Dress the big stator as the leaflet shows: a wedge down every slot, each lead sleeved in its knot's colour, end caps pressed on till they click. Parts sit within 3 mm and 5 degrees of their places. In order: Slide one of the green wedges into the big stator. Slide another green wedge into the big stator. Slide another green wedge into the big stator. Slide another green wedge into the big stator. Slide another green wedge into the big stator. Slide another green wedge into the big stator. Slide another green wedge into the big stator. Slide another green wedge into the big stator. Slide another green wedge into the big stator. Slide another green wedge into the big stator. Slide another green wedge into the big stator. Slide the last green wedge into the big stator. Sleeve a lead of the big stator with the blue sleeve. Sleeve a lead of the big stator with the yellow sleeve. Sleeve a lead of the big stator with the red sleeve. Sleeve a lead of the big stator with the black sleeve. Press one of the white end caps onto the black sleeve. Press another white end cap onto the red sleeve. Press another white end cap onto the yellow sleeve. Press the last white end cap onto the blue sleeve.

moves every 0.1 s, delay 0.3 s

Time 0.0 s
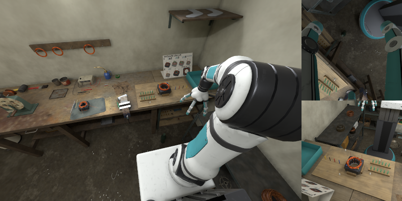C550 R574641359500600500402500479158t500410647i585472647m553573647r447573647l415472647e542531275

hold
R498499506500501500500t500504500i496501500m498497500r502497500l504501500
R493498516500503500500t500507500i493502500m496494500r504494500l507502500
R487498528500510500500t500510500i491503500m494492500r506492500l509503500
R482497538500521500500t500510500i491503500m494492500r506492500l509503500
R480498540500529500500t500508500i490503500m494492500r506492500l510503500
R481499536501533500500t500506500i490503500m494492500r506492500l510503500
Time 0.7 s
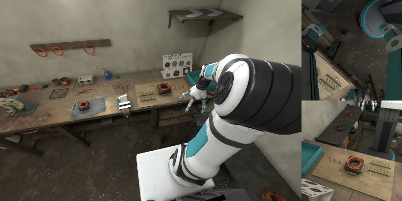C550 R572641364500600500401500483152t500416647i580474647m550568647r451568647l420474647e542531278

R483499530501536501500t500505500i490504500m494491500r506491500l510504500
R485499525501537501500t500506500i490504500m494491500r506491500l510504500
R486500522501536500500t500507500i490504500m494491500r506491500l510504500
R486500521501536500500t500507500i489503500m493491500r507491500l510503500
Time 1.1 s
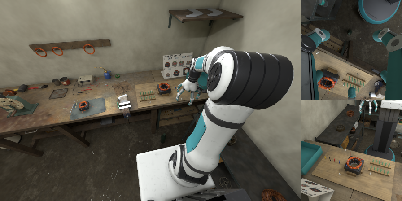C550 R564640380501600500404501527128t500426647i568478647m542558647r458558647l432478647e544533289

R486500520501536500500t500508500i489503500m493491500r507491500l511503500
R487501519500537501500t500508500i489503500m493491500r507491500l511503500
R486502518500537501500t500509500i489504500m493491500r507491500l511504500
R486502517501536500500t500508500i489504500m493491500r507491500l511504500
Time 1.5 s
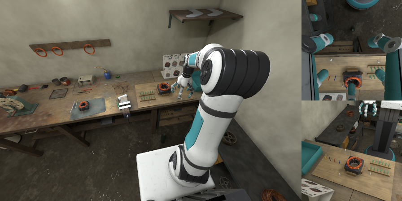C550 R557640391501600500433500574105t500435647i555482647m534547647r466547647l444482647e544536298

R484502517501536500500t500509500i489504500m493490500r507490500l511504500
R483503518500536500500t500510500i489504500m493490500r507490500l511504500
R481505519500535500500t500511500i489503500m493490500r507490500l511503500
R479506520501532501500t500511499i489503499m493490499r507490499l512503499
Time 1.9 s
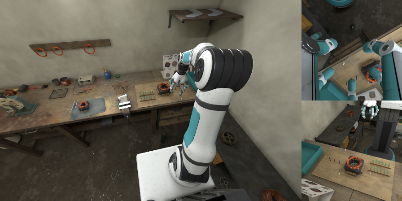C550 R551642399500600500482500598080t500445647i542486647m526536647r474536647l457486647e543538305

R479506518501525501500t500511499i488504499m493490499r507490499l512503499
R482506514501515500500t500511500i488504500m493491500r507491500l512504500
R488504508500507500500t500511500i489504500m493491500r507491500l511504500
R495501502t500511500i489503500m493491500r507491500l511504500
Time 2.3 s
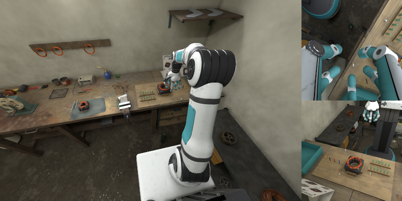C550 R542644408500600500532500595052t500459647i529490647m518525647r482525647l471490647e540542312

Rt500511500i494502500m497495500r503495500l505502500
Rt500511500i495501499m497496499r503496499l505502499
R501499499t500511500
Rt500503498i493503497m495493497r505493497l508503497
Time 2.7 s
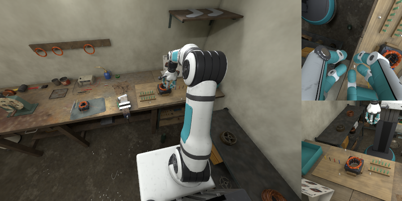C550 R537646411500600499541500591025t500473647i517494647m510514647r490514647l483495647e539545317

Rt500510493i482506489m489484489r511484489l518506489
R502498499t500502501i501500501m501501501r499501501l499500501
Rt500504499i496502497m497496497r503496497l504502497
Rt500500501i501501500m500500499r500500499l499501500
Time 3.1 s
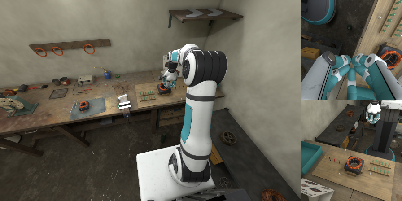C550 R537646411500600500541500591011t500483645i511496645m507510645r493510645l489496645e539545317

Rt500500501i504500502m501502501r499502501l496499502
Rt500500501i501501501m499500500r500499500l498500501
Rt500502499i499501499m498498499r502497499l501501499
Rt500501500i502500501m501501501r499501501l498500501 B505498500
B513495500
B521491500
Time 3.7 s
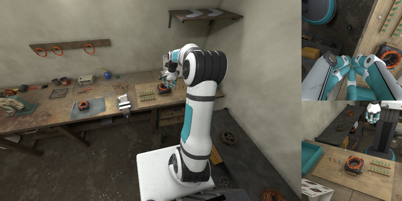C550 R537646411500600500541500591011t500485646i511496646m508511646r492511646l489496646e539545317

B528488500
B534485499
B540483499
B544481500
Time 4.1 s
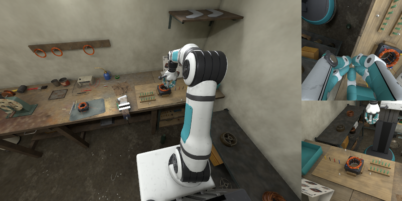C550 R537645412500600500541500591012t500486646i513496646m508511647r492511647l487496646e539545318

B546481500
B546481499
B545481499
B543481500
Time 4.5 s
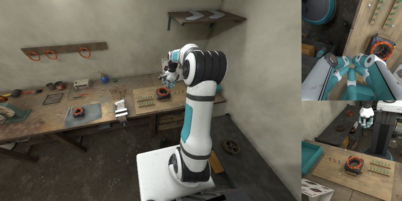C550 R537646412500600500541500591012t500486646i513496647m508511647r492511647l487496646e539545317

B539483500
B533486499
B527489499
B520492500
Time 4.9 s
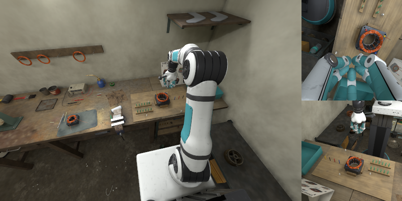C550 R537646411500600500541500591012t500486646i513496647m508511647r492511647l487496646e539545316

B512495500
hold
hold
hold
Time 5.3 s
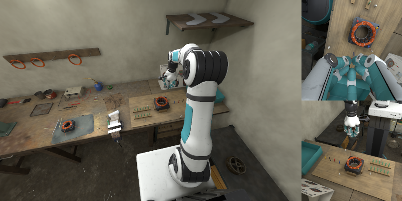C550 R537646411500600500541500591012t500486646i513496647m508511647r492511647l487496646e539545315

hold
hold
hold
hold
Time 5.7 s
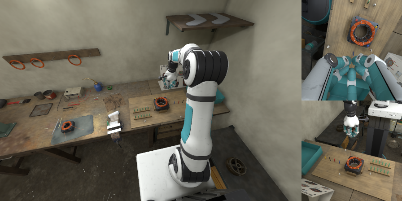C550 R537645411500600500541500591012t500486646i513496647m508511647r492511647l487496646e539545317

hold
R501500499
R501505499e500507501
R501513499e500515501
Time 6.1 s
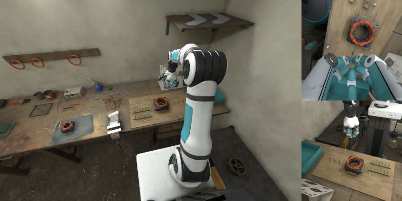C550 R537646411500600500541500591012t500486646i513496647m508511647r492511647l487496646e539545317

R501521499e500521501
R500525499e500523502
R500525499e500523502
R501521499e500522501
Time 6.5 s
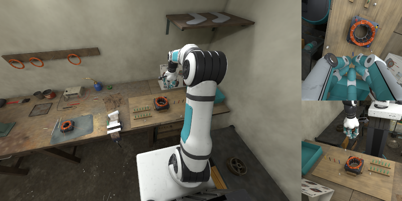C550 R537646411500600500541500591012t500486646i513496647m508511647r492511647l487496646e539545317

R501520499e500521500
R501519499e500521500
R501515499e500520499
R501506499e500513499
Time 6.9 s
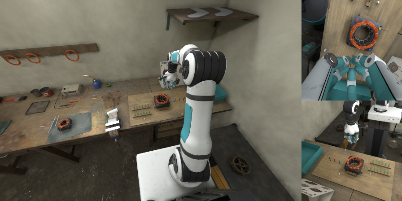C550 R537647411500600499541500591012t500486646i513496647m508511647r492511647l487496646e539545317

hold
hold
hold
hold
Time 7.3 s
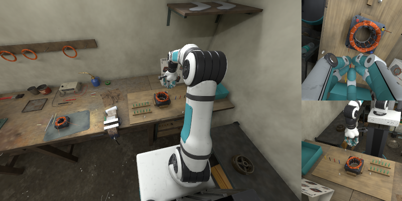C550 R537646411500600500541500591012t500486646i513496647m508511647r492511647l487496646e539545317

R496497498
R490496498
R478505497
R466517497
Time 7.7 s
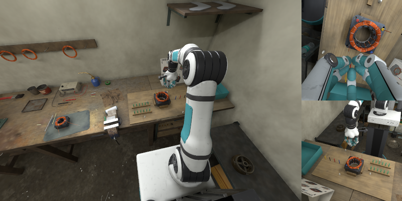C550 R537646411500600500541500591012t500486646i513496647m508511647r492511647l487496646e539545317

R456527496
R450533496
R448538495
R449539494
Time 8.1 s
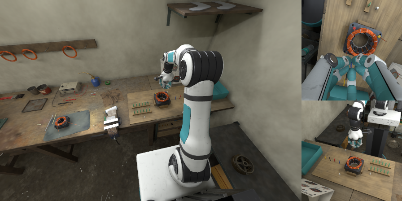C550 R528649411500600499541500591012t500486646i513496647m508511647r492511647l487496646e535545318

R454539495
R461538496501501501500
R475532497
R488523498
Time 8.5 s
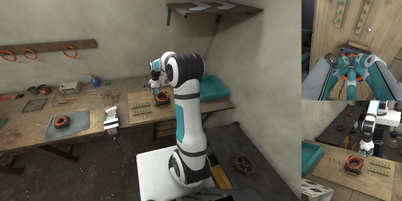C550 R506665409501600499541500591012t500486646i513496647m508511647r492511647l487496646e526551323

R497512499
hold
hold
hold
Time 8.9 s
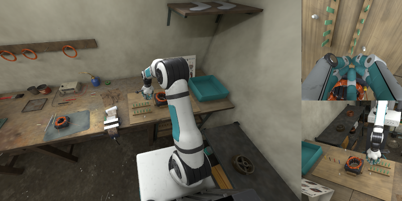C550 R493679408500600500542500591012t500486646i513496647m508511647r492511647l487496646e520557329

hold
R502511499
R502522499500501500500
R502526500
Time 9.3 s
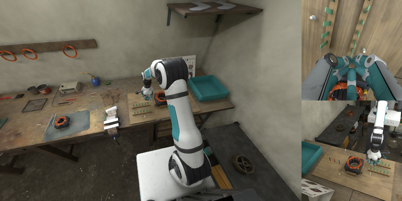C550 R493680408500600500542500591012t500486646i513496647m508511647r492511647l487496646e519558329

R501522500
R501517499
R501511498
hold
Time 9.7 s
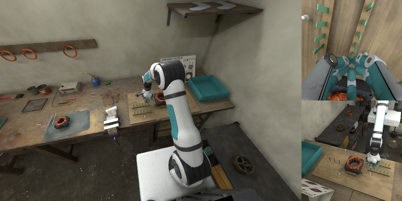C550 R493689408500600500542500591012t500486646i513496647m508511647r492511647l487496646e518561332

R502500499
hold
Rt500503500i497501500m498497500r502497500l503501500
Rt500505500i495501500m497496500r503496500l504502500
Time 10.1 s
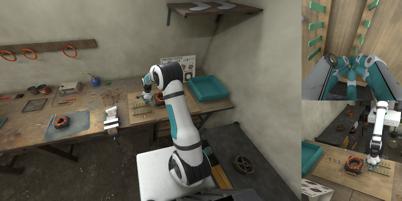C550 R493694408500600500542500591012t500486646i513496647m508511647r492511647l487496646e518564334

R501500500t500505500i495501500m497495500r504495500l505502500
Rt500505499i494502499m496495499l506502499
R501499499t500503499i499501499m495493501r501499498l508502501
Rt500504498i493503496m495493497r506493495l507501496
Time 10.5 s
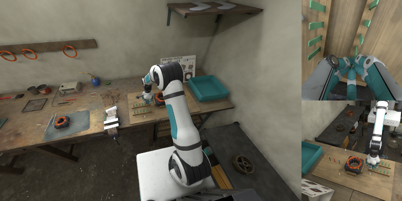C550 R493694408500600500542500591008t500488647i511496648m507510648r493510648l489496647e518564334

Rt500510494i485506490m491487488r511486489l514503489
Rt500515490i478508485m488482481r515481485l521505482
Rt500515490i477509483r514481484l522506483
Ri478509484m489483485l521505485
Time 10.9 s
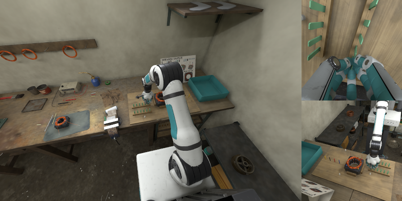C550 R493694408500600500542500591003t500490647i510496648m504507650r493509647l491498649e518564334

Rt500513492m490483486
Ri479509485
hold
hold
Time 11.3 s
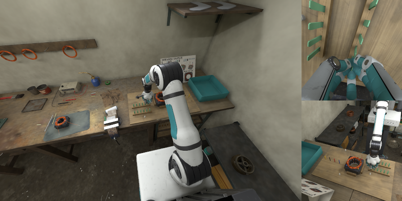C550 R493694408500600500542500591001t500492646i509496647m503506646r494508647l492499646e518564334

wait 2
Ri479510484m491484487
R502499498
hold
R501499499
R501498499
R501494499
R501489499
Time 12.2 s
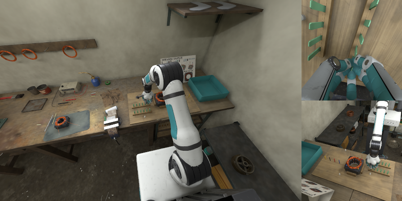C550 R493694408500600500542500591001t500492646i509496647m503507646r494508647l492499646e518564334

R501482499
R503475500500498500500t500514491i479511484m492484488r515481484
R508469503500492500500
R513468507500486500500
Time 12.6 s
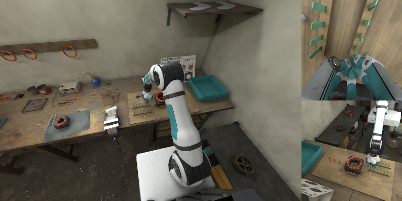C550 R493691408500600500542500591001t500492646i509496647m503507646r494508647l492499646e518563333

R515473509500483500500
R516479510499481500500
R517483510499480500500
R517486510500481500500
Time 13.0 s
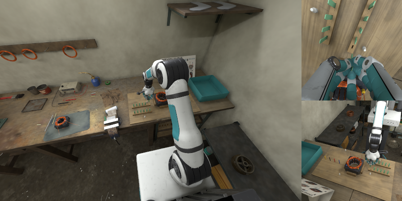C550 R496679410500600500532500595001t500492646i509496647m503507646r494508647l492499646e521558330

R516489509500481500500m493484489
R516490509500481500500
R517491509500481500500
R517493509501481500500
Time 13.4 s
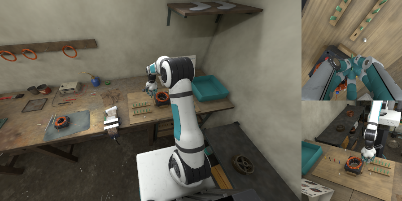C550 R503672414500600500503500600001t500492646i509496647m503507646r494508647l492499646e524557329

R516495509501481500500
R516496509500481500500i478512484
R516498509500481500500
R515502509500483500500
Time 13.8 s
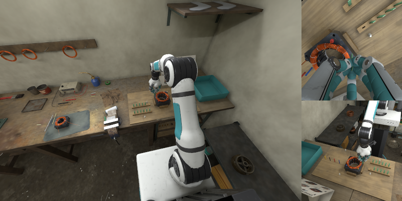C550 R509668419500600500474500597001t500492646i510496647m504507646r494508647l492499646e527557330

R512507506500487499500i478511483m494485489
R508510503500492499500
R503507501501496500500
Rt500513492m494485490
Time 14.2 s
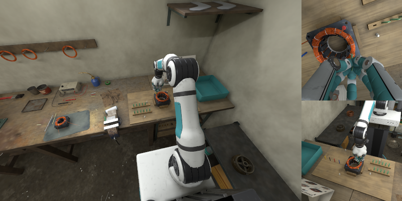C550 R516668423500600500448500586001t500492646i510497647m504507646r494508647l492499646e530559333

hold
hold
R501505498500504500500
R501511497500508500500
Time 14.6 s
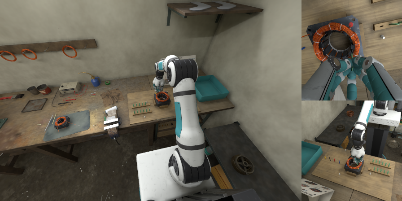C550 R517671424500600500441500581001t500492646i510497647m504507646r494508647l492499646e530561334

R501513498500506500500i477511483
R501510498500503500500r514480484
R501506499m495485491
R501504499500501501500
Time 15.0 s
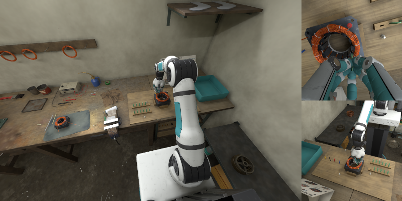C550 R517674424500600500446500584001t500492646i510497647m504507646r494508647l492499646e530561335

R501503499
R501503499500500500500
R501502499r514480483
hold
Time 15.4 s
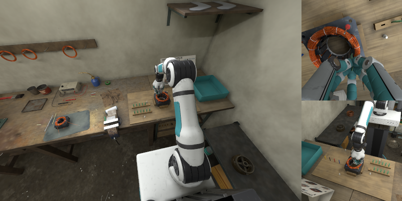C550 R517677424500600500449500586001t500492646i510497647m504507647r494508647l492499646e530563336

hold
R501500498
R501498498i477511482
R501496499
R501495499
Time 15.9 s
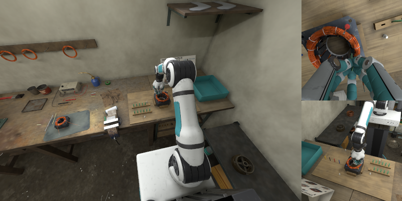C550 R517678424500600500449500586001t500492645i510497647m504507647r494508647l492499646e530563337

hold
hold
hold
R501500500
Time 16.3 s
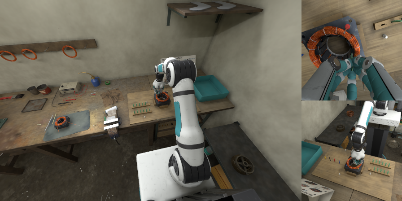C550 R517677424500600500449500586001t500492646i510497647m504507647r494508647l492499646e530563336

R501501500500499500500
R501502500
R501502499i477512482r514479483
R501502499
R501503499
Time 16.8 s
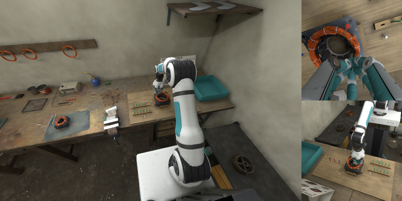C550 R517677424500600500449500586001t500492646i510497647m504507647r494508647l492499646e530563336

hold
hold
R501500499
R501498499i476511482
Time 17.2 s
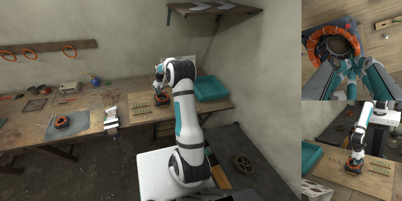C550 R517678424500600500448500586001t500492645i510497647m504507647r494508647l492499646e530564337

R501497499
R501496499
R501496499
hold
hold
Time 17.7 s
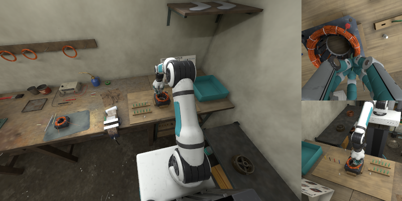C550 R517678424500600500448500586001t500492646i510497647m504507647r494508647l492499646e530563336

hold
R500500499
R500501499
R500501499
R500502499i476512481
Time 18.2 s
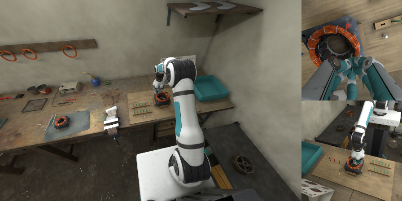C550 R517677424500600500448500586001t500492646i510497647m504507647r494508647l492499646e530563336

R500503499
R501503499
hold
hold
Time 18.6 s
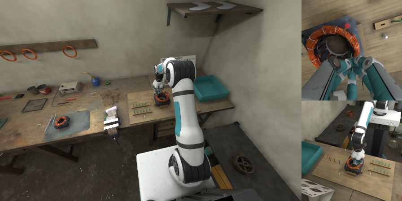C550 R517678424500600500448500586001t500492646i510497647m504507647r494508647l492499646e530564337

hold
R502503499
R503507499t500510494i481509487m496489493r511483488l516503490
R503508499t500503498i493503496m499496498r504494496l506501497
R502507499t500499500i501500500m501500500r500500499l499500500
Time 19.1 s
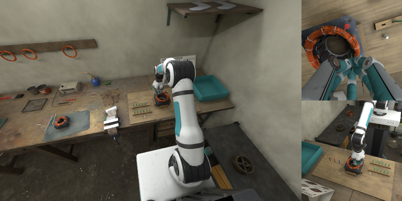C550 R517679424500600500448500586001t500492646i510497647m504507647r494508647l492499646e530564337

R502504499r500500499
R501501499t500500499m500500499r500500499l500500499
R501500499t500500499i500500499m501501499r499500500l500500499
Rt500498500i502500499m502502500r498502500l498499499
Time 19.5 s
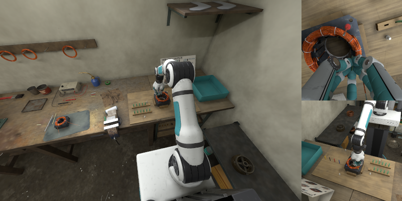C550 R518682424500600500448500586004t500491646i511496648m505508647r493509647l491499647e530565338

R501499499t500498500i503500499m502502500l497499500
Rr500502500
Rt500499500i501500500m502502500l498498500
R501497499t500498500r501500499l499498500
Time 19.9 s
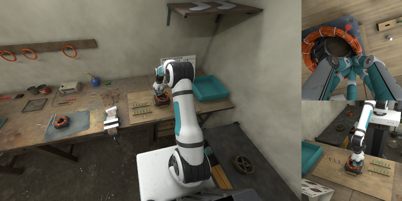C550 R518683424500600500448500586007t500489646i513496647m505509647r492510647l489499646e530566338

R501486499t500498501i499500500
R500473498500501500500r500499500
R495464495500505500500l500499500
R488461492500511500500
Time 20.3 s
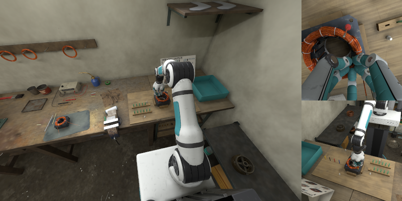C550 R518683424500600500448500586011t500487646i515496647m508511647r492512647l486497646e530565338

R476470486500521500500
R466484480500531500500
R459499477500536500500
R457510476500538501500
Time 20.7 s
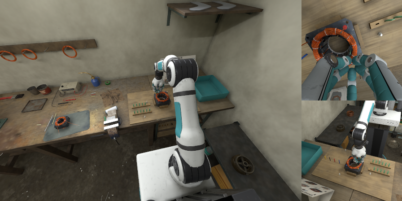C550 R515669422500600500456500590012t500486647i514496647m508512647r492511647l486496646e529559333

R459521476500537501500
R464527478499534501500
R476527485499523501500
R488522492500512500500
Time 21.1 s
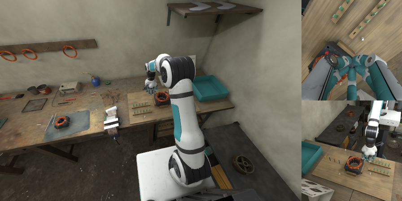C550 R498667413500600500506500600012t500486647i514496646m508512647r492511647l486496646e523555327

R497512496
hold
R501499499500500501500
hold
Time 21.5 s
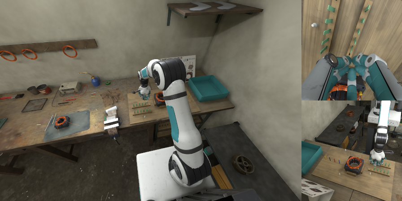C550 R487679407500600500541500591012t500486647i514496646m508512647r492511647l486496646e517558328

hold
R502511499500501500500
R503523498501502500500
R503526498
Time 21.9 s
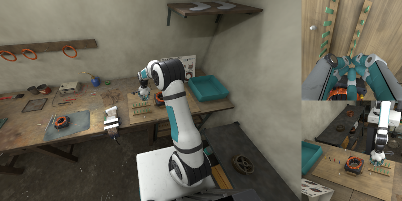C550 R486680407500600500541500591012t500486647i514496646m508512647r492511647l486496646e516558329

R502522499
R502517499
R501511499
R501505499
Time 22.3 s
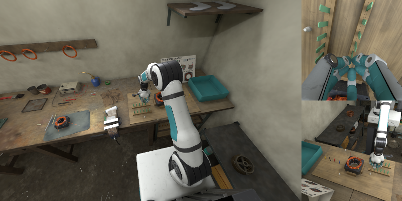C550 R487688406500600500543500590012t500486647i514496646m508512647r492511647l486496646e516561331

hold
hold
Rt500502500i499500500m499498500r501498500l501500500
Rt500505500i495501500m497495500r503495500l504501500
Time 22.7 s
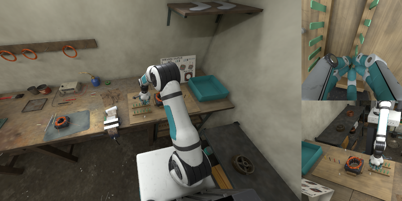C550 R487693406500600500543500590012t500486647i514496646m508512647r492511647l486496646e515564333

Rt500505500
Rt500506500i495501500m496495500r504494500l505501500
Rt500503499i499500499m495493501r502498498l506502499
Rt500501499l507502500
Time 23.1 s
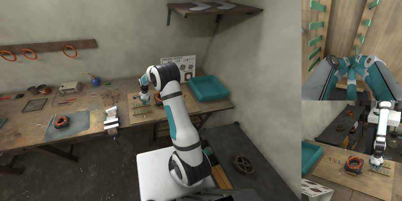C550 R487693406500600500543500590008t500488647i512496647m507510648r493510648l488496647e515564333

Rl508503501
Rt500508496i490504495m492490492r508489494l510503494
Rt500514493i482507490m488484486r513483489l517505487
Rt500518489i477509485m484479480r517479483l523506480
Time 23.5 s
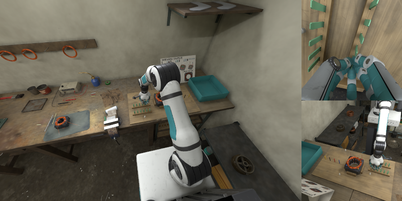C550 R487693406500600500543500590005t500489648i512495647m506507651r493509648l490497649e515564333

Rr517479482l522506482
Rm485480482
Rt500515491i480510486m485481483l521505484
Rt500510494i486508491m488486489r513483488l515503490
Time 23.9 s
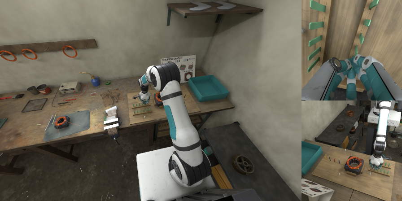C550 R487693406500600500543500590001t500492646i509495647m505505649r493508648l491499648e515564333

Rm488487489r513483487
Rm488486488
R501495499i486508490
R501491499t500511494m488486489
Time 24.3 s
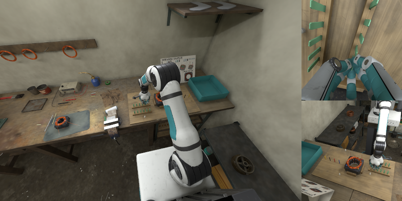C550 R487693406500600501543500590001t500493646i509495647m505506649r493508648l491499647e515564333

R501485499
R503479500m488487489r513482486
R510473505499496500500i486508491
R518470511499492500500r514482486
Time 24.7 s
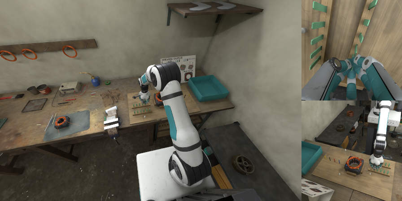C550 R487691406500600500543500590001t500493646i509495647m505506649r493509649l491499647e515563333

R527469516500488500500
R534469520500486500500m488487490
R538472523500484500500t500511493i485508490m488487489r515481485l517503489
R538475524500483500500t500513492i483509488m486485487r515479482l519504487
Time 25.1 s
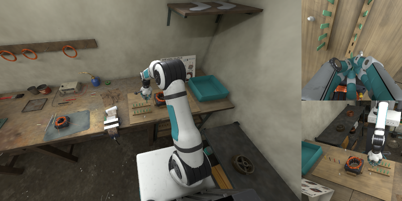C550 R492680410500600500535500594001t500493646i509496647m505506649r493508649l491499647e518559330

R539480524500483500500t500514491i481510486m485483485r517477480l521504485
R538485523500483500500t500515491i480510486l522504485
R533495519500486500500r517476479
R526504515500489499500m485483485
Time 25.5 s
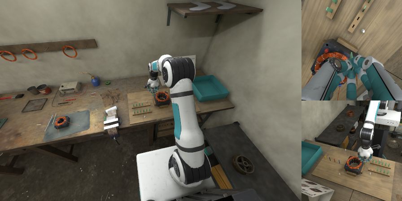C550 R507668420500600500511500599001t500493646i509496647m505506649r493508648l491499647e526558331

R515512509500493499500t500512492i484509488m487486488r516478482l518503487
R507515503501497500500t500510494i487508491m488489491r514480485l515503490
R502510500
Rr515480484
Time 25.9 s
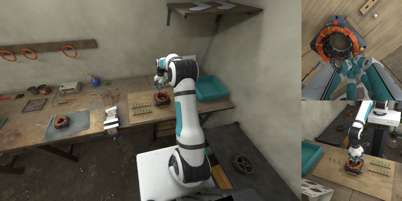C550 R520667428500600499492501600001t500494646i509496647m505506649r493508648l491500647e531562335

Rl516503490
Rm489489491
hold
R500500501500498500500
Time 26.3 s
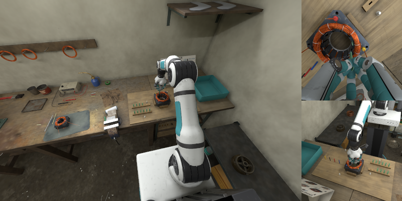C550 R521671429500600500490500600001t500494646i509497647m505507649r492508649l491499647e532564337

R499502503500497500500r516480483
R499507502500497500500
R500510500
R500511499i486507491
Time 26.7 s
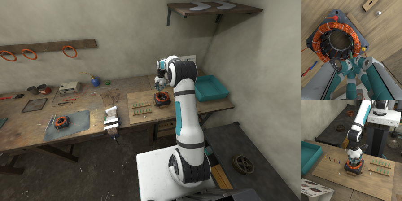C550 R521671429500600500488500599001t500494646i509497647m505507649r493509649l491499647e532564337

R501509499
R501506499
R501504499
R501503499
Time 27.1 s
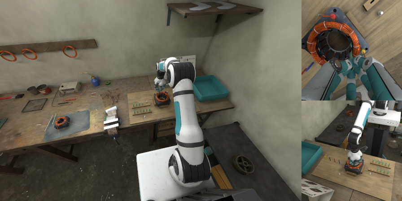C550 R520676430500600500486500599001t500494646i509497647m505507649r492508649l491499647e531567339

R501503499
hold
Rr516480483
hold
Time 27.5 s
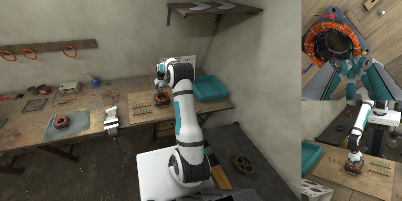C550 R520678430500600500486500599001t500493646i509497647m505507649r493508649l491499647e531568340

hold
R501503497
R502507495t500508495i489505493m491492493r513485488l512502493
R502508495t500503499i496502498m497497498r505495497l504501498
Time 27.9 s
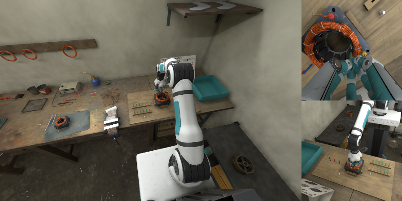C550 R520679430500600500486500599001t500493646i509497647m505507649r493509649l491499647e531568340

R502507496t500499500i501500500m500500499r499500500l499500500
R501505497m500501499
Rt500499499m500501498r500500499
Ri501500499m501501499r500500499l500499499
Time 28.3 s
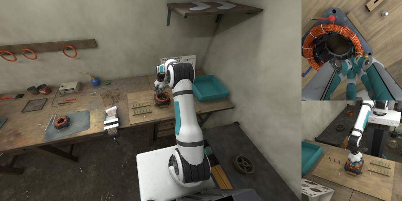C550 R521682429500600500486500599003t500493647i510496647m505507649r492509649l490499647e531568340

Rt500498499i503499499m502502499r499502499l498499499
Rt500495500i505498499m503505499r498504498l497498499
Ri504499500m502503499r500502498l498498500
Ri501500501r500500499
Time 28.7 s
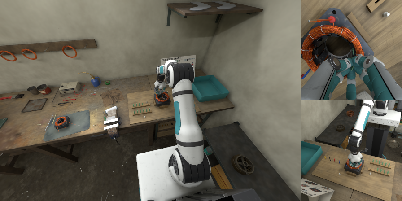C550 R521683428500600500486500599006t500491646i511496647m506509648r491511649l488499647e531568340

Ri499501501r501499500l500498501
Ri498501500r501499500l501499500
R501497499l501499500
R501486499
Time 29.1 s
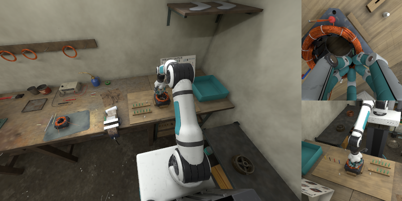C550 R521683428500600500486500599013t500486646i515495647m508512647r491513647l486497647e531568340

R500473499
R497460497500503500500
R492454494500508500500
R481460488500517500500
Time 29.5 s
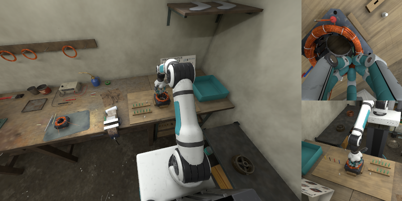C550 R521679428500600500487500599013t500486646i514496647m508512647r491512647l487496647e531567339

R470473481499525500500
R460490477499532500500
R455503474500538500500
R453514472500540500500
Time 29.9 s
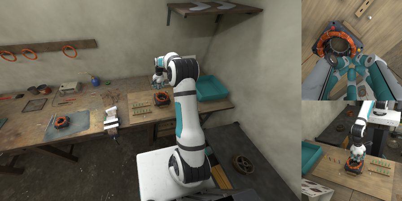C550 R514662425500600500505500600013t500486646i514496647m508512647r491512647l487496647e530559333

R454521472500539501500
R457528474500537501500
R462531478500533501500
R474528485500523501500
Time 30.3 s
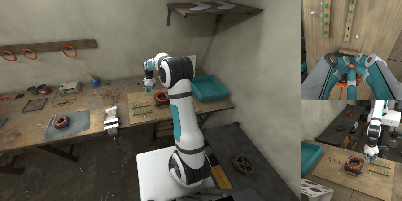C550 R494665414500600500558500582013t500486646i514496647m508512647r491512647l487496647e523555327

R488523491500512500500
R497512496500505500500
R501503498
hold
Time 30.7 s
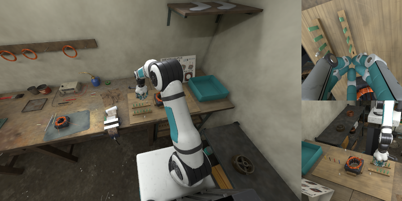C550 R480677406500600500586500552013t500486646i514496647m508512647r491512647l487496647e515558327

hold
R502511499500499501500
R503523499500498501500
R503526499500498500500
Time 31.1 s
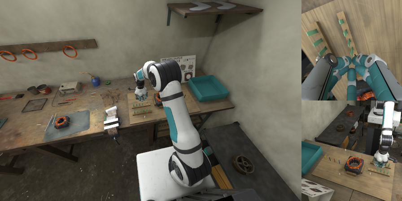C550 R479680405500600500587500549013t500486646i514496647m508512647r491512647l487496647e513559328

R502522499
R501517499
R501511499
R501504499
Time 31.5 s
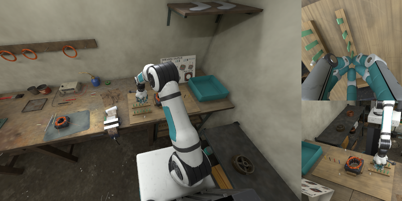C550 R480689405500600500586500551013t500486646i514496647m508512647r491512647l487496647e513562331

hold
hold
Rt500501501i498501500m499498500r502498500l502501500
Rt500504501i495502500m497495500r504495500l505502500
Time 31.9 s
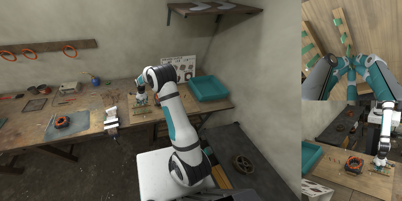C550 R480693405500600500586500551013t500486646i514496647m508512647r491512647l487496647e512565333

R501500499t500505500l505502500
Rt500506499i494502499m496495499r504494499l506502499
Rt500502499i497501500m496494501r502497499l508502501
Rt500505497i494502496m496494496r505493495l509503497
Rt500511493i486505491m491487489r510486489l515505489
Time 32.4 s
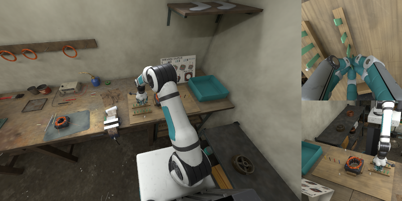C550 R480693405500600500586500551007t500488648i511496647m507510648r493510648l489497648e512565333

Rt500517489i479508484m487481482r514480483l521507481
Rt500513493i486506491m491486489r510485489l515504488
Rm492487490l514503490
Rt500512493i488505492
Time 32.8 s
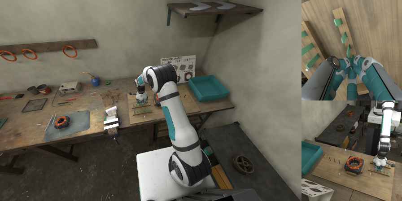C550 R480694405500600500586500551004t500489647i509496647m505508648r494509648l492499649e512565333

Rr510485489
hold
R502498499i487506491r511484488l515503490
R502495499t500513492m492486489l516503489
R501490499
R501485500r511483487
R502480500i486506491
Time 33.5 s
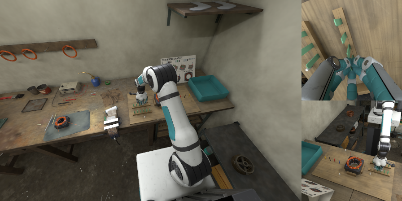C550 R480693405500600500586500551004t500490647i508496646m504508647r494509647l492499647e512565333

R508473504
R516468507t500514492m491485489r511482487
R526467514
R533469518i485506490m491485488r511481486l517504488
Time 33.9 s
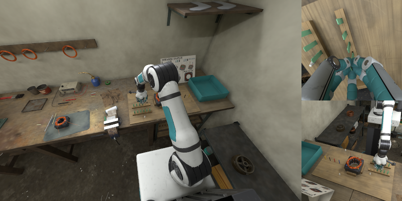C550 R480688405500600500586500551003t500490647i508496646m504508647r495509647l492499646e513562331

R538474521500501500500t500515491m491484488
R540478522
R542481523i484507489r512480485l518504487
R543484524t499516490m490484487
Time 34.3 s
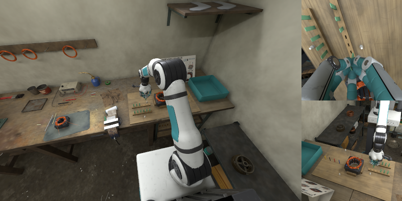C550 R490674411500600500586500551003t500489647i508496646m504508646r495509647l493499646e519558329

R543489524m490483487r512479484
R543494523500501500500l519504487
R538502520t499517490i483507488m489483486l519505486
R531508517r512478483
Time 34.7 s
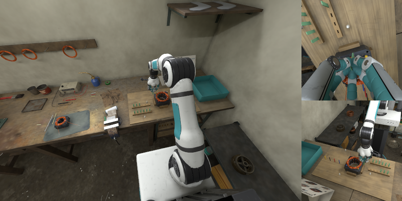C550 R508666421500600500586500551003t500489647i508496646m504507646r495509647l493499646e527558331

R519514510
R508516503
R502510500
hold
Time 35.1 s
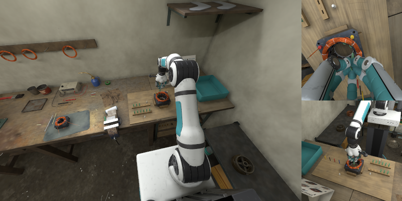C550 R523667431499600500587501550003t500490647i508496646m504507646r495509647l493499646e533564337

hold
hold
R500500497
R500502495500499500500
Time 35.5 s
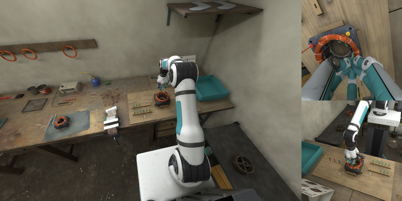C550 R526671432500600500587500550003t500490647i508496646m504507646r495509647l493499646e534566339

R500506495
R500510497500499500500t499517489i484508489m490482487r511477483
R500511498
R501509499
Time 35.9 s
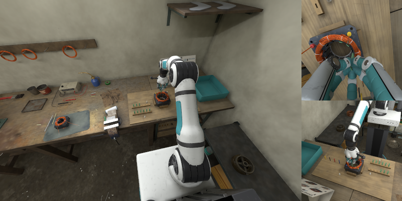C550 R525672431500600500586500551003t500490647i508496646m504507646r495509647l493499646e534566339

R501507499
R501504499
R501503499
R501503499
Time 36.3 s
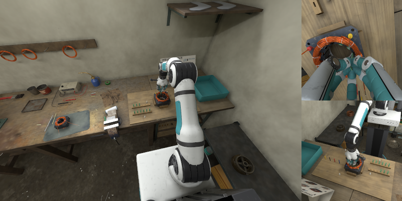C550 R525677430500600500586500551003t500490647i508496646m504507647r494508647l493499646e533567340

hold
hold
hold
R501503500t499518489r511476482l518506487
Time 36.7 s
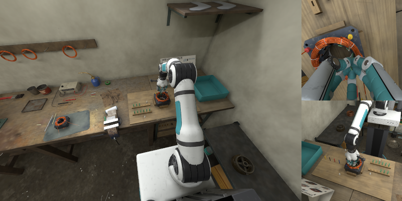C550 R525679430500600500586500551003t500490647i508496646m504507647r494508647l493499646e533568340

R501507502t499514492i488506492m492487490r509482487l514504491
R500508503t500505497i496502497m497495497r503493496l505501497
R500507501t500499500i501500500m501500500r499500500l500501500
R501505500l499500500
Rm500500499r500500499
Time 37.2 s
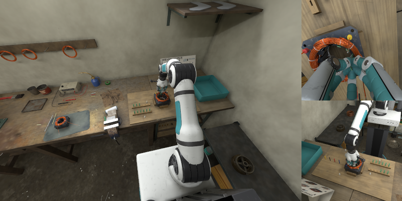C550 R525680431500600500586500551003t500489647i508496646m504507647r495509647l493499646e533569341

Rt500500499i500500499m500500499r500500499l499500499
Rt500497499i502499499m501502499r499502499l498499499
Rm502502500r499503500l497499500
Rt500497500l497499500
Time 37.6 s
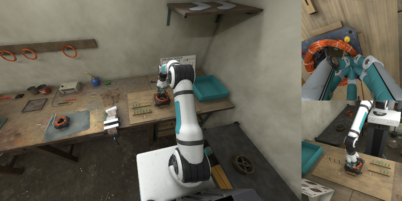C550 R525683432500600500586500551007t500487648i510496647m505509647r493510648l491499647e533571342

Rt500500501i501500501m502502500r500501500l497498500
Rt500501500i501501501l498498500
R500497499i501501501m501500500
R500488499r500499499
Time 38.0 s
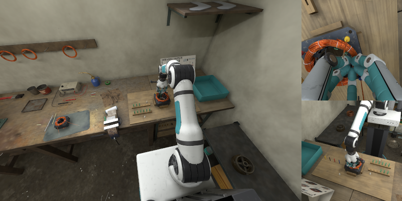C550 R525683432500600500586500551012t500485647i511495646m507511647r492512647l488498646e533571342

R500476498i501500500
R495466496501498500500r499499500
R488462491500495500500
R474464484500491500500
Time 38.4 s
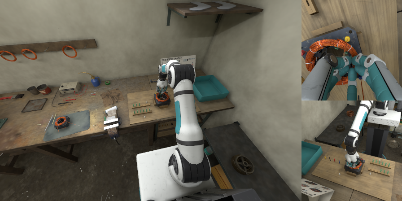C550 R525681432500600500586500551012t500486647i513496647m508512647r492512647l486496646e533570342

R461470478500487500500
R451480474500484500500
R448490472499483500500
R447499471499482500500
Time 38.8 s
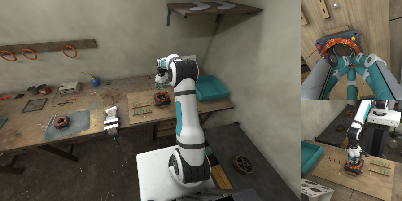C550 R519666428500600501582500557012t500486647i513495647m508511647r491511647l486496646e531561335

R447505471500482500500
R448512471500483500500
R452520473499484501500
R463528479499487501500
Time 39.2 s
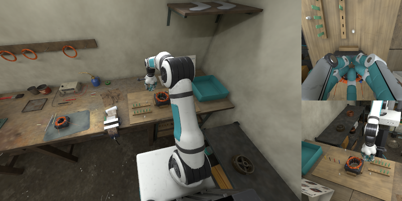C550 R497661417500600500565500576012t500486647i513495647m508511647r491511647l486496646e522555327

R475531486500491501500
R488529492
R498522496
R501512498
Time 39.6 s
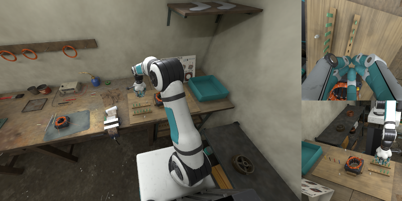C550 R476670406500600500545500589012t500486647i513495647m508511647r491511647l486496646e514556325

hold
hold
hold
R503511500
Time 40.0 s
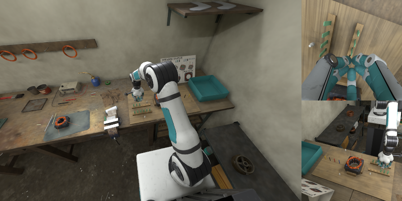C550 R473680404500600500542500591012t500486647i513495647m508511647r491511647l486496646e510560328

R503523500500501500500
R503526499
R501522500
R501517499
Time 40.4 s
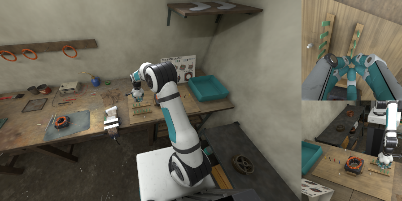C550 R473683404500600500542500591012t500486647i513495647m508511647r491511647l486496646e510561329

R501511499
hold
R502500499
Rt500502500i499501500m499498500r502498500l501500500
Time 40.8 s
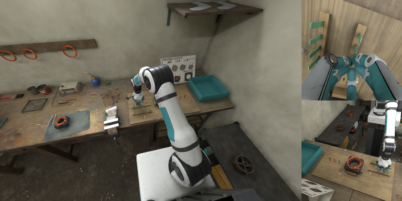C550 R473693404500600500542500591012t500486647i513495647m508511647r491511647l486496646e509566332

Rt500505500i495502500m497496500r503496500l504501500
Rt500505500m497495500r504495500
Rt500506499i495502499m496495499r504495499l505501500
R501499499t500501499i499501499m495493501r501498498l505501499
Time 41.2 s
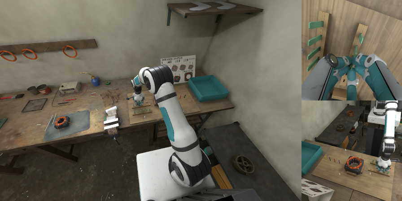C550 R473693404500600500542500591010t500487647i513496647m508511647r492511647l487496646e508566332

Rr501498498l507502500
Rt500504498i494502497m494492497r505494496l506501498
Rt500511495i486505492m491488488r510487492l512503492
Rt500516491i479508487m487482482r515482486l519506485
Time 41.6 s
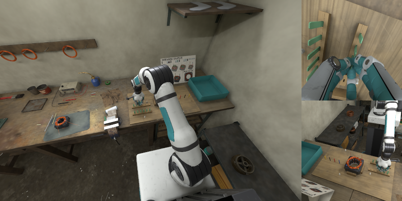C550 R473693404500600500542500591006t500489647i511496648m506508651r492509648l489497648e508566332

Rt500517490i478509485m487481481r516480484l522506484
Rt500515490m488481483r516480483l521505485
Rm488482484
Rt500514491i479509485
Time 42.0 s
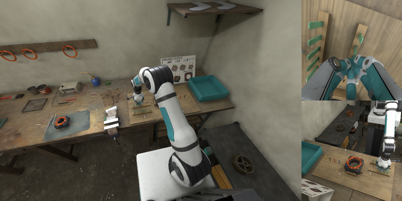C550 R473693404500600500542500591001t500492646i510496647m503506648r493508648l491498647e508566332

Rm488482485
hold
Ri480510485m489482485
R501495499m489482486
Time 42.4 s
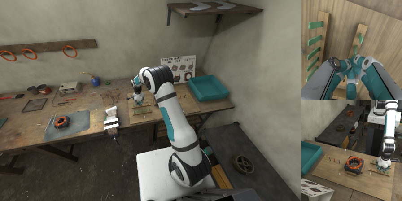C550 R473693404500600500542500591001t500492646i509495647m503506647r493508648l491499646e508566332

R501489499i480511485m489483486r516479482
R501482499
R503475500
R509468503500502500500
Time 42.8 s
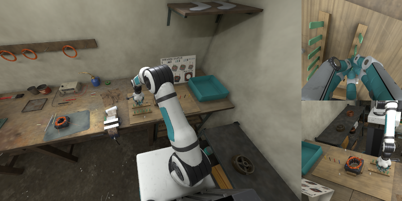C550 R473692404500600500542500591001t500492646i509495647m503506647r493508648l491499646e509566332

R517464507500504500500
R530466512500507500500t500514491m490483487r516478482
R541471518500510500500i480511485
R547478521500512500500r516478481
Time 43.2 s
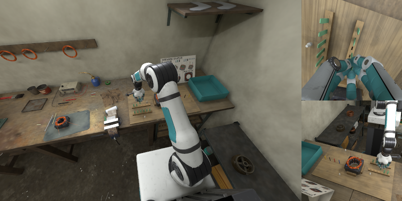C550 R475681405500600500544500590001t500492646i509495647m503506647r493508648l491499646e511561329

R549483522500512500500i480512485m491483487
R550488521499512500500
R551491522500512500500
R551494522500512499500m491484488
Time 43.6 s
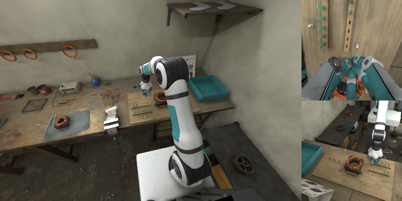C550 R493670413500600500557500582001t500492646i509495647m503506647r493508648l491499646e519557328

R551496522500513499500r515477480
R549501522500512500500i480512484
R544506519500511500500m492484488
R531510513501507499500
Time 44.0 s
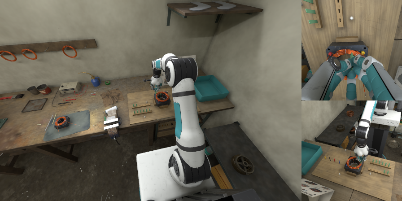C550 R514666423500600500572500570001t500492646i509495647m504506647r493507648l491499646e528558332

R517512506501504499500i480513484r516477480
R506507502m492484489
R501502500
hold
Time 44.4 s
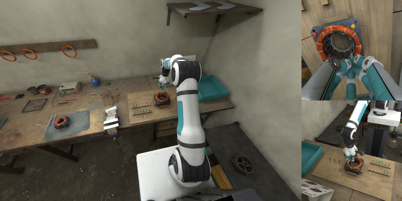C550 R530670430500600500580500559001t500492646i509495647m504506647r493507648l491499646e535564337

Rm493484489r516476479
Rt500512493i482512487m494486491r514478482l517504488
Rt500510494i485511489m495488492r513481484l514503490
hold
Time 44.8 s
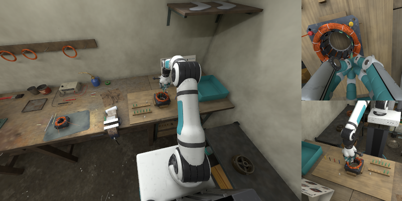C550 R531671431500600500581500559001t500492646i509496647m504507647r493507648l491499646e536565338

hold
R500499499r513481485l515503491
hold
hold
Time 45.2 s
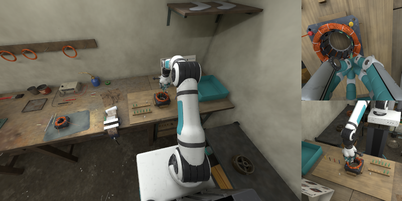C550 R531671431500600500581500559001t500492646i510496647m504507647r493508647l491499646e536565338

hold
R501505500
R501511500500499500500
R501513500i484511488
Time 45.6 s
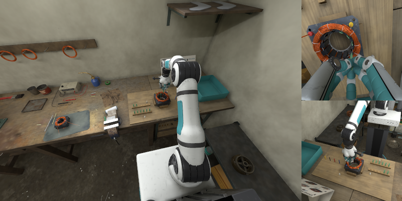C550 R531671431500600500581500559001t500492646i510496647m504507647r493508648l491498646e536565338

R500510500
R500507499
R501504499
R501503499
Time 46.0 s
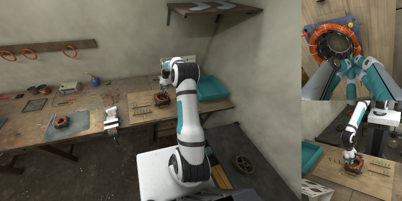C550 R531676431500600500581500559001t500492646i510496647m504507647r493508648l491499646e536567340

R501503499
hold
R501500499500499500500
hold
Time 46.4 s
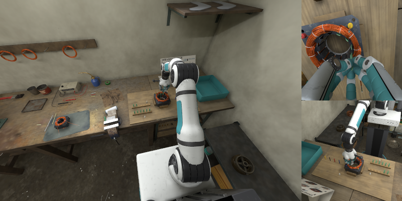C550 R531678432500600500581500559001t500492646i510496647m504507647r493508648l491499646e536568341

Ri483511488
hold
R500503498
R499507498t500508496i487507491m496491495r511485489l511502493
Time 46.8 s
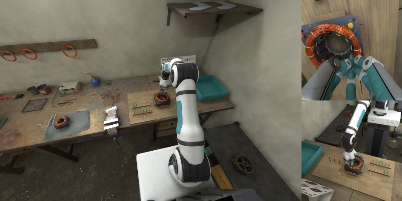C550 R531679432500600500580500560001t500492646i510496647m504507647r493508648l491498646e536569341

R499508498t500503499i495503498m499497499r504494497l504501498
R500507498t500500499i501500500m500501500r499500500l500501500
R501505498t500499500l499500500
Rt500499499m501500499r499500499
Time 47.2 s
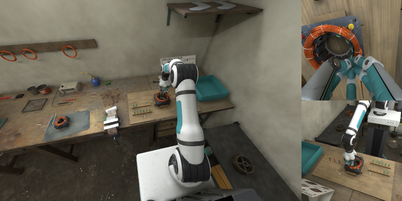C550 R530681431500600500580500560002t500492646i510496647m504507648r493508648l491499646e535569341

Ri501500499m501500499l500499499
Rt500498499i503499499m502502499r499501499l498499499
R500499499t500497500m504504500r499502499l498499500
Ri501500500m503503500r500501499l499499500
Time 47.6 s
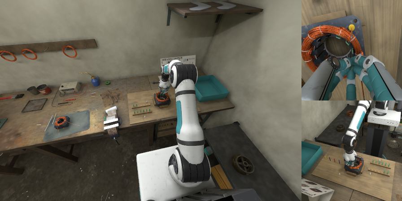C550 R530683431500600500580500560006t500490646i512496647m504509648r491510648l488498647e535570342

Rt500498501l499499500
R501497499r501500499
R501487499m501500499l500499500
R500475498
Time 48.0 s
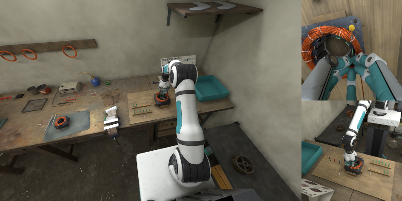C550 R530683431500600500580500560012t500487646i514495647m508512647r491512647l487497647e535570342

R494467495500498501500
R484465492500496501500
R469471485500493500500
R455479479500490500500
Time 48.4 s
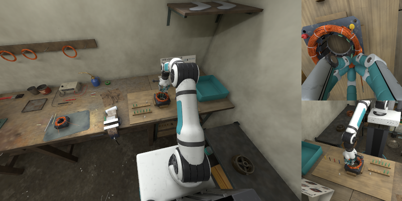C550 R530676431500600500580500560012t500486647i513495647m508512646r491512646l487496646e535568340

R445489475500488500500
R442497473500488500500
R442504473500487500500
R443508474500487500500
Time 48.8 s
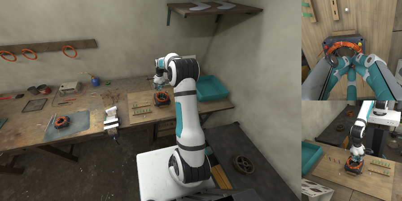C550 R514665424500600501572500570012t500486647i513495647m509512646r491512646l487496646e530559333

R444512474499487500500
R445515475499488501500
R450519477500489501500
R458520480500490501500
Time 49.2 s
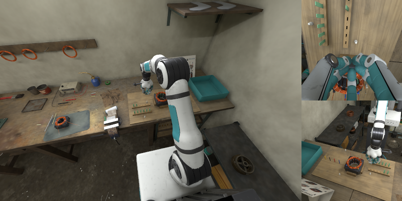C550 R488667413501600501557499582012t500486647i513495647m509512646r491512646l487496646e520556328

R473519486500493501500
R487516492
R496509497500499501500
hold
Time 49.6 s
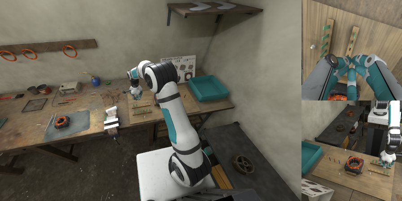C550 R468676403500600500543500590012t500486647i513495647m509512646r491512646l487496646e510559327

hold
hold
hold
hold
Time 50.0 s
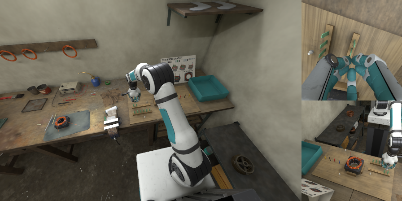C550 R465680402500600500541500591012t500486647i513495647m509512646r491512646l487496646e507561327

R502499500
hold
R502499499
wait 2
R502511499500501500500
R503522498
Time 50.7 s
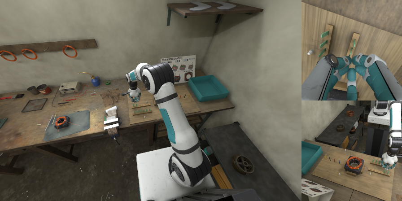C550 R466680402500600500541500591012t500486647i513495647m509512646r491512646l487496646e507561327

R503526498500501500500
R502523499
R501517499
R501511499
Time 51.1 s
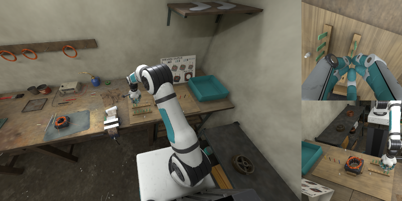C550 R466686402500600500542500591012t500486647i513495647m509512646r491512646l487496646e507563329

hold
hold
Rt500502500i498501500m499499500r501499500l501500500
Rt500505500i495502500m498497500r503496500l504501500
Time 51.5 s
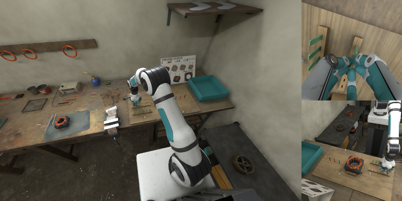C550 R466693402500600500543500590012t500486647i513495647m509512646r491512646l487496646e505567331

R501500499t500506500l505502500
Rt500506499i494502499m497496500r503496500l505502500
Rt500501499i499500499m497496500r500499499l506502500
Rm497495500l508502502
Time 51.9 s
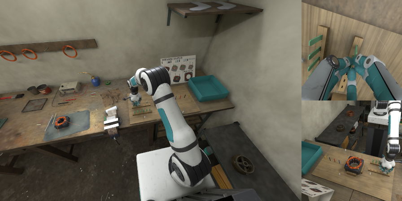C550 R466693402500600500543500590009t500489647i511496647m508511647r493510647l488496647e505567332

Rm496493502l503500499
Rt500505498i494503497m495492499r504495497l508501495
Rt500510494i486505492m492489489r509489492l516504488
Rt500515491i480507487m488483481r513484488l522506484
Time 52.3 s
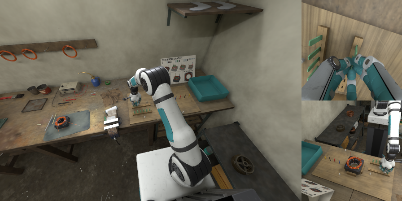C550 R466693402500600500543500590007t500489647i511496647m506508648r492510647l490498650e505567332

Rt500511494i484507490m491487485r511487491l519504488
Rm492487488l517502489
Ri486509491m492488491l517503489
Rt500510494m492489491r510486490
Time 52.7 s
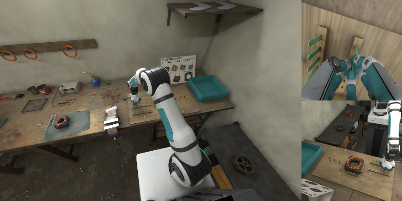C550 R466694402500600500543500590002t500492646i509495646m504507648r493508646l492500647e505568332

hold
R502498499i486509490r510486489
R502495499m493489492
R501490499
R501484499m493490493r510485489
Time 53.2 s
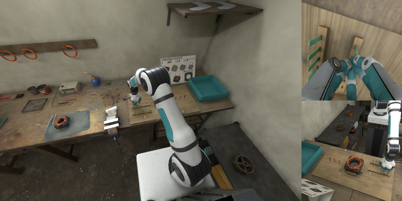C550 R466693402500600500543500590002t500493646i509495647m505507647r493509647l492500647e505567332

R503479500500501500500
R510474503500504500500
R520472506500508500500i485509489
R531474510500512500500m494491493r511485488
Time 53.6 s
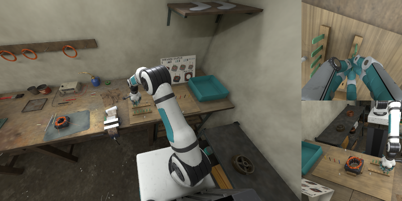C550 R466690402500600500543500590002t500493646i509496647m505507647r493509647l492500647e506565330

R540477513500516500500i485510489r511484488
R543481515500518500500
R543484515500518500500
R542487515500517500500
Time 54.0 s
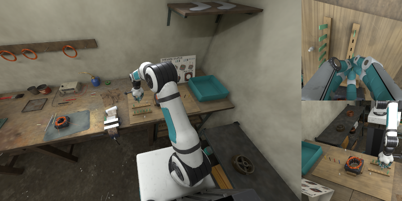C550 R474679405500600500553500585002t500493646i509496647m505507647r493509647l492500647e512560328

R542488515500517500500
R543490515500518499500
R543492514500518499500i484510488r511483487
R543493514500518500500
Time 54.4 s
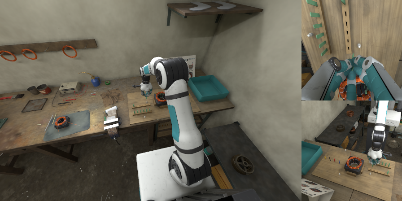C550 R492672412499600500573500568002t500493646i509496647m505508647r493509647l492500647e520557328

R543494515500518500500
R543495515500518500500
R542497515500517500500
R540500513500516499500r512483486
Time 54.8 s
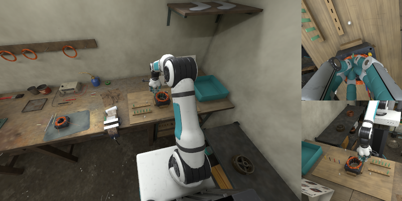C550 R511668419500600500589500545002t500493646i509496647m505508647r493509647l492500647e528557330

R536504512500515499500
R525507508501510500500
R514510504501505500500i483510488
R505506501
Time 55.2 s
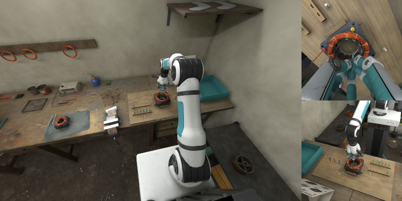C550 R528668425500600499598500521002t500493646i509496647m505508647r493509647l492500647e535560334

hold
R500499498i483510487
hold
hold
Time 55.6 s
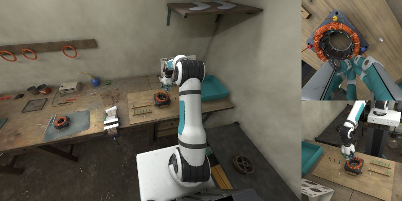C550 R536671428500600500599500510002t500493646i509496647m505508647r493509647l492500647e538563336

R501499499500501500500
R500502499500502500500i482510487
R498508499500503500500
R497512498500504500500
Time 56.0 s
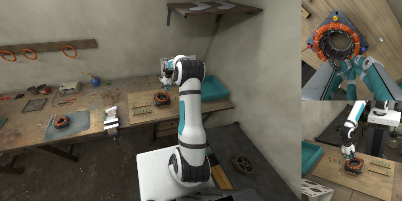C550 R536671428500600500599500511002t500493646i509497647m505508647r493509646l492500647e538562336

R499512498500503500500
R500509499
R501505499
R501503499
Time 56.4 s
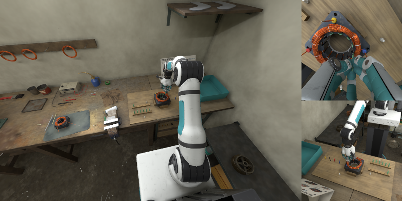C550 R535674428500600500600500506002t500493646i509497646m505508647r493509647l492500647e537564337

R501503499
R501503499
hold
hold
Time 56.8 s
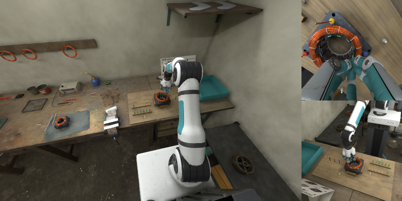C550 R535678428500600500600500505002t500493646i509497646m505508647r493509647l492500647e537565338

hold
Ri483510487
R500499499
hold
R500499499
hold
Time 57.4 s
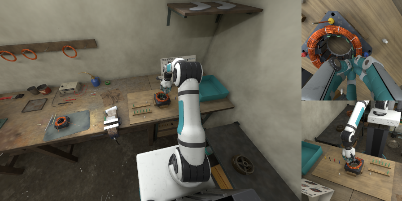C550 R535679428500600500600500505002t500493646i509497646m505508647r493509647l492500647e537565339

hold
R501503499
R502507499t500507496i487507491m495493495r509487490l513502492
R502508499t500502498i495503497m498497498r503495497l505501497
R501507499t500499500i501500500m500501500r500501500l499500500
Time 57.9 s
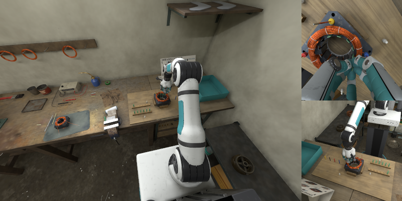C550 R535679428500600500600500505002t500493646i509497646m505508647r493509647l492500647e537565339

R501505499
Rm501501500r500501500
Rt500499499i500500499r499500499l500500499
Rt500497499i502499499m502502499r498501499l498499499
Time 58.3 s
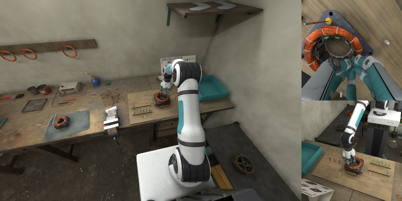C550 R535682428500600500600500505004t500492646i510496647m506509647r492510647l491500648e537567340

Rt500496500i503500499r499501499l496497499
Ri502500500r501500500l496497500
R500498499t500498501m501501500r501499500l498497500
R501488499
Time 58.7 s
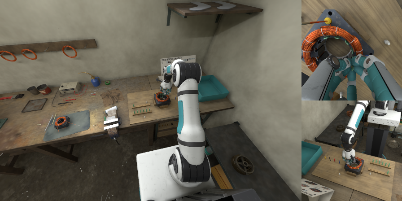C550 R535683428500600500600500505009t500490645i512496647m507510647r491512647l489500647e538567340

R500476498
R494468496500498500500t500499500
R485467494500494500500
R470471489500487500500
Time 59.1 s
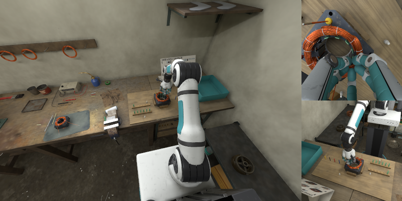C550 R535681428500600500600500505012t500487646i514495646m508511646r492512647l486496647e538566339

R456478483500481500500
R446487480500478500500
R443494479499477500500
R442500479499476500500
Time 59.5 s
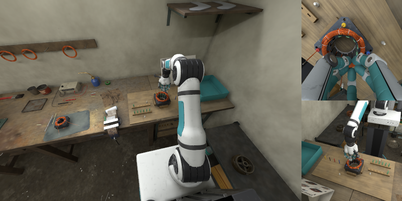C550 R528668425500600500599500516012t500486646i514495646m508512646r492512647l486496647e534560334

R442504479500476501500
R443507478500476501500
R444509478500476501500
R444512479500477500500
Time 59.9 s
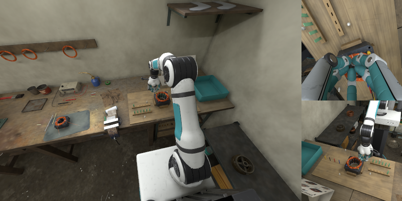C550 R503665417501600500587499549012t500486646i514495646m508512646r492512647l486496647e525556328

R445515480500478500500
R451517482500480501500
R460518485500483501500
R475517490500489501500
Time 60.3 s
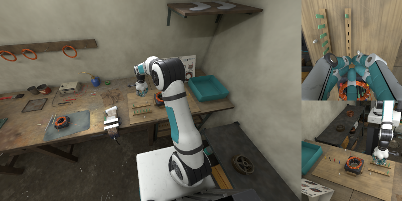C550 R478669408501600500564499576012t500486646i514495646m508512646r492512647l486496647e514557326

R488514494500494501500
R497508497
hold
hold
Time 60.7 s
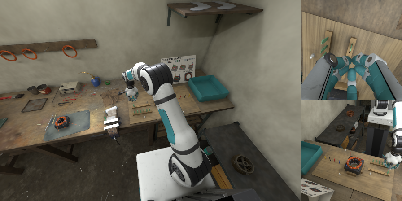C550 R460677402501600500543500590012t500486646i514495646m508512646r492512647l486496647e505562326

R501499499
R501501499
R502511499
R504522498500501500500
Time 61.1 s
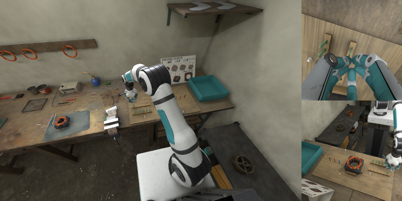C550 R459680401500600500542500591012t500486646i514495646m508512646r492512647l486496647e504563327

R504525498
R502523499500501500500
R501517499
R501511499
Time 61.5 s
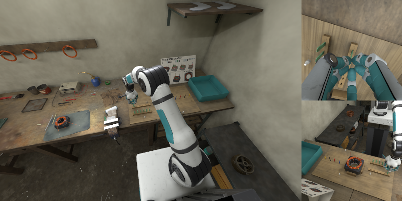C550 R459686401500600500542500591012t500486646i514495646m508512646r492512647l486496647e503565328

hold
R501500499
Rt500501500i499501500m499499500r501498500l503500499
Rt500504500i495502500m498496500r503496500l506501499
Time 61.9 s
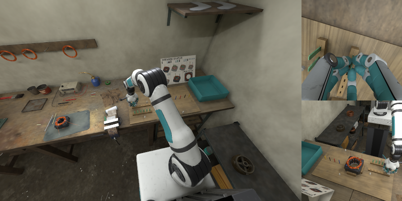C550 R460693401500600500543500590012t500486646i514495646m508512646r492512647l486496647e502569331

Rr503496500
Rt500504501i495501500m497496500r503495500l505502500
Rt500505500i498501499m496495499r502497499l506502500
Rt500501500i499501499m495494502r501499499l502500500
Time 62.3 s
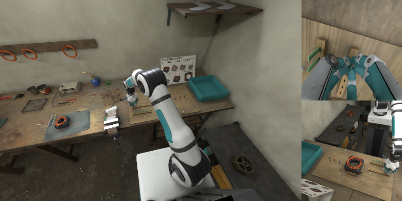C550 R459693401500600500543500590009t500488646i512496647m507510647r493510647l489496647e502569331

Rt500504497i494503496m494492499r505494496l506501496
Rt500510494i485505492m492489490r510487491l514503491
Rt500515490i478507486m488483481r514481485l521506485
Rt500516490i477509484m488482481r515481484l523506484
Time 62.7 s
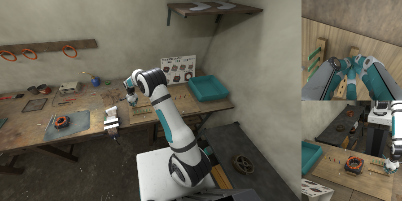C550 R459693401500600500543500590006t500489648i512496648m506508651r492509648l490498648e502569331

R502499499m490483485
Rt500514491
Rm491484487l522505485
hold
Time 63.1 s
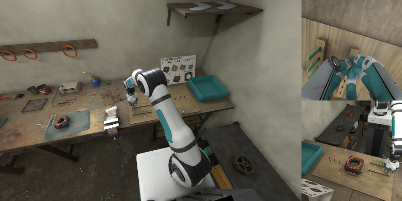C550 R459694401500600500543500590001t500492646i510495647m503506646r494508647l491499647e502569331

Rt500512493i481509487m493486490r513483487l519504487
Rt500510494i484508489m495489492r511486489l516503490
R501495499m496489493
R501489499i483508489r511485489
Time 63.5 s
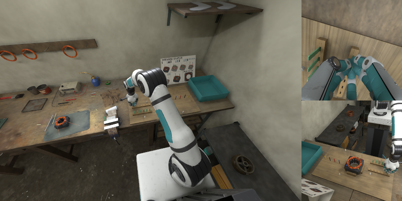C550 R460694401500600500543500590001t500492646i510495647m503506646r494508647l492499647e502569331

R501482499
R503476500500499500500m496489493
R512474502500494500500
R522474506500488500500i482508488
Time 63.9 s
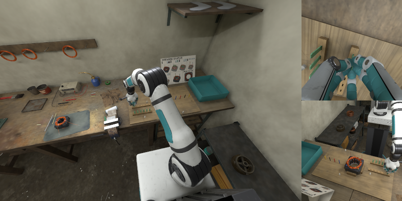C550 R460691401500600500543500590001t500492646i510496647m504507647r494508647l491499647e502568330

R530478507500484500500
R533482508500482500500t500511494i481509487r511483488l517503489
R534485509500481500500t500512493i479509486m495487492r512482486l519504488
R534488509500481500500t500514492i477510484m494485491r514480484l521505486
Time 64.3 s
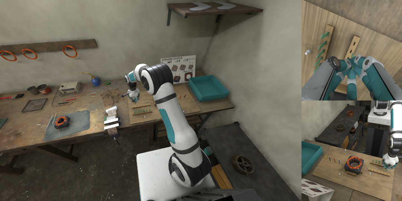C550 R466680403500600500531500595001t500492646i510496647m504507647r494508647l491499647e507562328

R534489508500481500500t500514491i476510482m494485490r514479483l522505485
R534490508500481499500
R534491509500481499500
R534492509500481500500
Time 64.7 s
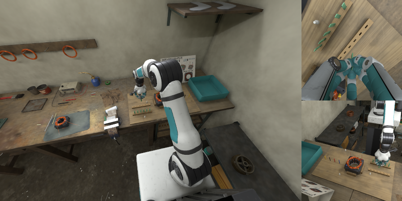C550 R480674407499600500503500600001t500492646i510496647m504507647r494508647l492499647e514558327

R534492509500481500500m495485490r514478482
R534493508500481500500i476511482
R534494508500481500500
R534494508500481499500
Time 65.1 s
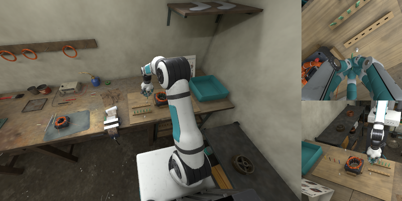C550 R494671411499600500474500597001t500492646i510496647m504507647r494508647l492499647e520556327

R534495509500481499500i476511481
R534496509500481500500
R534497508500481500500
R534496508500481500500
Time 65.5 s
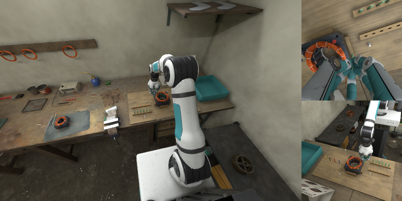C550 R509669415500600500447500585001t500492646i510497647m504507647r494508647l492499647e526555328

R534497508500481500500
R534499509501481500500
R532502509501482500500i475511481m495486491r514477481
R529504507500484499500
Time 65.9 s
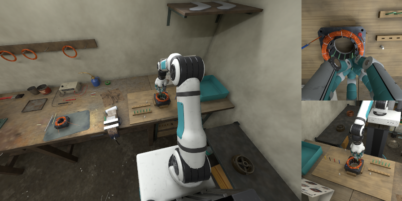C550 R523667419500600499425500566001t500492646i510497647m504507647r494508647l492499647e532556330

R521508504500488499500
R513509503500493500500t500512493i478510484m496488493r513480484l519504488
R506506500500497500500t500509494i481510486m497490494r511482486l516503490
R502501499
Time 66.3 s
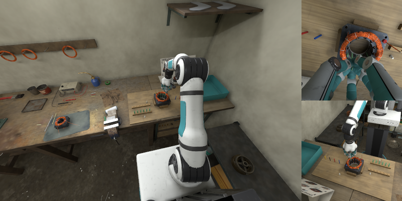C550 R536669423500600500411500545001t500492646i510497647m504507647r494508647l492499647e538558332

hold
R500499499501500500500i480509486
hold
Ri482508488m492487490r510484488
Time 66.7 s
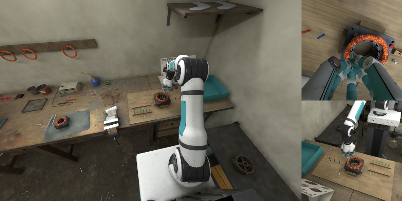C550 R538671423500600500409500541001t500492646i510497647m504507647r494508647l491499647e539559334

R501500499i481508487m493488491r510483488
R500505499500502500500
R500510499500503500500r511483487
R500512499500502500500m494488492r511483488
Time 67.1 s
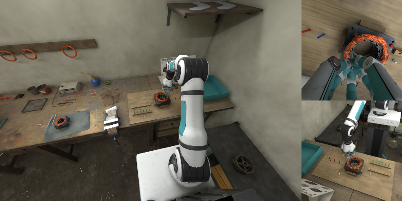C550 R538671423500600500409500541001t500492646i510497647m503507646r493508647l491499647e539559334

R501511499500501500500r511483487
R501507498
R501504499
R500503499r511483488
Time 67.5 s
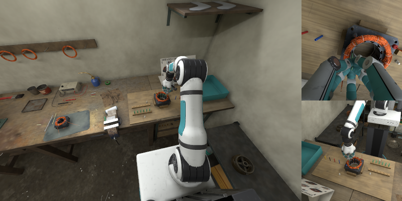C550 R538676423500600500410500544001t500492646i510497647m503507646r493508647l491499647e539561335

R500503499
hold
Rr511483487
hold
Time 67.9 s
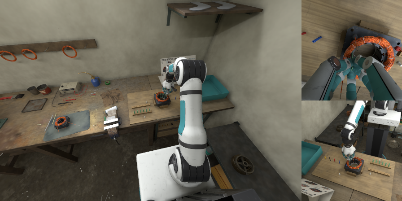C550 R538678423500600500410500544001t500492646i510497647m503507646r493508648l491499647e539562336

hold
R501503499
R501507499t500508496i486506491m496491494r508487491l512503493
R501509498t500503499i495502497m498497498r503495497l504501498
R501507498t500499500i501500500m500501500r499500500l499500500
R501504499
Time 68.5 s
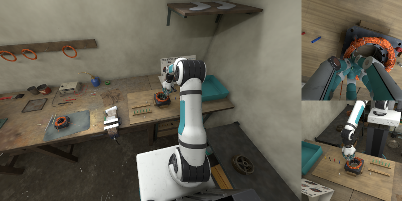C550 R538680423500600500410500544001t500492646i510497647m503507647r493508648l491499647e539562337

R501501499t500499499m501500499r500500499l500500499
Ri500500499m501500499r500500499l500500499
Rt500498499i503499499m502502499r499502499l498499499
Rt500498500m503503501r498503500l497499500
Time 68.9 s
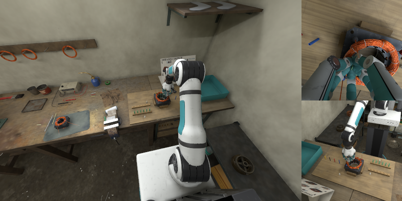C550 R538683423500600500410500544005t500490647i512496648m504509647r492509648l489498648e539564338

Rm503503501r499503500l497499500
Ri501500500m503502501r500501500l498498500
Rt500499500i499500500m502501500
R500498499l500499500
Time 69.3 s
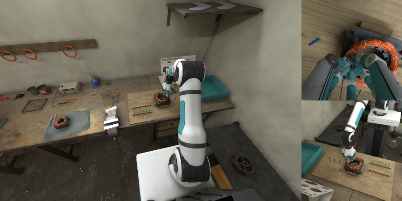C550 R538683423500600500410500544010t500488646i514495647m506510646r491511647l487498647e539564338

R500488499
R500476499500501500500
R496466495500506500500t500499501
R489462489500512500500
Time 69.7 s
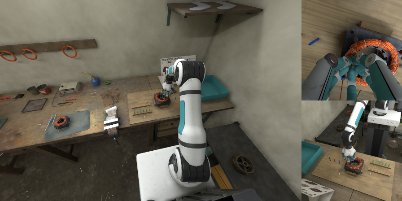C550 R538682423500600500410500544012t500487646i514495647m508512647r491512647l486496647e539564337

R479466481500522500500
R470476474500532500500
R466486470499537500500
R465494470499538501500
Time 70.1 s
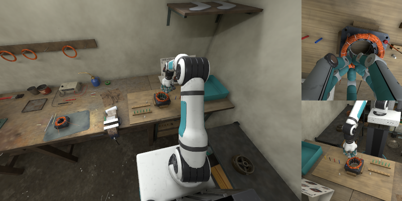C550 R535668420500600501417500556013t500486647i514495647m508512647r491512647l486496647e538557331

R465501470500538501500
R465505469500538500500
R465509469499539500500
R465514470499539501500
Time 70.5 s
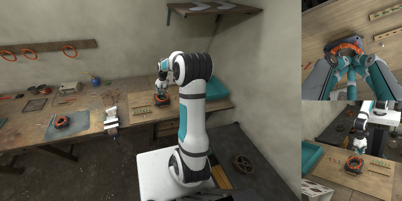C550 R520663408500600500459500591013t500486647i514495647m508512647r491512647l486496647e533549322

R467521472500536501500
R471526475500532501500
R482527483500522501500
R493523491500510501500
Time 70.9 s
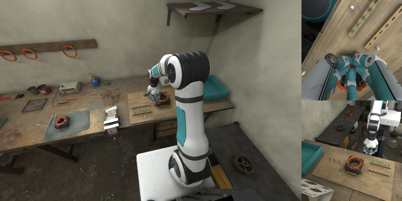C550 R504668395500600500515500599013t500486647i514495647m508512647r491512647l486496647e527545316

R499513497500503501500
R501504498
R501500499500500500500
hold
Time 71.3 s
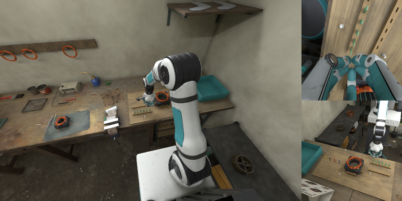C550 R497679389500600500541500591013t500486647i514495647m508512647r491512647l486496647e523547318

hold
hold
hold
R502499499
hold
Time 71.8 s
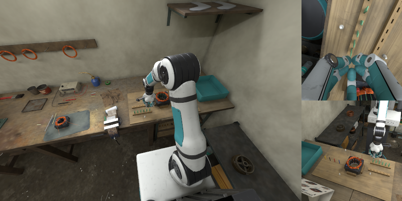C550 R497680389500600500541500591013t500486647i514495647m508512647r491512647l486496647e522548318

R502499500
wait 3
R502511499
R503523499500501500500
R503526499
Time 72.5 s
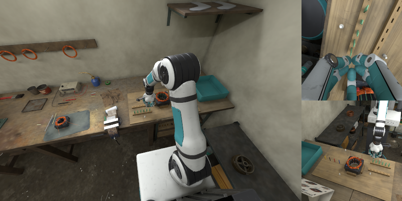C550 R497680389500600500541500591013t500486647i514495647m508512647r491512647l486496647e522548318

R502522499
R502516498
R501511498
R501505499
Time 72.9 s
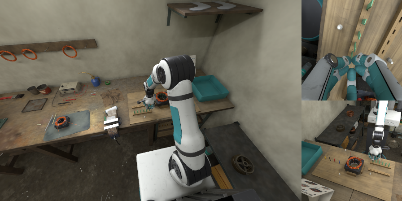C550 R498689389500600499542501591013t500486647i514495647m508512647r491512647l486496647e521551322

hold
hold
Rt500504500i497502500m498497500r503496500l504501500
Rt500506500i495502500m497496500r504495500l505501500
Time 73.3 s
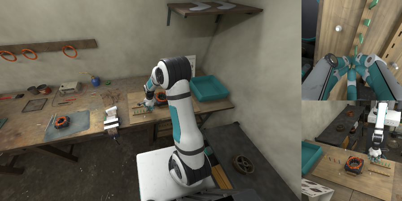C550 R498693389500600500542500591013t500486647i514495647m508512647r491512647l486496647e520554325

R501500499t500506500i495502500m497496500r504495499l506501500
Rt500506499i494502499m497495499r505493501l506502499
Rt500501499i499501499m495493501r502497498l508502501
Rt500503498i497501498m495493501r504495496l507501500
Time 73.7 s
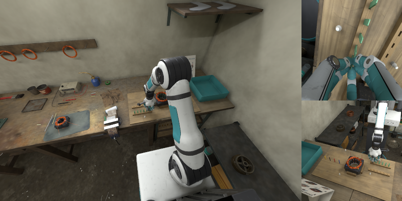C550 R498693389500600500542500591007t500489648i511496647m507510647r493510648l488497648e520554325

Rt500509495i489504493m494491492r510488490l512502492
Rt500515492i481507488m489485484r514482486l519505484
Rt500518489i476509483m488482480r516479482l523506480
Rm489483484l523505483
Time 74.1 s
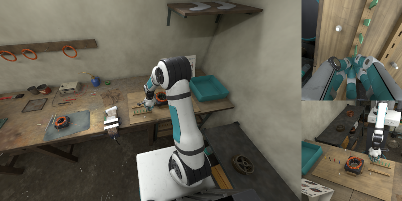C550 R498694389500600500542500591004t500490648i511496648m505507651r493508649l491498650e520554325

Ri477509484m490484486r515479482
Rm490484487r515478482l522505484
Ri478511484
hold
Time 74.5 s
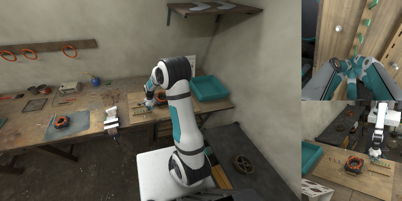C550 R498694389500600500542500591001t500493646i510495647m504506646r494508648l491499647e520554325

hold
R501495500
R501489500i478512484m491485488
R501482499m492485489
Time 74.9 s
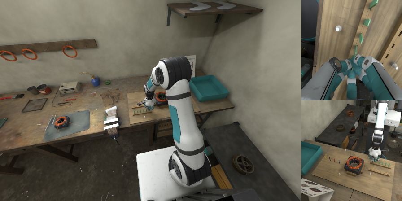C550 R498694389500600500542500591001t500493646i509495647m504507646r494508648l491499647e520554325

R502477500500501500500i479512484r515477481
R505473504500507500500
R507471508500513500500
R508475511500517500500m492485490r515476481
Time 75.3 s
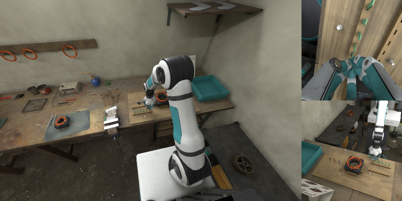C550 R498688389500600500542500591001t500493646i509496647m504507647r494508648l491500647e521552323

R509480512500518500500i478512484m493485490
R510484512500518500500
R509486512500518500500r514475480
R509488511500519500500i478512483
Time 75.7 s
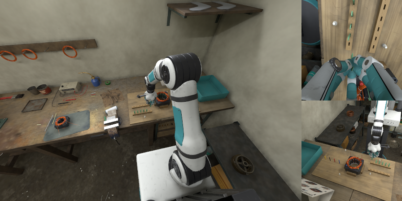C550 R500677393500600500560500580001t500493646i510496647m504507647r494509649l491500647e523548319

R510488511500519500500m494485490
R510489511500518500500i478513483
R509490512500518500500m494486491
R509492512501518500500
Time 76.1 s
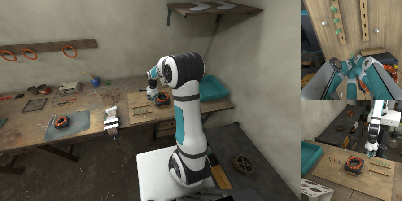C550 R504672398500600500580500560001t500494646i510496647m504507647r494509649l491500647e525548319

R509492511501518500500
R509492511500518500500r515474479
R509493512500519500500
R510495512500519500500
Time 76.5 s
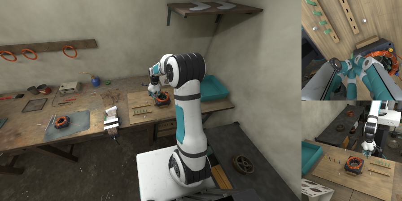C550 R507668404500600500593500536001t500494646i510497647m504508647r493508649l491500647e527549321

R510495511500518500500i478513482
R509495511500518500500
R509497511501518500500i477513482
R509499511501518500500
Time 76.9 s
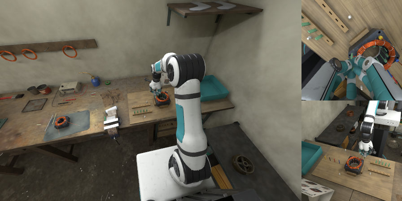C550 R511665409500600500600500508001t500494646i510497647m504508647r493508649l491500647e528550323

R509500512500518500500r515473478
R509504511500518500500t500512493i480512485m496487492r514476481l519503487
R508508510500516500500
R506513507501511500500
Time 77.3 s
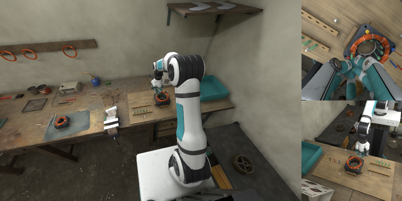C550 R514665415500600500598500480001t500494646i510497647m504508647r493508649l491500647e529552326

R504516503501506500500t500510494i483511487m497489493r513479484l517503489
R502510501500503500500
hold
R500499499
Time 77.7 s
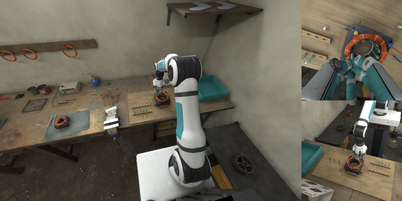C550 R517669419500600500592500461001t500494646i510497647m504508647r493508649l491499647e530556330

hold
R501499499
Ri482510487m496489494
R501502499500497500500r514479483
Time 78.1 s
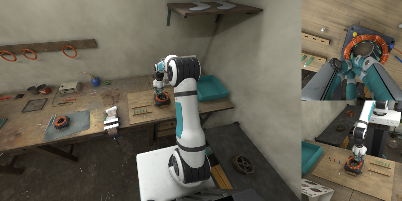C550 R517671419500600500591500459002t500494646i510497647m504508647r493508649l491499647e530557331

R502508499500493500500i481508487
R502512499500492500500r515479483
R502512499500494500500r514484487
R501509499
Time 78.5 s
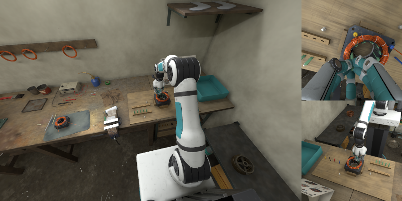C550 R517672419500600500593500462002t500494646i510498647m504508647r492508649l491499647e530558332

R501505499500499501500i481508487r515484487
R501503499
R501503499
R501502499i481507487m495490493r515483486
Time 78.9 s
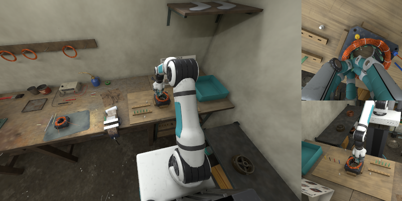C550 R517677419500600500595500469002t500494646i510498647m504508647r492508649l491499647e530560333

hold
R501500499
Rm494490494
hold
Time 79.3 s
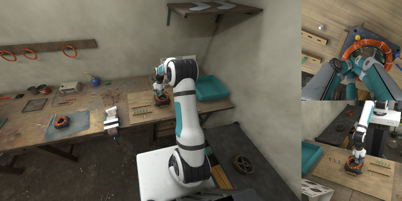C550 R517679419500600500595500469002t500494646i510498647m505507647r492508649l491500647e530560334

R500501499r516482485
R500505499
R500507499t500505497i490504494m497495497r508491493l509501495
R500507499t500501500i499500500m500500499r501500500l501500500
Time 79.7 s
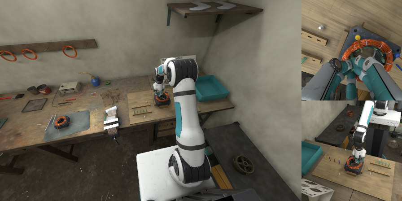C550 R517679419500600500595500469002t500494646i510498647m505507647r492508649l491500647e530561334

R500505499t500499500i501500500m500501500r500501500l499500500
R500503499m501500500
Rt500499499i501500499m501500500r500500499l500499499
R501500499m501501499r500500499l500499499
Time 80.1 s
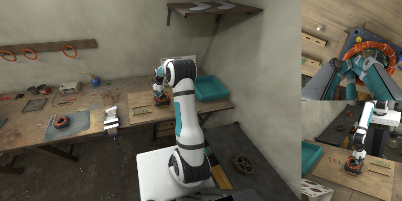C550 R517682419500600500595500469004t500493647i510497647m505509647r491510650l489499648e530562335

Rt500495499i505499499m502504499r498503499l496498499
Rt500495500i505498499m502503499r500502498l497498499
Ri502499500m502502500r501501498
Ri499499501l500498500
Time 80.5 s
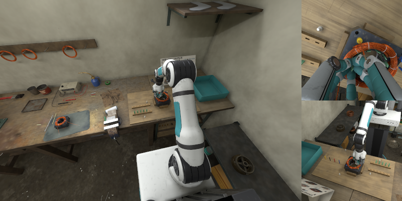C550 R517683419500600500595500469007t500491646i512497647m506509647r491511649l488499647e530562336

Rr501499499
Rl501499500
hold
R501492499
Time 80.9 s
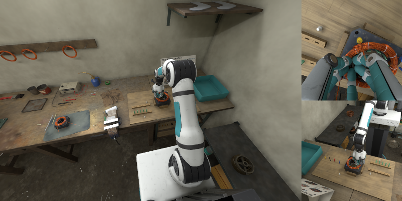C550 R517683419500600500595500469012t500486646i515496647m508512646r491512647l486496647e530562336

R501480499
R498469496501498500500
R494462491501494500500
R486465481500487500500
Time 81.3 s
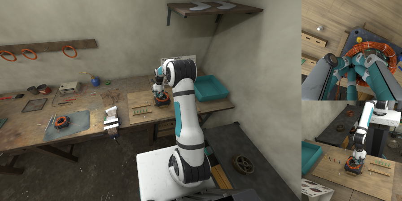C550 R517681419500600499595500469012t500486646i514495647m508512646r492512647l486496646e530562335

R476475470500478500500
R468491460499471499500
R463505454499466499500
R462517455500466500500
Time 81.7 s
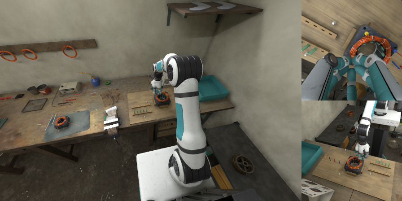C550 R512666413500600501599501483012t500486646i514495647m508512646r492512647l486496646e529554327

R466525459500469501500
R476527468499476501500
R487524481499486501500
R495517492
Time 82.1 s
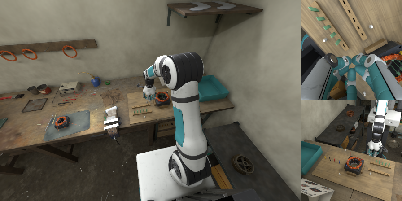C550 R496670395501600501595499532012t500486646i514495647m508512646r492512647l486496646e524547317

R500507497500499500500
R501500499
hold
R501499499
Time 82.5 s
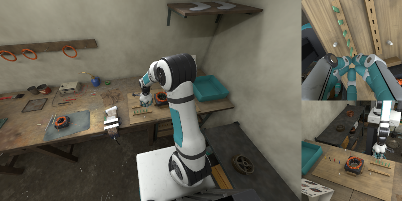C550 R490680387500600500587500549012t500486646i514495647m508512646r492512647l486496646e520548318

R502506499500499501500
R503517498500497501500
R503524498500497500500
R502525498
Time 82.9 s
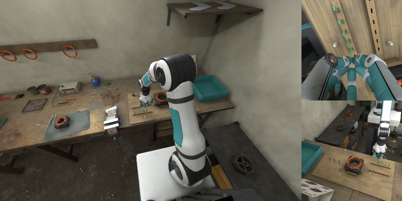C550 R490680387500600500587500550012t500486646i514495647m508512646r492512647l486496646e519548318

R502520499
R502514499
R501507499
R501502499
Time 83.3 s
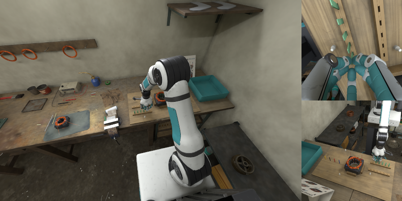C550 R491690387500600500585500552012t500486646i514495647m508512646r492512647l486496646e518552322

hold
Rt500501500i498501499m499499500r501498500l501500500
Rt500504500i494502499m498496500r503496500l505501500
Ri495502500r503496500
Rt500505500i495502500m497496500r503495500l505502500
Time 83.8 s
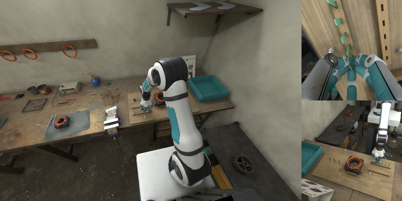C550 R491693387500600500585500552012t500486646i514495647m508512646r492512647l486496646e517554324

Rt500501500i499500499m497495499r501499499l506502500
R501500499m499497500l508502502
Rt500505498i493503497m497495497r505493496l510503498
Rt500511494i485506492m492489491r509486491l514504488
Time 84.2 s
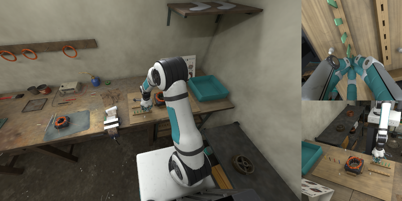C550 R491693387500600500585500552007t500489647i510496648m507510647r493510648l489497648e517554324

Rt500513493i483507490m490486489r511484489l517505484
Rm492486490
Rt500512493r511484489
Ri485506490r511483488l515502490
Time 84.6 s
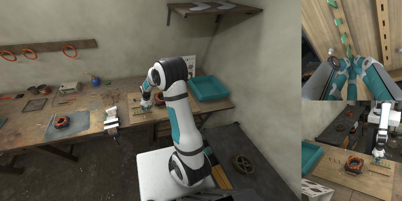C550 R491694387500600500585500552005t500489648i509496647m505508647r494509648l493499651e517554324

Rt500513492i484506489
Ri484507489m492486489r511482487
Rt500514492i483507488
R501498499m491485489r512481486
R501494499t500514491i482507487
R502488499t500515491m491485488r513481485
R502481500500501500500i482508487r513480484l516501490
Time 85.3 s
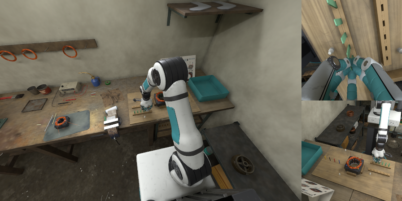C550 R491694387500600500585500552003t500490647i507496646m504507646r494509647l492499647e517554324

R504475502500503500500m491484488
R509468507500508500500i482508487m490484488l516504490
R515463513500514500500t500515491l515505490
R519463516500518500500
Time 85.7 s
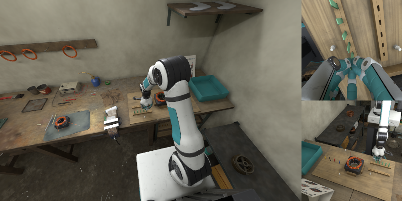C550 R491688387500600500586500551002t500491647i507496646m504507646r495508647l492498647e518552322

R520466516500520500500t500515490i480508485m489484486r513479483
R520470516500520500500t500516490i480508486r513481485l515506490
R519472516500519500500t500515491l520507485
R519474516500519500500m489483486r513480484
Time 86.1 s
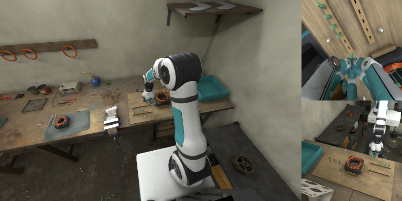C550 R497673393500600500595500531002t500490647i507496646m504507646r495508647l493497647e523547317

R520476517500519500500
R520479516500519500500
R519482516500520500500
R519486516500520500500
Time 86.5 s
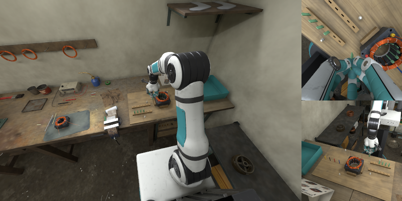C550 R505661400500600500600500502001t500491647i507497646m504507646r496508647l493497646e527545316

R519490516500519500500
R519498516500518500500
R518508515500517500500
R513525510500513499500
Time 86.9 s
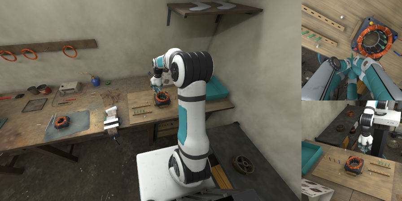C550 R513654408499600500596501472001t500491647i507496646m504507646r496508647l493497646e530546317

R508538505500508499500
R504537502
R502528500t500516489i480508485l519506486
R501514498
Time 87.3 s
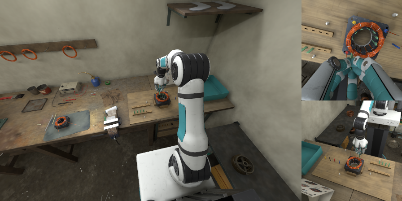C550 R519661414500600500587500451002t500490647i507496646m505506646r495509647l493497646e532550323

R501503498
hold
Rt500517489l520504486
R500500499500501501500
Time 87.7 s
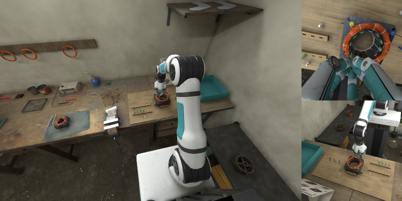C550 R520671414500600500587499450003t500490647i506496646m504507646r496509647l492498646e531554328

R500506499500503501500
R500511498501506500500
R500512498500505500500
R500510498500503500500
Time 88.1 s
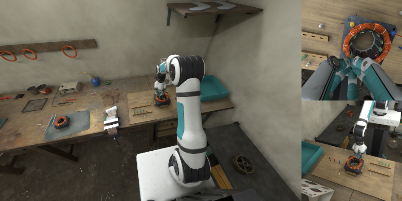C550 R520672414500600500586500449003t500489647i506496646m504507646r496509647l492497646e532554328

R501507499
R501504499l520503487
R501503499
R501503499
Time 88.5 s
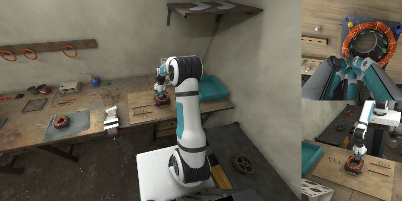C550 R520677414500600500583500444003t500489647i506496646m504507646r495509647l492497646e531556330

hold
hold
R501499499
hold
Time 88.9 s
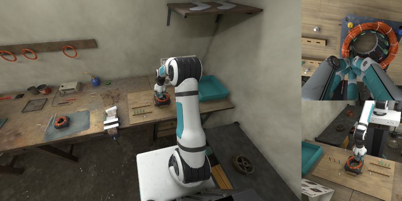C550 R520679414500600500583500444003t500489647i506496646m504506646r495509647l492497647e531557331

R501500499
R501503500
R502506501t501514492i485506490m491487491r510484489l515502491
R502507502t500505498i495502497m497496497r504494497l505501497
R502507501t500499500i501500500m500501500r501500500l499500500
R501504500r500500499
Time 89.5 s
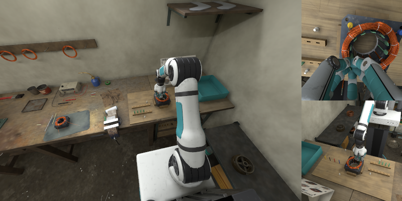C550 R520680414500600500583500444003t500489647i506496646m504506646r495509647l492497647e531557331

R501502499t500500499i500500499m500500499r500500499
R501500499t500499499i500500499m500500499l500500499
Rt500497499i502500499m501502499r499501499l498499499
Rt500496499i503500499m502502499r498502499l497498499
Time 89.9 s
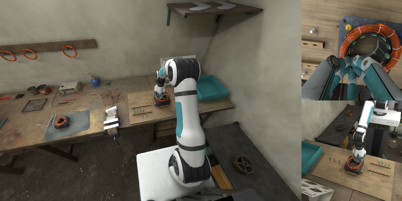C550 R520683414500600500583500444007t500487648i508495647m505508646r494511649l490497647e531559333

Rt500498500i504501500m502502500r497502499l497498500
Rt500501500i504501501m502502501r498500499l498499500
R501497499r500499499
R501486499r500499500
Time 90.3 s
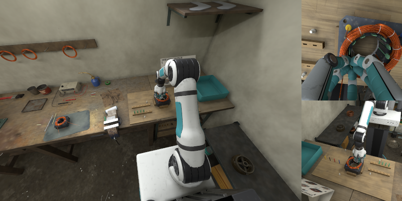C550 R520683415500600500583500444011t500485647i509494646m506509645r493512648l489496646e531559333

R500474499
R498461496500497500500
R494454493500493500500
R485460486500486500500
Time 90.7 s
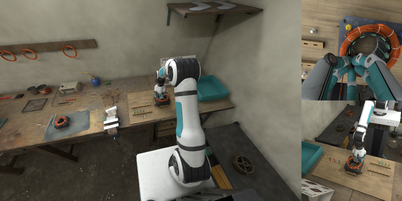C550 R520681414500600500583500444012t500485647i513495646m508511646r492512647l487495646e531558332

R475472478500478500500
R465488471500470500500
R459502467500464500500
R457514465499461500500
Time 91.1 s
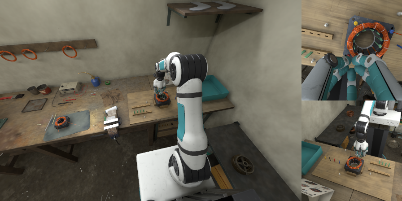C550 R516664412500600501589500454012t500485647i513495646m508511646r491512647l487495646e530550324

R458522465499462500500
R462529467500465500500
R467532471500470501500
R479528481499480501500
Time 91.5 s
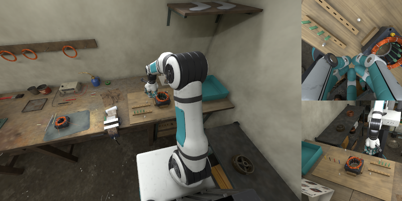C550 R499663398500600501600500504012t500485647i513495646m508511646r491512647l487495646e525546316

R490522490500489501500
R497512496
hold
hold
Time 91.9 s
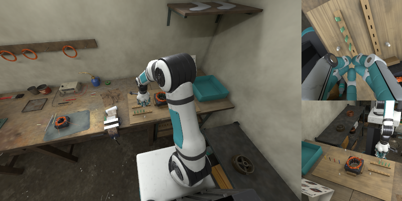C550 R485676387500600500589500546012t500485647i513495646m508511646r491512647l487495646e518547316

R502511500500499500500
R502523500500498500500
R502526500
R501522500500499500500
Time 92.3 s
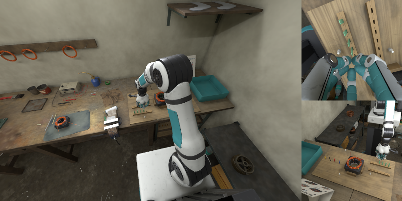C550 R484680386500600500587500549012t500485647i513495646m508511646r491512647l487495646e517548317

R501517499
R501511499
R501504499
hold
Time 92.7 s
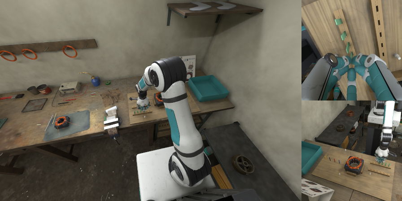C550 R484690386500600500586500551012t500485647i513495646m508511646r491512647l487495646e514553322

R502499499
Rt500504500i497501500m499498501r502497500l502501501
Rt500505500i496502500m498497501r503496500l504502501
R501500500t500505500i495502500m497496500r503495500
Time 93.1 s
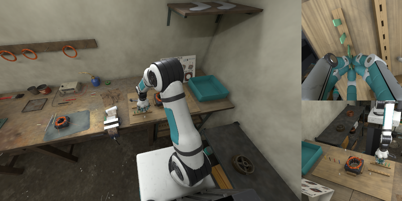C550 R484693386500600500586500552012t500485647i513495646m508511646r491512647l487495646e513555324

Rt500506499i495502499m496495499r504495499l506502499
R501499499t500501499i498501500m498496500r501498499l508503501
Rt500505497i494502496m496494496r505493495l509503496
Rt500511493i486505491m492487490r509486490l515505489
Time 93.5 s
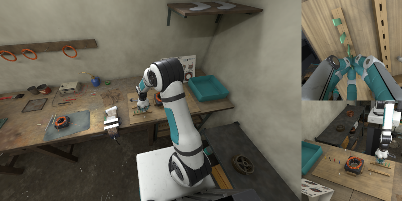C550 R484693386500600500586500552007t500489647i511496647m507510648r493510648l489496648e514555324

Rt500513492i484506489m491486488r511485488l517505485
Rm492487490l515504488
Rt500512493i487506491m493488491
Ri488506492
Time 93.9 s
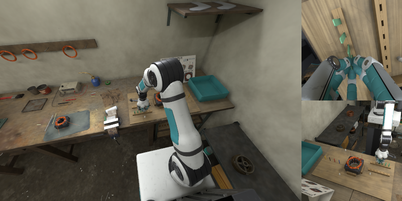C550 R484693386500600500586500552004t500489647i509496647m504508647r494509647l492498648e513555324

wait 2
R501495499
R501490499m494488492r510485489l515502490
R501484499
R503478500
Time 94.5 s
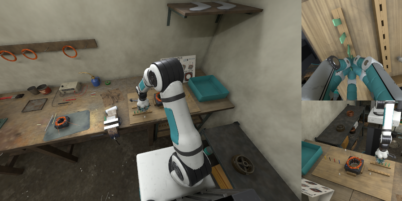C550 R484693386500600500586500552004t500490647i508496646m504508646r494509647l492499646e513555324

R508468503500503500500
R515461507500506500500
R523458512500508500500
R528459516500510500500t500513493i487507491m493487491r511484488l516503489
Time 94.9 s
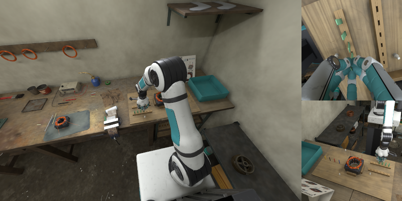C550 R484687386500600500586500552004t500490647i508496646m504508646r494509647l492499647e515552321

R532462519500512500500t500514492i485507490m492486490r512482487l518503488
R534465520499512500500t500516490i484508488m491484488r513481484l520504485
R536468521499513500500i483508488r514480484l521504485
R538471522500514500500m491483488
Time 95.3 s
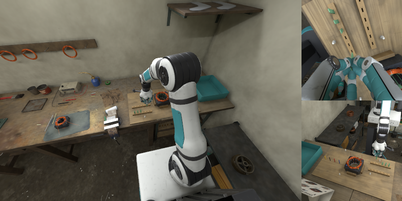C550 R493670391500600501591500541004t500490647i508496646m504508646r494509647l492499646e522546315

R540478523500515500500r513480484
R540486523500515499500
R535500520500513499500
R527514515500510500500
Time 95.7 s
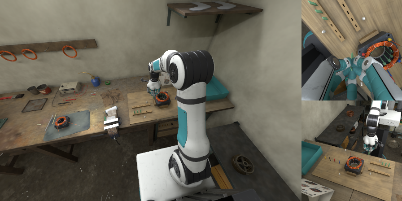C550 R508656401499600500598501522003t500490647i507496646m504507646r495509647l493499646e529544314

R516529509501506500500
R508538504501503499500
R503535500
R501525499
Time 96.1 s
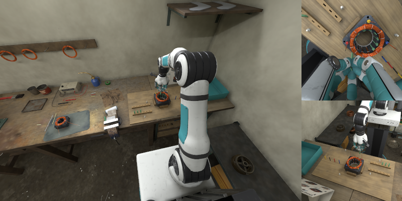C550 R522656410499600499600501503003t500490647i507496646m504507646r494509647l493499646e533547320

R501513499
hold
hold
Rt499517489i484509488l521503485
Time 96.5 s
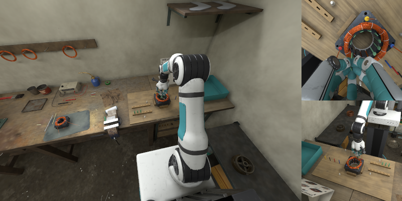C550 R525670411500600500600500500003t500490647i507496646m504507646r494509647l493499646e534552326

hold
hold
R500499499
hold
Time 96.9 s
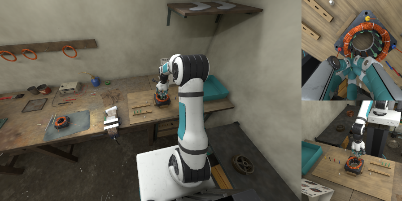C550 R525671411500600500600500500003t500490647i508496646m504507646r495509647l493499646e533552326

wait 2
R500505498500498501500
R500511497500497501500t499517489m492484488r512479484
R501513497500498500500
R501511498500498500500
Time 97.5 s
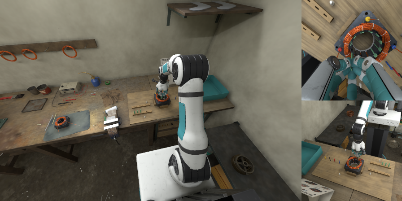C550 R524671411500600500600500500003t500490647i508496646m504507646r495509647l493499646e533552326

R500507499
R501504499
R501503499
R501503499
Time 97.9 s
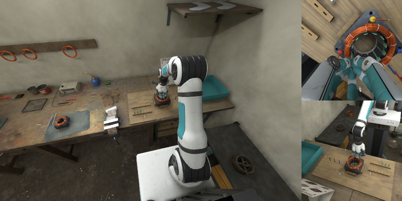C550 R524676410500600500600500504003t500490647i508496646m504507646r494509647l493499646e533554328

hold
hold
hold
R501503499
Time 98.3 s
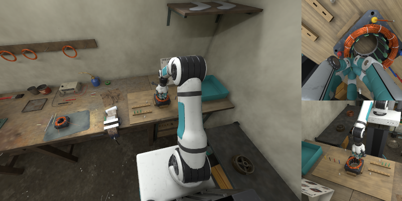C550 R524678410500600500600500504003t500490647i508496646m504507646r495509647l493499646e533555329

R501507500t499513492i488507492m494488492r509483488l516503489
R500509501t500505498i496502498m498496498r503494497l506501497
R500507501t500499500i501500500m501500500r500501500l499500500
R501504500
R501502499t500500499i500500499m500500499r500501499
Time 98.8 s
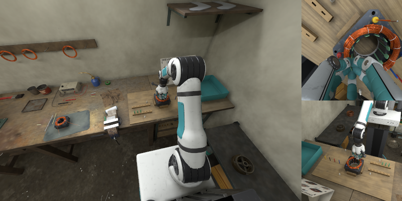C550 R524680411500600500600500504003t500490647i508496646m504507646r494509647l493499646e533556330

Rt500500499i500500499m500500499l500499499
Rt500497499i502500499m501502499r498502499l498499499
Rt500498500
Rt500499500l498499500
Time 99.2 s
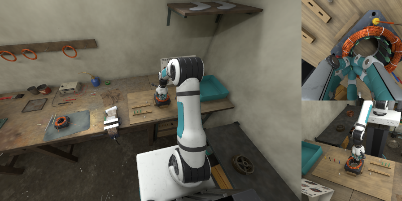C550 R524683411500600500600500504007t500488647i510495647m505509647r493510647l491499647e533557331

Rm502501500l497498500
Ri501500501m502501501l498498501
R501497499i501500501r500499500
R501488499i501500501l499499501
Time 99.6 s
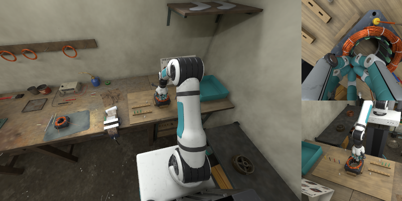C550 R524683411500600500600500504011t500485647i511495646m506510646r492512646l489498646e533557331

R501477499i501500500
R499465498500499500500
R495458496500496500500
R487461491500491500500
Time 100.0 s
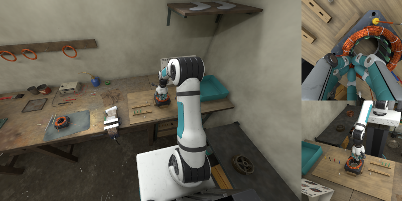C550 R524681411500600500600500504013t500486647i513495647m508511647r491512647l487496647e533556330

R477470486500484500500
R466481480500476500500
R456492474500470500500
R452503471500468500500
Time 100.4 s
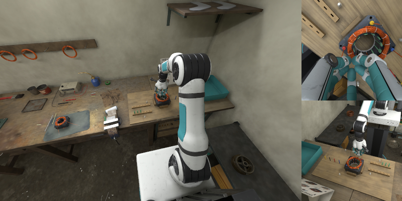C550 R521665409500600500599500511012t500486647i513495646m508511647r491512646l487496647e532549323

R451512470500467500500
R453519472500468500500
R455523473499469500500
R461526476499472501500
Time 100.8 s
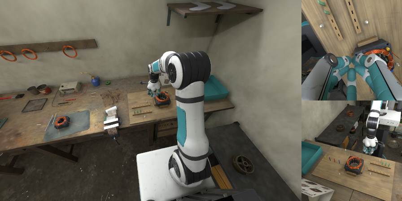C550 R503661399500600500586500551012t500486647i513495646m508511647r491512646l487496647e526545315

R468527480500477501500
R480524487500486501500
R491518493500493501500
R498509497
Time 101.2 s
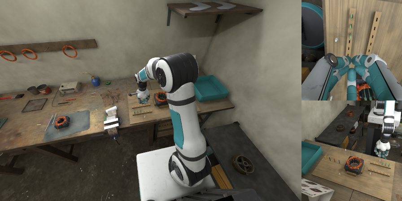C550 R483671388501600500554500584012t500486647i513495646m508511647r491512646l487496647e518546315

hold
hold
R501499499
R501501500
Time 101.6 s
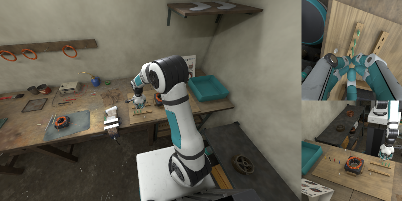C550 R477679384500600500541500591012t500486647i513495646m508511647r491512646l487496647e514549317

R501511502
R502522503
R501526502
R501523500
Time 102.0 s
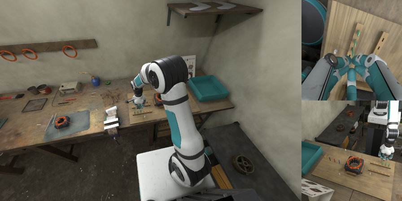C550 R477680385500600500542500591012t500486647i513495646m508511647r491512646l487496647e514550317

R501517499
R502511499
hold
R501500499
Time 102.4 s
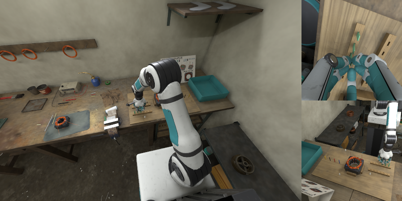C550 R477691385500600500542500591012t500486647i513495646m508511647r491512646l487496647e511555322

Rt500502500i499501500m499498500r501499500l502500500
Rt500505500i496502500m497496500r503496500l505501500
R501500499t500505500m497496500
Rt500506500i495501500m497495500r503496500l506502500
Rt500506499m496494501r501499499l507502501
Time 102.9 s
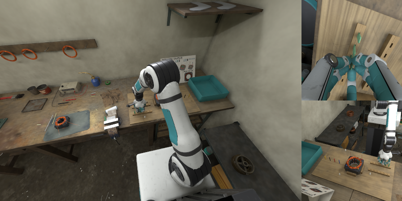C550 R477693385500600500542500591012t500486647i513495646m508511647r492511646l487496647e510556324

Rt500503498i497501498m495493500r502497498l504500498
Rt500508495i490504493m493491492r507491493l511502492
Rt500513491i483507488m489485485r512484488l519504485
Rt500516489i479509485m487482481r515481484l523506483
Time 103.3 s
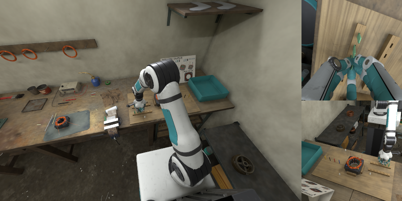C550 R477693385500600500542500591005t500490648i511496648m506508649r492510648l490498649e510556324

Ri481508486m487483484r515482485l522505484
Rt500509494i487506492m491489490r512488490l516502490
Rt500509495i488506492
hold
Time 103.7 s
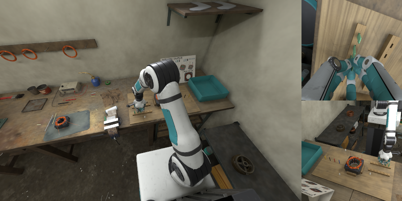C550 R477694385500600500542500591001t500493646i509495646m505506647r492508647l491500646e510556324

R501498500i488507492m491489491
R501494500
R502489499m490490491
R502482499r512488490
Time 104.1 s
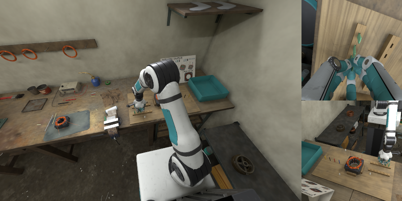C550 R477694385500600500542500591002t500493646i509495646m505506647r492508647l491500646e510556324

R503474500m491490491r512486489
R512466504
R522460509
R532459513m490490492
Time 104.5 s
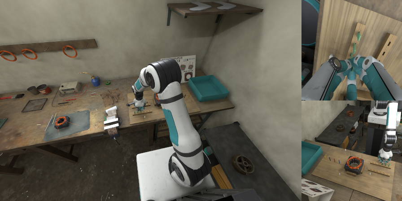C550 R477689385500600500542500591002t500493646i509496646m505507647r493509647l491500646e511554322

R537461516t500511493i486507490m489488490r514485487l517502488
R540464518t500512492i484508489m488487489r515483485l519503487
R542466519t500513491i482509487m487485487r515480483l521504485
R544470520
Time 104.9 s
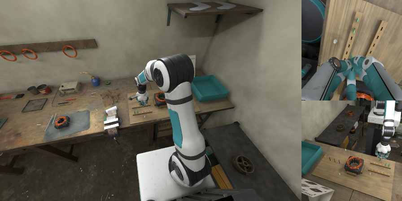C550 R485673389499600500542500591002t500493646i509496646m505507647r493509647l491500646e519547316

R546474520
R548479521500499499500l521503486
R548485522t500510493i485508490m490488490r514483486l518502488
R544498520t500512492i483509488m489487488r516482484l520503486
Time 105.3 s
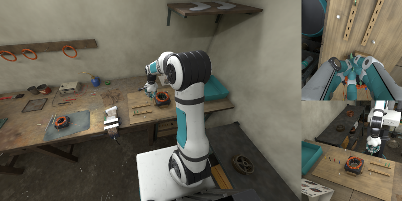C550 R503659398499600500542500591001t500494645i509496646m505507647r493509647l492501646e527544313

R537512516t500513492i482509487m488486488r516481483l521503486
R525528510
R514538505
R505537501
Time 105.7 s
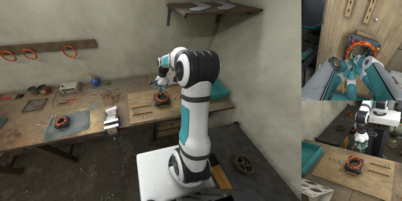C550 R523653407500600500541500591001t500493645i509496646m505507647r493509647l492501646e534545317

R501527499
R500513499m488487489
Rr517480482
R501499499
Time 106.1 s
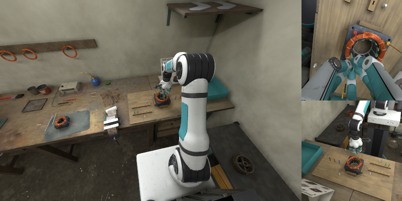C550 R530668410500600499541501591001t500494645i509496646m505507647r493509646l492501646e536550324

Ri483510487
R501500499t500510494i487509491m491491492r514482485l517502489
R500505500500503500500t500509495i489508492m492492493r513483487l515502491
R499511501500506500500
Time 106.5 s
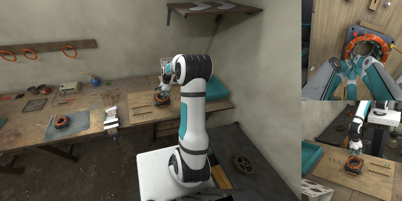C550 R530671410500600500541500591001t500494645i509496646m505507647r494509647l492500646e536552326

R500512501500505500500r513483486
R501511500
R501507499501501500500
R500504498
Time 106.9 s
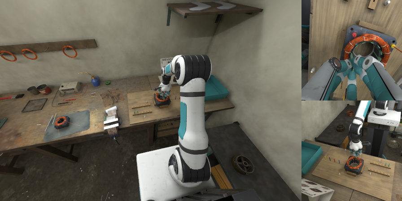C550 R530674411500600500545500589002t500493646i509496646m506507647r493510647l491500646e535553327

R500503499
R501503499m491492493
R501502499
hold
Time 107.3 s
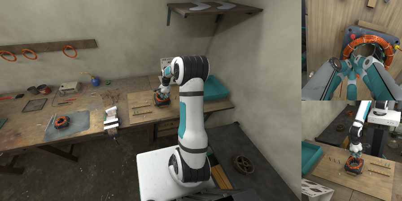C550 R529678411500600500547499588002t500493646i509496646m506507647r493509647l491500646e535554329

hold
Rr513482486
hold
R501503498
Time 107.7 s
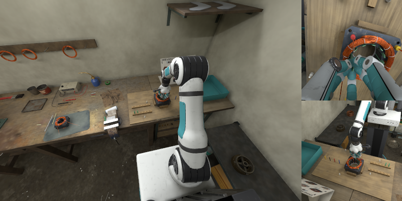C550 R529679411500600500547499588002t500493646i509496646m506507647r493510647l491500646e535555329

R502507497t500507496i491506494m493494495r510486490l512501493
R502508497t500502499i497502499m498498499r503495497l504501498
R501506497t500499500i501500500m500501500r500501500l499500500
R501504498
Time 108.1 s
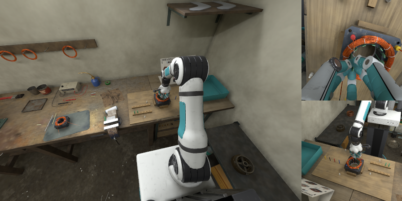C550 R529679411500600500547499588002t500493646i509496646m506507647r493510647l491500646e535555329

R501502499t500500499i501500499m500500499r500500499l500500499
Rt500499499m500501499r500500499l500499499
Rt500497499i503499499m502502499r499501499l498499499
Rt500497500i504499500m502503500l498499500
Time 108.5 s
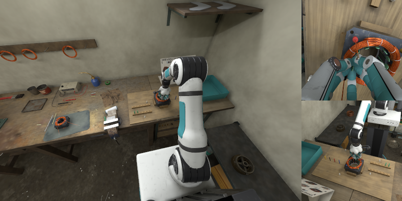C550 R530683410500600500547500588006t500491646i511496647m507508648r492511648l489500647e535556330

Rt500497500i502500500r500499499l498498500
Rt500498501i500500501l499498500
Rt500498501l499498500
R501497499
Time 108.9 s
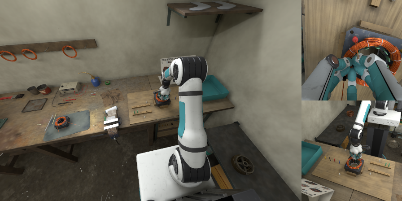C550 R530683410500600500547499588010t500489646i513495646m508510647r491513647l488499646e535556330

R501487499
R500474498
R497462497500501501500
R491457495499503501500
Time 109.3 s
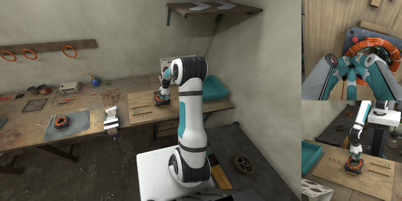C550 R530683410500600500547499588012t500486647i513495647m509511647r491512646l487496646e535556330

R478461490499506500500
R465471484500509500500
R453485478500513500500
R445496474500515500500
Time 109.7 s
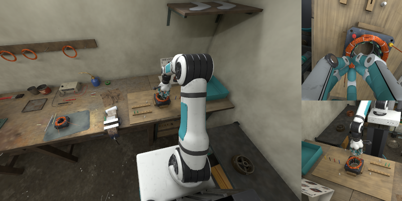C550 R528668409500600500549500587012t500486647i513495647m509511647r491512646l486496647e535550323

R442505473500516500500
R442512474500516501500
R444518474499515501500
R447522475499515501500
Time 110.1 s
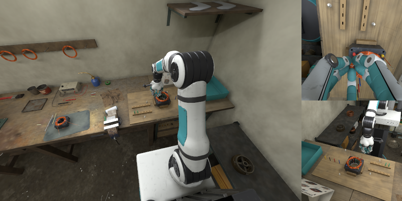C550 R508661401500600500564499577012t500486647i513495647m509511647r491512646l486496647e528545315

R452525477500514501500
R459527480500512501500
R474524487500508501500
R488519493
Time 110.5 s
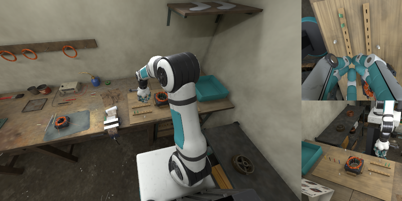C550 R483668390500600500580500560012t500486647i513495647m509511647r491512646l486496647e518546314

R497510497500501501500
hold
hold
hold
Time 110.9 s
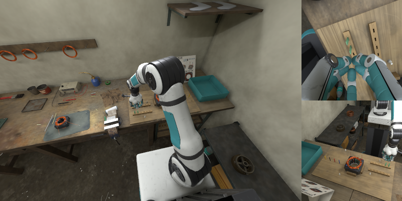C550 R471679384500600500587500550012t500486647i513495647m509511647r491512646l486496647e511550317

hold
R501511498500499500500
R502523497500498500500
R502526498500498500500
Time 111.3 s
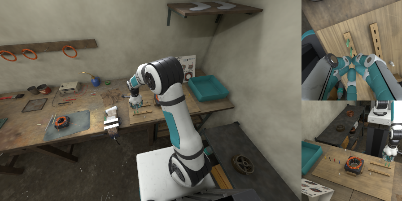C550 R470680384500600500587500549012t500486647i513495647m509511647r491512646l486496647e511551317

R501523499
R501517499
R501511499
hold
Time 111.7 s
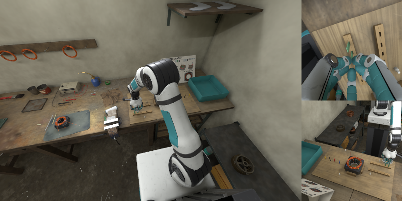C550 R470689383500600499586500551012t500486647i513495647m509511647r491512646l486496647e509554320

hold
R502499499
Rt500504500i497501500m497497499r502497500l503500500
Rt500505500i495502500m496495499r503496500l505501500
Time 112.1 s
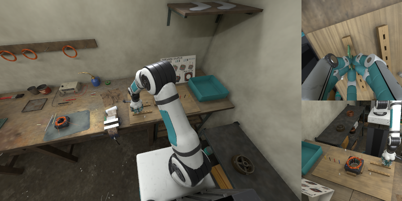C550 R470693383500600500586500551012t500486647i513495647m509511647r491512646l486496647e507557323

Rt500505500
Rt500506500i494502500m497495500r503495500l506502500
Rt500501499i499501499m500499499r500499499l507502500
R501500499l508502501
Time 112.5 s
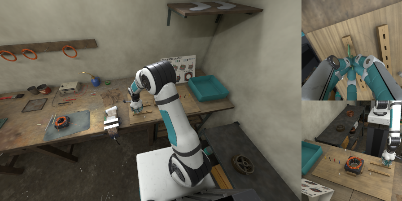C550 R470693383500600500586500551007t500489647i511496647m506509647r493510647l488496647e507557323

Rt500509495i490504494m494491494r507490494l510503493
Rt500515492i482507489m489485489r511484489l518505486
Rt500519489i477508484m487480485r514479484l522506480
Rr515479483l521505483
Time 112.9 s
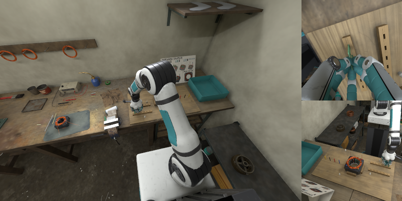C550 R470694383500600500586500551007t500489648i510496647m506509647r493511647l491497651e507557323

Ri480508486
Rm490482487l521504485
hold
hold
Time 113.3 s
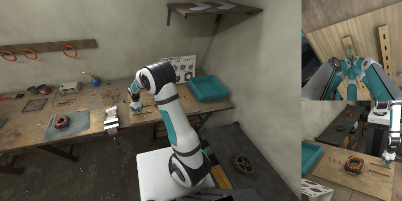C550 R470694383500600500586500551003t500491647i507496646m503507646r494510647l492500647e507557323

R501494499
R501488499
R501481499i481509486r513479483
R503475500
R509465503500498500500
R518458507500496500500
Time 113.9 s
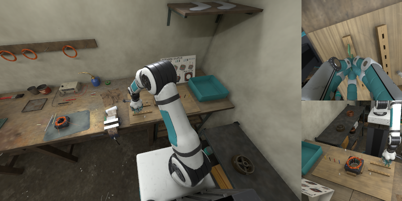C550 R470691383500600500586500551003t500491647i507496646m503507646r494510647l492500647e508556322

R528458512500494500500
R536461516500492500500
R541465519500491500500
R544469519500491500500
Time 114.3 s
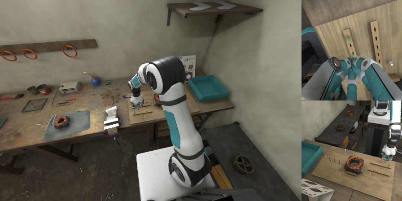C550 R474677385500600500584500554003t500491647i507496646m503507646r494510647l492500647e513549316

R545473520500490499500
R547476521500490499500t499518489i482510486r513478483
R548479521500490500500
R549482521500489500500
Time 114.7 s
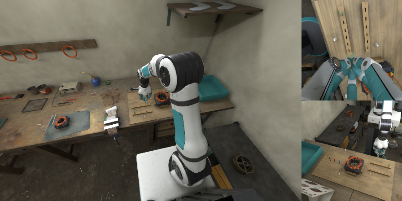C550 R491662393499600500577501564003t500491647i507496646m503507646r494510647l492500647e523544312

R550487522500489499500
R550494523500489499500
R547505521500490499500
R541517517500491500500
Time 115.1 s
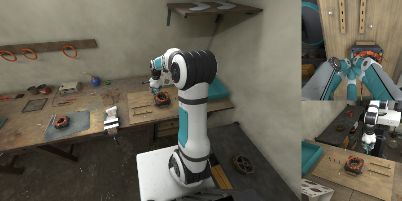C550 R511653402499600500565501576003t500491647i507496646m503507646r493509647l492499647e530543313

R528530511501494500500
R515539506501497499500
R505537501
R501527499t499518489i482511487m491482487l520504486
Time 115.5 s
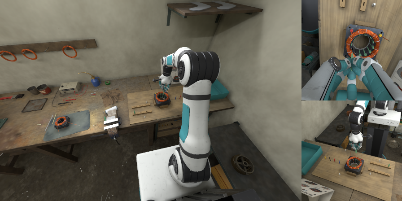C550 R531655411499600499553501585003t500491647i507496646m503507646r493509647l492499647e536547320

R500513498t499518489
R501504499t499518489
Rt499518489
Rt498518489
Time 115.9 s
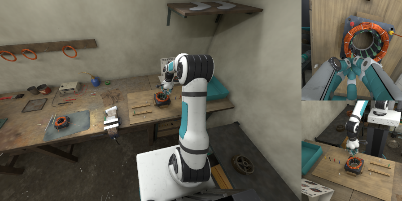C550 R535670413500600500550500586003t500491647i507496646m503507646r493509647l492499647e538553327

R500499499500499500500t498518489
R501505498500495500500t498518489
R502510497500492500500t498518489
R502512497500494501500t498518489
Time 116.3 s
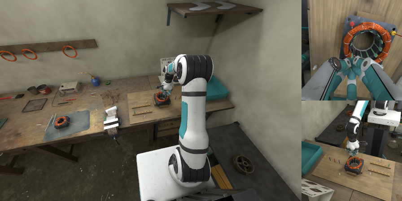C550 R535672413500600500550500586003t500491647i507496647m503507646r493509647l492499647e537553328

R501510498501496501500t498518489m492482487r513478483
R501507498t498519489
R500504499t498519488i483511486r513477482
R500504499t498519488
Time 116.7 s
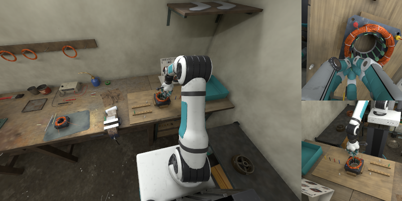C550 R535675413500600500543500590003t500491647i507496647m503507646r493509647l492499647e538554329

R501503499t498519488
R501501499t498519488i483511487
Rt498519488
Rt498519488
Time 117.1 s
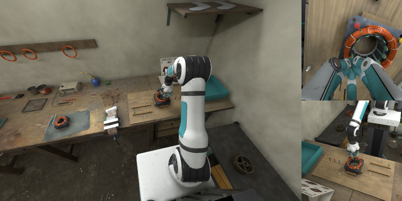C550 R535678413500600501541500591003t500491648i507496646m503507646r493509647l492499647e538555330

Rt498519488
R501500499t498519488
R500503500t498519488l519505486
R499506500t498514491i486508491m494486491r511482487l515503490
R499508500t499505497i495503497m498495497r504494496l505501497
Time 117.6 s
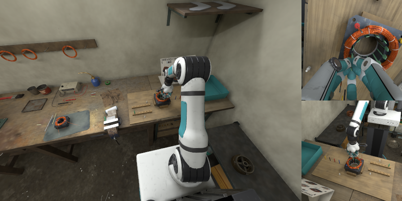C550 R535679413500600501541500591003t500491648i507496646m503507646r493509647l492499647e538555330

R500507500t500499500i500500499m500501500r499500500l499500500
R500504499i500500499r500501500
R500502499i500500499m500500499
Rt500500499i501500499m501500499r500500499l500499499
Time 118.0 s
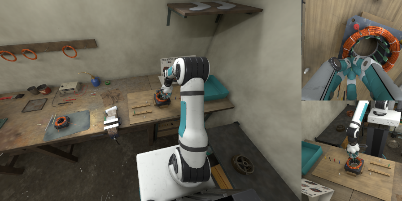C550 R534681413500600501541500591004t500490648i508496647m504507646r493509647l492499647e537557331

Rt500497499i502500499m502502499r499502499l498499499
Rt500495499i504500500m503503500r498503499l496498500
Rt500497499i504501500r499503499l496497500
Rm502501501r500501500
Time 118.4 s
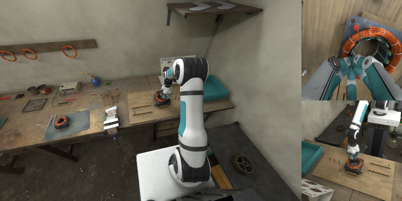C550 R534683413500600500541500591007t500489648i509495647m504509646r492511648l490499647e537557332

R501497499t500501500r501499500l499498500
R501488499m501500500r501498500l500499500
R500477498
R495468496499502500500
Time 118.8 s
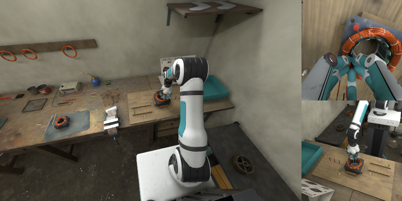C550 R534683413500600501541500591014t500485647i513496646m507511646r491513647l486497647e537557332

R486465493499504500500
R471469487500507500500
R457475481500510500500
R449483477500513500500
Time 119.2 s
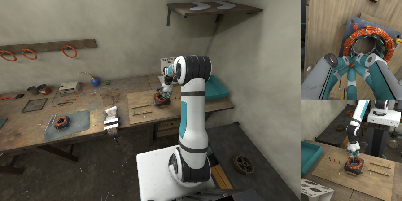C550 R533674412500600500543500590012t500486647i514496646m508511646r491512647l486496647e537554328

R445491476500514500500
R444497475499514500500
R445501475499514500500
R445505475500514501500
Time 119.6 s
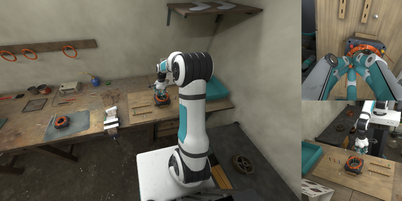C550 R516663405500600501555500583012t500486647i514496646m508511646r492512647l486496647e531547319

R445508476500514501500
R447513476500514501500
R449517477500513501500
R455520479500512501500
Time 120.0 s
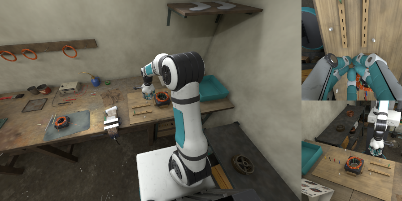C550 R491664395501600500572499570012t500486647i514496646m508511646r492512647l486496647e522546315

R464523483500510501500
R479523490500506501500
R492519496
R499510498
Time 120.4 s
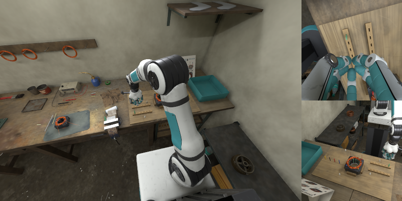C550 R469671385501600500584499554012t500486647i514496646m508511646r492512647l486496647e512549315

R501502499
hold
hold
R502511499500499500500
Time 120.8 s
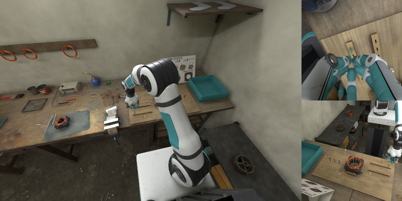C550 R463680383500600500587500549012t500486647i514496646m508511646r492512647l486496647e507552317

R503523499500498500500
R503527499
R502523499
R502516499
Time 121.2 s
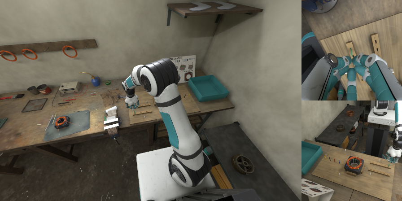C550 R463681383500600500587500550012t500486647i514496646m508511646r492512647l486496647e507553318

R501510499
R501504499
hold
hold
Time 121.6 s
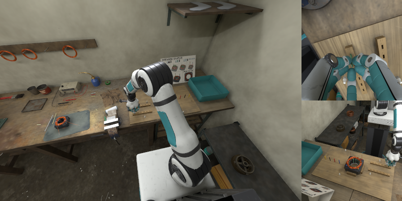C550 R464692382500600500586500551012t500486647i514496646m508511646r492512647l486496647e504558322

Rt500502500i499500500m499499500r501499500l502500500
Rt500505500i496501500m498496500r503496500l505501500
R501500499t500505500
Rt500506500i496501500m497496500r503496500l505502500
Rt500501499i495501500m497495500r500499499l507502500
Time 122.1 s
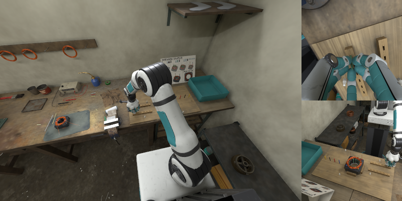C550 R463693382500600500586500551012t500486647i514496646m508511646r492511647l486496647e504558322

Ri494502499m500499499l508503501
Ri493503501
Rt500507497i494503496m496493496r504493496l510503495
Rt500513494i487505490m491486492r509487492l516505487
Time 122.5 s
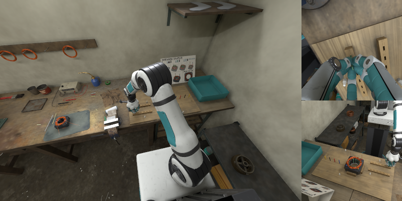C550 R463693382500600500586500551006t500489648i511496648m506509648r493510648l489497649e504558322

Rt500516491i482507484m487481487r513482487l522506482
Rt500513493i486506489m491485490r510485490l518505486
Rm492486490
hold
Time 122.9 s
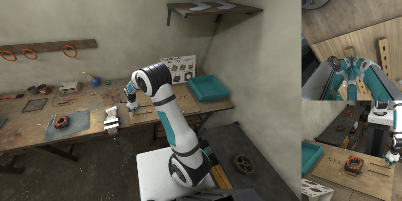C550 R463694382500600500586500551005t500490647i508496648m505508647r494510647l492498650e504559322

Rr508485490l518504488
hold
R501498500
R501494500
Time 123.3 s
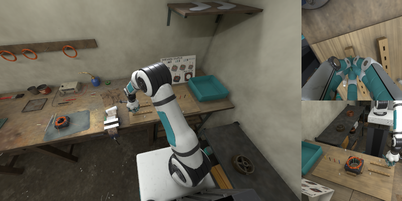C550 R463694382500600500586500551003t500490647i507496646m503507647r495510647l492499648e504559322

R502489499
R502482499t500514492m493487491r507484490l518503488
R502475500
R509466503500497500500
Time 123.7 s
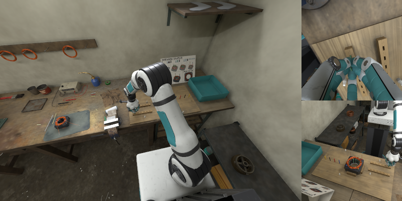C550 R463693382500600500586500551003t500490648i507496646m503507646r495510647l492499648e504558322

R518460507500493500500
R529460512500489500500
R537464516500486500500t500515491i485507489m493485490r509483488l520503487
R542468519500484500500t500517490i483507488m492483488r510481487l522504485
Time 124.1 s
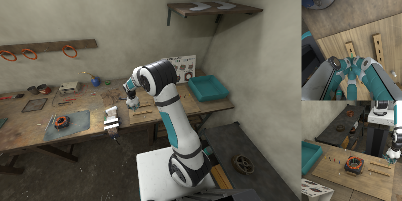C550 R465682383500600500585500553003t500490648i507496646m503507646r494509647l492498648e508553318

R544471520500483500500t500518488i481508486m491482486r511480485l524504483
R546474520500482499500
R547476520500482499500m491482487
R547478521500482499500m492482487r511480485
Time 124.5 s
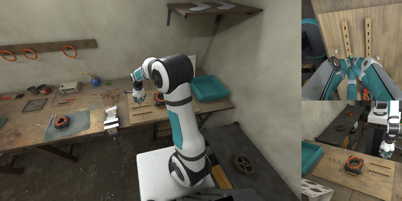C550 R479667390499600500573500569003t500490648i507496646m503507646r494509647l492498648e517546314

R548482522500481500500t500516491i484507489m494485490r509482488l520503487
R549485522500481500500t500518489i482508487m493483488r510480486l522504485
R549488522500481499500i481508486m492482487r511479485l524504483
R549493522500481499500t500517490i484507488m491485488r509482488l521503486
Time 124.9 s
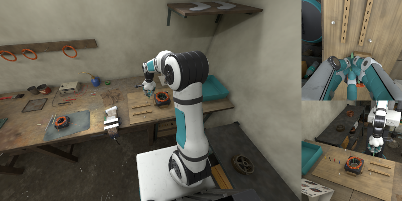C550 R499656399500600500552500586002t500490647i507496646m503506646r494509647l492498648e526544314

R548498521500481500500t500518489i482508487m489483487r510481487l522503485
R545507520500482500500t500519488i481508486m489482486r510480485l523504484
R540518518501484499500r511480485
R528531512501489499500
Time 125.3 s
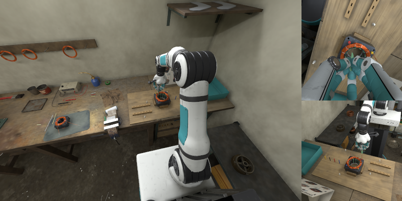C550 R520651410500600500525500597002t500489647i507496646m503506646r494509647l492498648e533546318

R515538505501494500500
R505535501
R501526499500500499500
R500513498
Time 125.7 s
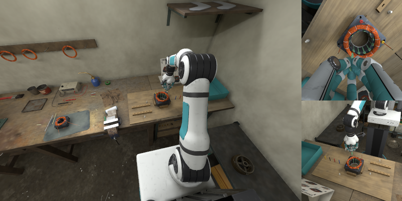C550 R536659417500600500502500600002t500489647i506496646m502506646r494509647l492498648e538551326

R500504499t500515491i487506491m494486490r507485490l517501489
R501499499
hold
R501500499m493487491
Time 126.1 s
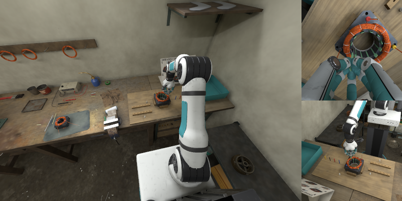C550 R538671418500600499500501600002t500490647i506496646m502506646r494509647l492498648e539556330

R502505498501498500500
R503510498501496500500
R503512498500496500500
R502511499
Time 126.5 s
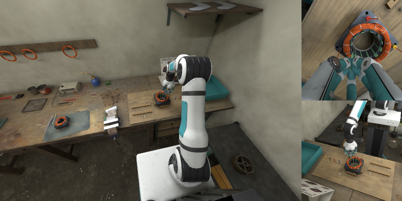C550 R538671418500600500500500600003t500489647i506496646m502506646r493508647l491498648e539556330

R501507499
R501504499
R501503499i487506491r509486490l517501490
R500503499
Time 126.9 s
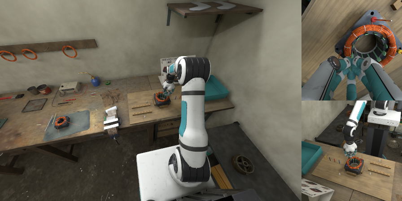C550 R539677417500600500495500600003t500489647i506496646m502506646r493509647l491498648e539558332

hold
hold
R501499499
hold
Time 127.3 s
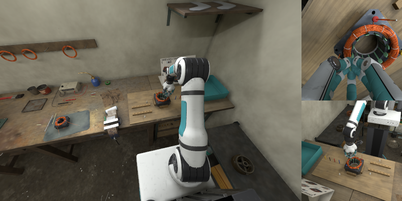C550 R539678417500600500495500600003t500489647i507496646m502506646r493509647l491498648e539558333

R501500499
R499503499
R498506499t500512493i490505493m495490493r507489493l513501493
R497508500t500504498i497502498m498496498r502496498l504500498
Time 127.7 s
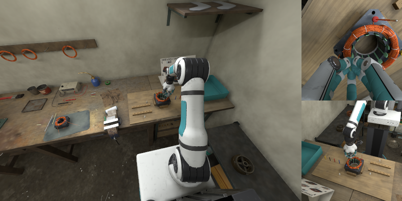C550 R539679417500600500495500600003t500489647i506496646m502506646r493509647l491498648e539558333

R498507500t500499500i501500500m500501500r500501500l499500500
R499504500
R500501499m500500499r500500499
Rt500499499i501500499m501500499r500500499l500499499
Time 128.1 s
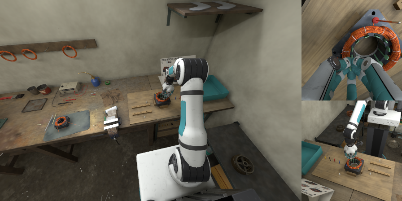C550 R538681418500600500496500600004t500489648i507496646m502507646r493509647l491497648e539560334

Rt500497499i502499499m502502499r498502499l498499499
Rt500496500i504500500m503502500r497503500l497498500
Rt500498500m504503500r497502500l497499500
Ri503501501m504502501r499500500l498499499
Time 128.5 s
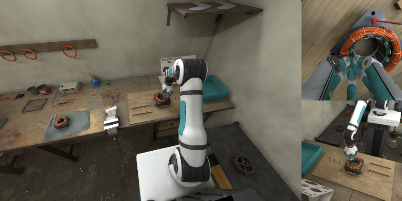C550 R537683418500600500496500600007t500487648i508495646m503509646r492511647l489497648e538560335

Rt500501500r501499500
R501491499t500501499
R501479499
R504468500r501499500
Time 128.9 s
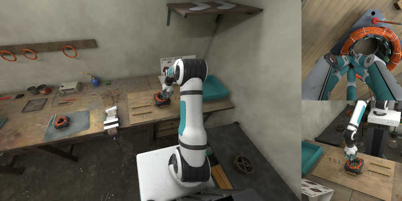C550 R537683418500600500496500600014t500484647i512495646m507511646r490513647l487496648e538560335

R508462501t500501500i501500500
R516468506500501501500l501500500
R525481509
R536499513500501500500
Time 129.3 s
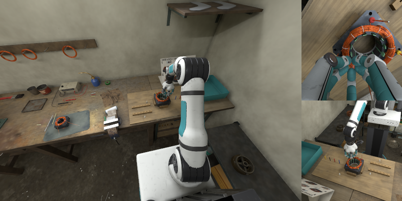C550 R538675418500600500495500600013t500485646i513496646m508511646r491512647l486496647e539557331

R543514516500502500500
R542526516
R536532514500501500500
R524530508
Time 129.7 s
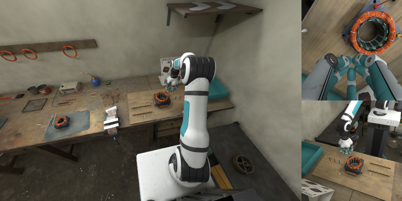C550 R548666422500600500497500600012t500486646i513496646m508511646r491511647l487496647e543557331

R512523503
R504512500
hold
hold
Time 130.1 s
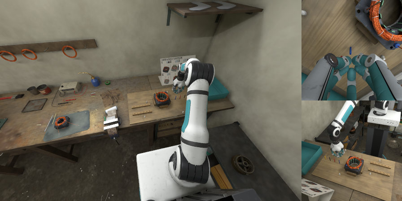C550 R563679428499600499499501600012t500486646i513496646m508511646r491511647l487496647e550568339

hold
R500500499
hold
hold
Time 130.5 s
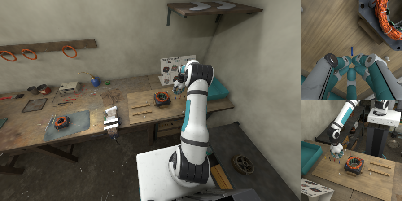C550 R564683428499600500499500600012t500486646i513496646m508511646r491511647l487496647e551569341

hold
R499500498
hold
R500499499
hold
R501503499
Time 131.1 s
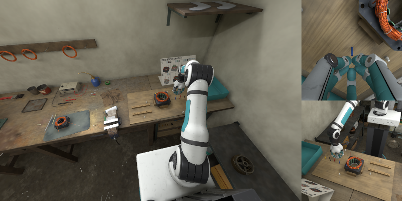C550 R564683428499600500499500600012t500486646i513496646m508511646r491511647l487496647e551569341

R501515500
R500524501
R500525500
R500520499
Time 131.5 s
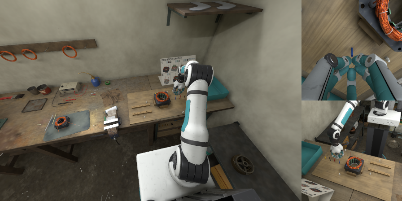C550 R564684428500600500499500600012t500486646i513496646m508511646r491511647l487496647e551570341

R500514499
R500508499
R500503499
hold
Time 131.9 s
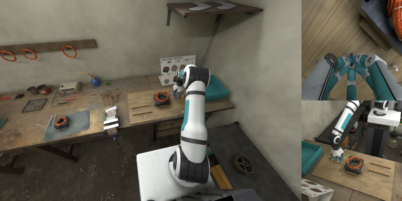C550 R564695429499600500499500600012t500486646i513496646m508511646r491511647l487496647e551575344

Rt500501500i499500500m500499500r501499500l501501500
Rt500504500i496501500m497497500r503496500l505502500
R500500499t500505500m497496500r504496500
Rt500505500i495502500m497496500r504495499l506502499
Rt500506499i494502499m496495499r505493501l508502501
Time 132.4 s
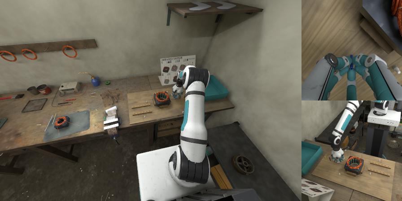C550 R564697429499600500499500600011t500487646i513496647m508511647r492511647l487496647e551577345

Rt500506499i493502501m495493501
Rt500504499i492502501r504493499l508503499
Rt500505497i493502495m496493494r506491492l509503493
Rt500507495i489504490m493490489r508489489l512504490
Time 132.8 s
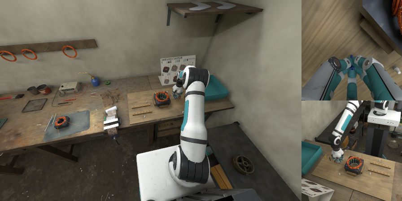C550 R564697429500600500499500600003t500491648i510497648m506508648r494508650l491497650e551577345

Rm493491490r508490490
Rr507491493l510503493
Rm494492494r507492494l509503494
hold
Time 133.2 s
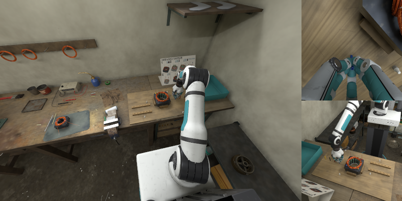C550 R564697429500600500499500600001t500491647i509496648m505507648r495507648l493497648e551577345

hold
hold
R500498499i491505494m494491494r507491493
hold
R500498499
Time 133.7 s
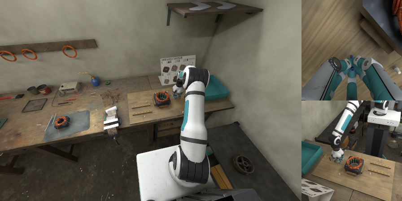C550 R564697429500600500499500600001t500492647i509497647m505508647r495507648l493498648e551577345

hold
hold
R500495499
R500489499
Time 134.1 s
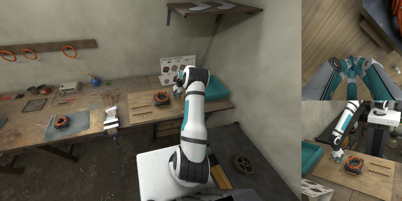C550 R564696429500600500499500600001t500492647i509497647m505508647r495507648l493498648e551577345

R500479499
R499469499
R495458500m494490493r508491494l508502495
R488451502
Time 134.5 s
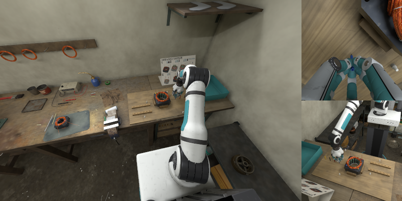C550 R564694429500600500499500600001t500492647i509497647m505508647r495507648l493498648e551575344

R479451505
R471454507
R464459509
R461464510
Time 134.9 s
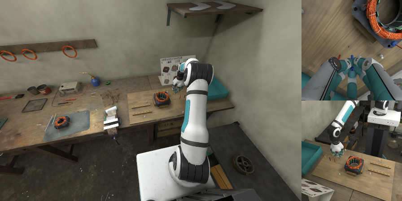C550 R560675430500600500499500600001t500492647i509497647m505508647r496508648l492497648e549567340

R464472509
R469481507500501500500
R481495504
R491505501
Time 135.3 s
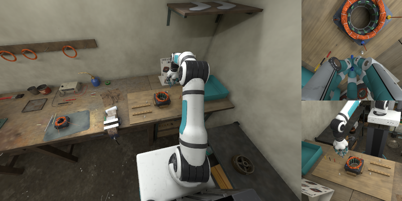C550 R545658434500600500499500600001t500492647i509497647m505508647r496508648l492497647e543563337

R498506500
hold
hold
hold
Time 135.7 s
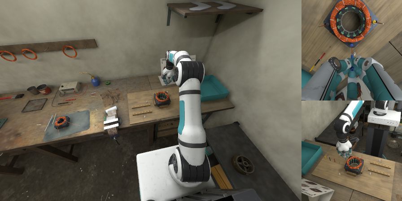C550 R537657436500600500499500600001t500492647i509497647m505508647r496508648l492497647e539564338

Rt500506497m494489493r508491493l507502496
hold
R502500498
hold
R501499499
hold
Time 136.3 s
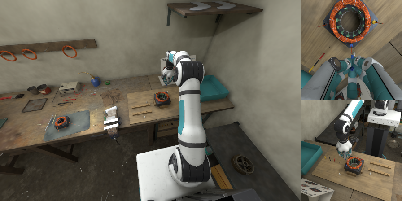C550 R537657436500600500499500600001t500491647i509497647m505508647r496508648l492497648e539565338

hold
R501501498
R501503498i490505493r506491493l507503496
R501503498
R501503499
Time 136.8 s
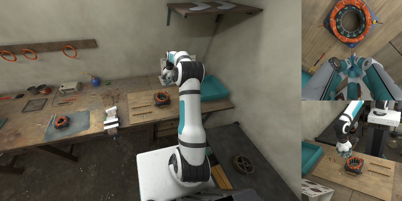C550 R537657436500600500499500600001t500491647i509497647m505507647r496508648l492497648e539565338

R501503499
R501503499
hold
hold
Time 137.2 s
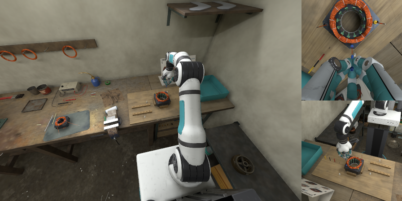C550 R538659436500600500499500600001t500491647i509497647m505507647r495508648l492497648e539565338

hold
R500506499
R500514499
R500521499
R501523500t500505497i493504496m496492495r505493496l506502497
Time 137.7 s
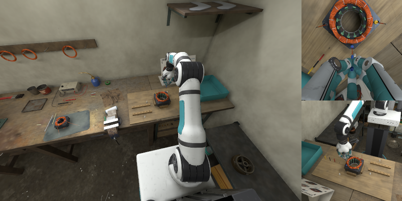C550 R538660436500600500499500600001t500491647i509497647m505507647r495508648l492497648e539565339

R501523499t500502499i498501498m498497498r502498498l502501499
R501519499t500499500i501500500m500501500r500501500l499500500
R500512499
R500505499t500499500m501500500r500500499
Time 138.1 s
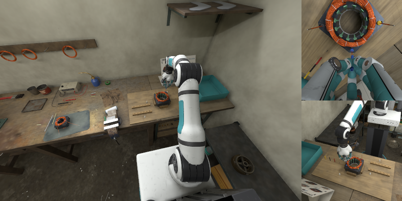C550 R538669436500600500499500600002t500491647i509497647m505507647r495508648l492497648e539568341

Rt500499500i501500500m501500500r500500499l499500500
R501499498t500497500i503499500m502502500r498502500l497499500
Rt500495499i505498499m504504499r496505499l494498499
Rm503503499r496503499l496499499
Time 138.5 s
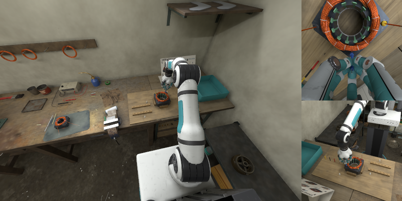C550 R538675436500600500499500600005t500490647i510497647m506509648r494509648l491497648e539571342

Rt500498500i501499500m502501499r498501499
R500497499m499500500
R501487499t500501500m499500500
R504477499r501500500
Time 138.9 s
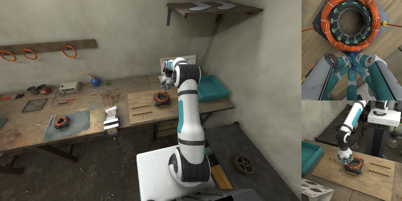C550 R538675436500600500499500600013t500486646i514496646m509512647r492512647l487496647e539570342

R515473499l501500500
R530477499500499500500
R547487500
R560498500500499500500
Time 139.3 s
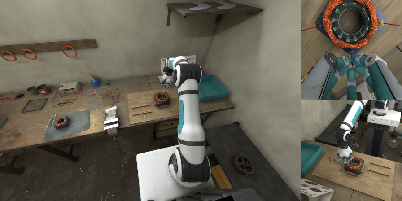C550 R538670436500600500499500600013t500486647i514495647m508512646r491512646l486496647e539568341

R566506500500498500500
R567512499
R565517499500499499500
R563521500500499499500
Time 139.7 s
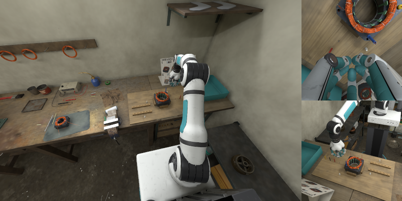C550 R557664436500600500498500600013t500486646i514495647m508512646r492512646l487496647e547568340

R557524500500498500500
R549526499
R533524499
R517519499
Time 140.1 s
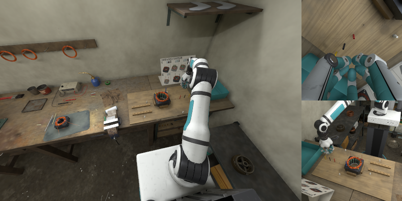C550 R585671437500600500496500600013t500486646i514495647m508512646r492512646l487496647e560576343

R505510499
R500502498
hold
hold
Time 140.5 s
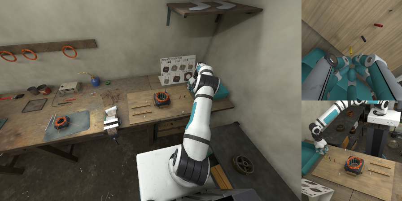C550 R600682437499600500494500600013t500486646i513495647m508512646r492512646l487496647e567587346

hold
hold
hold
R498498499
hold
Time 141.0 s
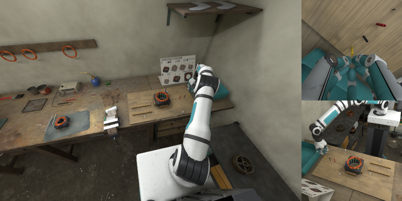C550 R601683437500600500494500600013t500486646i513495647m508512646r492512646l487496647e568587346

hold
hold
R500511499
R499523499
R499527499
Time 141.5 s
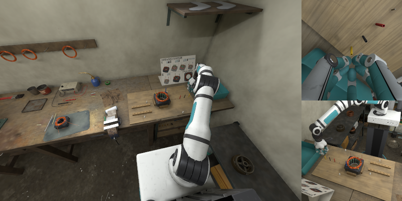C550 R600683437500600500494500600013t500486646i513495647m508512646r492512646l487496647e567587346

R499523499
R500517498
R500511498
hold
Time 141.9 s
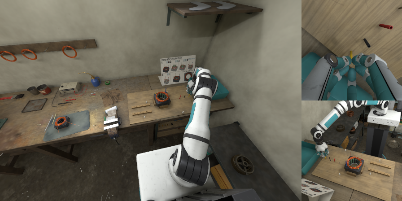C550 R600692437500600500494500600013t500486646i513495647m508512646r492512646l487496647e568591347

R499500499
R499499499t500501500i499501500m499499500r500499500l502501499
Rt500505500i496502500m498496500r502496500l506502499
Ri495502500l505502500
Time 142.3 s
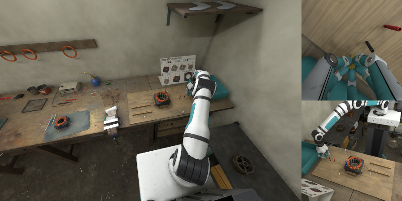C550 R600696437500600500494500600013t500486646i513495647m508512646r492512646l487496647e568594348

Rt500505500i495501500m497496500r503496500l505501500
Rt500506500i494502500m497495500r503495500l507502502
Rt500506499i492502501m496494501r504494500l507503501
Rt500504499m495493501r505493501
R500500499t500504497i493502495m495494495r504495496l509503494
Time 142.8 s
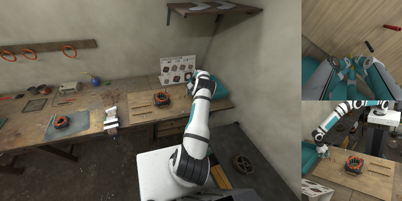C550 R600696437500600500494500600007t500490647i511497648m507510648r493510647l490496648e568594348

Rt500507495i489504490m492489489r507491491l513504491
hold
Rt500505497i492504494m495492493r505495494l508503495
Rt500504498i493504495
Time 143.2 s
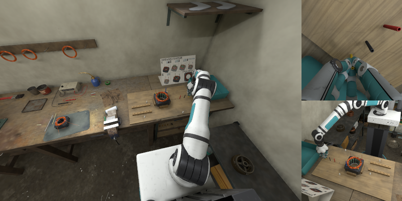C550 R600696437500600500494500600002t500492648i508497651m506508651r494507651l492497651e568594348

hold
R499498499
hold
R499498499
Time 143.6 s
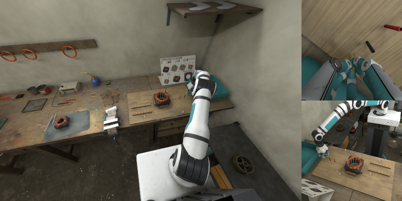C550 R601697437500600500494500600002t500493647i508497647m506508648r494508647l493497649e568595348

R499494499
R499489499
R499482498
R498475498
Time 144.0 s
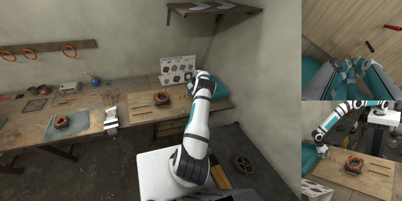C550 R600696437500600500494500600002t500493647i508497647m506508648r494508647l493497649e568595348

R489469498
R478467497
R467467496
R459469496t500503498i493505496m494491494r506495496l507502496
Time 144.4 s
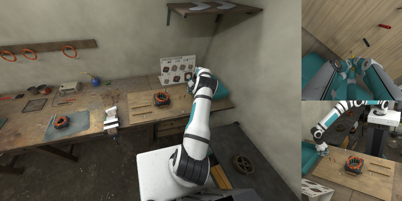C550 R600688437500600500495500600002t500493647i508497647m506509648r494508647l493497649e568590347

R454471496
R452473496
R452475496
R452477496i492505495m494490493
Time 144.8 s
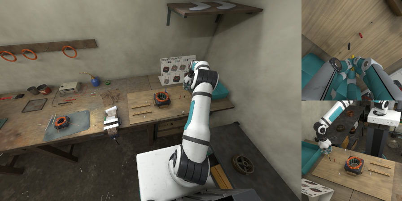C550 R585675436500600500494500600002t500493647i509498647m506508648r494508647l493497649e561578343

R451478495t500504498
R450479495m493490493r506494495l508503496
R450480496i491505494
R450482496
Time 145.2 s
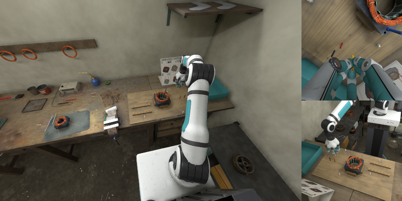C550 R564664434500600500494500600002t500493646i509498648m506508648r494508647l493497649e551568339

R450483496
R449485495r507494495
R449488495m493489492l509503495
R450492495r507493495
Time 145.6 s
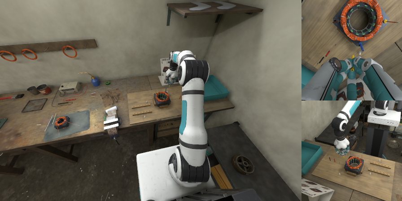C550 R541656433500600500494500600002t500493646i508498647m506508648r494508647l493497649e541562336

R457498496
R468505497
R482512498m492489492
R494515499t500505498r508493494l510503495
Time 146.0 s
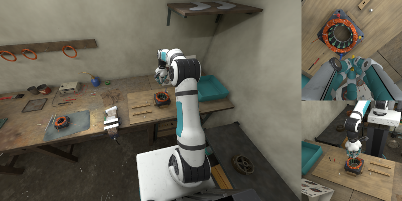C550 R519652431500600500494500600002t500493646i508498647m506508647r494508647l493497649e532560334

R500510499
hold
hold
R502499499
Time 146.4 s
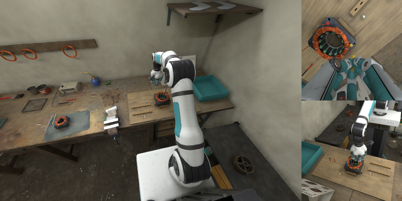C550 R512657431500600500494500600002t500493647i508498647m506508647r494508647l493497649e528562335

hold
hold
R502499499
R503499499
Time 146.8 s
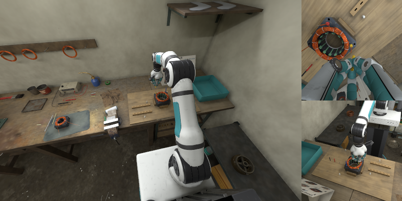C550 R512658431500600500494500600002t500493647i508498647m506508647r494508647l493496649e528562335

hold
hold
hold
R502500498i491506494l509504494
R504501497
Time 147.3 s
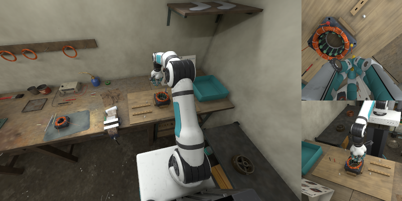C550 R513658431500600500494500600002t500493647i508498647m506508647r494508647l493496649e529562335

R504501497
R503501498
R502502499
R501503499
R501503499
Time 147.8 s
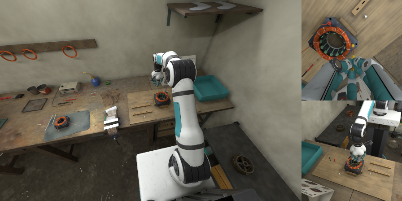C550 R514658430500600500494500600002t500493647i508498647m506508647r494508647l493497649e529562335

R501503499
hold
hold
Rl508504496
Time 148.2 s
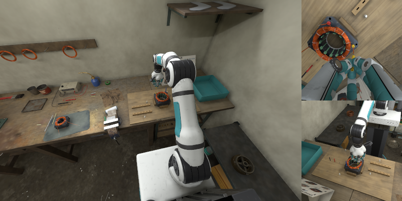C550 R514660430500600500494500600002t500493647i508498647m506508647r494508647l493497649e529562335

hold
R501500499
R500506499
R500514500
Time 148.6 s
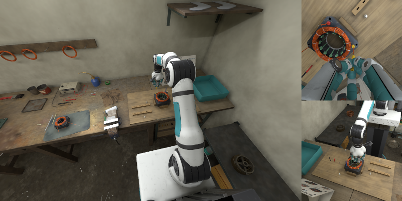C550 R514660430500600500494500600002t500493647i508498647m506508647r494508647l493497649e529562335

R500521500
R500523500t500504498i493504496m494491494r506495496l507503496
R500522499t500501499i498501499m498497498r502498499l502501499
R500520499t500499500i501500500m500501500r499500500l499500499
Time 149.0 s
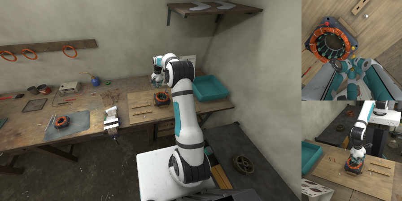C550 R514665431500600500494500600002t500493647i508498647m506508647r494508647l493497649e529564337

R501512499r499500500
R501505499t500499500m500500499r499501500l498499499
Rt500499500i501500500m500500499l499499499
Rt500497499i503499499m502502499r498503499l497499499
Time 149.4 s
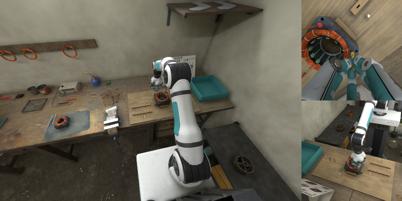C550 R513674431500600500494500600005t500492647i510497648m507509648r494509648l491497649e528567339

Rt500494499i505499499m503504499r497504499l493499499
Ri503499499m502503499r498503499l494499499
Rm500501500r500501500l497500499
hold
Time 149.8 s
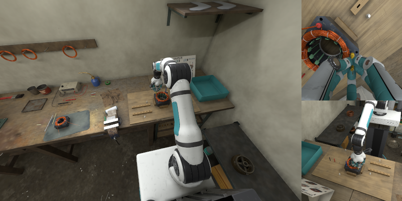C550 R513675431500600500494500600008t500489647i512497647m508510647r492510647l490496648e528568340

hold
Rt500501500l501500500
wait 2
R501488499
R503478499
R511473499
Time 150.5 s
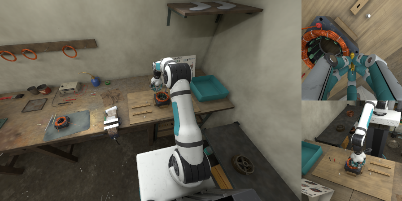C550 R513675431500600500494500600013t500486646i514496647m509512647r492512647l486496647e528568340

R522475499
R537481499
R550488500
R558496500
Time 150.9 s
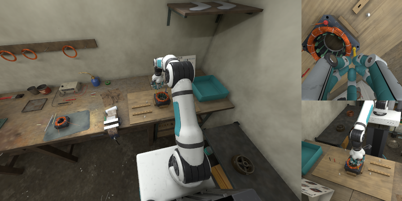C550 R516666431500600500494500600013t500486646i514496647m509512647r492512647l486496647e529565338

R560503500
R560509499
R559512499
R557517499
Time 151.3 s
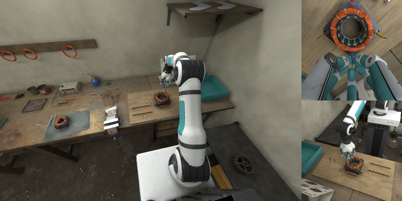C550 R538663431499600500494500600013t500486646i514496647m509512647r492512647l486496647e537562336

R554521500
R547526500
R537527499
R522525499
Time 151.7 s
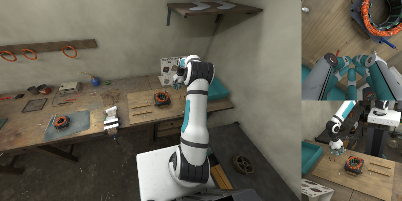C550 R563669431499600500494500600013t500486646i514496647m509512647r492512647l486496647e548565338

R509520499501501499500
R502511498
hold
R499498499
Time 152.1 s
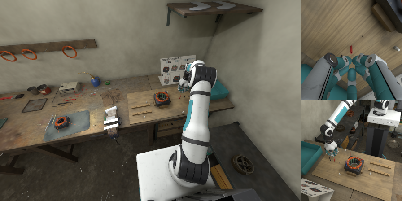C550 R576681431499600500495500600013t500486646i514496647m509512647r492512647l486496647e556573342

hold
hold
hold
hold
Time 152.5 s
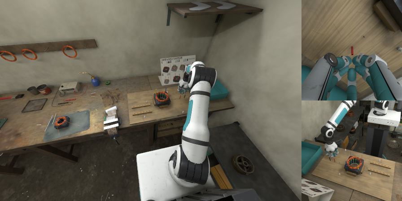C550 R577683431500600500495500600013t500486646i514496647m509512647r492512647l486496647e556573342

R499499499
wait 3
R500511499
R499523499
R499527499
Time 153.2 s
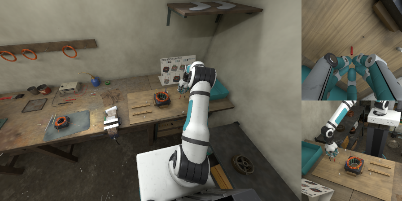C550 R576683431500600500495500600013t500486646i514496647m509512647r492512647l486496647e556574342

R500523500
R500517499
R500511498
R500505498
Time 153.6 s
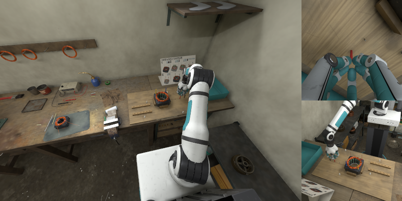C550 R576691431500600500495500600013t500486646i514496647m509512647r492512647l486496647e556578345

hold
hold
Rt500501500i498500500m499499500r501498500l502500500
Rt500504500i495501500m497496500r503496500l505501500
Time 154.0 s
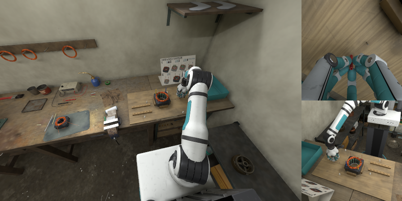C550 R576697431500600500495500600013t500486646i514496647m509512647r492512647l486496647e557581346

R500499499r503495500
Rt500504501i495501500m497496500r503495500l506502500
Rt500505500i493502500m496495499r504494501l507502501
Rt500506499i492502501m495493501r505493501l508503501
Rt500503498i492503500m495493500r505493499l508503499
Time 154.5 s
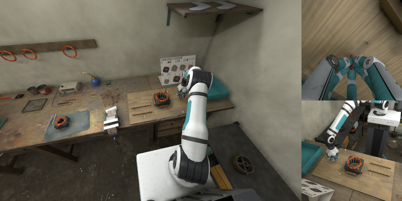C550 R576697431500600500495500600008t500488647i511497648m507510647r493510648l489496648e557581346

Rt500505497i491503493m495493494r507491492l510503492
Rt500507495i489504489m493490490r508489488l513504489
Rt500508496m494492491r507491490l511504490
Ri489505492l510504493
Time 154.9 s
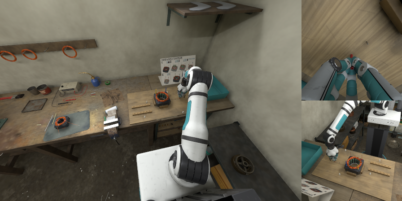C550 R576696432500600500495500600002t500490648i509497651m505508651r495507651l492497651e557581346

R500498499t500506497i490504494l510503494
R500494499
R500489499
R500481499
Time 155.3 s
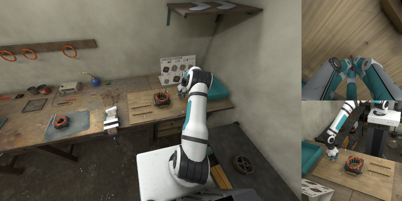C550 R576697431500600500495500600001t500492647i509497647m505508647r494507648l493498648e557581346

R499473498
R493465496
R485459493
R475460488
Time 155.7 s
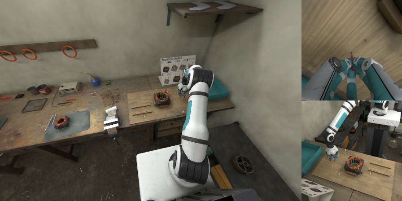C550 R576691431500600500495500600001t500492647i509497647m505508647r494507648l493497648e557578345

R467464484
R461468482m495490494r508492494l509502495
R458471481
R457475480
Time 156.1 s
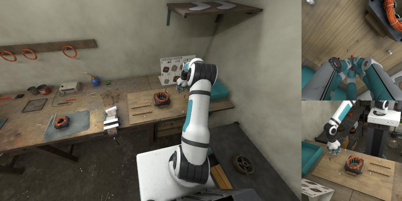C550 R568675428500600501495499600001t500492647i509497647m505508647r494507648l493497648e553567339

R456477480
R456479480
R455481479
R454484479
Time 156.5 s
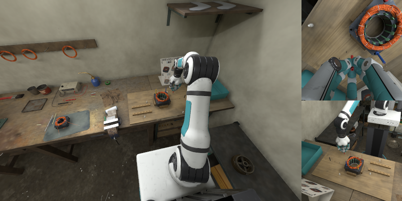C550 R550663420500600501495499600002t500492647i509497647m506508647r495508648l493497648e544555330

R455487479
R461493482
R468499485
R481507491
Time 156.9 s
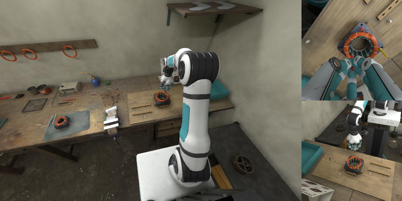C550 R530655411501600501495499600002t500492647i509497647m506508647r495508648l493497648e537548321

R493511496
R500508498
hold
Rt500507496i490505494m494490493r506491494
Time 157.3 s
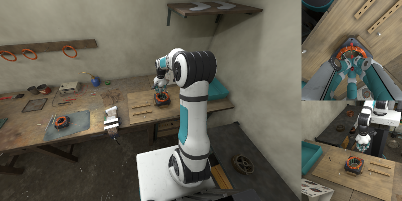C550 R518656406501600500495500600002t500492647i509497647m506508647r495508648l493497648e532545317

hold
hold
hold
hold
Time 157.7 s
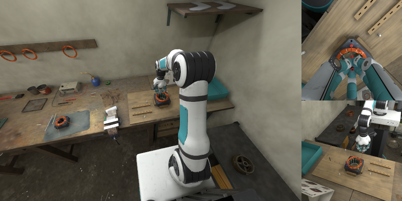C550 R518658406500600500495500600001t500492647i509497647m505508647r495507648l493497648e532546317

R502499500
hold
hold
hold
R502501498m494489493r507492494l508501496
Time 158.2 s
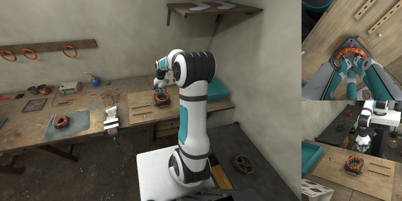C550 R518658406500600500495500600001t500492647i509497647m505508647r494507648l493497648e532546318

R502502498
R502503499
R501503499
R501503499
R501503499
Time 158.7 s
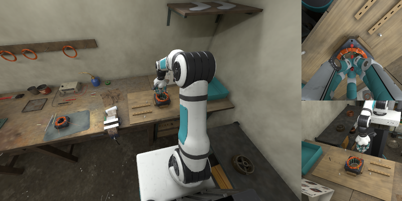C550 R518659406500600500495500600002t500492647i508497647m505508647r494507648l492497648e532546318

hold
hold
hold
R501506499
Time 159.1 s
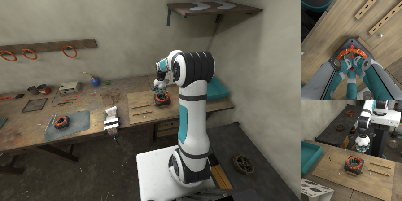C550 R518660406500600500495500600002t500492647i508497647m505508647r494507648l492497648e532546318

R501514499l508503495
R501521499
R501524499t500505498i493503496m495492495r506494496l506502497
R501523498t500502499i497501498m498497498r502498498l502500499
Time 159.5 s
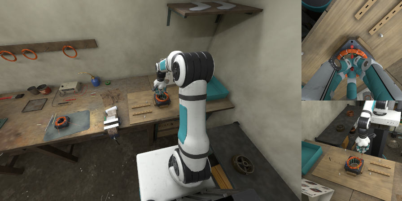C550 R518662406500600500495500600002t500492647i508497647m505508647r494507648l492497648e532547319

R501519499t500499500i501500500m501500500r499500500l500499500
R501512499m501500500l500499500
R501505499t500499500i501500500m501500500r500500499l499499500
Rm501501499r500501499l499499499
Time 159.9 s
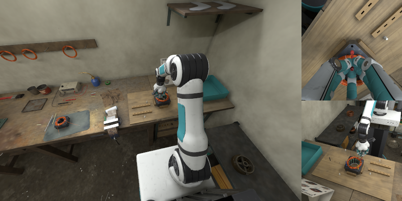C550 R518673406500600500495500600003t500492647i509497647m505508647r494508649l491497648e531550323

Rt500497499i503499499m502503499r498503499l497499499
Rt500494499i505499499m503504499r496506499l494499499
Rt500495499i504499499m502503500r498503499
Rt500498500i502499500m501501500l497500500
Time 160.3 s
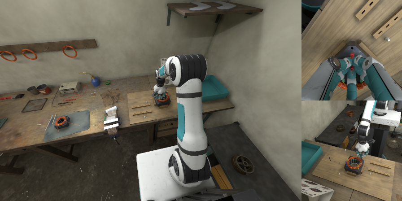C550 R518675406500600500495500600006t500490647i511497648m507509647r493509648l491496648e531551325

R501498499
R501488499i499500500r501499500l501500500
R502477499
R506470501
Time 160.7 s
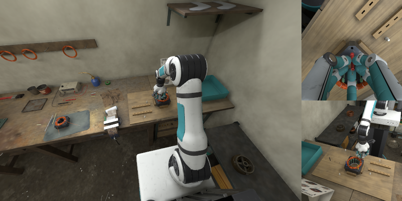C550 R518675406500600500495500600014t500485646i514496647m509512646r491512647l486495647e531551325

R514469505
R528476510
R542484515499499500500
R551494519m499499500
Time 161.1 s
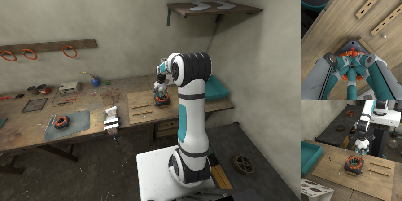C550 R520665407500600501495499600013t500485646i513496647m509512646r492512647l486495647e532548321

R556502521500499500500
R557509522
R556512521
R555515521
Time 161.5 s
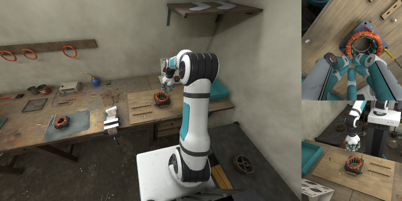C550 R538660414500600500494500600013t500485646i513496647m509512647r492511647l486495647e538549323

R555518520501499499500
R554521520
R551523519
R545524517
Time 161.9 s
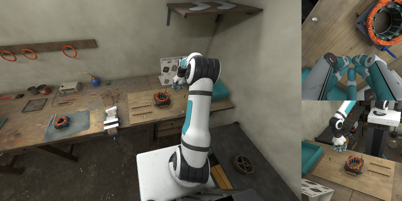C550 R562666424500600500494500600012t500485646i513496646m508511646r492511647l486495647e548558332

R538524514501499500500
R525521509
R512517504
R503509500
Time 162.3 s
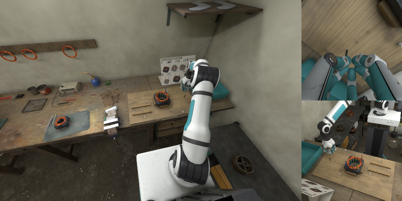C550 R583677432500600500493500600012t500485646i513496646m508511646r492511647l486495647e558572341

R500502499
hold
hold
hold
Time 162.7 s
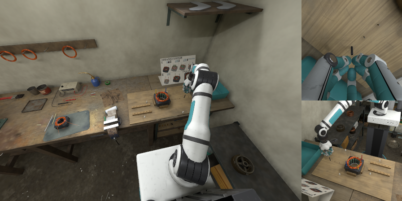C550 R589683434500600500492500600012t500485646i513496646m508511646r492511647l486495647e562579344

hold
R498498499
R498498498
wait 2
R499499499
hold
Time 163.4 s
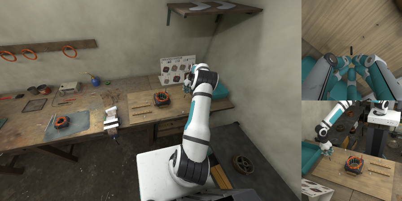C550 R588683434500600500492500600012t500485646i513496646m508511646r492511647l486495647e562579344

R500506499
R500517499
R500524499
R499524499
R499520499
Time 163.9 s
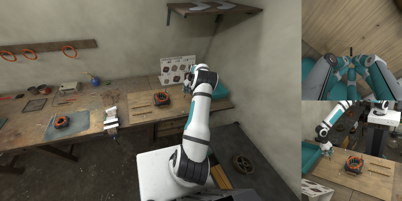C550 R588685434500600500492500600012t500485646i513496646m508511646r492511647l486495647e562580344

R500514499
R500508498
hold
hold
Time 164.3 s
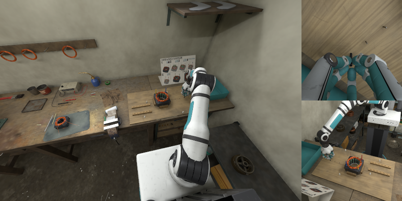C550 R588695434500600500492500600012t500485646i513496646m508511646r492511647l486495647e562585346

Rt500501500i499501500m499499500r501498500l502501499
Rt500504500i495502500m497496500r503496500l506502499
R500500499r503496500l505502500
Rt500504500i495501500m497496500r504495499l505502500
Rt500505500i493502501m496494501r505493501l507502501
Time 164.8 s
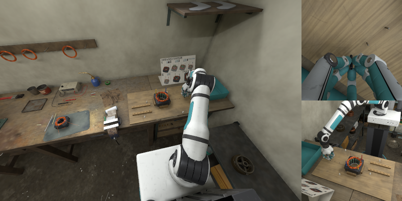C550 R588696434500600500492500600011t500486646i513496647m508511647r492511647l487496647e562586347

Rt500506500i492503501m495493501l508503501
Rt500507499
Rt500503498i492503496m495493496r505494496l508502496
Rt500506495i487504491m492489491r508489492l513504491
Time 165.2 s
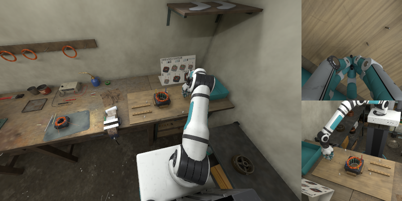C550 R588697434500600500492500600006t500489648i510497650m506509650r494508650l490497650e563586347

Rt500507494i486505490m492488490r509488491l513504490
Rm493489492
R499498499t500507496i487505492r507490493l512505492
R499494499l512505493
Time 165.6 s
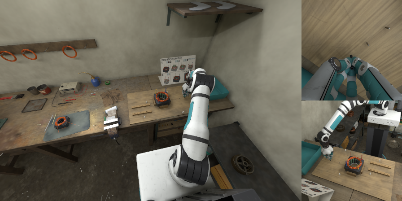C550 R588697434500600500492500600001t500490647i509497650m505507650r495506650l492497650e563586347

R500489499
R500483498
R499476498
R492468495
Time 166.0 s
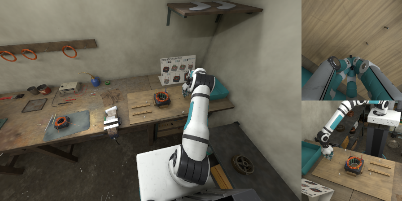C550 R588696434500600500492500600001t500491647i508497650m505507649r495506649l492497649e562586347

R484463492
R474462486499500500500
R467465482t500506497i487506492m494489493l512506493
R462468481
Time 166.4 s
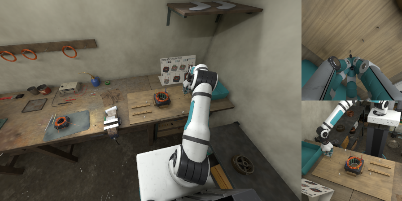C550 R586684433500600501492499600001t500491647i508497650m504507649r495506649l492497649e561579344

R461470480
R460472479
R459475478
R458477478
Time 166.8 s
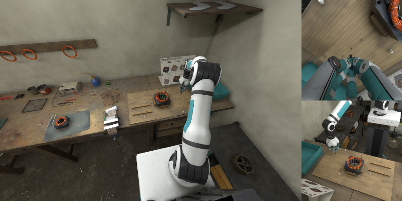C550 R571670426500600500492500600001t500491647i508497649m505507649r495506650l492498649e554565337

R459479479
R464483481m495488493l512505493
R471489484
R483499490
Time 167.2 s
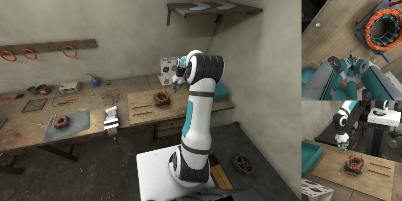C550 R553659417500600500492500600001t500491647i508497649m505507649r495506650l492498649e546553327

R493506496
R499506498
hold
hold
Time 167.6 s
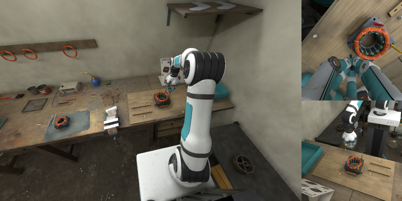C550 R543657412500600500492500600001t500491647i509497650m505506649r495506649l492498649e541547321

R500499499
hold
hold
R502499499
R502499500
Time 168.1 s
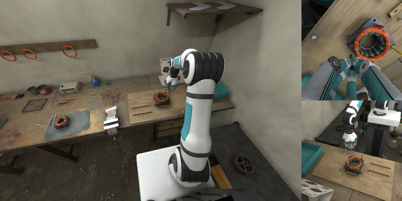C550 R542658411500600500492500600001t500491647i509497650m505506649r495506649l492498649e540548321

hold
R501500499
hold
hold
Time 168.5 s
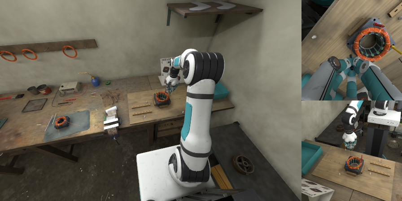C550 R542658412500600500492500600001t500491647i509497650m505506649r495506649l492498649e541548321

R500500500
R500502501i486507492m493489493r507490494l513504493
R501503501
R501503500
R501503499
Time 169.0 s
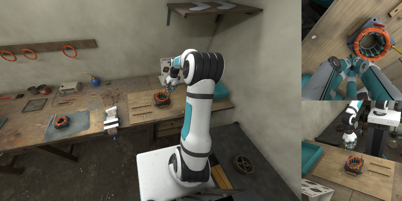C550 R542658412500600500492500600001t500491647i509497650m505506649r495506649l492498649e541548321

R500503499
hold
R501500499
hold
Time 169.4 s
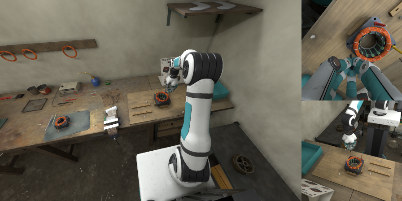C550 R542660412500600500492500600001t500491647i509498650m505507649r495506650l492497649e541549322

Ri485505491m494488493l512505493
hold
hold
R500506498
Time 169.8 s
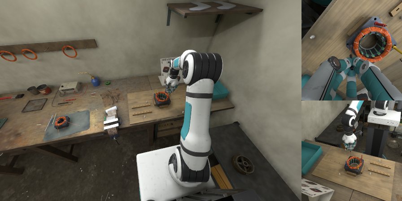C550 R543660412500600500492500600001t500491647i509498650m505507649r495506650l492497649e541549323

R501514498
R501521497
R501524497t500504498i489505494m496491495r505492495l509504495
R501523497t500501499i496502498m498497498r502497498l503501498
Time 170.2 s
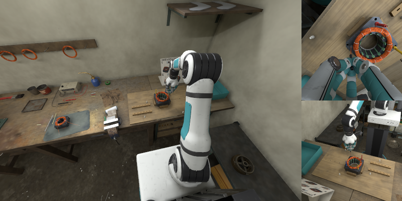C550 R542663412500600500492500600001t500491647i508497650m505507649r495506650l492497649e541549323

R501519498t500499500i501500499m500501499r500500499l499500499
R501512499m501501499r499501499
R501505499t500499500i501500499m501501499r499501499l499500499
Ri501500499m501501499r499501499l499500499
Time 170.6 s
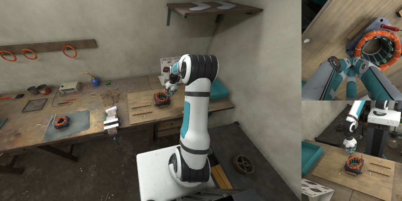C550 R543673411500600499492501600002t500490647i509497650m505507649r494507650l491497650e541552327

R500499499t500497500i503499499m502502499r498503499l497499499
Rt500495499i506498498m504505499r497506498l494498499
Rt500497500i504499499m503504499r499504499
Rt500499500i502499499m501502499l497499499
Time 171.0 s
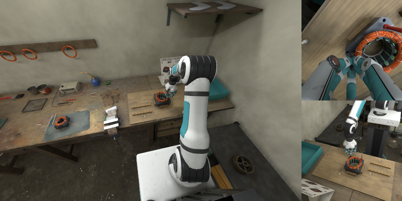C550 R543675411500600500492500600006t500488647i511497649m506509648r493508649l490497648e541554328

R501497499i501500500m501501500r499501500
R501487499t500498500i502499500m501502500r498502500l498499500
R501477499i502499500l498499500
R502471497r499502500
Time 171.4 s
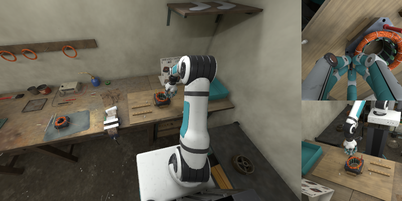C550 R543675411500600500492500600014t500485647i514495647m509512647r492512647l485495647e541554328

R506472495
R515483489
R525496482500499500500
R535510475
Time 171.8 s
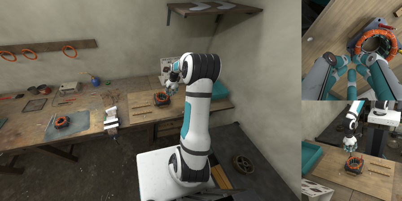C550 R543665411500600500492500600018t500483647i516495647m510514647r490514647l483495647e541550324

R542521470500499500500
R544530468500499500500
R542534470500499500500
R537536473500499499500
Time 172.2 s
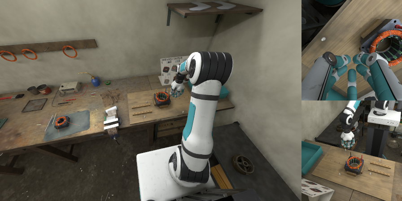C550 R555666402500600500491500600018t500483647i516494647m510514647r490514647l483494647e545546319

R530535477500499499500
R519530485
R510522493
R504512496
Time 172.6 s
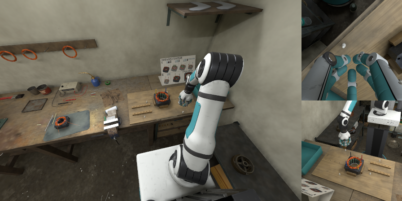C550 R572681390500600500489500599018t500483647i516494647m510514647r490514647l483494647e552547319

hold
hold
hold
R499512500
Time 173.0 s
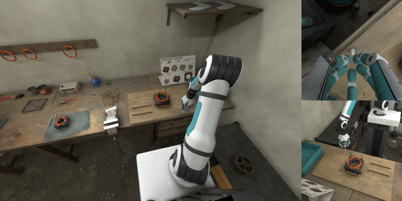C550 R576690387500600500489500599018t500483647i516494647m510514647r490514647l483494647e556551322

R498526500
R498530499
R499525499
R500518499
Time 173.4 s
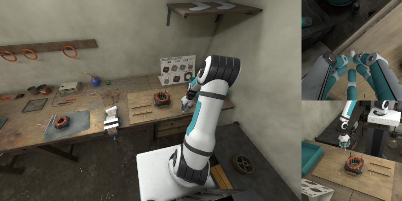C550 R576693388500600500489500599018t500483647i516494647m510514647r490514647l483494647e556552324

R500512499
R500505499
R500501499
hold
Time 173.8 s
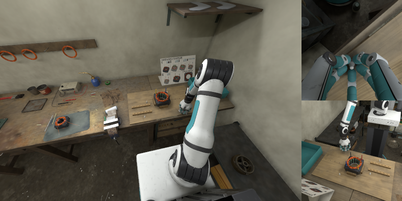C550 R576704388500600500489500599018t500483647i516494647m510514647r490514647l483494647e558558330

Rt500502500i498501500m499498500r501498500l502501500
Rt500506500i495502500m497495500r503495500l505502500
R500500499i494502500l505502500
Rt500506499i494502499m496495499r504495499l506502499
Ri494502499m496495499r504494499l506502499
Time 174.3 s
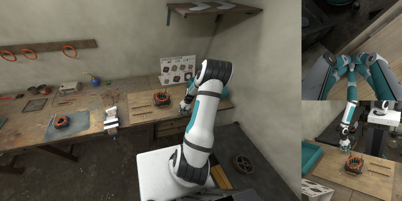C550 R576705388500600500489500599017t500484647i516495647m510513647r490514647l484495647e558559331

Rt500502499i497501499m498498499r502497498l502501499
Rt500505497i493502495m496494495r505493495l506502496
Rt500508495i489504492m493490492r507490492l511503493
Rt500509495i488504492m493490492r508489492l512504493
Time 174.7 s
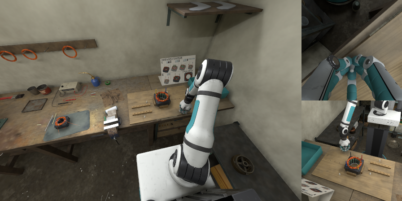C550 R576704388500600501489500599009t500488647i512496648m507510648r492511648l488496648e558559331

Rt500508496i489504494m493491494
Rr507490494
Rl511503494
hold
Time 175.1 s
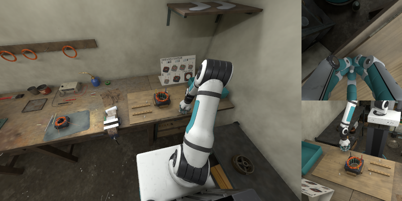C550 R576705388500600500489500599007t500489647i511496646m507509646r493510647l489497647e558559331

R500499499
R500495499
R499489499
R494479503
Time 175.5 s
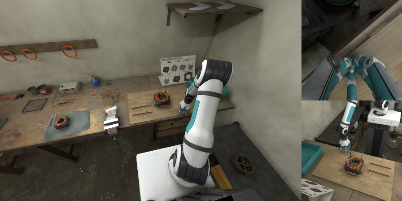C550 R576705388500600500489500599007t500489647i511497647m507509647r493510647l489497647e558559331

R488470508
R481463513
R476461516500501500500i489503494r508491493
R473461519
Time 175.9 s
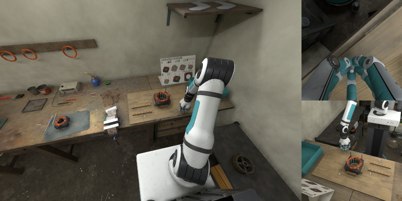C550 R574698389500600500489500599007t500489647i511497647m507509647r492510647l489497647e557556328

R472462519
R471463520500501500500
R471464521
R470466521500501501500
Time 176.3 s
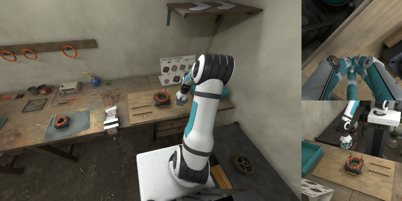C550 R563682397500600500490500599007t500489647i511496647m507509647r493510647l489497647e550550323

R470470520
R474478517
R480488514
R489500508500501500500
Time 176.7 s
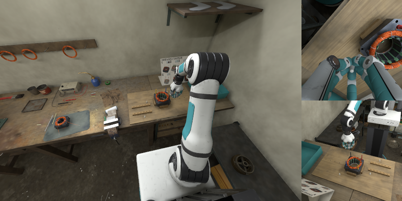C550 R550667406500600500491500600007t500489647i511496647m507509647r493510647l489497647e544548321

R496509503
R500508500
hold
hold
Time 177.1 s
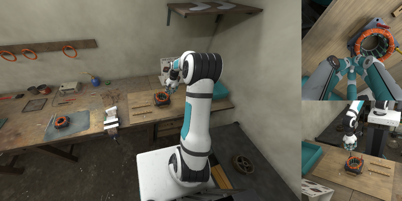C550 R543664411501600500492500600007t500489647i511496647m507509647r493510647l489497647e541549323

hold
hold
hold
R501502499i490505494l511502494
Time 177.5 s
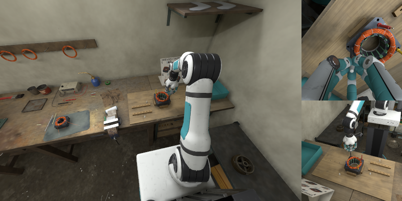C550 R543665411500600500492500600007t500489647i511496647m507509647r493510647l489497647e541550324

R501504499
R501504499
R500503499
R500504498
R501504499
R501502499
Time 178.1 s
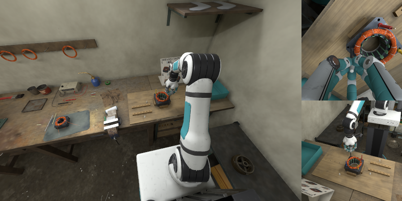C550 R543667411500600500492500600007t500489647i511496647m507509647r493510647l489496647e541550324

hold
hold
hold
hold
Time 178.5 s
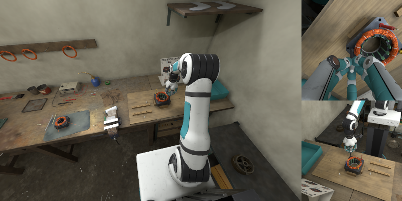C550 R543668411500600500492500600007t500489647i511496647m507509647r493510647l489496647e541551325

R501502499t500510494i487505492m492489492r509490492l512504492
R501505499t500511493i485505491m491487491r510488491l514505491
R500506499m490487490
R500506499i485506490
R500506499
R501506499
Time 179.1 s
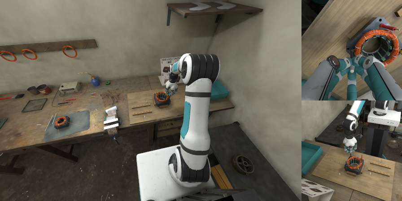C550 R543670411500600500492500600007t500490646i511496647m507509647r493510647l489497646e541551325

Ri486507491l515502491
hold
hold
R500502499
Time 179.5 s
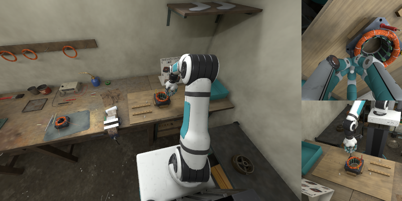C550 R543670412500600500492500600006t500490646i510496646m507509646r493510647l489498646e541552326

R500499499
R501498499
R501497499
hold
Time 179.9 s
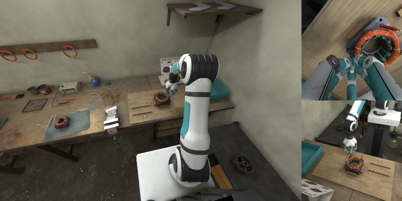C550 R543670412500600500492500600006t500490646i510496646m507509646r493510647l489497646e541552326

hold
R500498499t500506497i493504496m495493496r505494496l507502496
R500499499t500499500i499500500m500499500r500499500l500501500
Ri501500500m500501500r500501500l499500500
Rr500501500
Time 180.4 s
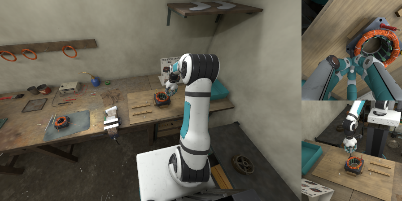C550 R543670411500600500492500600006t500489646i510496647m507509646r493510647l489496646e541551325

Rt500500499i501500499m500501499r500501499l500500499
Rt500499499m501501499r499501499l500499499
Rt500496499i504499499m503504499r497504499l496498499
Rt500492500i508498500m505507500r495507500l491497500
Rt500492500i508498500
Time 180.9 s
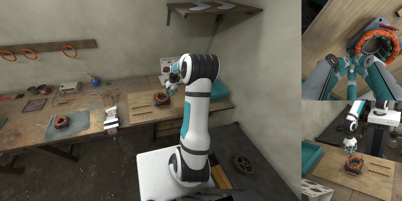C550 R543670411500600500492500600011t500487646i512495647m508511647r492511647l487496646e541551325

R501499499t500494501l495498501
R501497499
R501487499
R500478499t500502500i498501500m499499500r501498500l501501500
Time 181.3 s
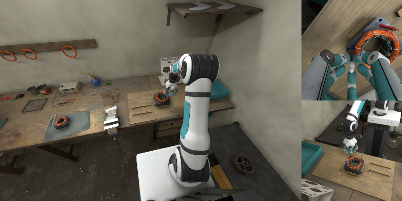C550 R542670411500600500492500600026t500479646i519494646m512517646r488517647l480493646e541551325

R499477497t500505500i496501500m497496500r503496500l505502500
R495481495500499500500t500503499i495501498m497496498r503496498l505502498
R485490489500498500500t500501500i499500500m499499500r501499500l501500500
R473498483500498500500t500501500i499500500m499500500r501499500l501500500
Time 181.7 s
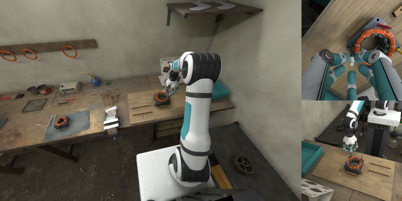C550 R542664411500600500492500600027t500479647i520494647m513517647r487518647l479493647e541550323

R462507475500497500500t500504499i495502498m497496498r503495498l505502498
R455513471500496501500t500501500i500500501m500500501r500499500l500500501
R453517469500495501500t500502499i498501499m499498499r502497499l502501499
R453519469500495500500t500505498i493502497m496494497r504494497l507502497
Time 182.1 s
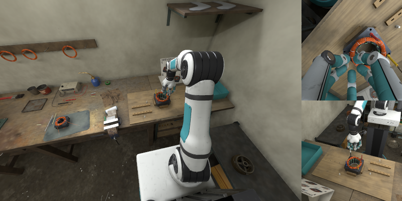C550 R534661406500600500490500599021t500482646i517494646m511515646r489515646l483494646e538546319

R454522469500496500500t500499501i501500501m501501501r499501501l499500501
R454523469500496501500
R455525470499496501500
R457526472499496501500r499502501
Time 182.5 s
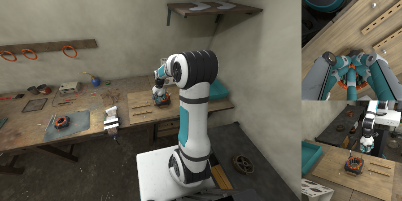C550 R513669393501600501483500598010t500486645i512496644m508511644r492510644l488496644e531543314

R463527475500497501500
R470525479500497501500
R481521485
R491516493
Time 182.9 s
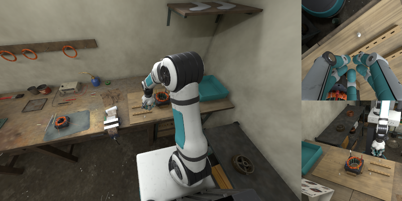C550 R493680380501600500477500597018t500483647i516495647m510514647r490513646l484495647e522545314

R498509497
hold
hold
hold
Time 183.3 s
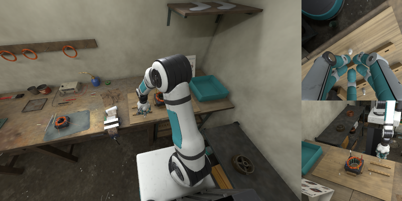C550 R486689375500600500475500597019t500483647i516495647m510514647r490514647l484495647e516548316

hold
hold
R502498500
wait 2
R502502499
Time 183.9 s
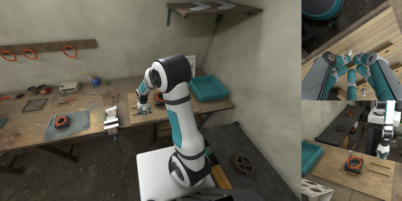C550 R486690375500600500475500597019t500483647i516495647m510514647r490514647l484495647e516549317

R503513498
R504524496
R504528497
R502526498
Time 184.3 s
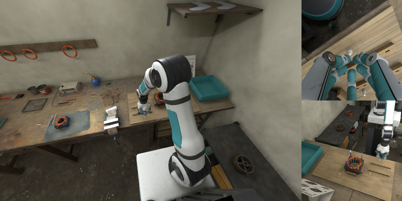C550 R486690375500600500475500597019t500483647i516495647m510514647r490514647l484495647e516549317

R501519499501499500500
R501512499
R502506499
hold
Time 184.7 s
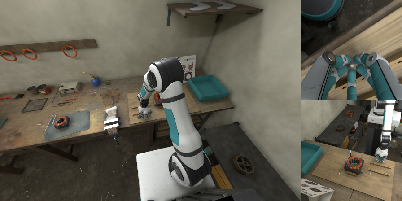C550 R487702374500600500475500597019t500482647i516495647m510514647r490514647l484495647e513554323

hold
Rt500502500i498501500m499498500r501499500l502500500
Rt500505500i495502500m497496500r503496500l505501500
Rt500506500
Rt500506500i494502500m496495500r503496500l505502500
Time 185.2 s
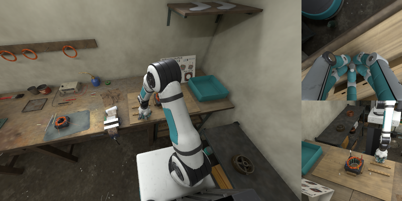C550 R487705375500600500474500597019t500483647i516495647m510514647r490514647l484495647e512556325

Rt500506500i494502500m496495500r503496500l506502500
Rt500500499i493502499m499499499r500499499l506502499
Rt500504498i495502498m497496498r502497498l504501498
Rt500507496i491503494m494492494r505493495l508503494
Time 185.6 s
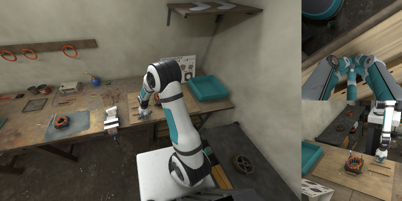C550 R487704375500600500474500597010t500488648i513496648m508511648r492511647l488496648e512556325

Rt500510495i487504491m491488492r508489493l512504492
hold
Rt500509495
Ri488504493
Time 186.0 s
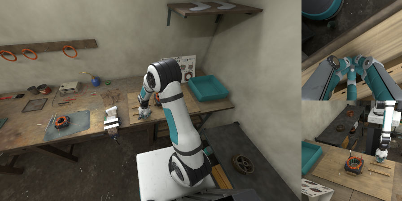C550 R487704375500600500474500597008t500489647i511496648m507510648r493510647l489497647e512556325

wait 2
R501495499
R502489500
R507478505
R513469511
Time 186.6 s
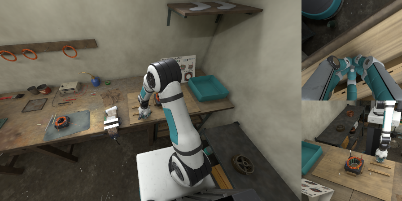C550 R487705375500600500474500597007t500489647i511496647m508510647r493510647l490497647e512556325

R520463518
R524461522
R526461525
R527462526
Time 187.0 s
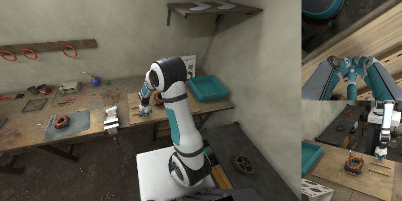C550 R490696377500600501474499597007t500489647i511496647m507510647r493510647l490497647e516552321

R528463526
R529465527
R530467528
R529470528
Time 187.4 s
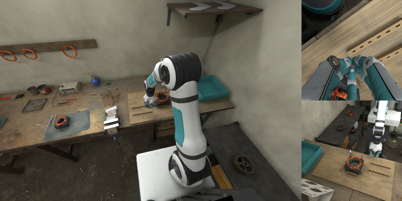C550 R500679388500600500474500597007t500489647i511496647m507510647r493510647l490496647e524547317

R526478524
R521488518
R512500510m493488492l511505493
R505508504
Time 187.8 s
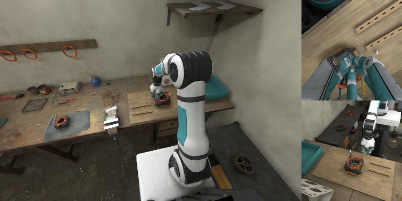C550 R512665400500600500474500597007t500489647i511496647m507510647r493510647l490496647e530546317

R502507501
hold
hold
hold
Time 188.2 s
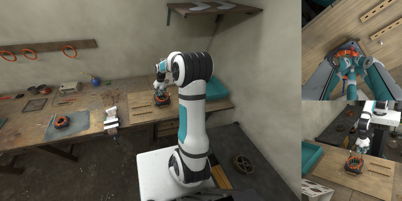C550 R518664406500600500474500597007t500489647i511496647m507510647r493510647l490497647e531547320

hold
hold
R501500498
hold
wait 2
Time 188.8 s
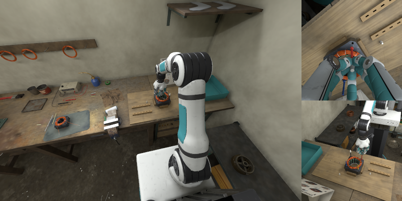C550 R518665406500600500474500597007t500489647i511496647m507510647r493510647l490497647e531548320

R501501499
R501503499i489505493r506489493
R501504499
R501504499
R501504499
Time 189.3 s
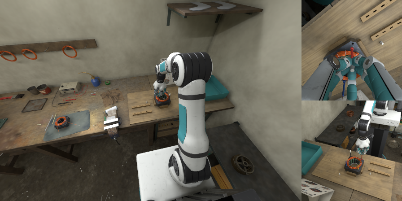C550 R518666406500600500474500597007t500489647i511496647m507510647r493510647l490497647e531548320

R501503500
R501502500
R501500499
hold
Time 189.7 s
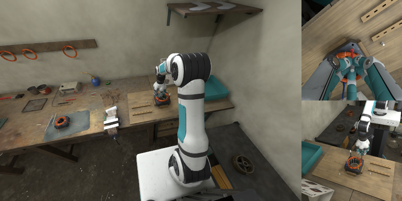C550 R518668406500600500474500597007t500489647i511497647m507510647r493509647l490497647e531548321

hold
R501502499t500510494i487504492m491486490r508488492l512506492
R501505499t500512493i485505490m490485489r510487490l515506490
R501506499i484505490m490484488r510486490
R501506499m490484489
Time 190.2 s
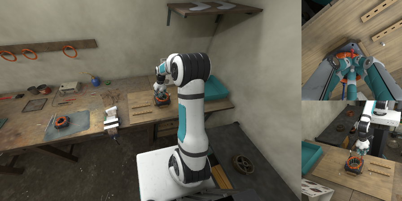C550 R518668406500600500474500597007t500489647i511497647m507510647r493509647l490497647e531549322

R501506499
R501506499
R501506499
hold
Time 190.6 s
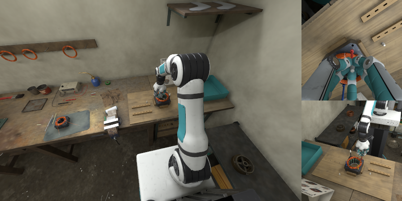C550 R518670406500600501474499597006t500489647i511497647m507510647r494509647l490497647e531549323

hold
R501502499
R501499499
R501498499
R501497499
hold
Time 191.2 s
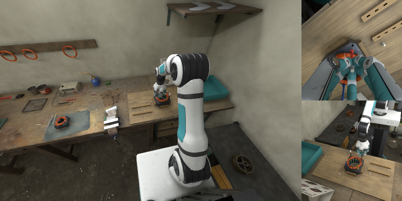C550 R518670406500600500474500597006t500489647i511497647m507510647r494509647l490497646e531549323

hold
R501498499t500509495i488504493m492488492r507489493l511505493
Rt500503499i496501498m497496498r502496498l504502498
Rt500499500i501500500m501500500r500501500l499500500
R501499499
Rt500500499m500500499r500501499l500500499
Rt500499499i500500499m500501499r500500499l500500499
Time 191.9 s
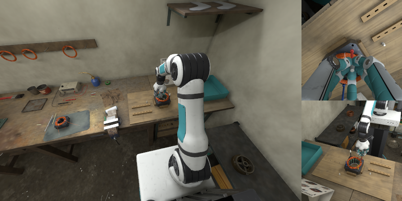C550 R518669406500600500474500597007t500489647i511497647m507510648r493510647l489497647e531549322

Rt500497499i502499499m501502499r498502499l498499499
Rt500494499i507498499m504505499r496505499l494498499
Rt500492500i509497500m505507500r494508500l490497500
Rt500493500r496506500l492497500
Ri504499500m502503500r497503501
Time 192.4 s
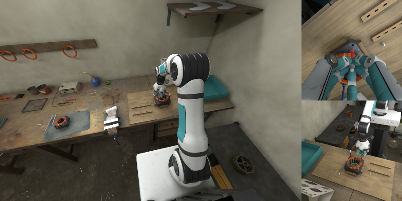C550 R518669406500600500474500597013t500485646i514496647m509512647r492512646l487496646e531549322

Rm501501500
Rl500500501
hold
hold
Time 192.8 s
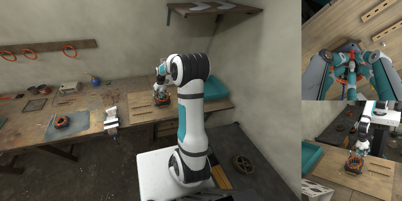C550 R518669406500600500474500597029t500477646i522493646m513518647r486518647l478493646e531549322

R501489499
R500478499t500501500i498500500m499498500r501498500l502501500
R499475499500499500500t500504500i495501500m497496500r503496500l505502500
R497479500500497500500t500504500
R489489505500493500500t500501500i499500499m499499499r501499499l502501499
R479500509500488500500t500504498i494502497m496495497r504495497l507502497
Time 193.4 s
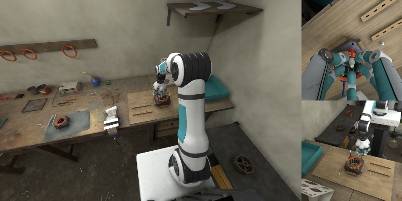C550 R518665406500600500474500597029t500478646i521493646m513518647r487518647l479493647e531548320

R469514513500482500500t500501500i499500500m499499500r501499500l501500500
R463525515500477500500t500501500i499501500m499498499r501498499l502501499
R462533516500476500500t500504498i494502497m496495497r504495497l506502496
R464538515500478500500t500509496i488504493m493490493r508490493l512504493
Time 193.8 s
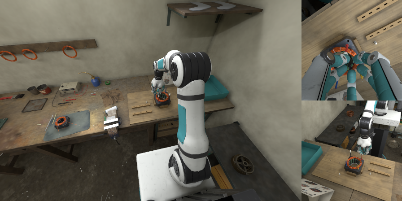C550 R512660408500600500464500593020t500481646i517494645m510514646r489514646l484495646e529548321

R471541512500482501500t500508496m493491494r507491494
R479540508501487501500
R489531504501493501500t500495503i507498504m504506504r496505504l492498504
R497521501
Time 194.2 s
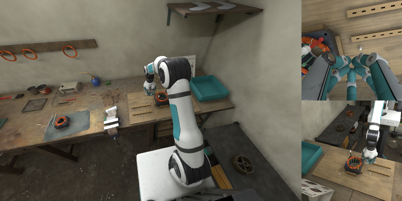C550 R496674415501600499435501576008t500486644i511496643m507509643r493509643l490496643e521559331

R501511499
R502503499501500500500
Ri501500501
R501498499
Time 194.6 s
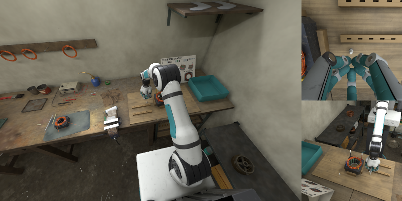C550 R490689418500600499425501567014t500484646i514495645m508512645r491512646l487496645e517569337

hold
hold
R502512499
R503526500
R502530500
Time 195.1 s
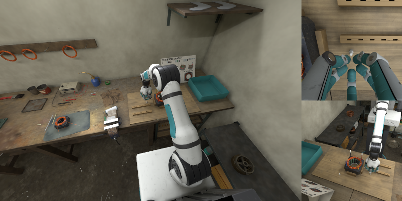C550 R490689418500600500425500567018t500483647i516494647m510514646r490513647l484495646e517569338

R501525500
R501518499
R502512498
R501506499
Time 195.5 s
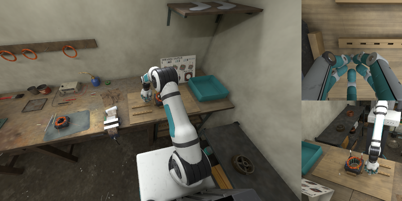C550 R490698418500600500425500567018t500483647i516494647m510514646r490513647l484495646e516574341

hold
hold
Rt500502500i499500500m499499500r501499500l501500500
Rt500505500i496501500m498496500r503496500l504501500
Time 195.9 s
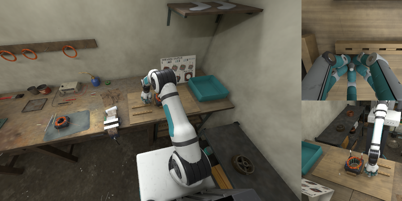C550 R490704418500600500425500567018t500483647i515495646m510514646r490513647l484495646e515577343

R502501499
Rt500505500i497501501m497496500r503496500l504501500
Rt500505500m497496500l504502500
Rt500500499i501500500m497496500r500499500l503501500
Rt500503498i495501497m497496497r503495497l504501498
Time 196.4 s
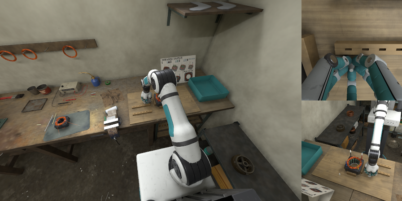C550 R490705418500600500425500567012t500486647i512496646m509511647r492511647l486495646e515577343

Rt500507496i491503495m495493494r506491494l508502495
Rt500509495i488504493m493491492r508489492l511504493
Rr507490493
Ri490503495
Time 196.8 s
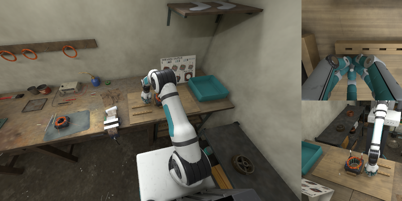C550 R490704418500600500425500567009t500487647i512496647m507510648r493511648l488496647e515577343

Rt500507496
hold
R501498499
R501494499
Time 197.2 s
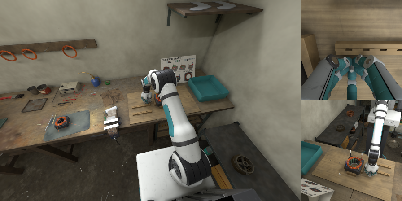C550 R490705418500600500425500567007t500488646i511497646m507509646r494510647l489496646e515577343

R501487499
R501475499
R502463500
R505453502
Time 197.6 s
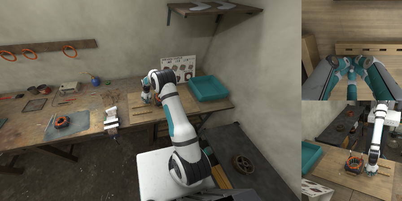C550 R490704418500600500425500567007t500488646i511497646m507509646r494510647l489496646e515577342

R509448504i490502494m494492495
R516448508499501500500
R523452511
R530459516500502500500
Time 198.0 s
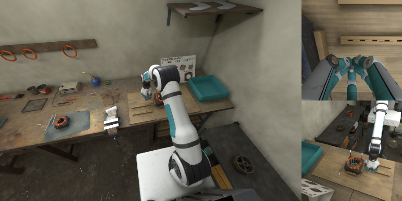C550 R491689418500600501425500567007t500488646i511497646m507509646r494510647l489496646e517569338

R535465519500503500500
R535477519
R531489516500502500500
R520501510
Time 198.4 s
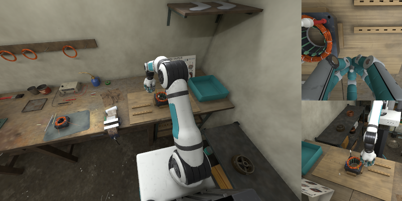C550 R500669423500600500427500568007t500488646i510497646m507509646r494510647l489496646e523562334

R509507504
R503506500
hold
hold
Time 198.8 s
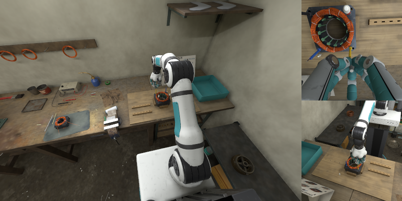C550 R512663430500600500429500570007t500488646i510497646m507509646r494510647l489496646e528564336

hold
R501502499
R500504499
R500504499
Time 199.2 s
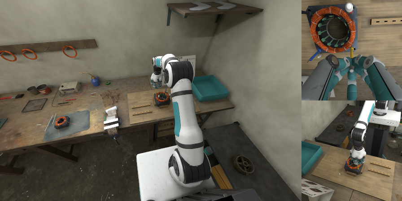C550 R513665431500600500429500570007t500488646i510497646m507509646r494510647l489496646e528564337

R501503499
R501504499
R501504499
R501502499
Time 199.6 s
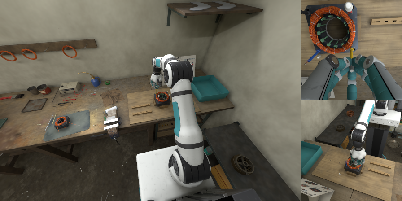C550 R513667431500600500429500570007t500488646i510497646m507509646r494510647l489496646e528565337

hold
hold
R501502499t500509495i487504492m493489492r508487491l514506491
R501505499t500510495i486504491m492488492l514506490
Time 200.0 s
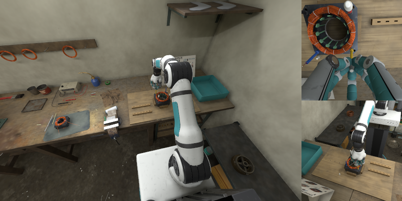C550 R513668431500600500429500570007t500488646i510497646m507509646r494510647l489496646e528565338

R501506499
R501505499m491489492r508487491
R501506499
R501507499
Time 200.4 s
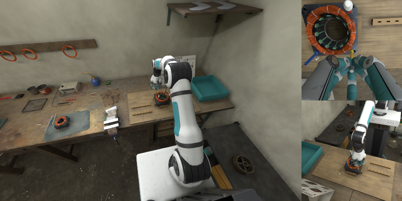C550 R513670431500600500429500570007t500489646i510497646m507509646r494509646l489496646e528566338

hold
hold
R501502499
R501499499
R501498499
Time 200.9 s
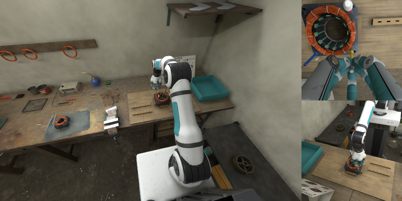C550 R512670431500600500429500570006t500489646i510497646m507509646r494509646l489496645e528566339

hold
R501498499
hold
hold
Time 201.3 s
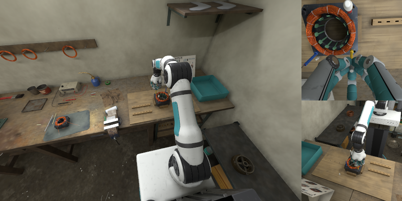C550 R513670431500600500429500570007t500488647i510497646m507509646r494509646l489496645e528566338

Rt500505497i493502496m495494496r504493496l507503496
R501499499t500500499i499500500m500499500r500499500l501500500
Rt500499500i501500500m500501500r500501500l499500500
Rm500501500r500501500
Rt500499500i501500499m500501499r500501499l499500499
Rm501501499r499501499
Rt500495499i505498499m503504499r497504499l495499499
Rt500492500i508497500m505507500r494507500l492497500
Ri508497501l492497501
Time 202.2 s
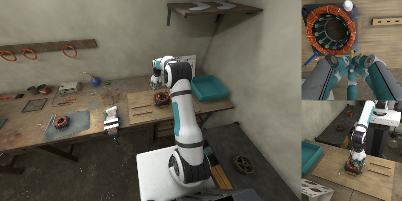C550 R513670431500600500429500570011t500486647i512496646m508511646r493511647l487495646e528566338

Rl495498501
R501497499t500498500m501502501l498500501
R501487499
R502476499t500502500i499501500m499500500r501499500
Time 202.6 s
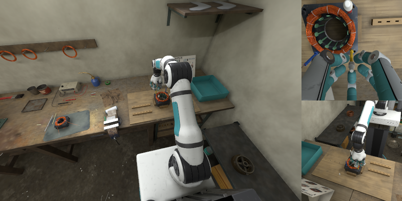C550 R513670431500600500429500570026t500479647i520493646m513516646r488517646l480493646e528566338

R505473501500498500500t500505500i495502500m497496500r503496500l504501500
R510477505500495500500t500505500
R522485514500488500500t500504500i495501500m497496500r503496500l505501500
R535496523500481500500t500501499i498500499m499499499r501499499l501500499
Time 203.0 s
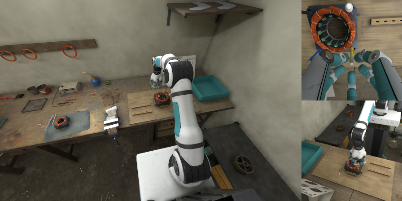C550 R513663431500600500429500570027t500479647i520493647m513518647r487518646l479493646e528564337

R545509529500476500500t500505498i494502497m496495497r504495497l506502497
R549519531500473500500t500501500i499501500m499499500r500499500l501501500
R547530530500474500500t500501500i499501500m499499500r500499500l501500500
R540539526500478500500t500503498i494502497m497495497r503495497l505502497
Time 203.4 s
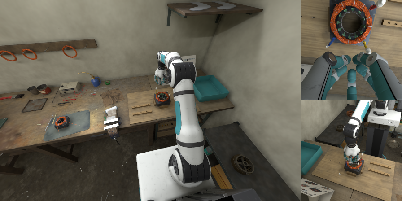C550 R524659439500600500415500553017t500483646i515495646m510514646r490514646l483494646e532567340

R528547517501484500500t500508495i488504493m493490493r507490493l511504493
R516549509501491500500t500498502i502499502m501502502r499501502l499500502
R506539503501496500500t500496503m503504503
R502527500
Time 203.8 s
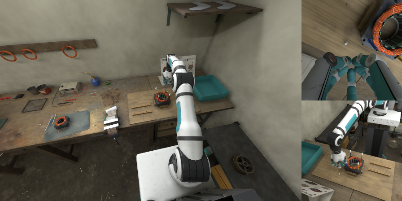C550 R542674451500600499402500520009t500487645i511496644m507510644r492510644l487496644e540586350

R500513499i502499501r499502501
Ri501500500
hold
hold
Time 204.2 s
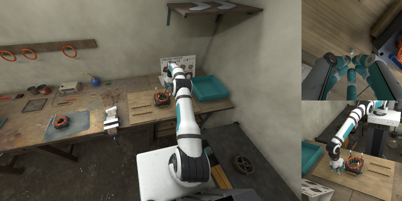C550 R545689453500600499401500514015t500484647i514495647m509512646r491512647l485495647e542599354

hold
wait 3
R500510499
R501521499
R501526498
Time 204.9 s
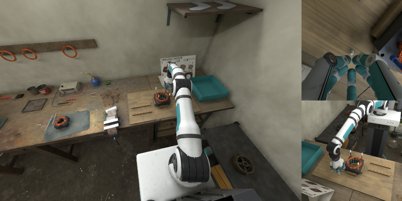C550 R545690453500600500401500514015t500484647i515495647m509513646r491513647l485495647e542599354

R501521499
R500516499
R500510499
R500504498
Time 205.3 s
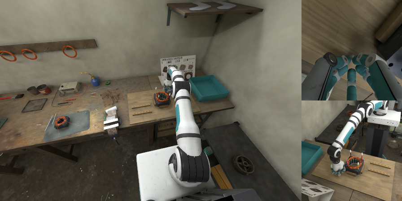C550 R545698453500600499401500514015t500484647i515495647m509513646r491513647l485495647e542604355

hold
hold
Rt500503500i498501500m499499500r501498500l502501500
Rt500506500i495502500m497496500r503496500l505502500
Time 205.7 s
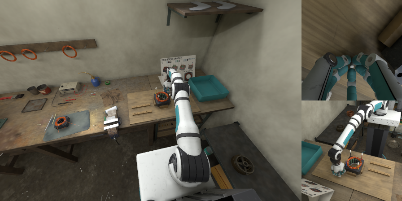C550 R545702453500600500401500514015t500484647i515495647m509513646r491513647l485495647e542607356

R501500499r503496500
Rt500506500i494502500m497496500r504495500l506502500
Rt500506499i494502499m497495499r504495499l506502499
R500499498i493502501m497495499r505493501l508502501
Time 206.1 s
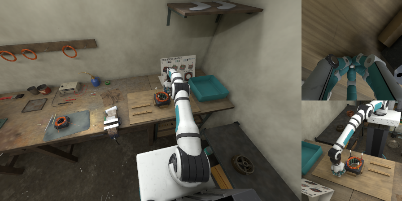C550 R545702453500600500401500514010t500488647i512496647m508511647r492511647l487496647e542607356

Rt500504498i495501497m498496498r503495497l507502499
Rt500507495i490503492m495493494r506491492l509503493
Rt500509495i488504490m493491493r507490490l511504490
Rt500508495
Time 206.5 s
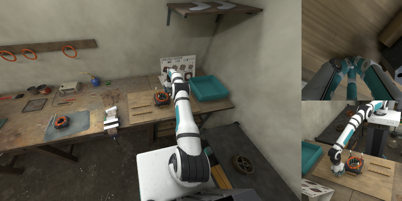C550 R545702453500600500401500514005t500491648i510497650m507509648r494509650l491497650e542607356

Rt500505497i492503495m496494496r505493495l507502495
hold
hold
R500494499r506493495
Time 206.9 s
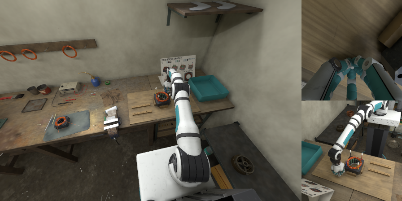C550 R545703453500600500401500514003t500492647i509497647m506509647r494508647l491498647e542607356

R500487499
R500476498
R500467498
R500457497
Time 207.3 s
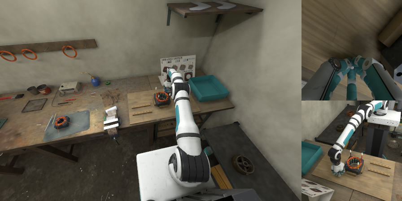C550 R545701453500600500401500514004t500491647i509497647m506509647r494508647l491497647e542607356

R498451494
R496448489500499500500
R493450484
R490454477500498500500
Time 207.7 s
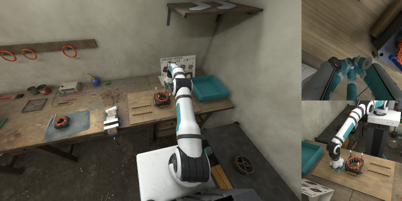C550 R545686452500600500401500514004t500491647i509497647m506509647r494508647l491497647e542598354

R488461472t500506497i490503495m494493495r508492494l509503495
R488473471499498500500t500507496i489503494l510503494
R489486475499498500500m493492494r508491493
R493500484
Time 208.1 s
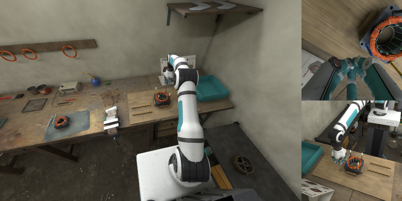C550 R541665445500600501401500512004t500491647i509497647m506509647r494508647l491497647e541578347

R498508493
R500507498
hold
hold
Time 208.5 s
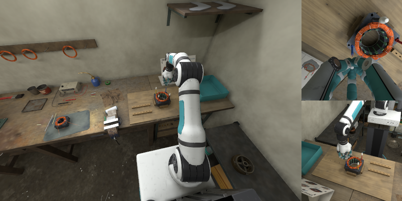C550 R537661436500600500400500510003t500491647i509497647m506509647r494509647l491497647e539566339

hold
R501501499
R501503499
R501504499
R501503498
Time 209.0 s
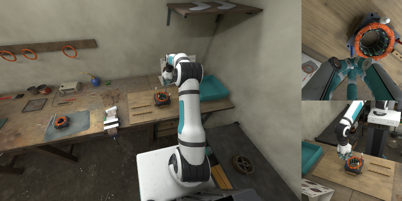C550 R537663436500600500400500510003t500491647i509497647m506509647r494508647l491497647e539566339

R501503498
R500504499
hold
hold
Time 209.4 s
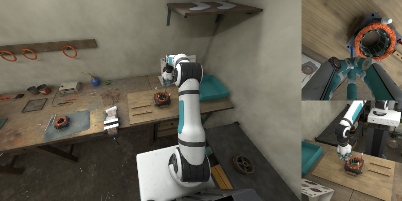C550 R537665436500600500400500510003t500491647i509497647m506509647r494508647l491497647e539567340

Ri489504493r508491493
hold
R501500499t500508496i487505492m493490493r509490492l511504493
R502502499t500510494i484506489m491487490r511487489l515505490
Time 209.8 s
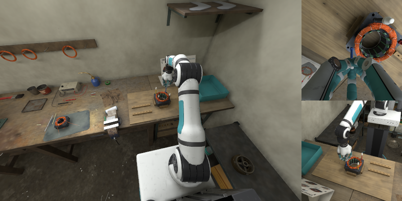C550 R537666436500600500400500510003t500491647i509497647m506509647r494508647l491497647e539567340

R502505498t500511494m490487490r512486489
R501506498i483506489
R501505499
R501506499
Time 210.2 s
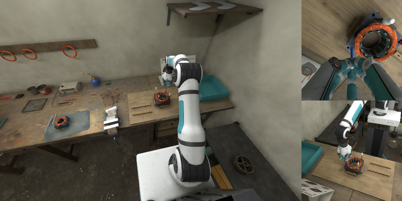C550 R538666436500600500400500510003t500492647i509498647m506508646r494508647l491498647e539568340

R500507499
hold
hold
R501502498
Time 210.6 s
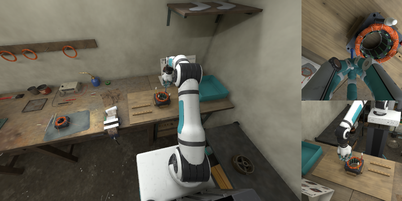C550 R538668437500600500400500510003t500492647i509498647m506508646r495508647l491498647e539568341

R501499498
R501498499
R501497498
hold
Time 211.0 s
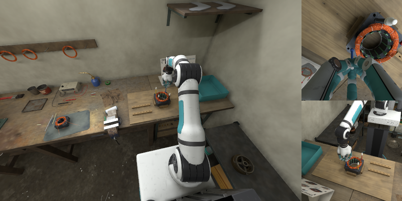C550 R538667437500600500400500510003t500492647i509498647m506508646r495508647l491498647e539568341

hold
Rt500508496i487504492m493490493r509489492l511504494
R500498499t500503499i496501498m497496498r503496498l504501498
Rt500499500i501500500m500501500r500501500l500500499
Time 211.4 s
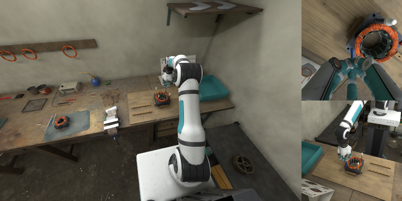C550 R538667436500600500400500510003t500492647i509498647m506509646r495509647l491498647e539568340

Rl500500499
Rt500499499m500500499r500501499l500500499
Ri500500499m500500499l499500499
Rt500497499i503499499m502502499r499502499l497499499
R501499499t500493499i507498499m504506499r496505499l493498499
Rt500490499i509497499m506508500r495507499l491497500
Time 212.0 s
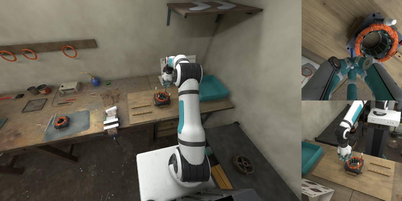C550 R538667436500600500400500510007t500490647i511497648m507510647r493510648l489497647e539568340

Rt500490500i509497500m506508501r495507500l491497501
Rt500494501m504504501
R501500499i503498501m501501501r498502501l497499501
hold
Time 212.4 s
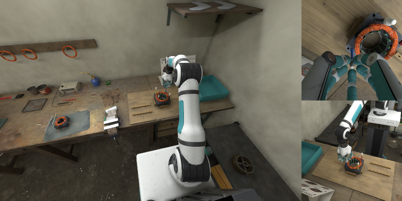C550 R538667436500600500400500510021t500481646i517495646m511516646r490515646l483495646e539568340

Rr499500500
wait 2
R501488498
R501476498t500499500i501500500m501501500r499501500l499499500
R503465496t500496500i504499500m503504500r497504500l496498500
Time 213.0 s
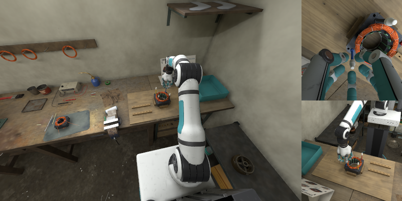C550 R538667436500600500400500510029t500477647i522493647m513518647r487518647l478493647e539568341

R507460493t500492500i508498500m505507500r495506500l493497500
R517461484t500490500i510497500m506508500r494508500l490497500
R527467474t500490500i510497500m506509500r494509500l490497500
R535475466
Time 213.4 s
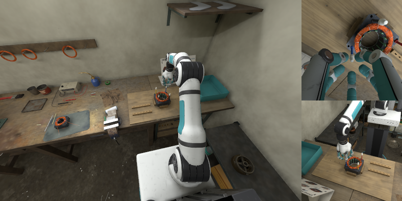C550 R538659435500600500400500510032t500476647i523493647m514519647r486519647l477493647e539564338

R540482461
R540489461i502499500
R536494465
R527498473
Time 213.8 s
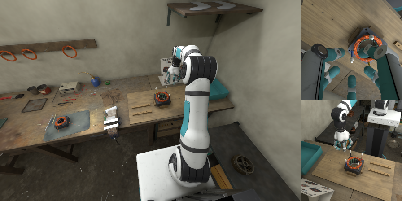C550 R549644426500600501400500510055t500464647i533489647m520529647r479529647l467489647e543553327

R518499482
R509499491
R503499496
hold
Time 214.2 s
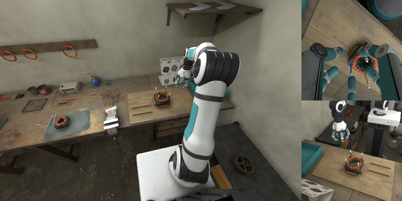C550 R564641411499600501400499510058t500463647i535489647m521530647r478530647l465489647e547545316

hold
hold
hold
hold
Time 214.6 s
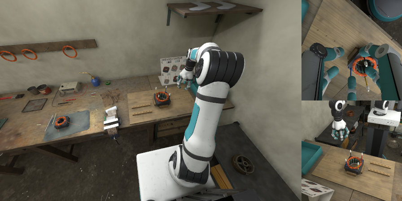C550 R566641409500600500400500510058t500463647i535489647m521530647r478530647l465489647e548544315

hold
hold
hold
hold
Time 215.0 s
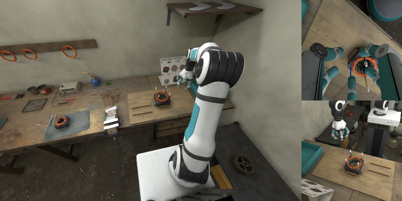C550 R566641409500600500400500510058t500463647i535489647m521530647r478530647l465489647e548544315

hold
hold
hold
hold
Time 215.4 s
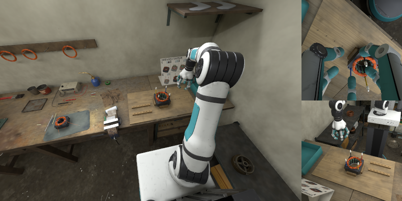C550 R566641409500600500400500510058t500463647i535489647m521530647r478530647l465489647e548544315

done
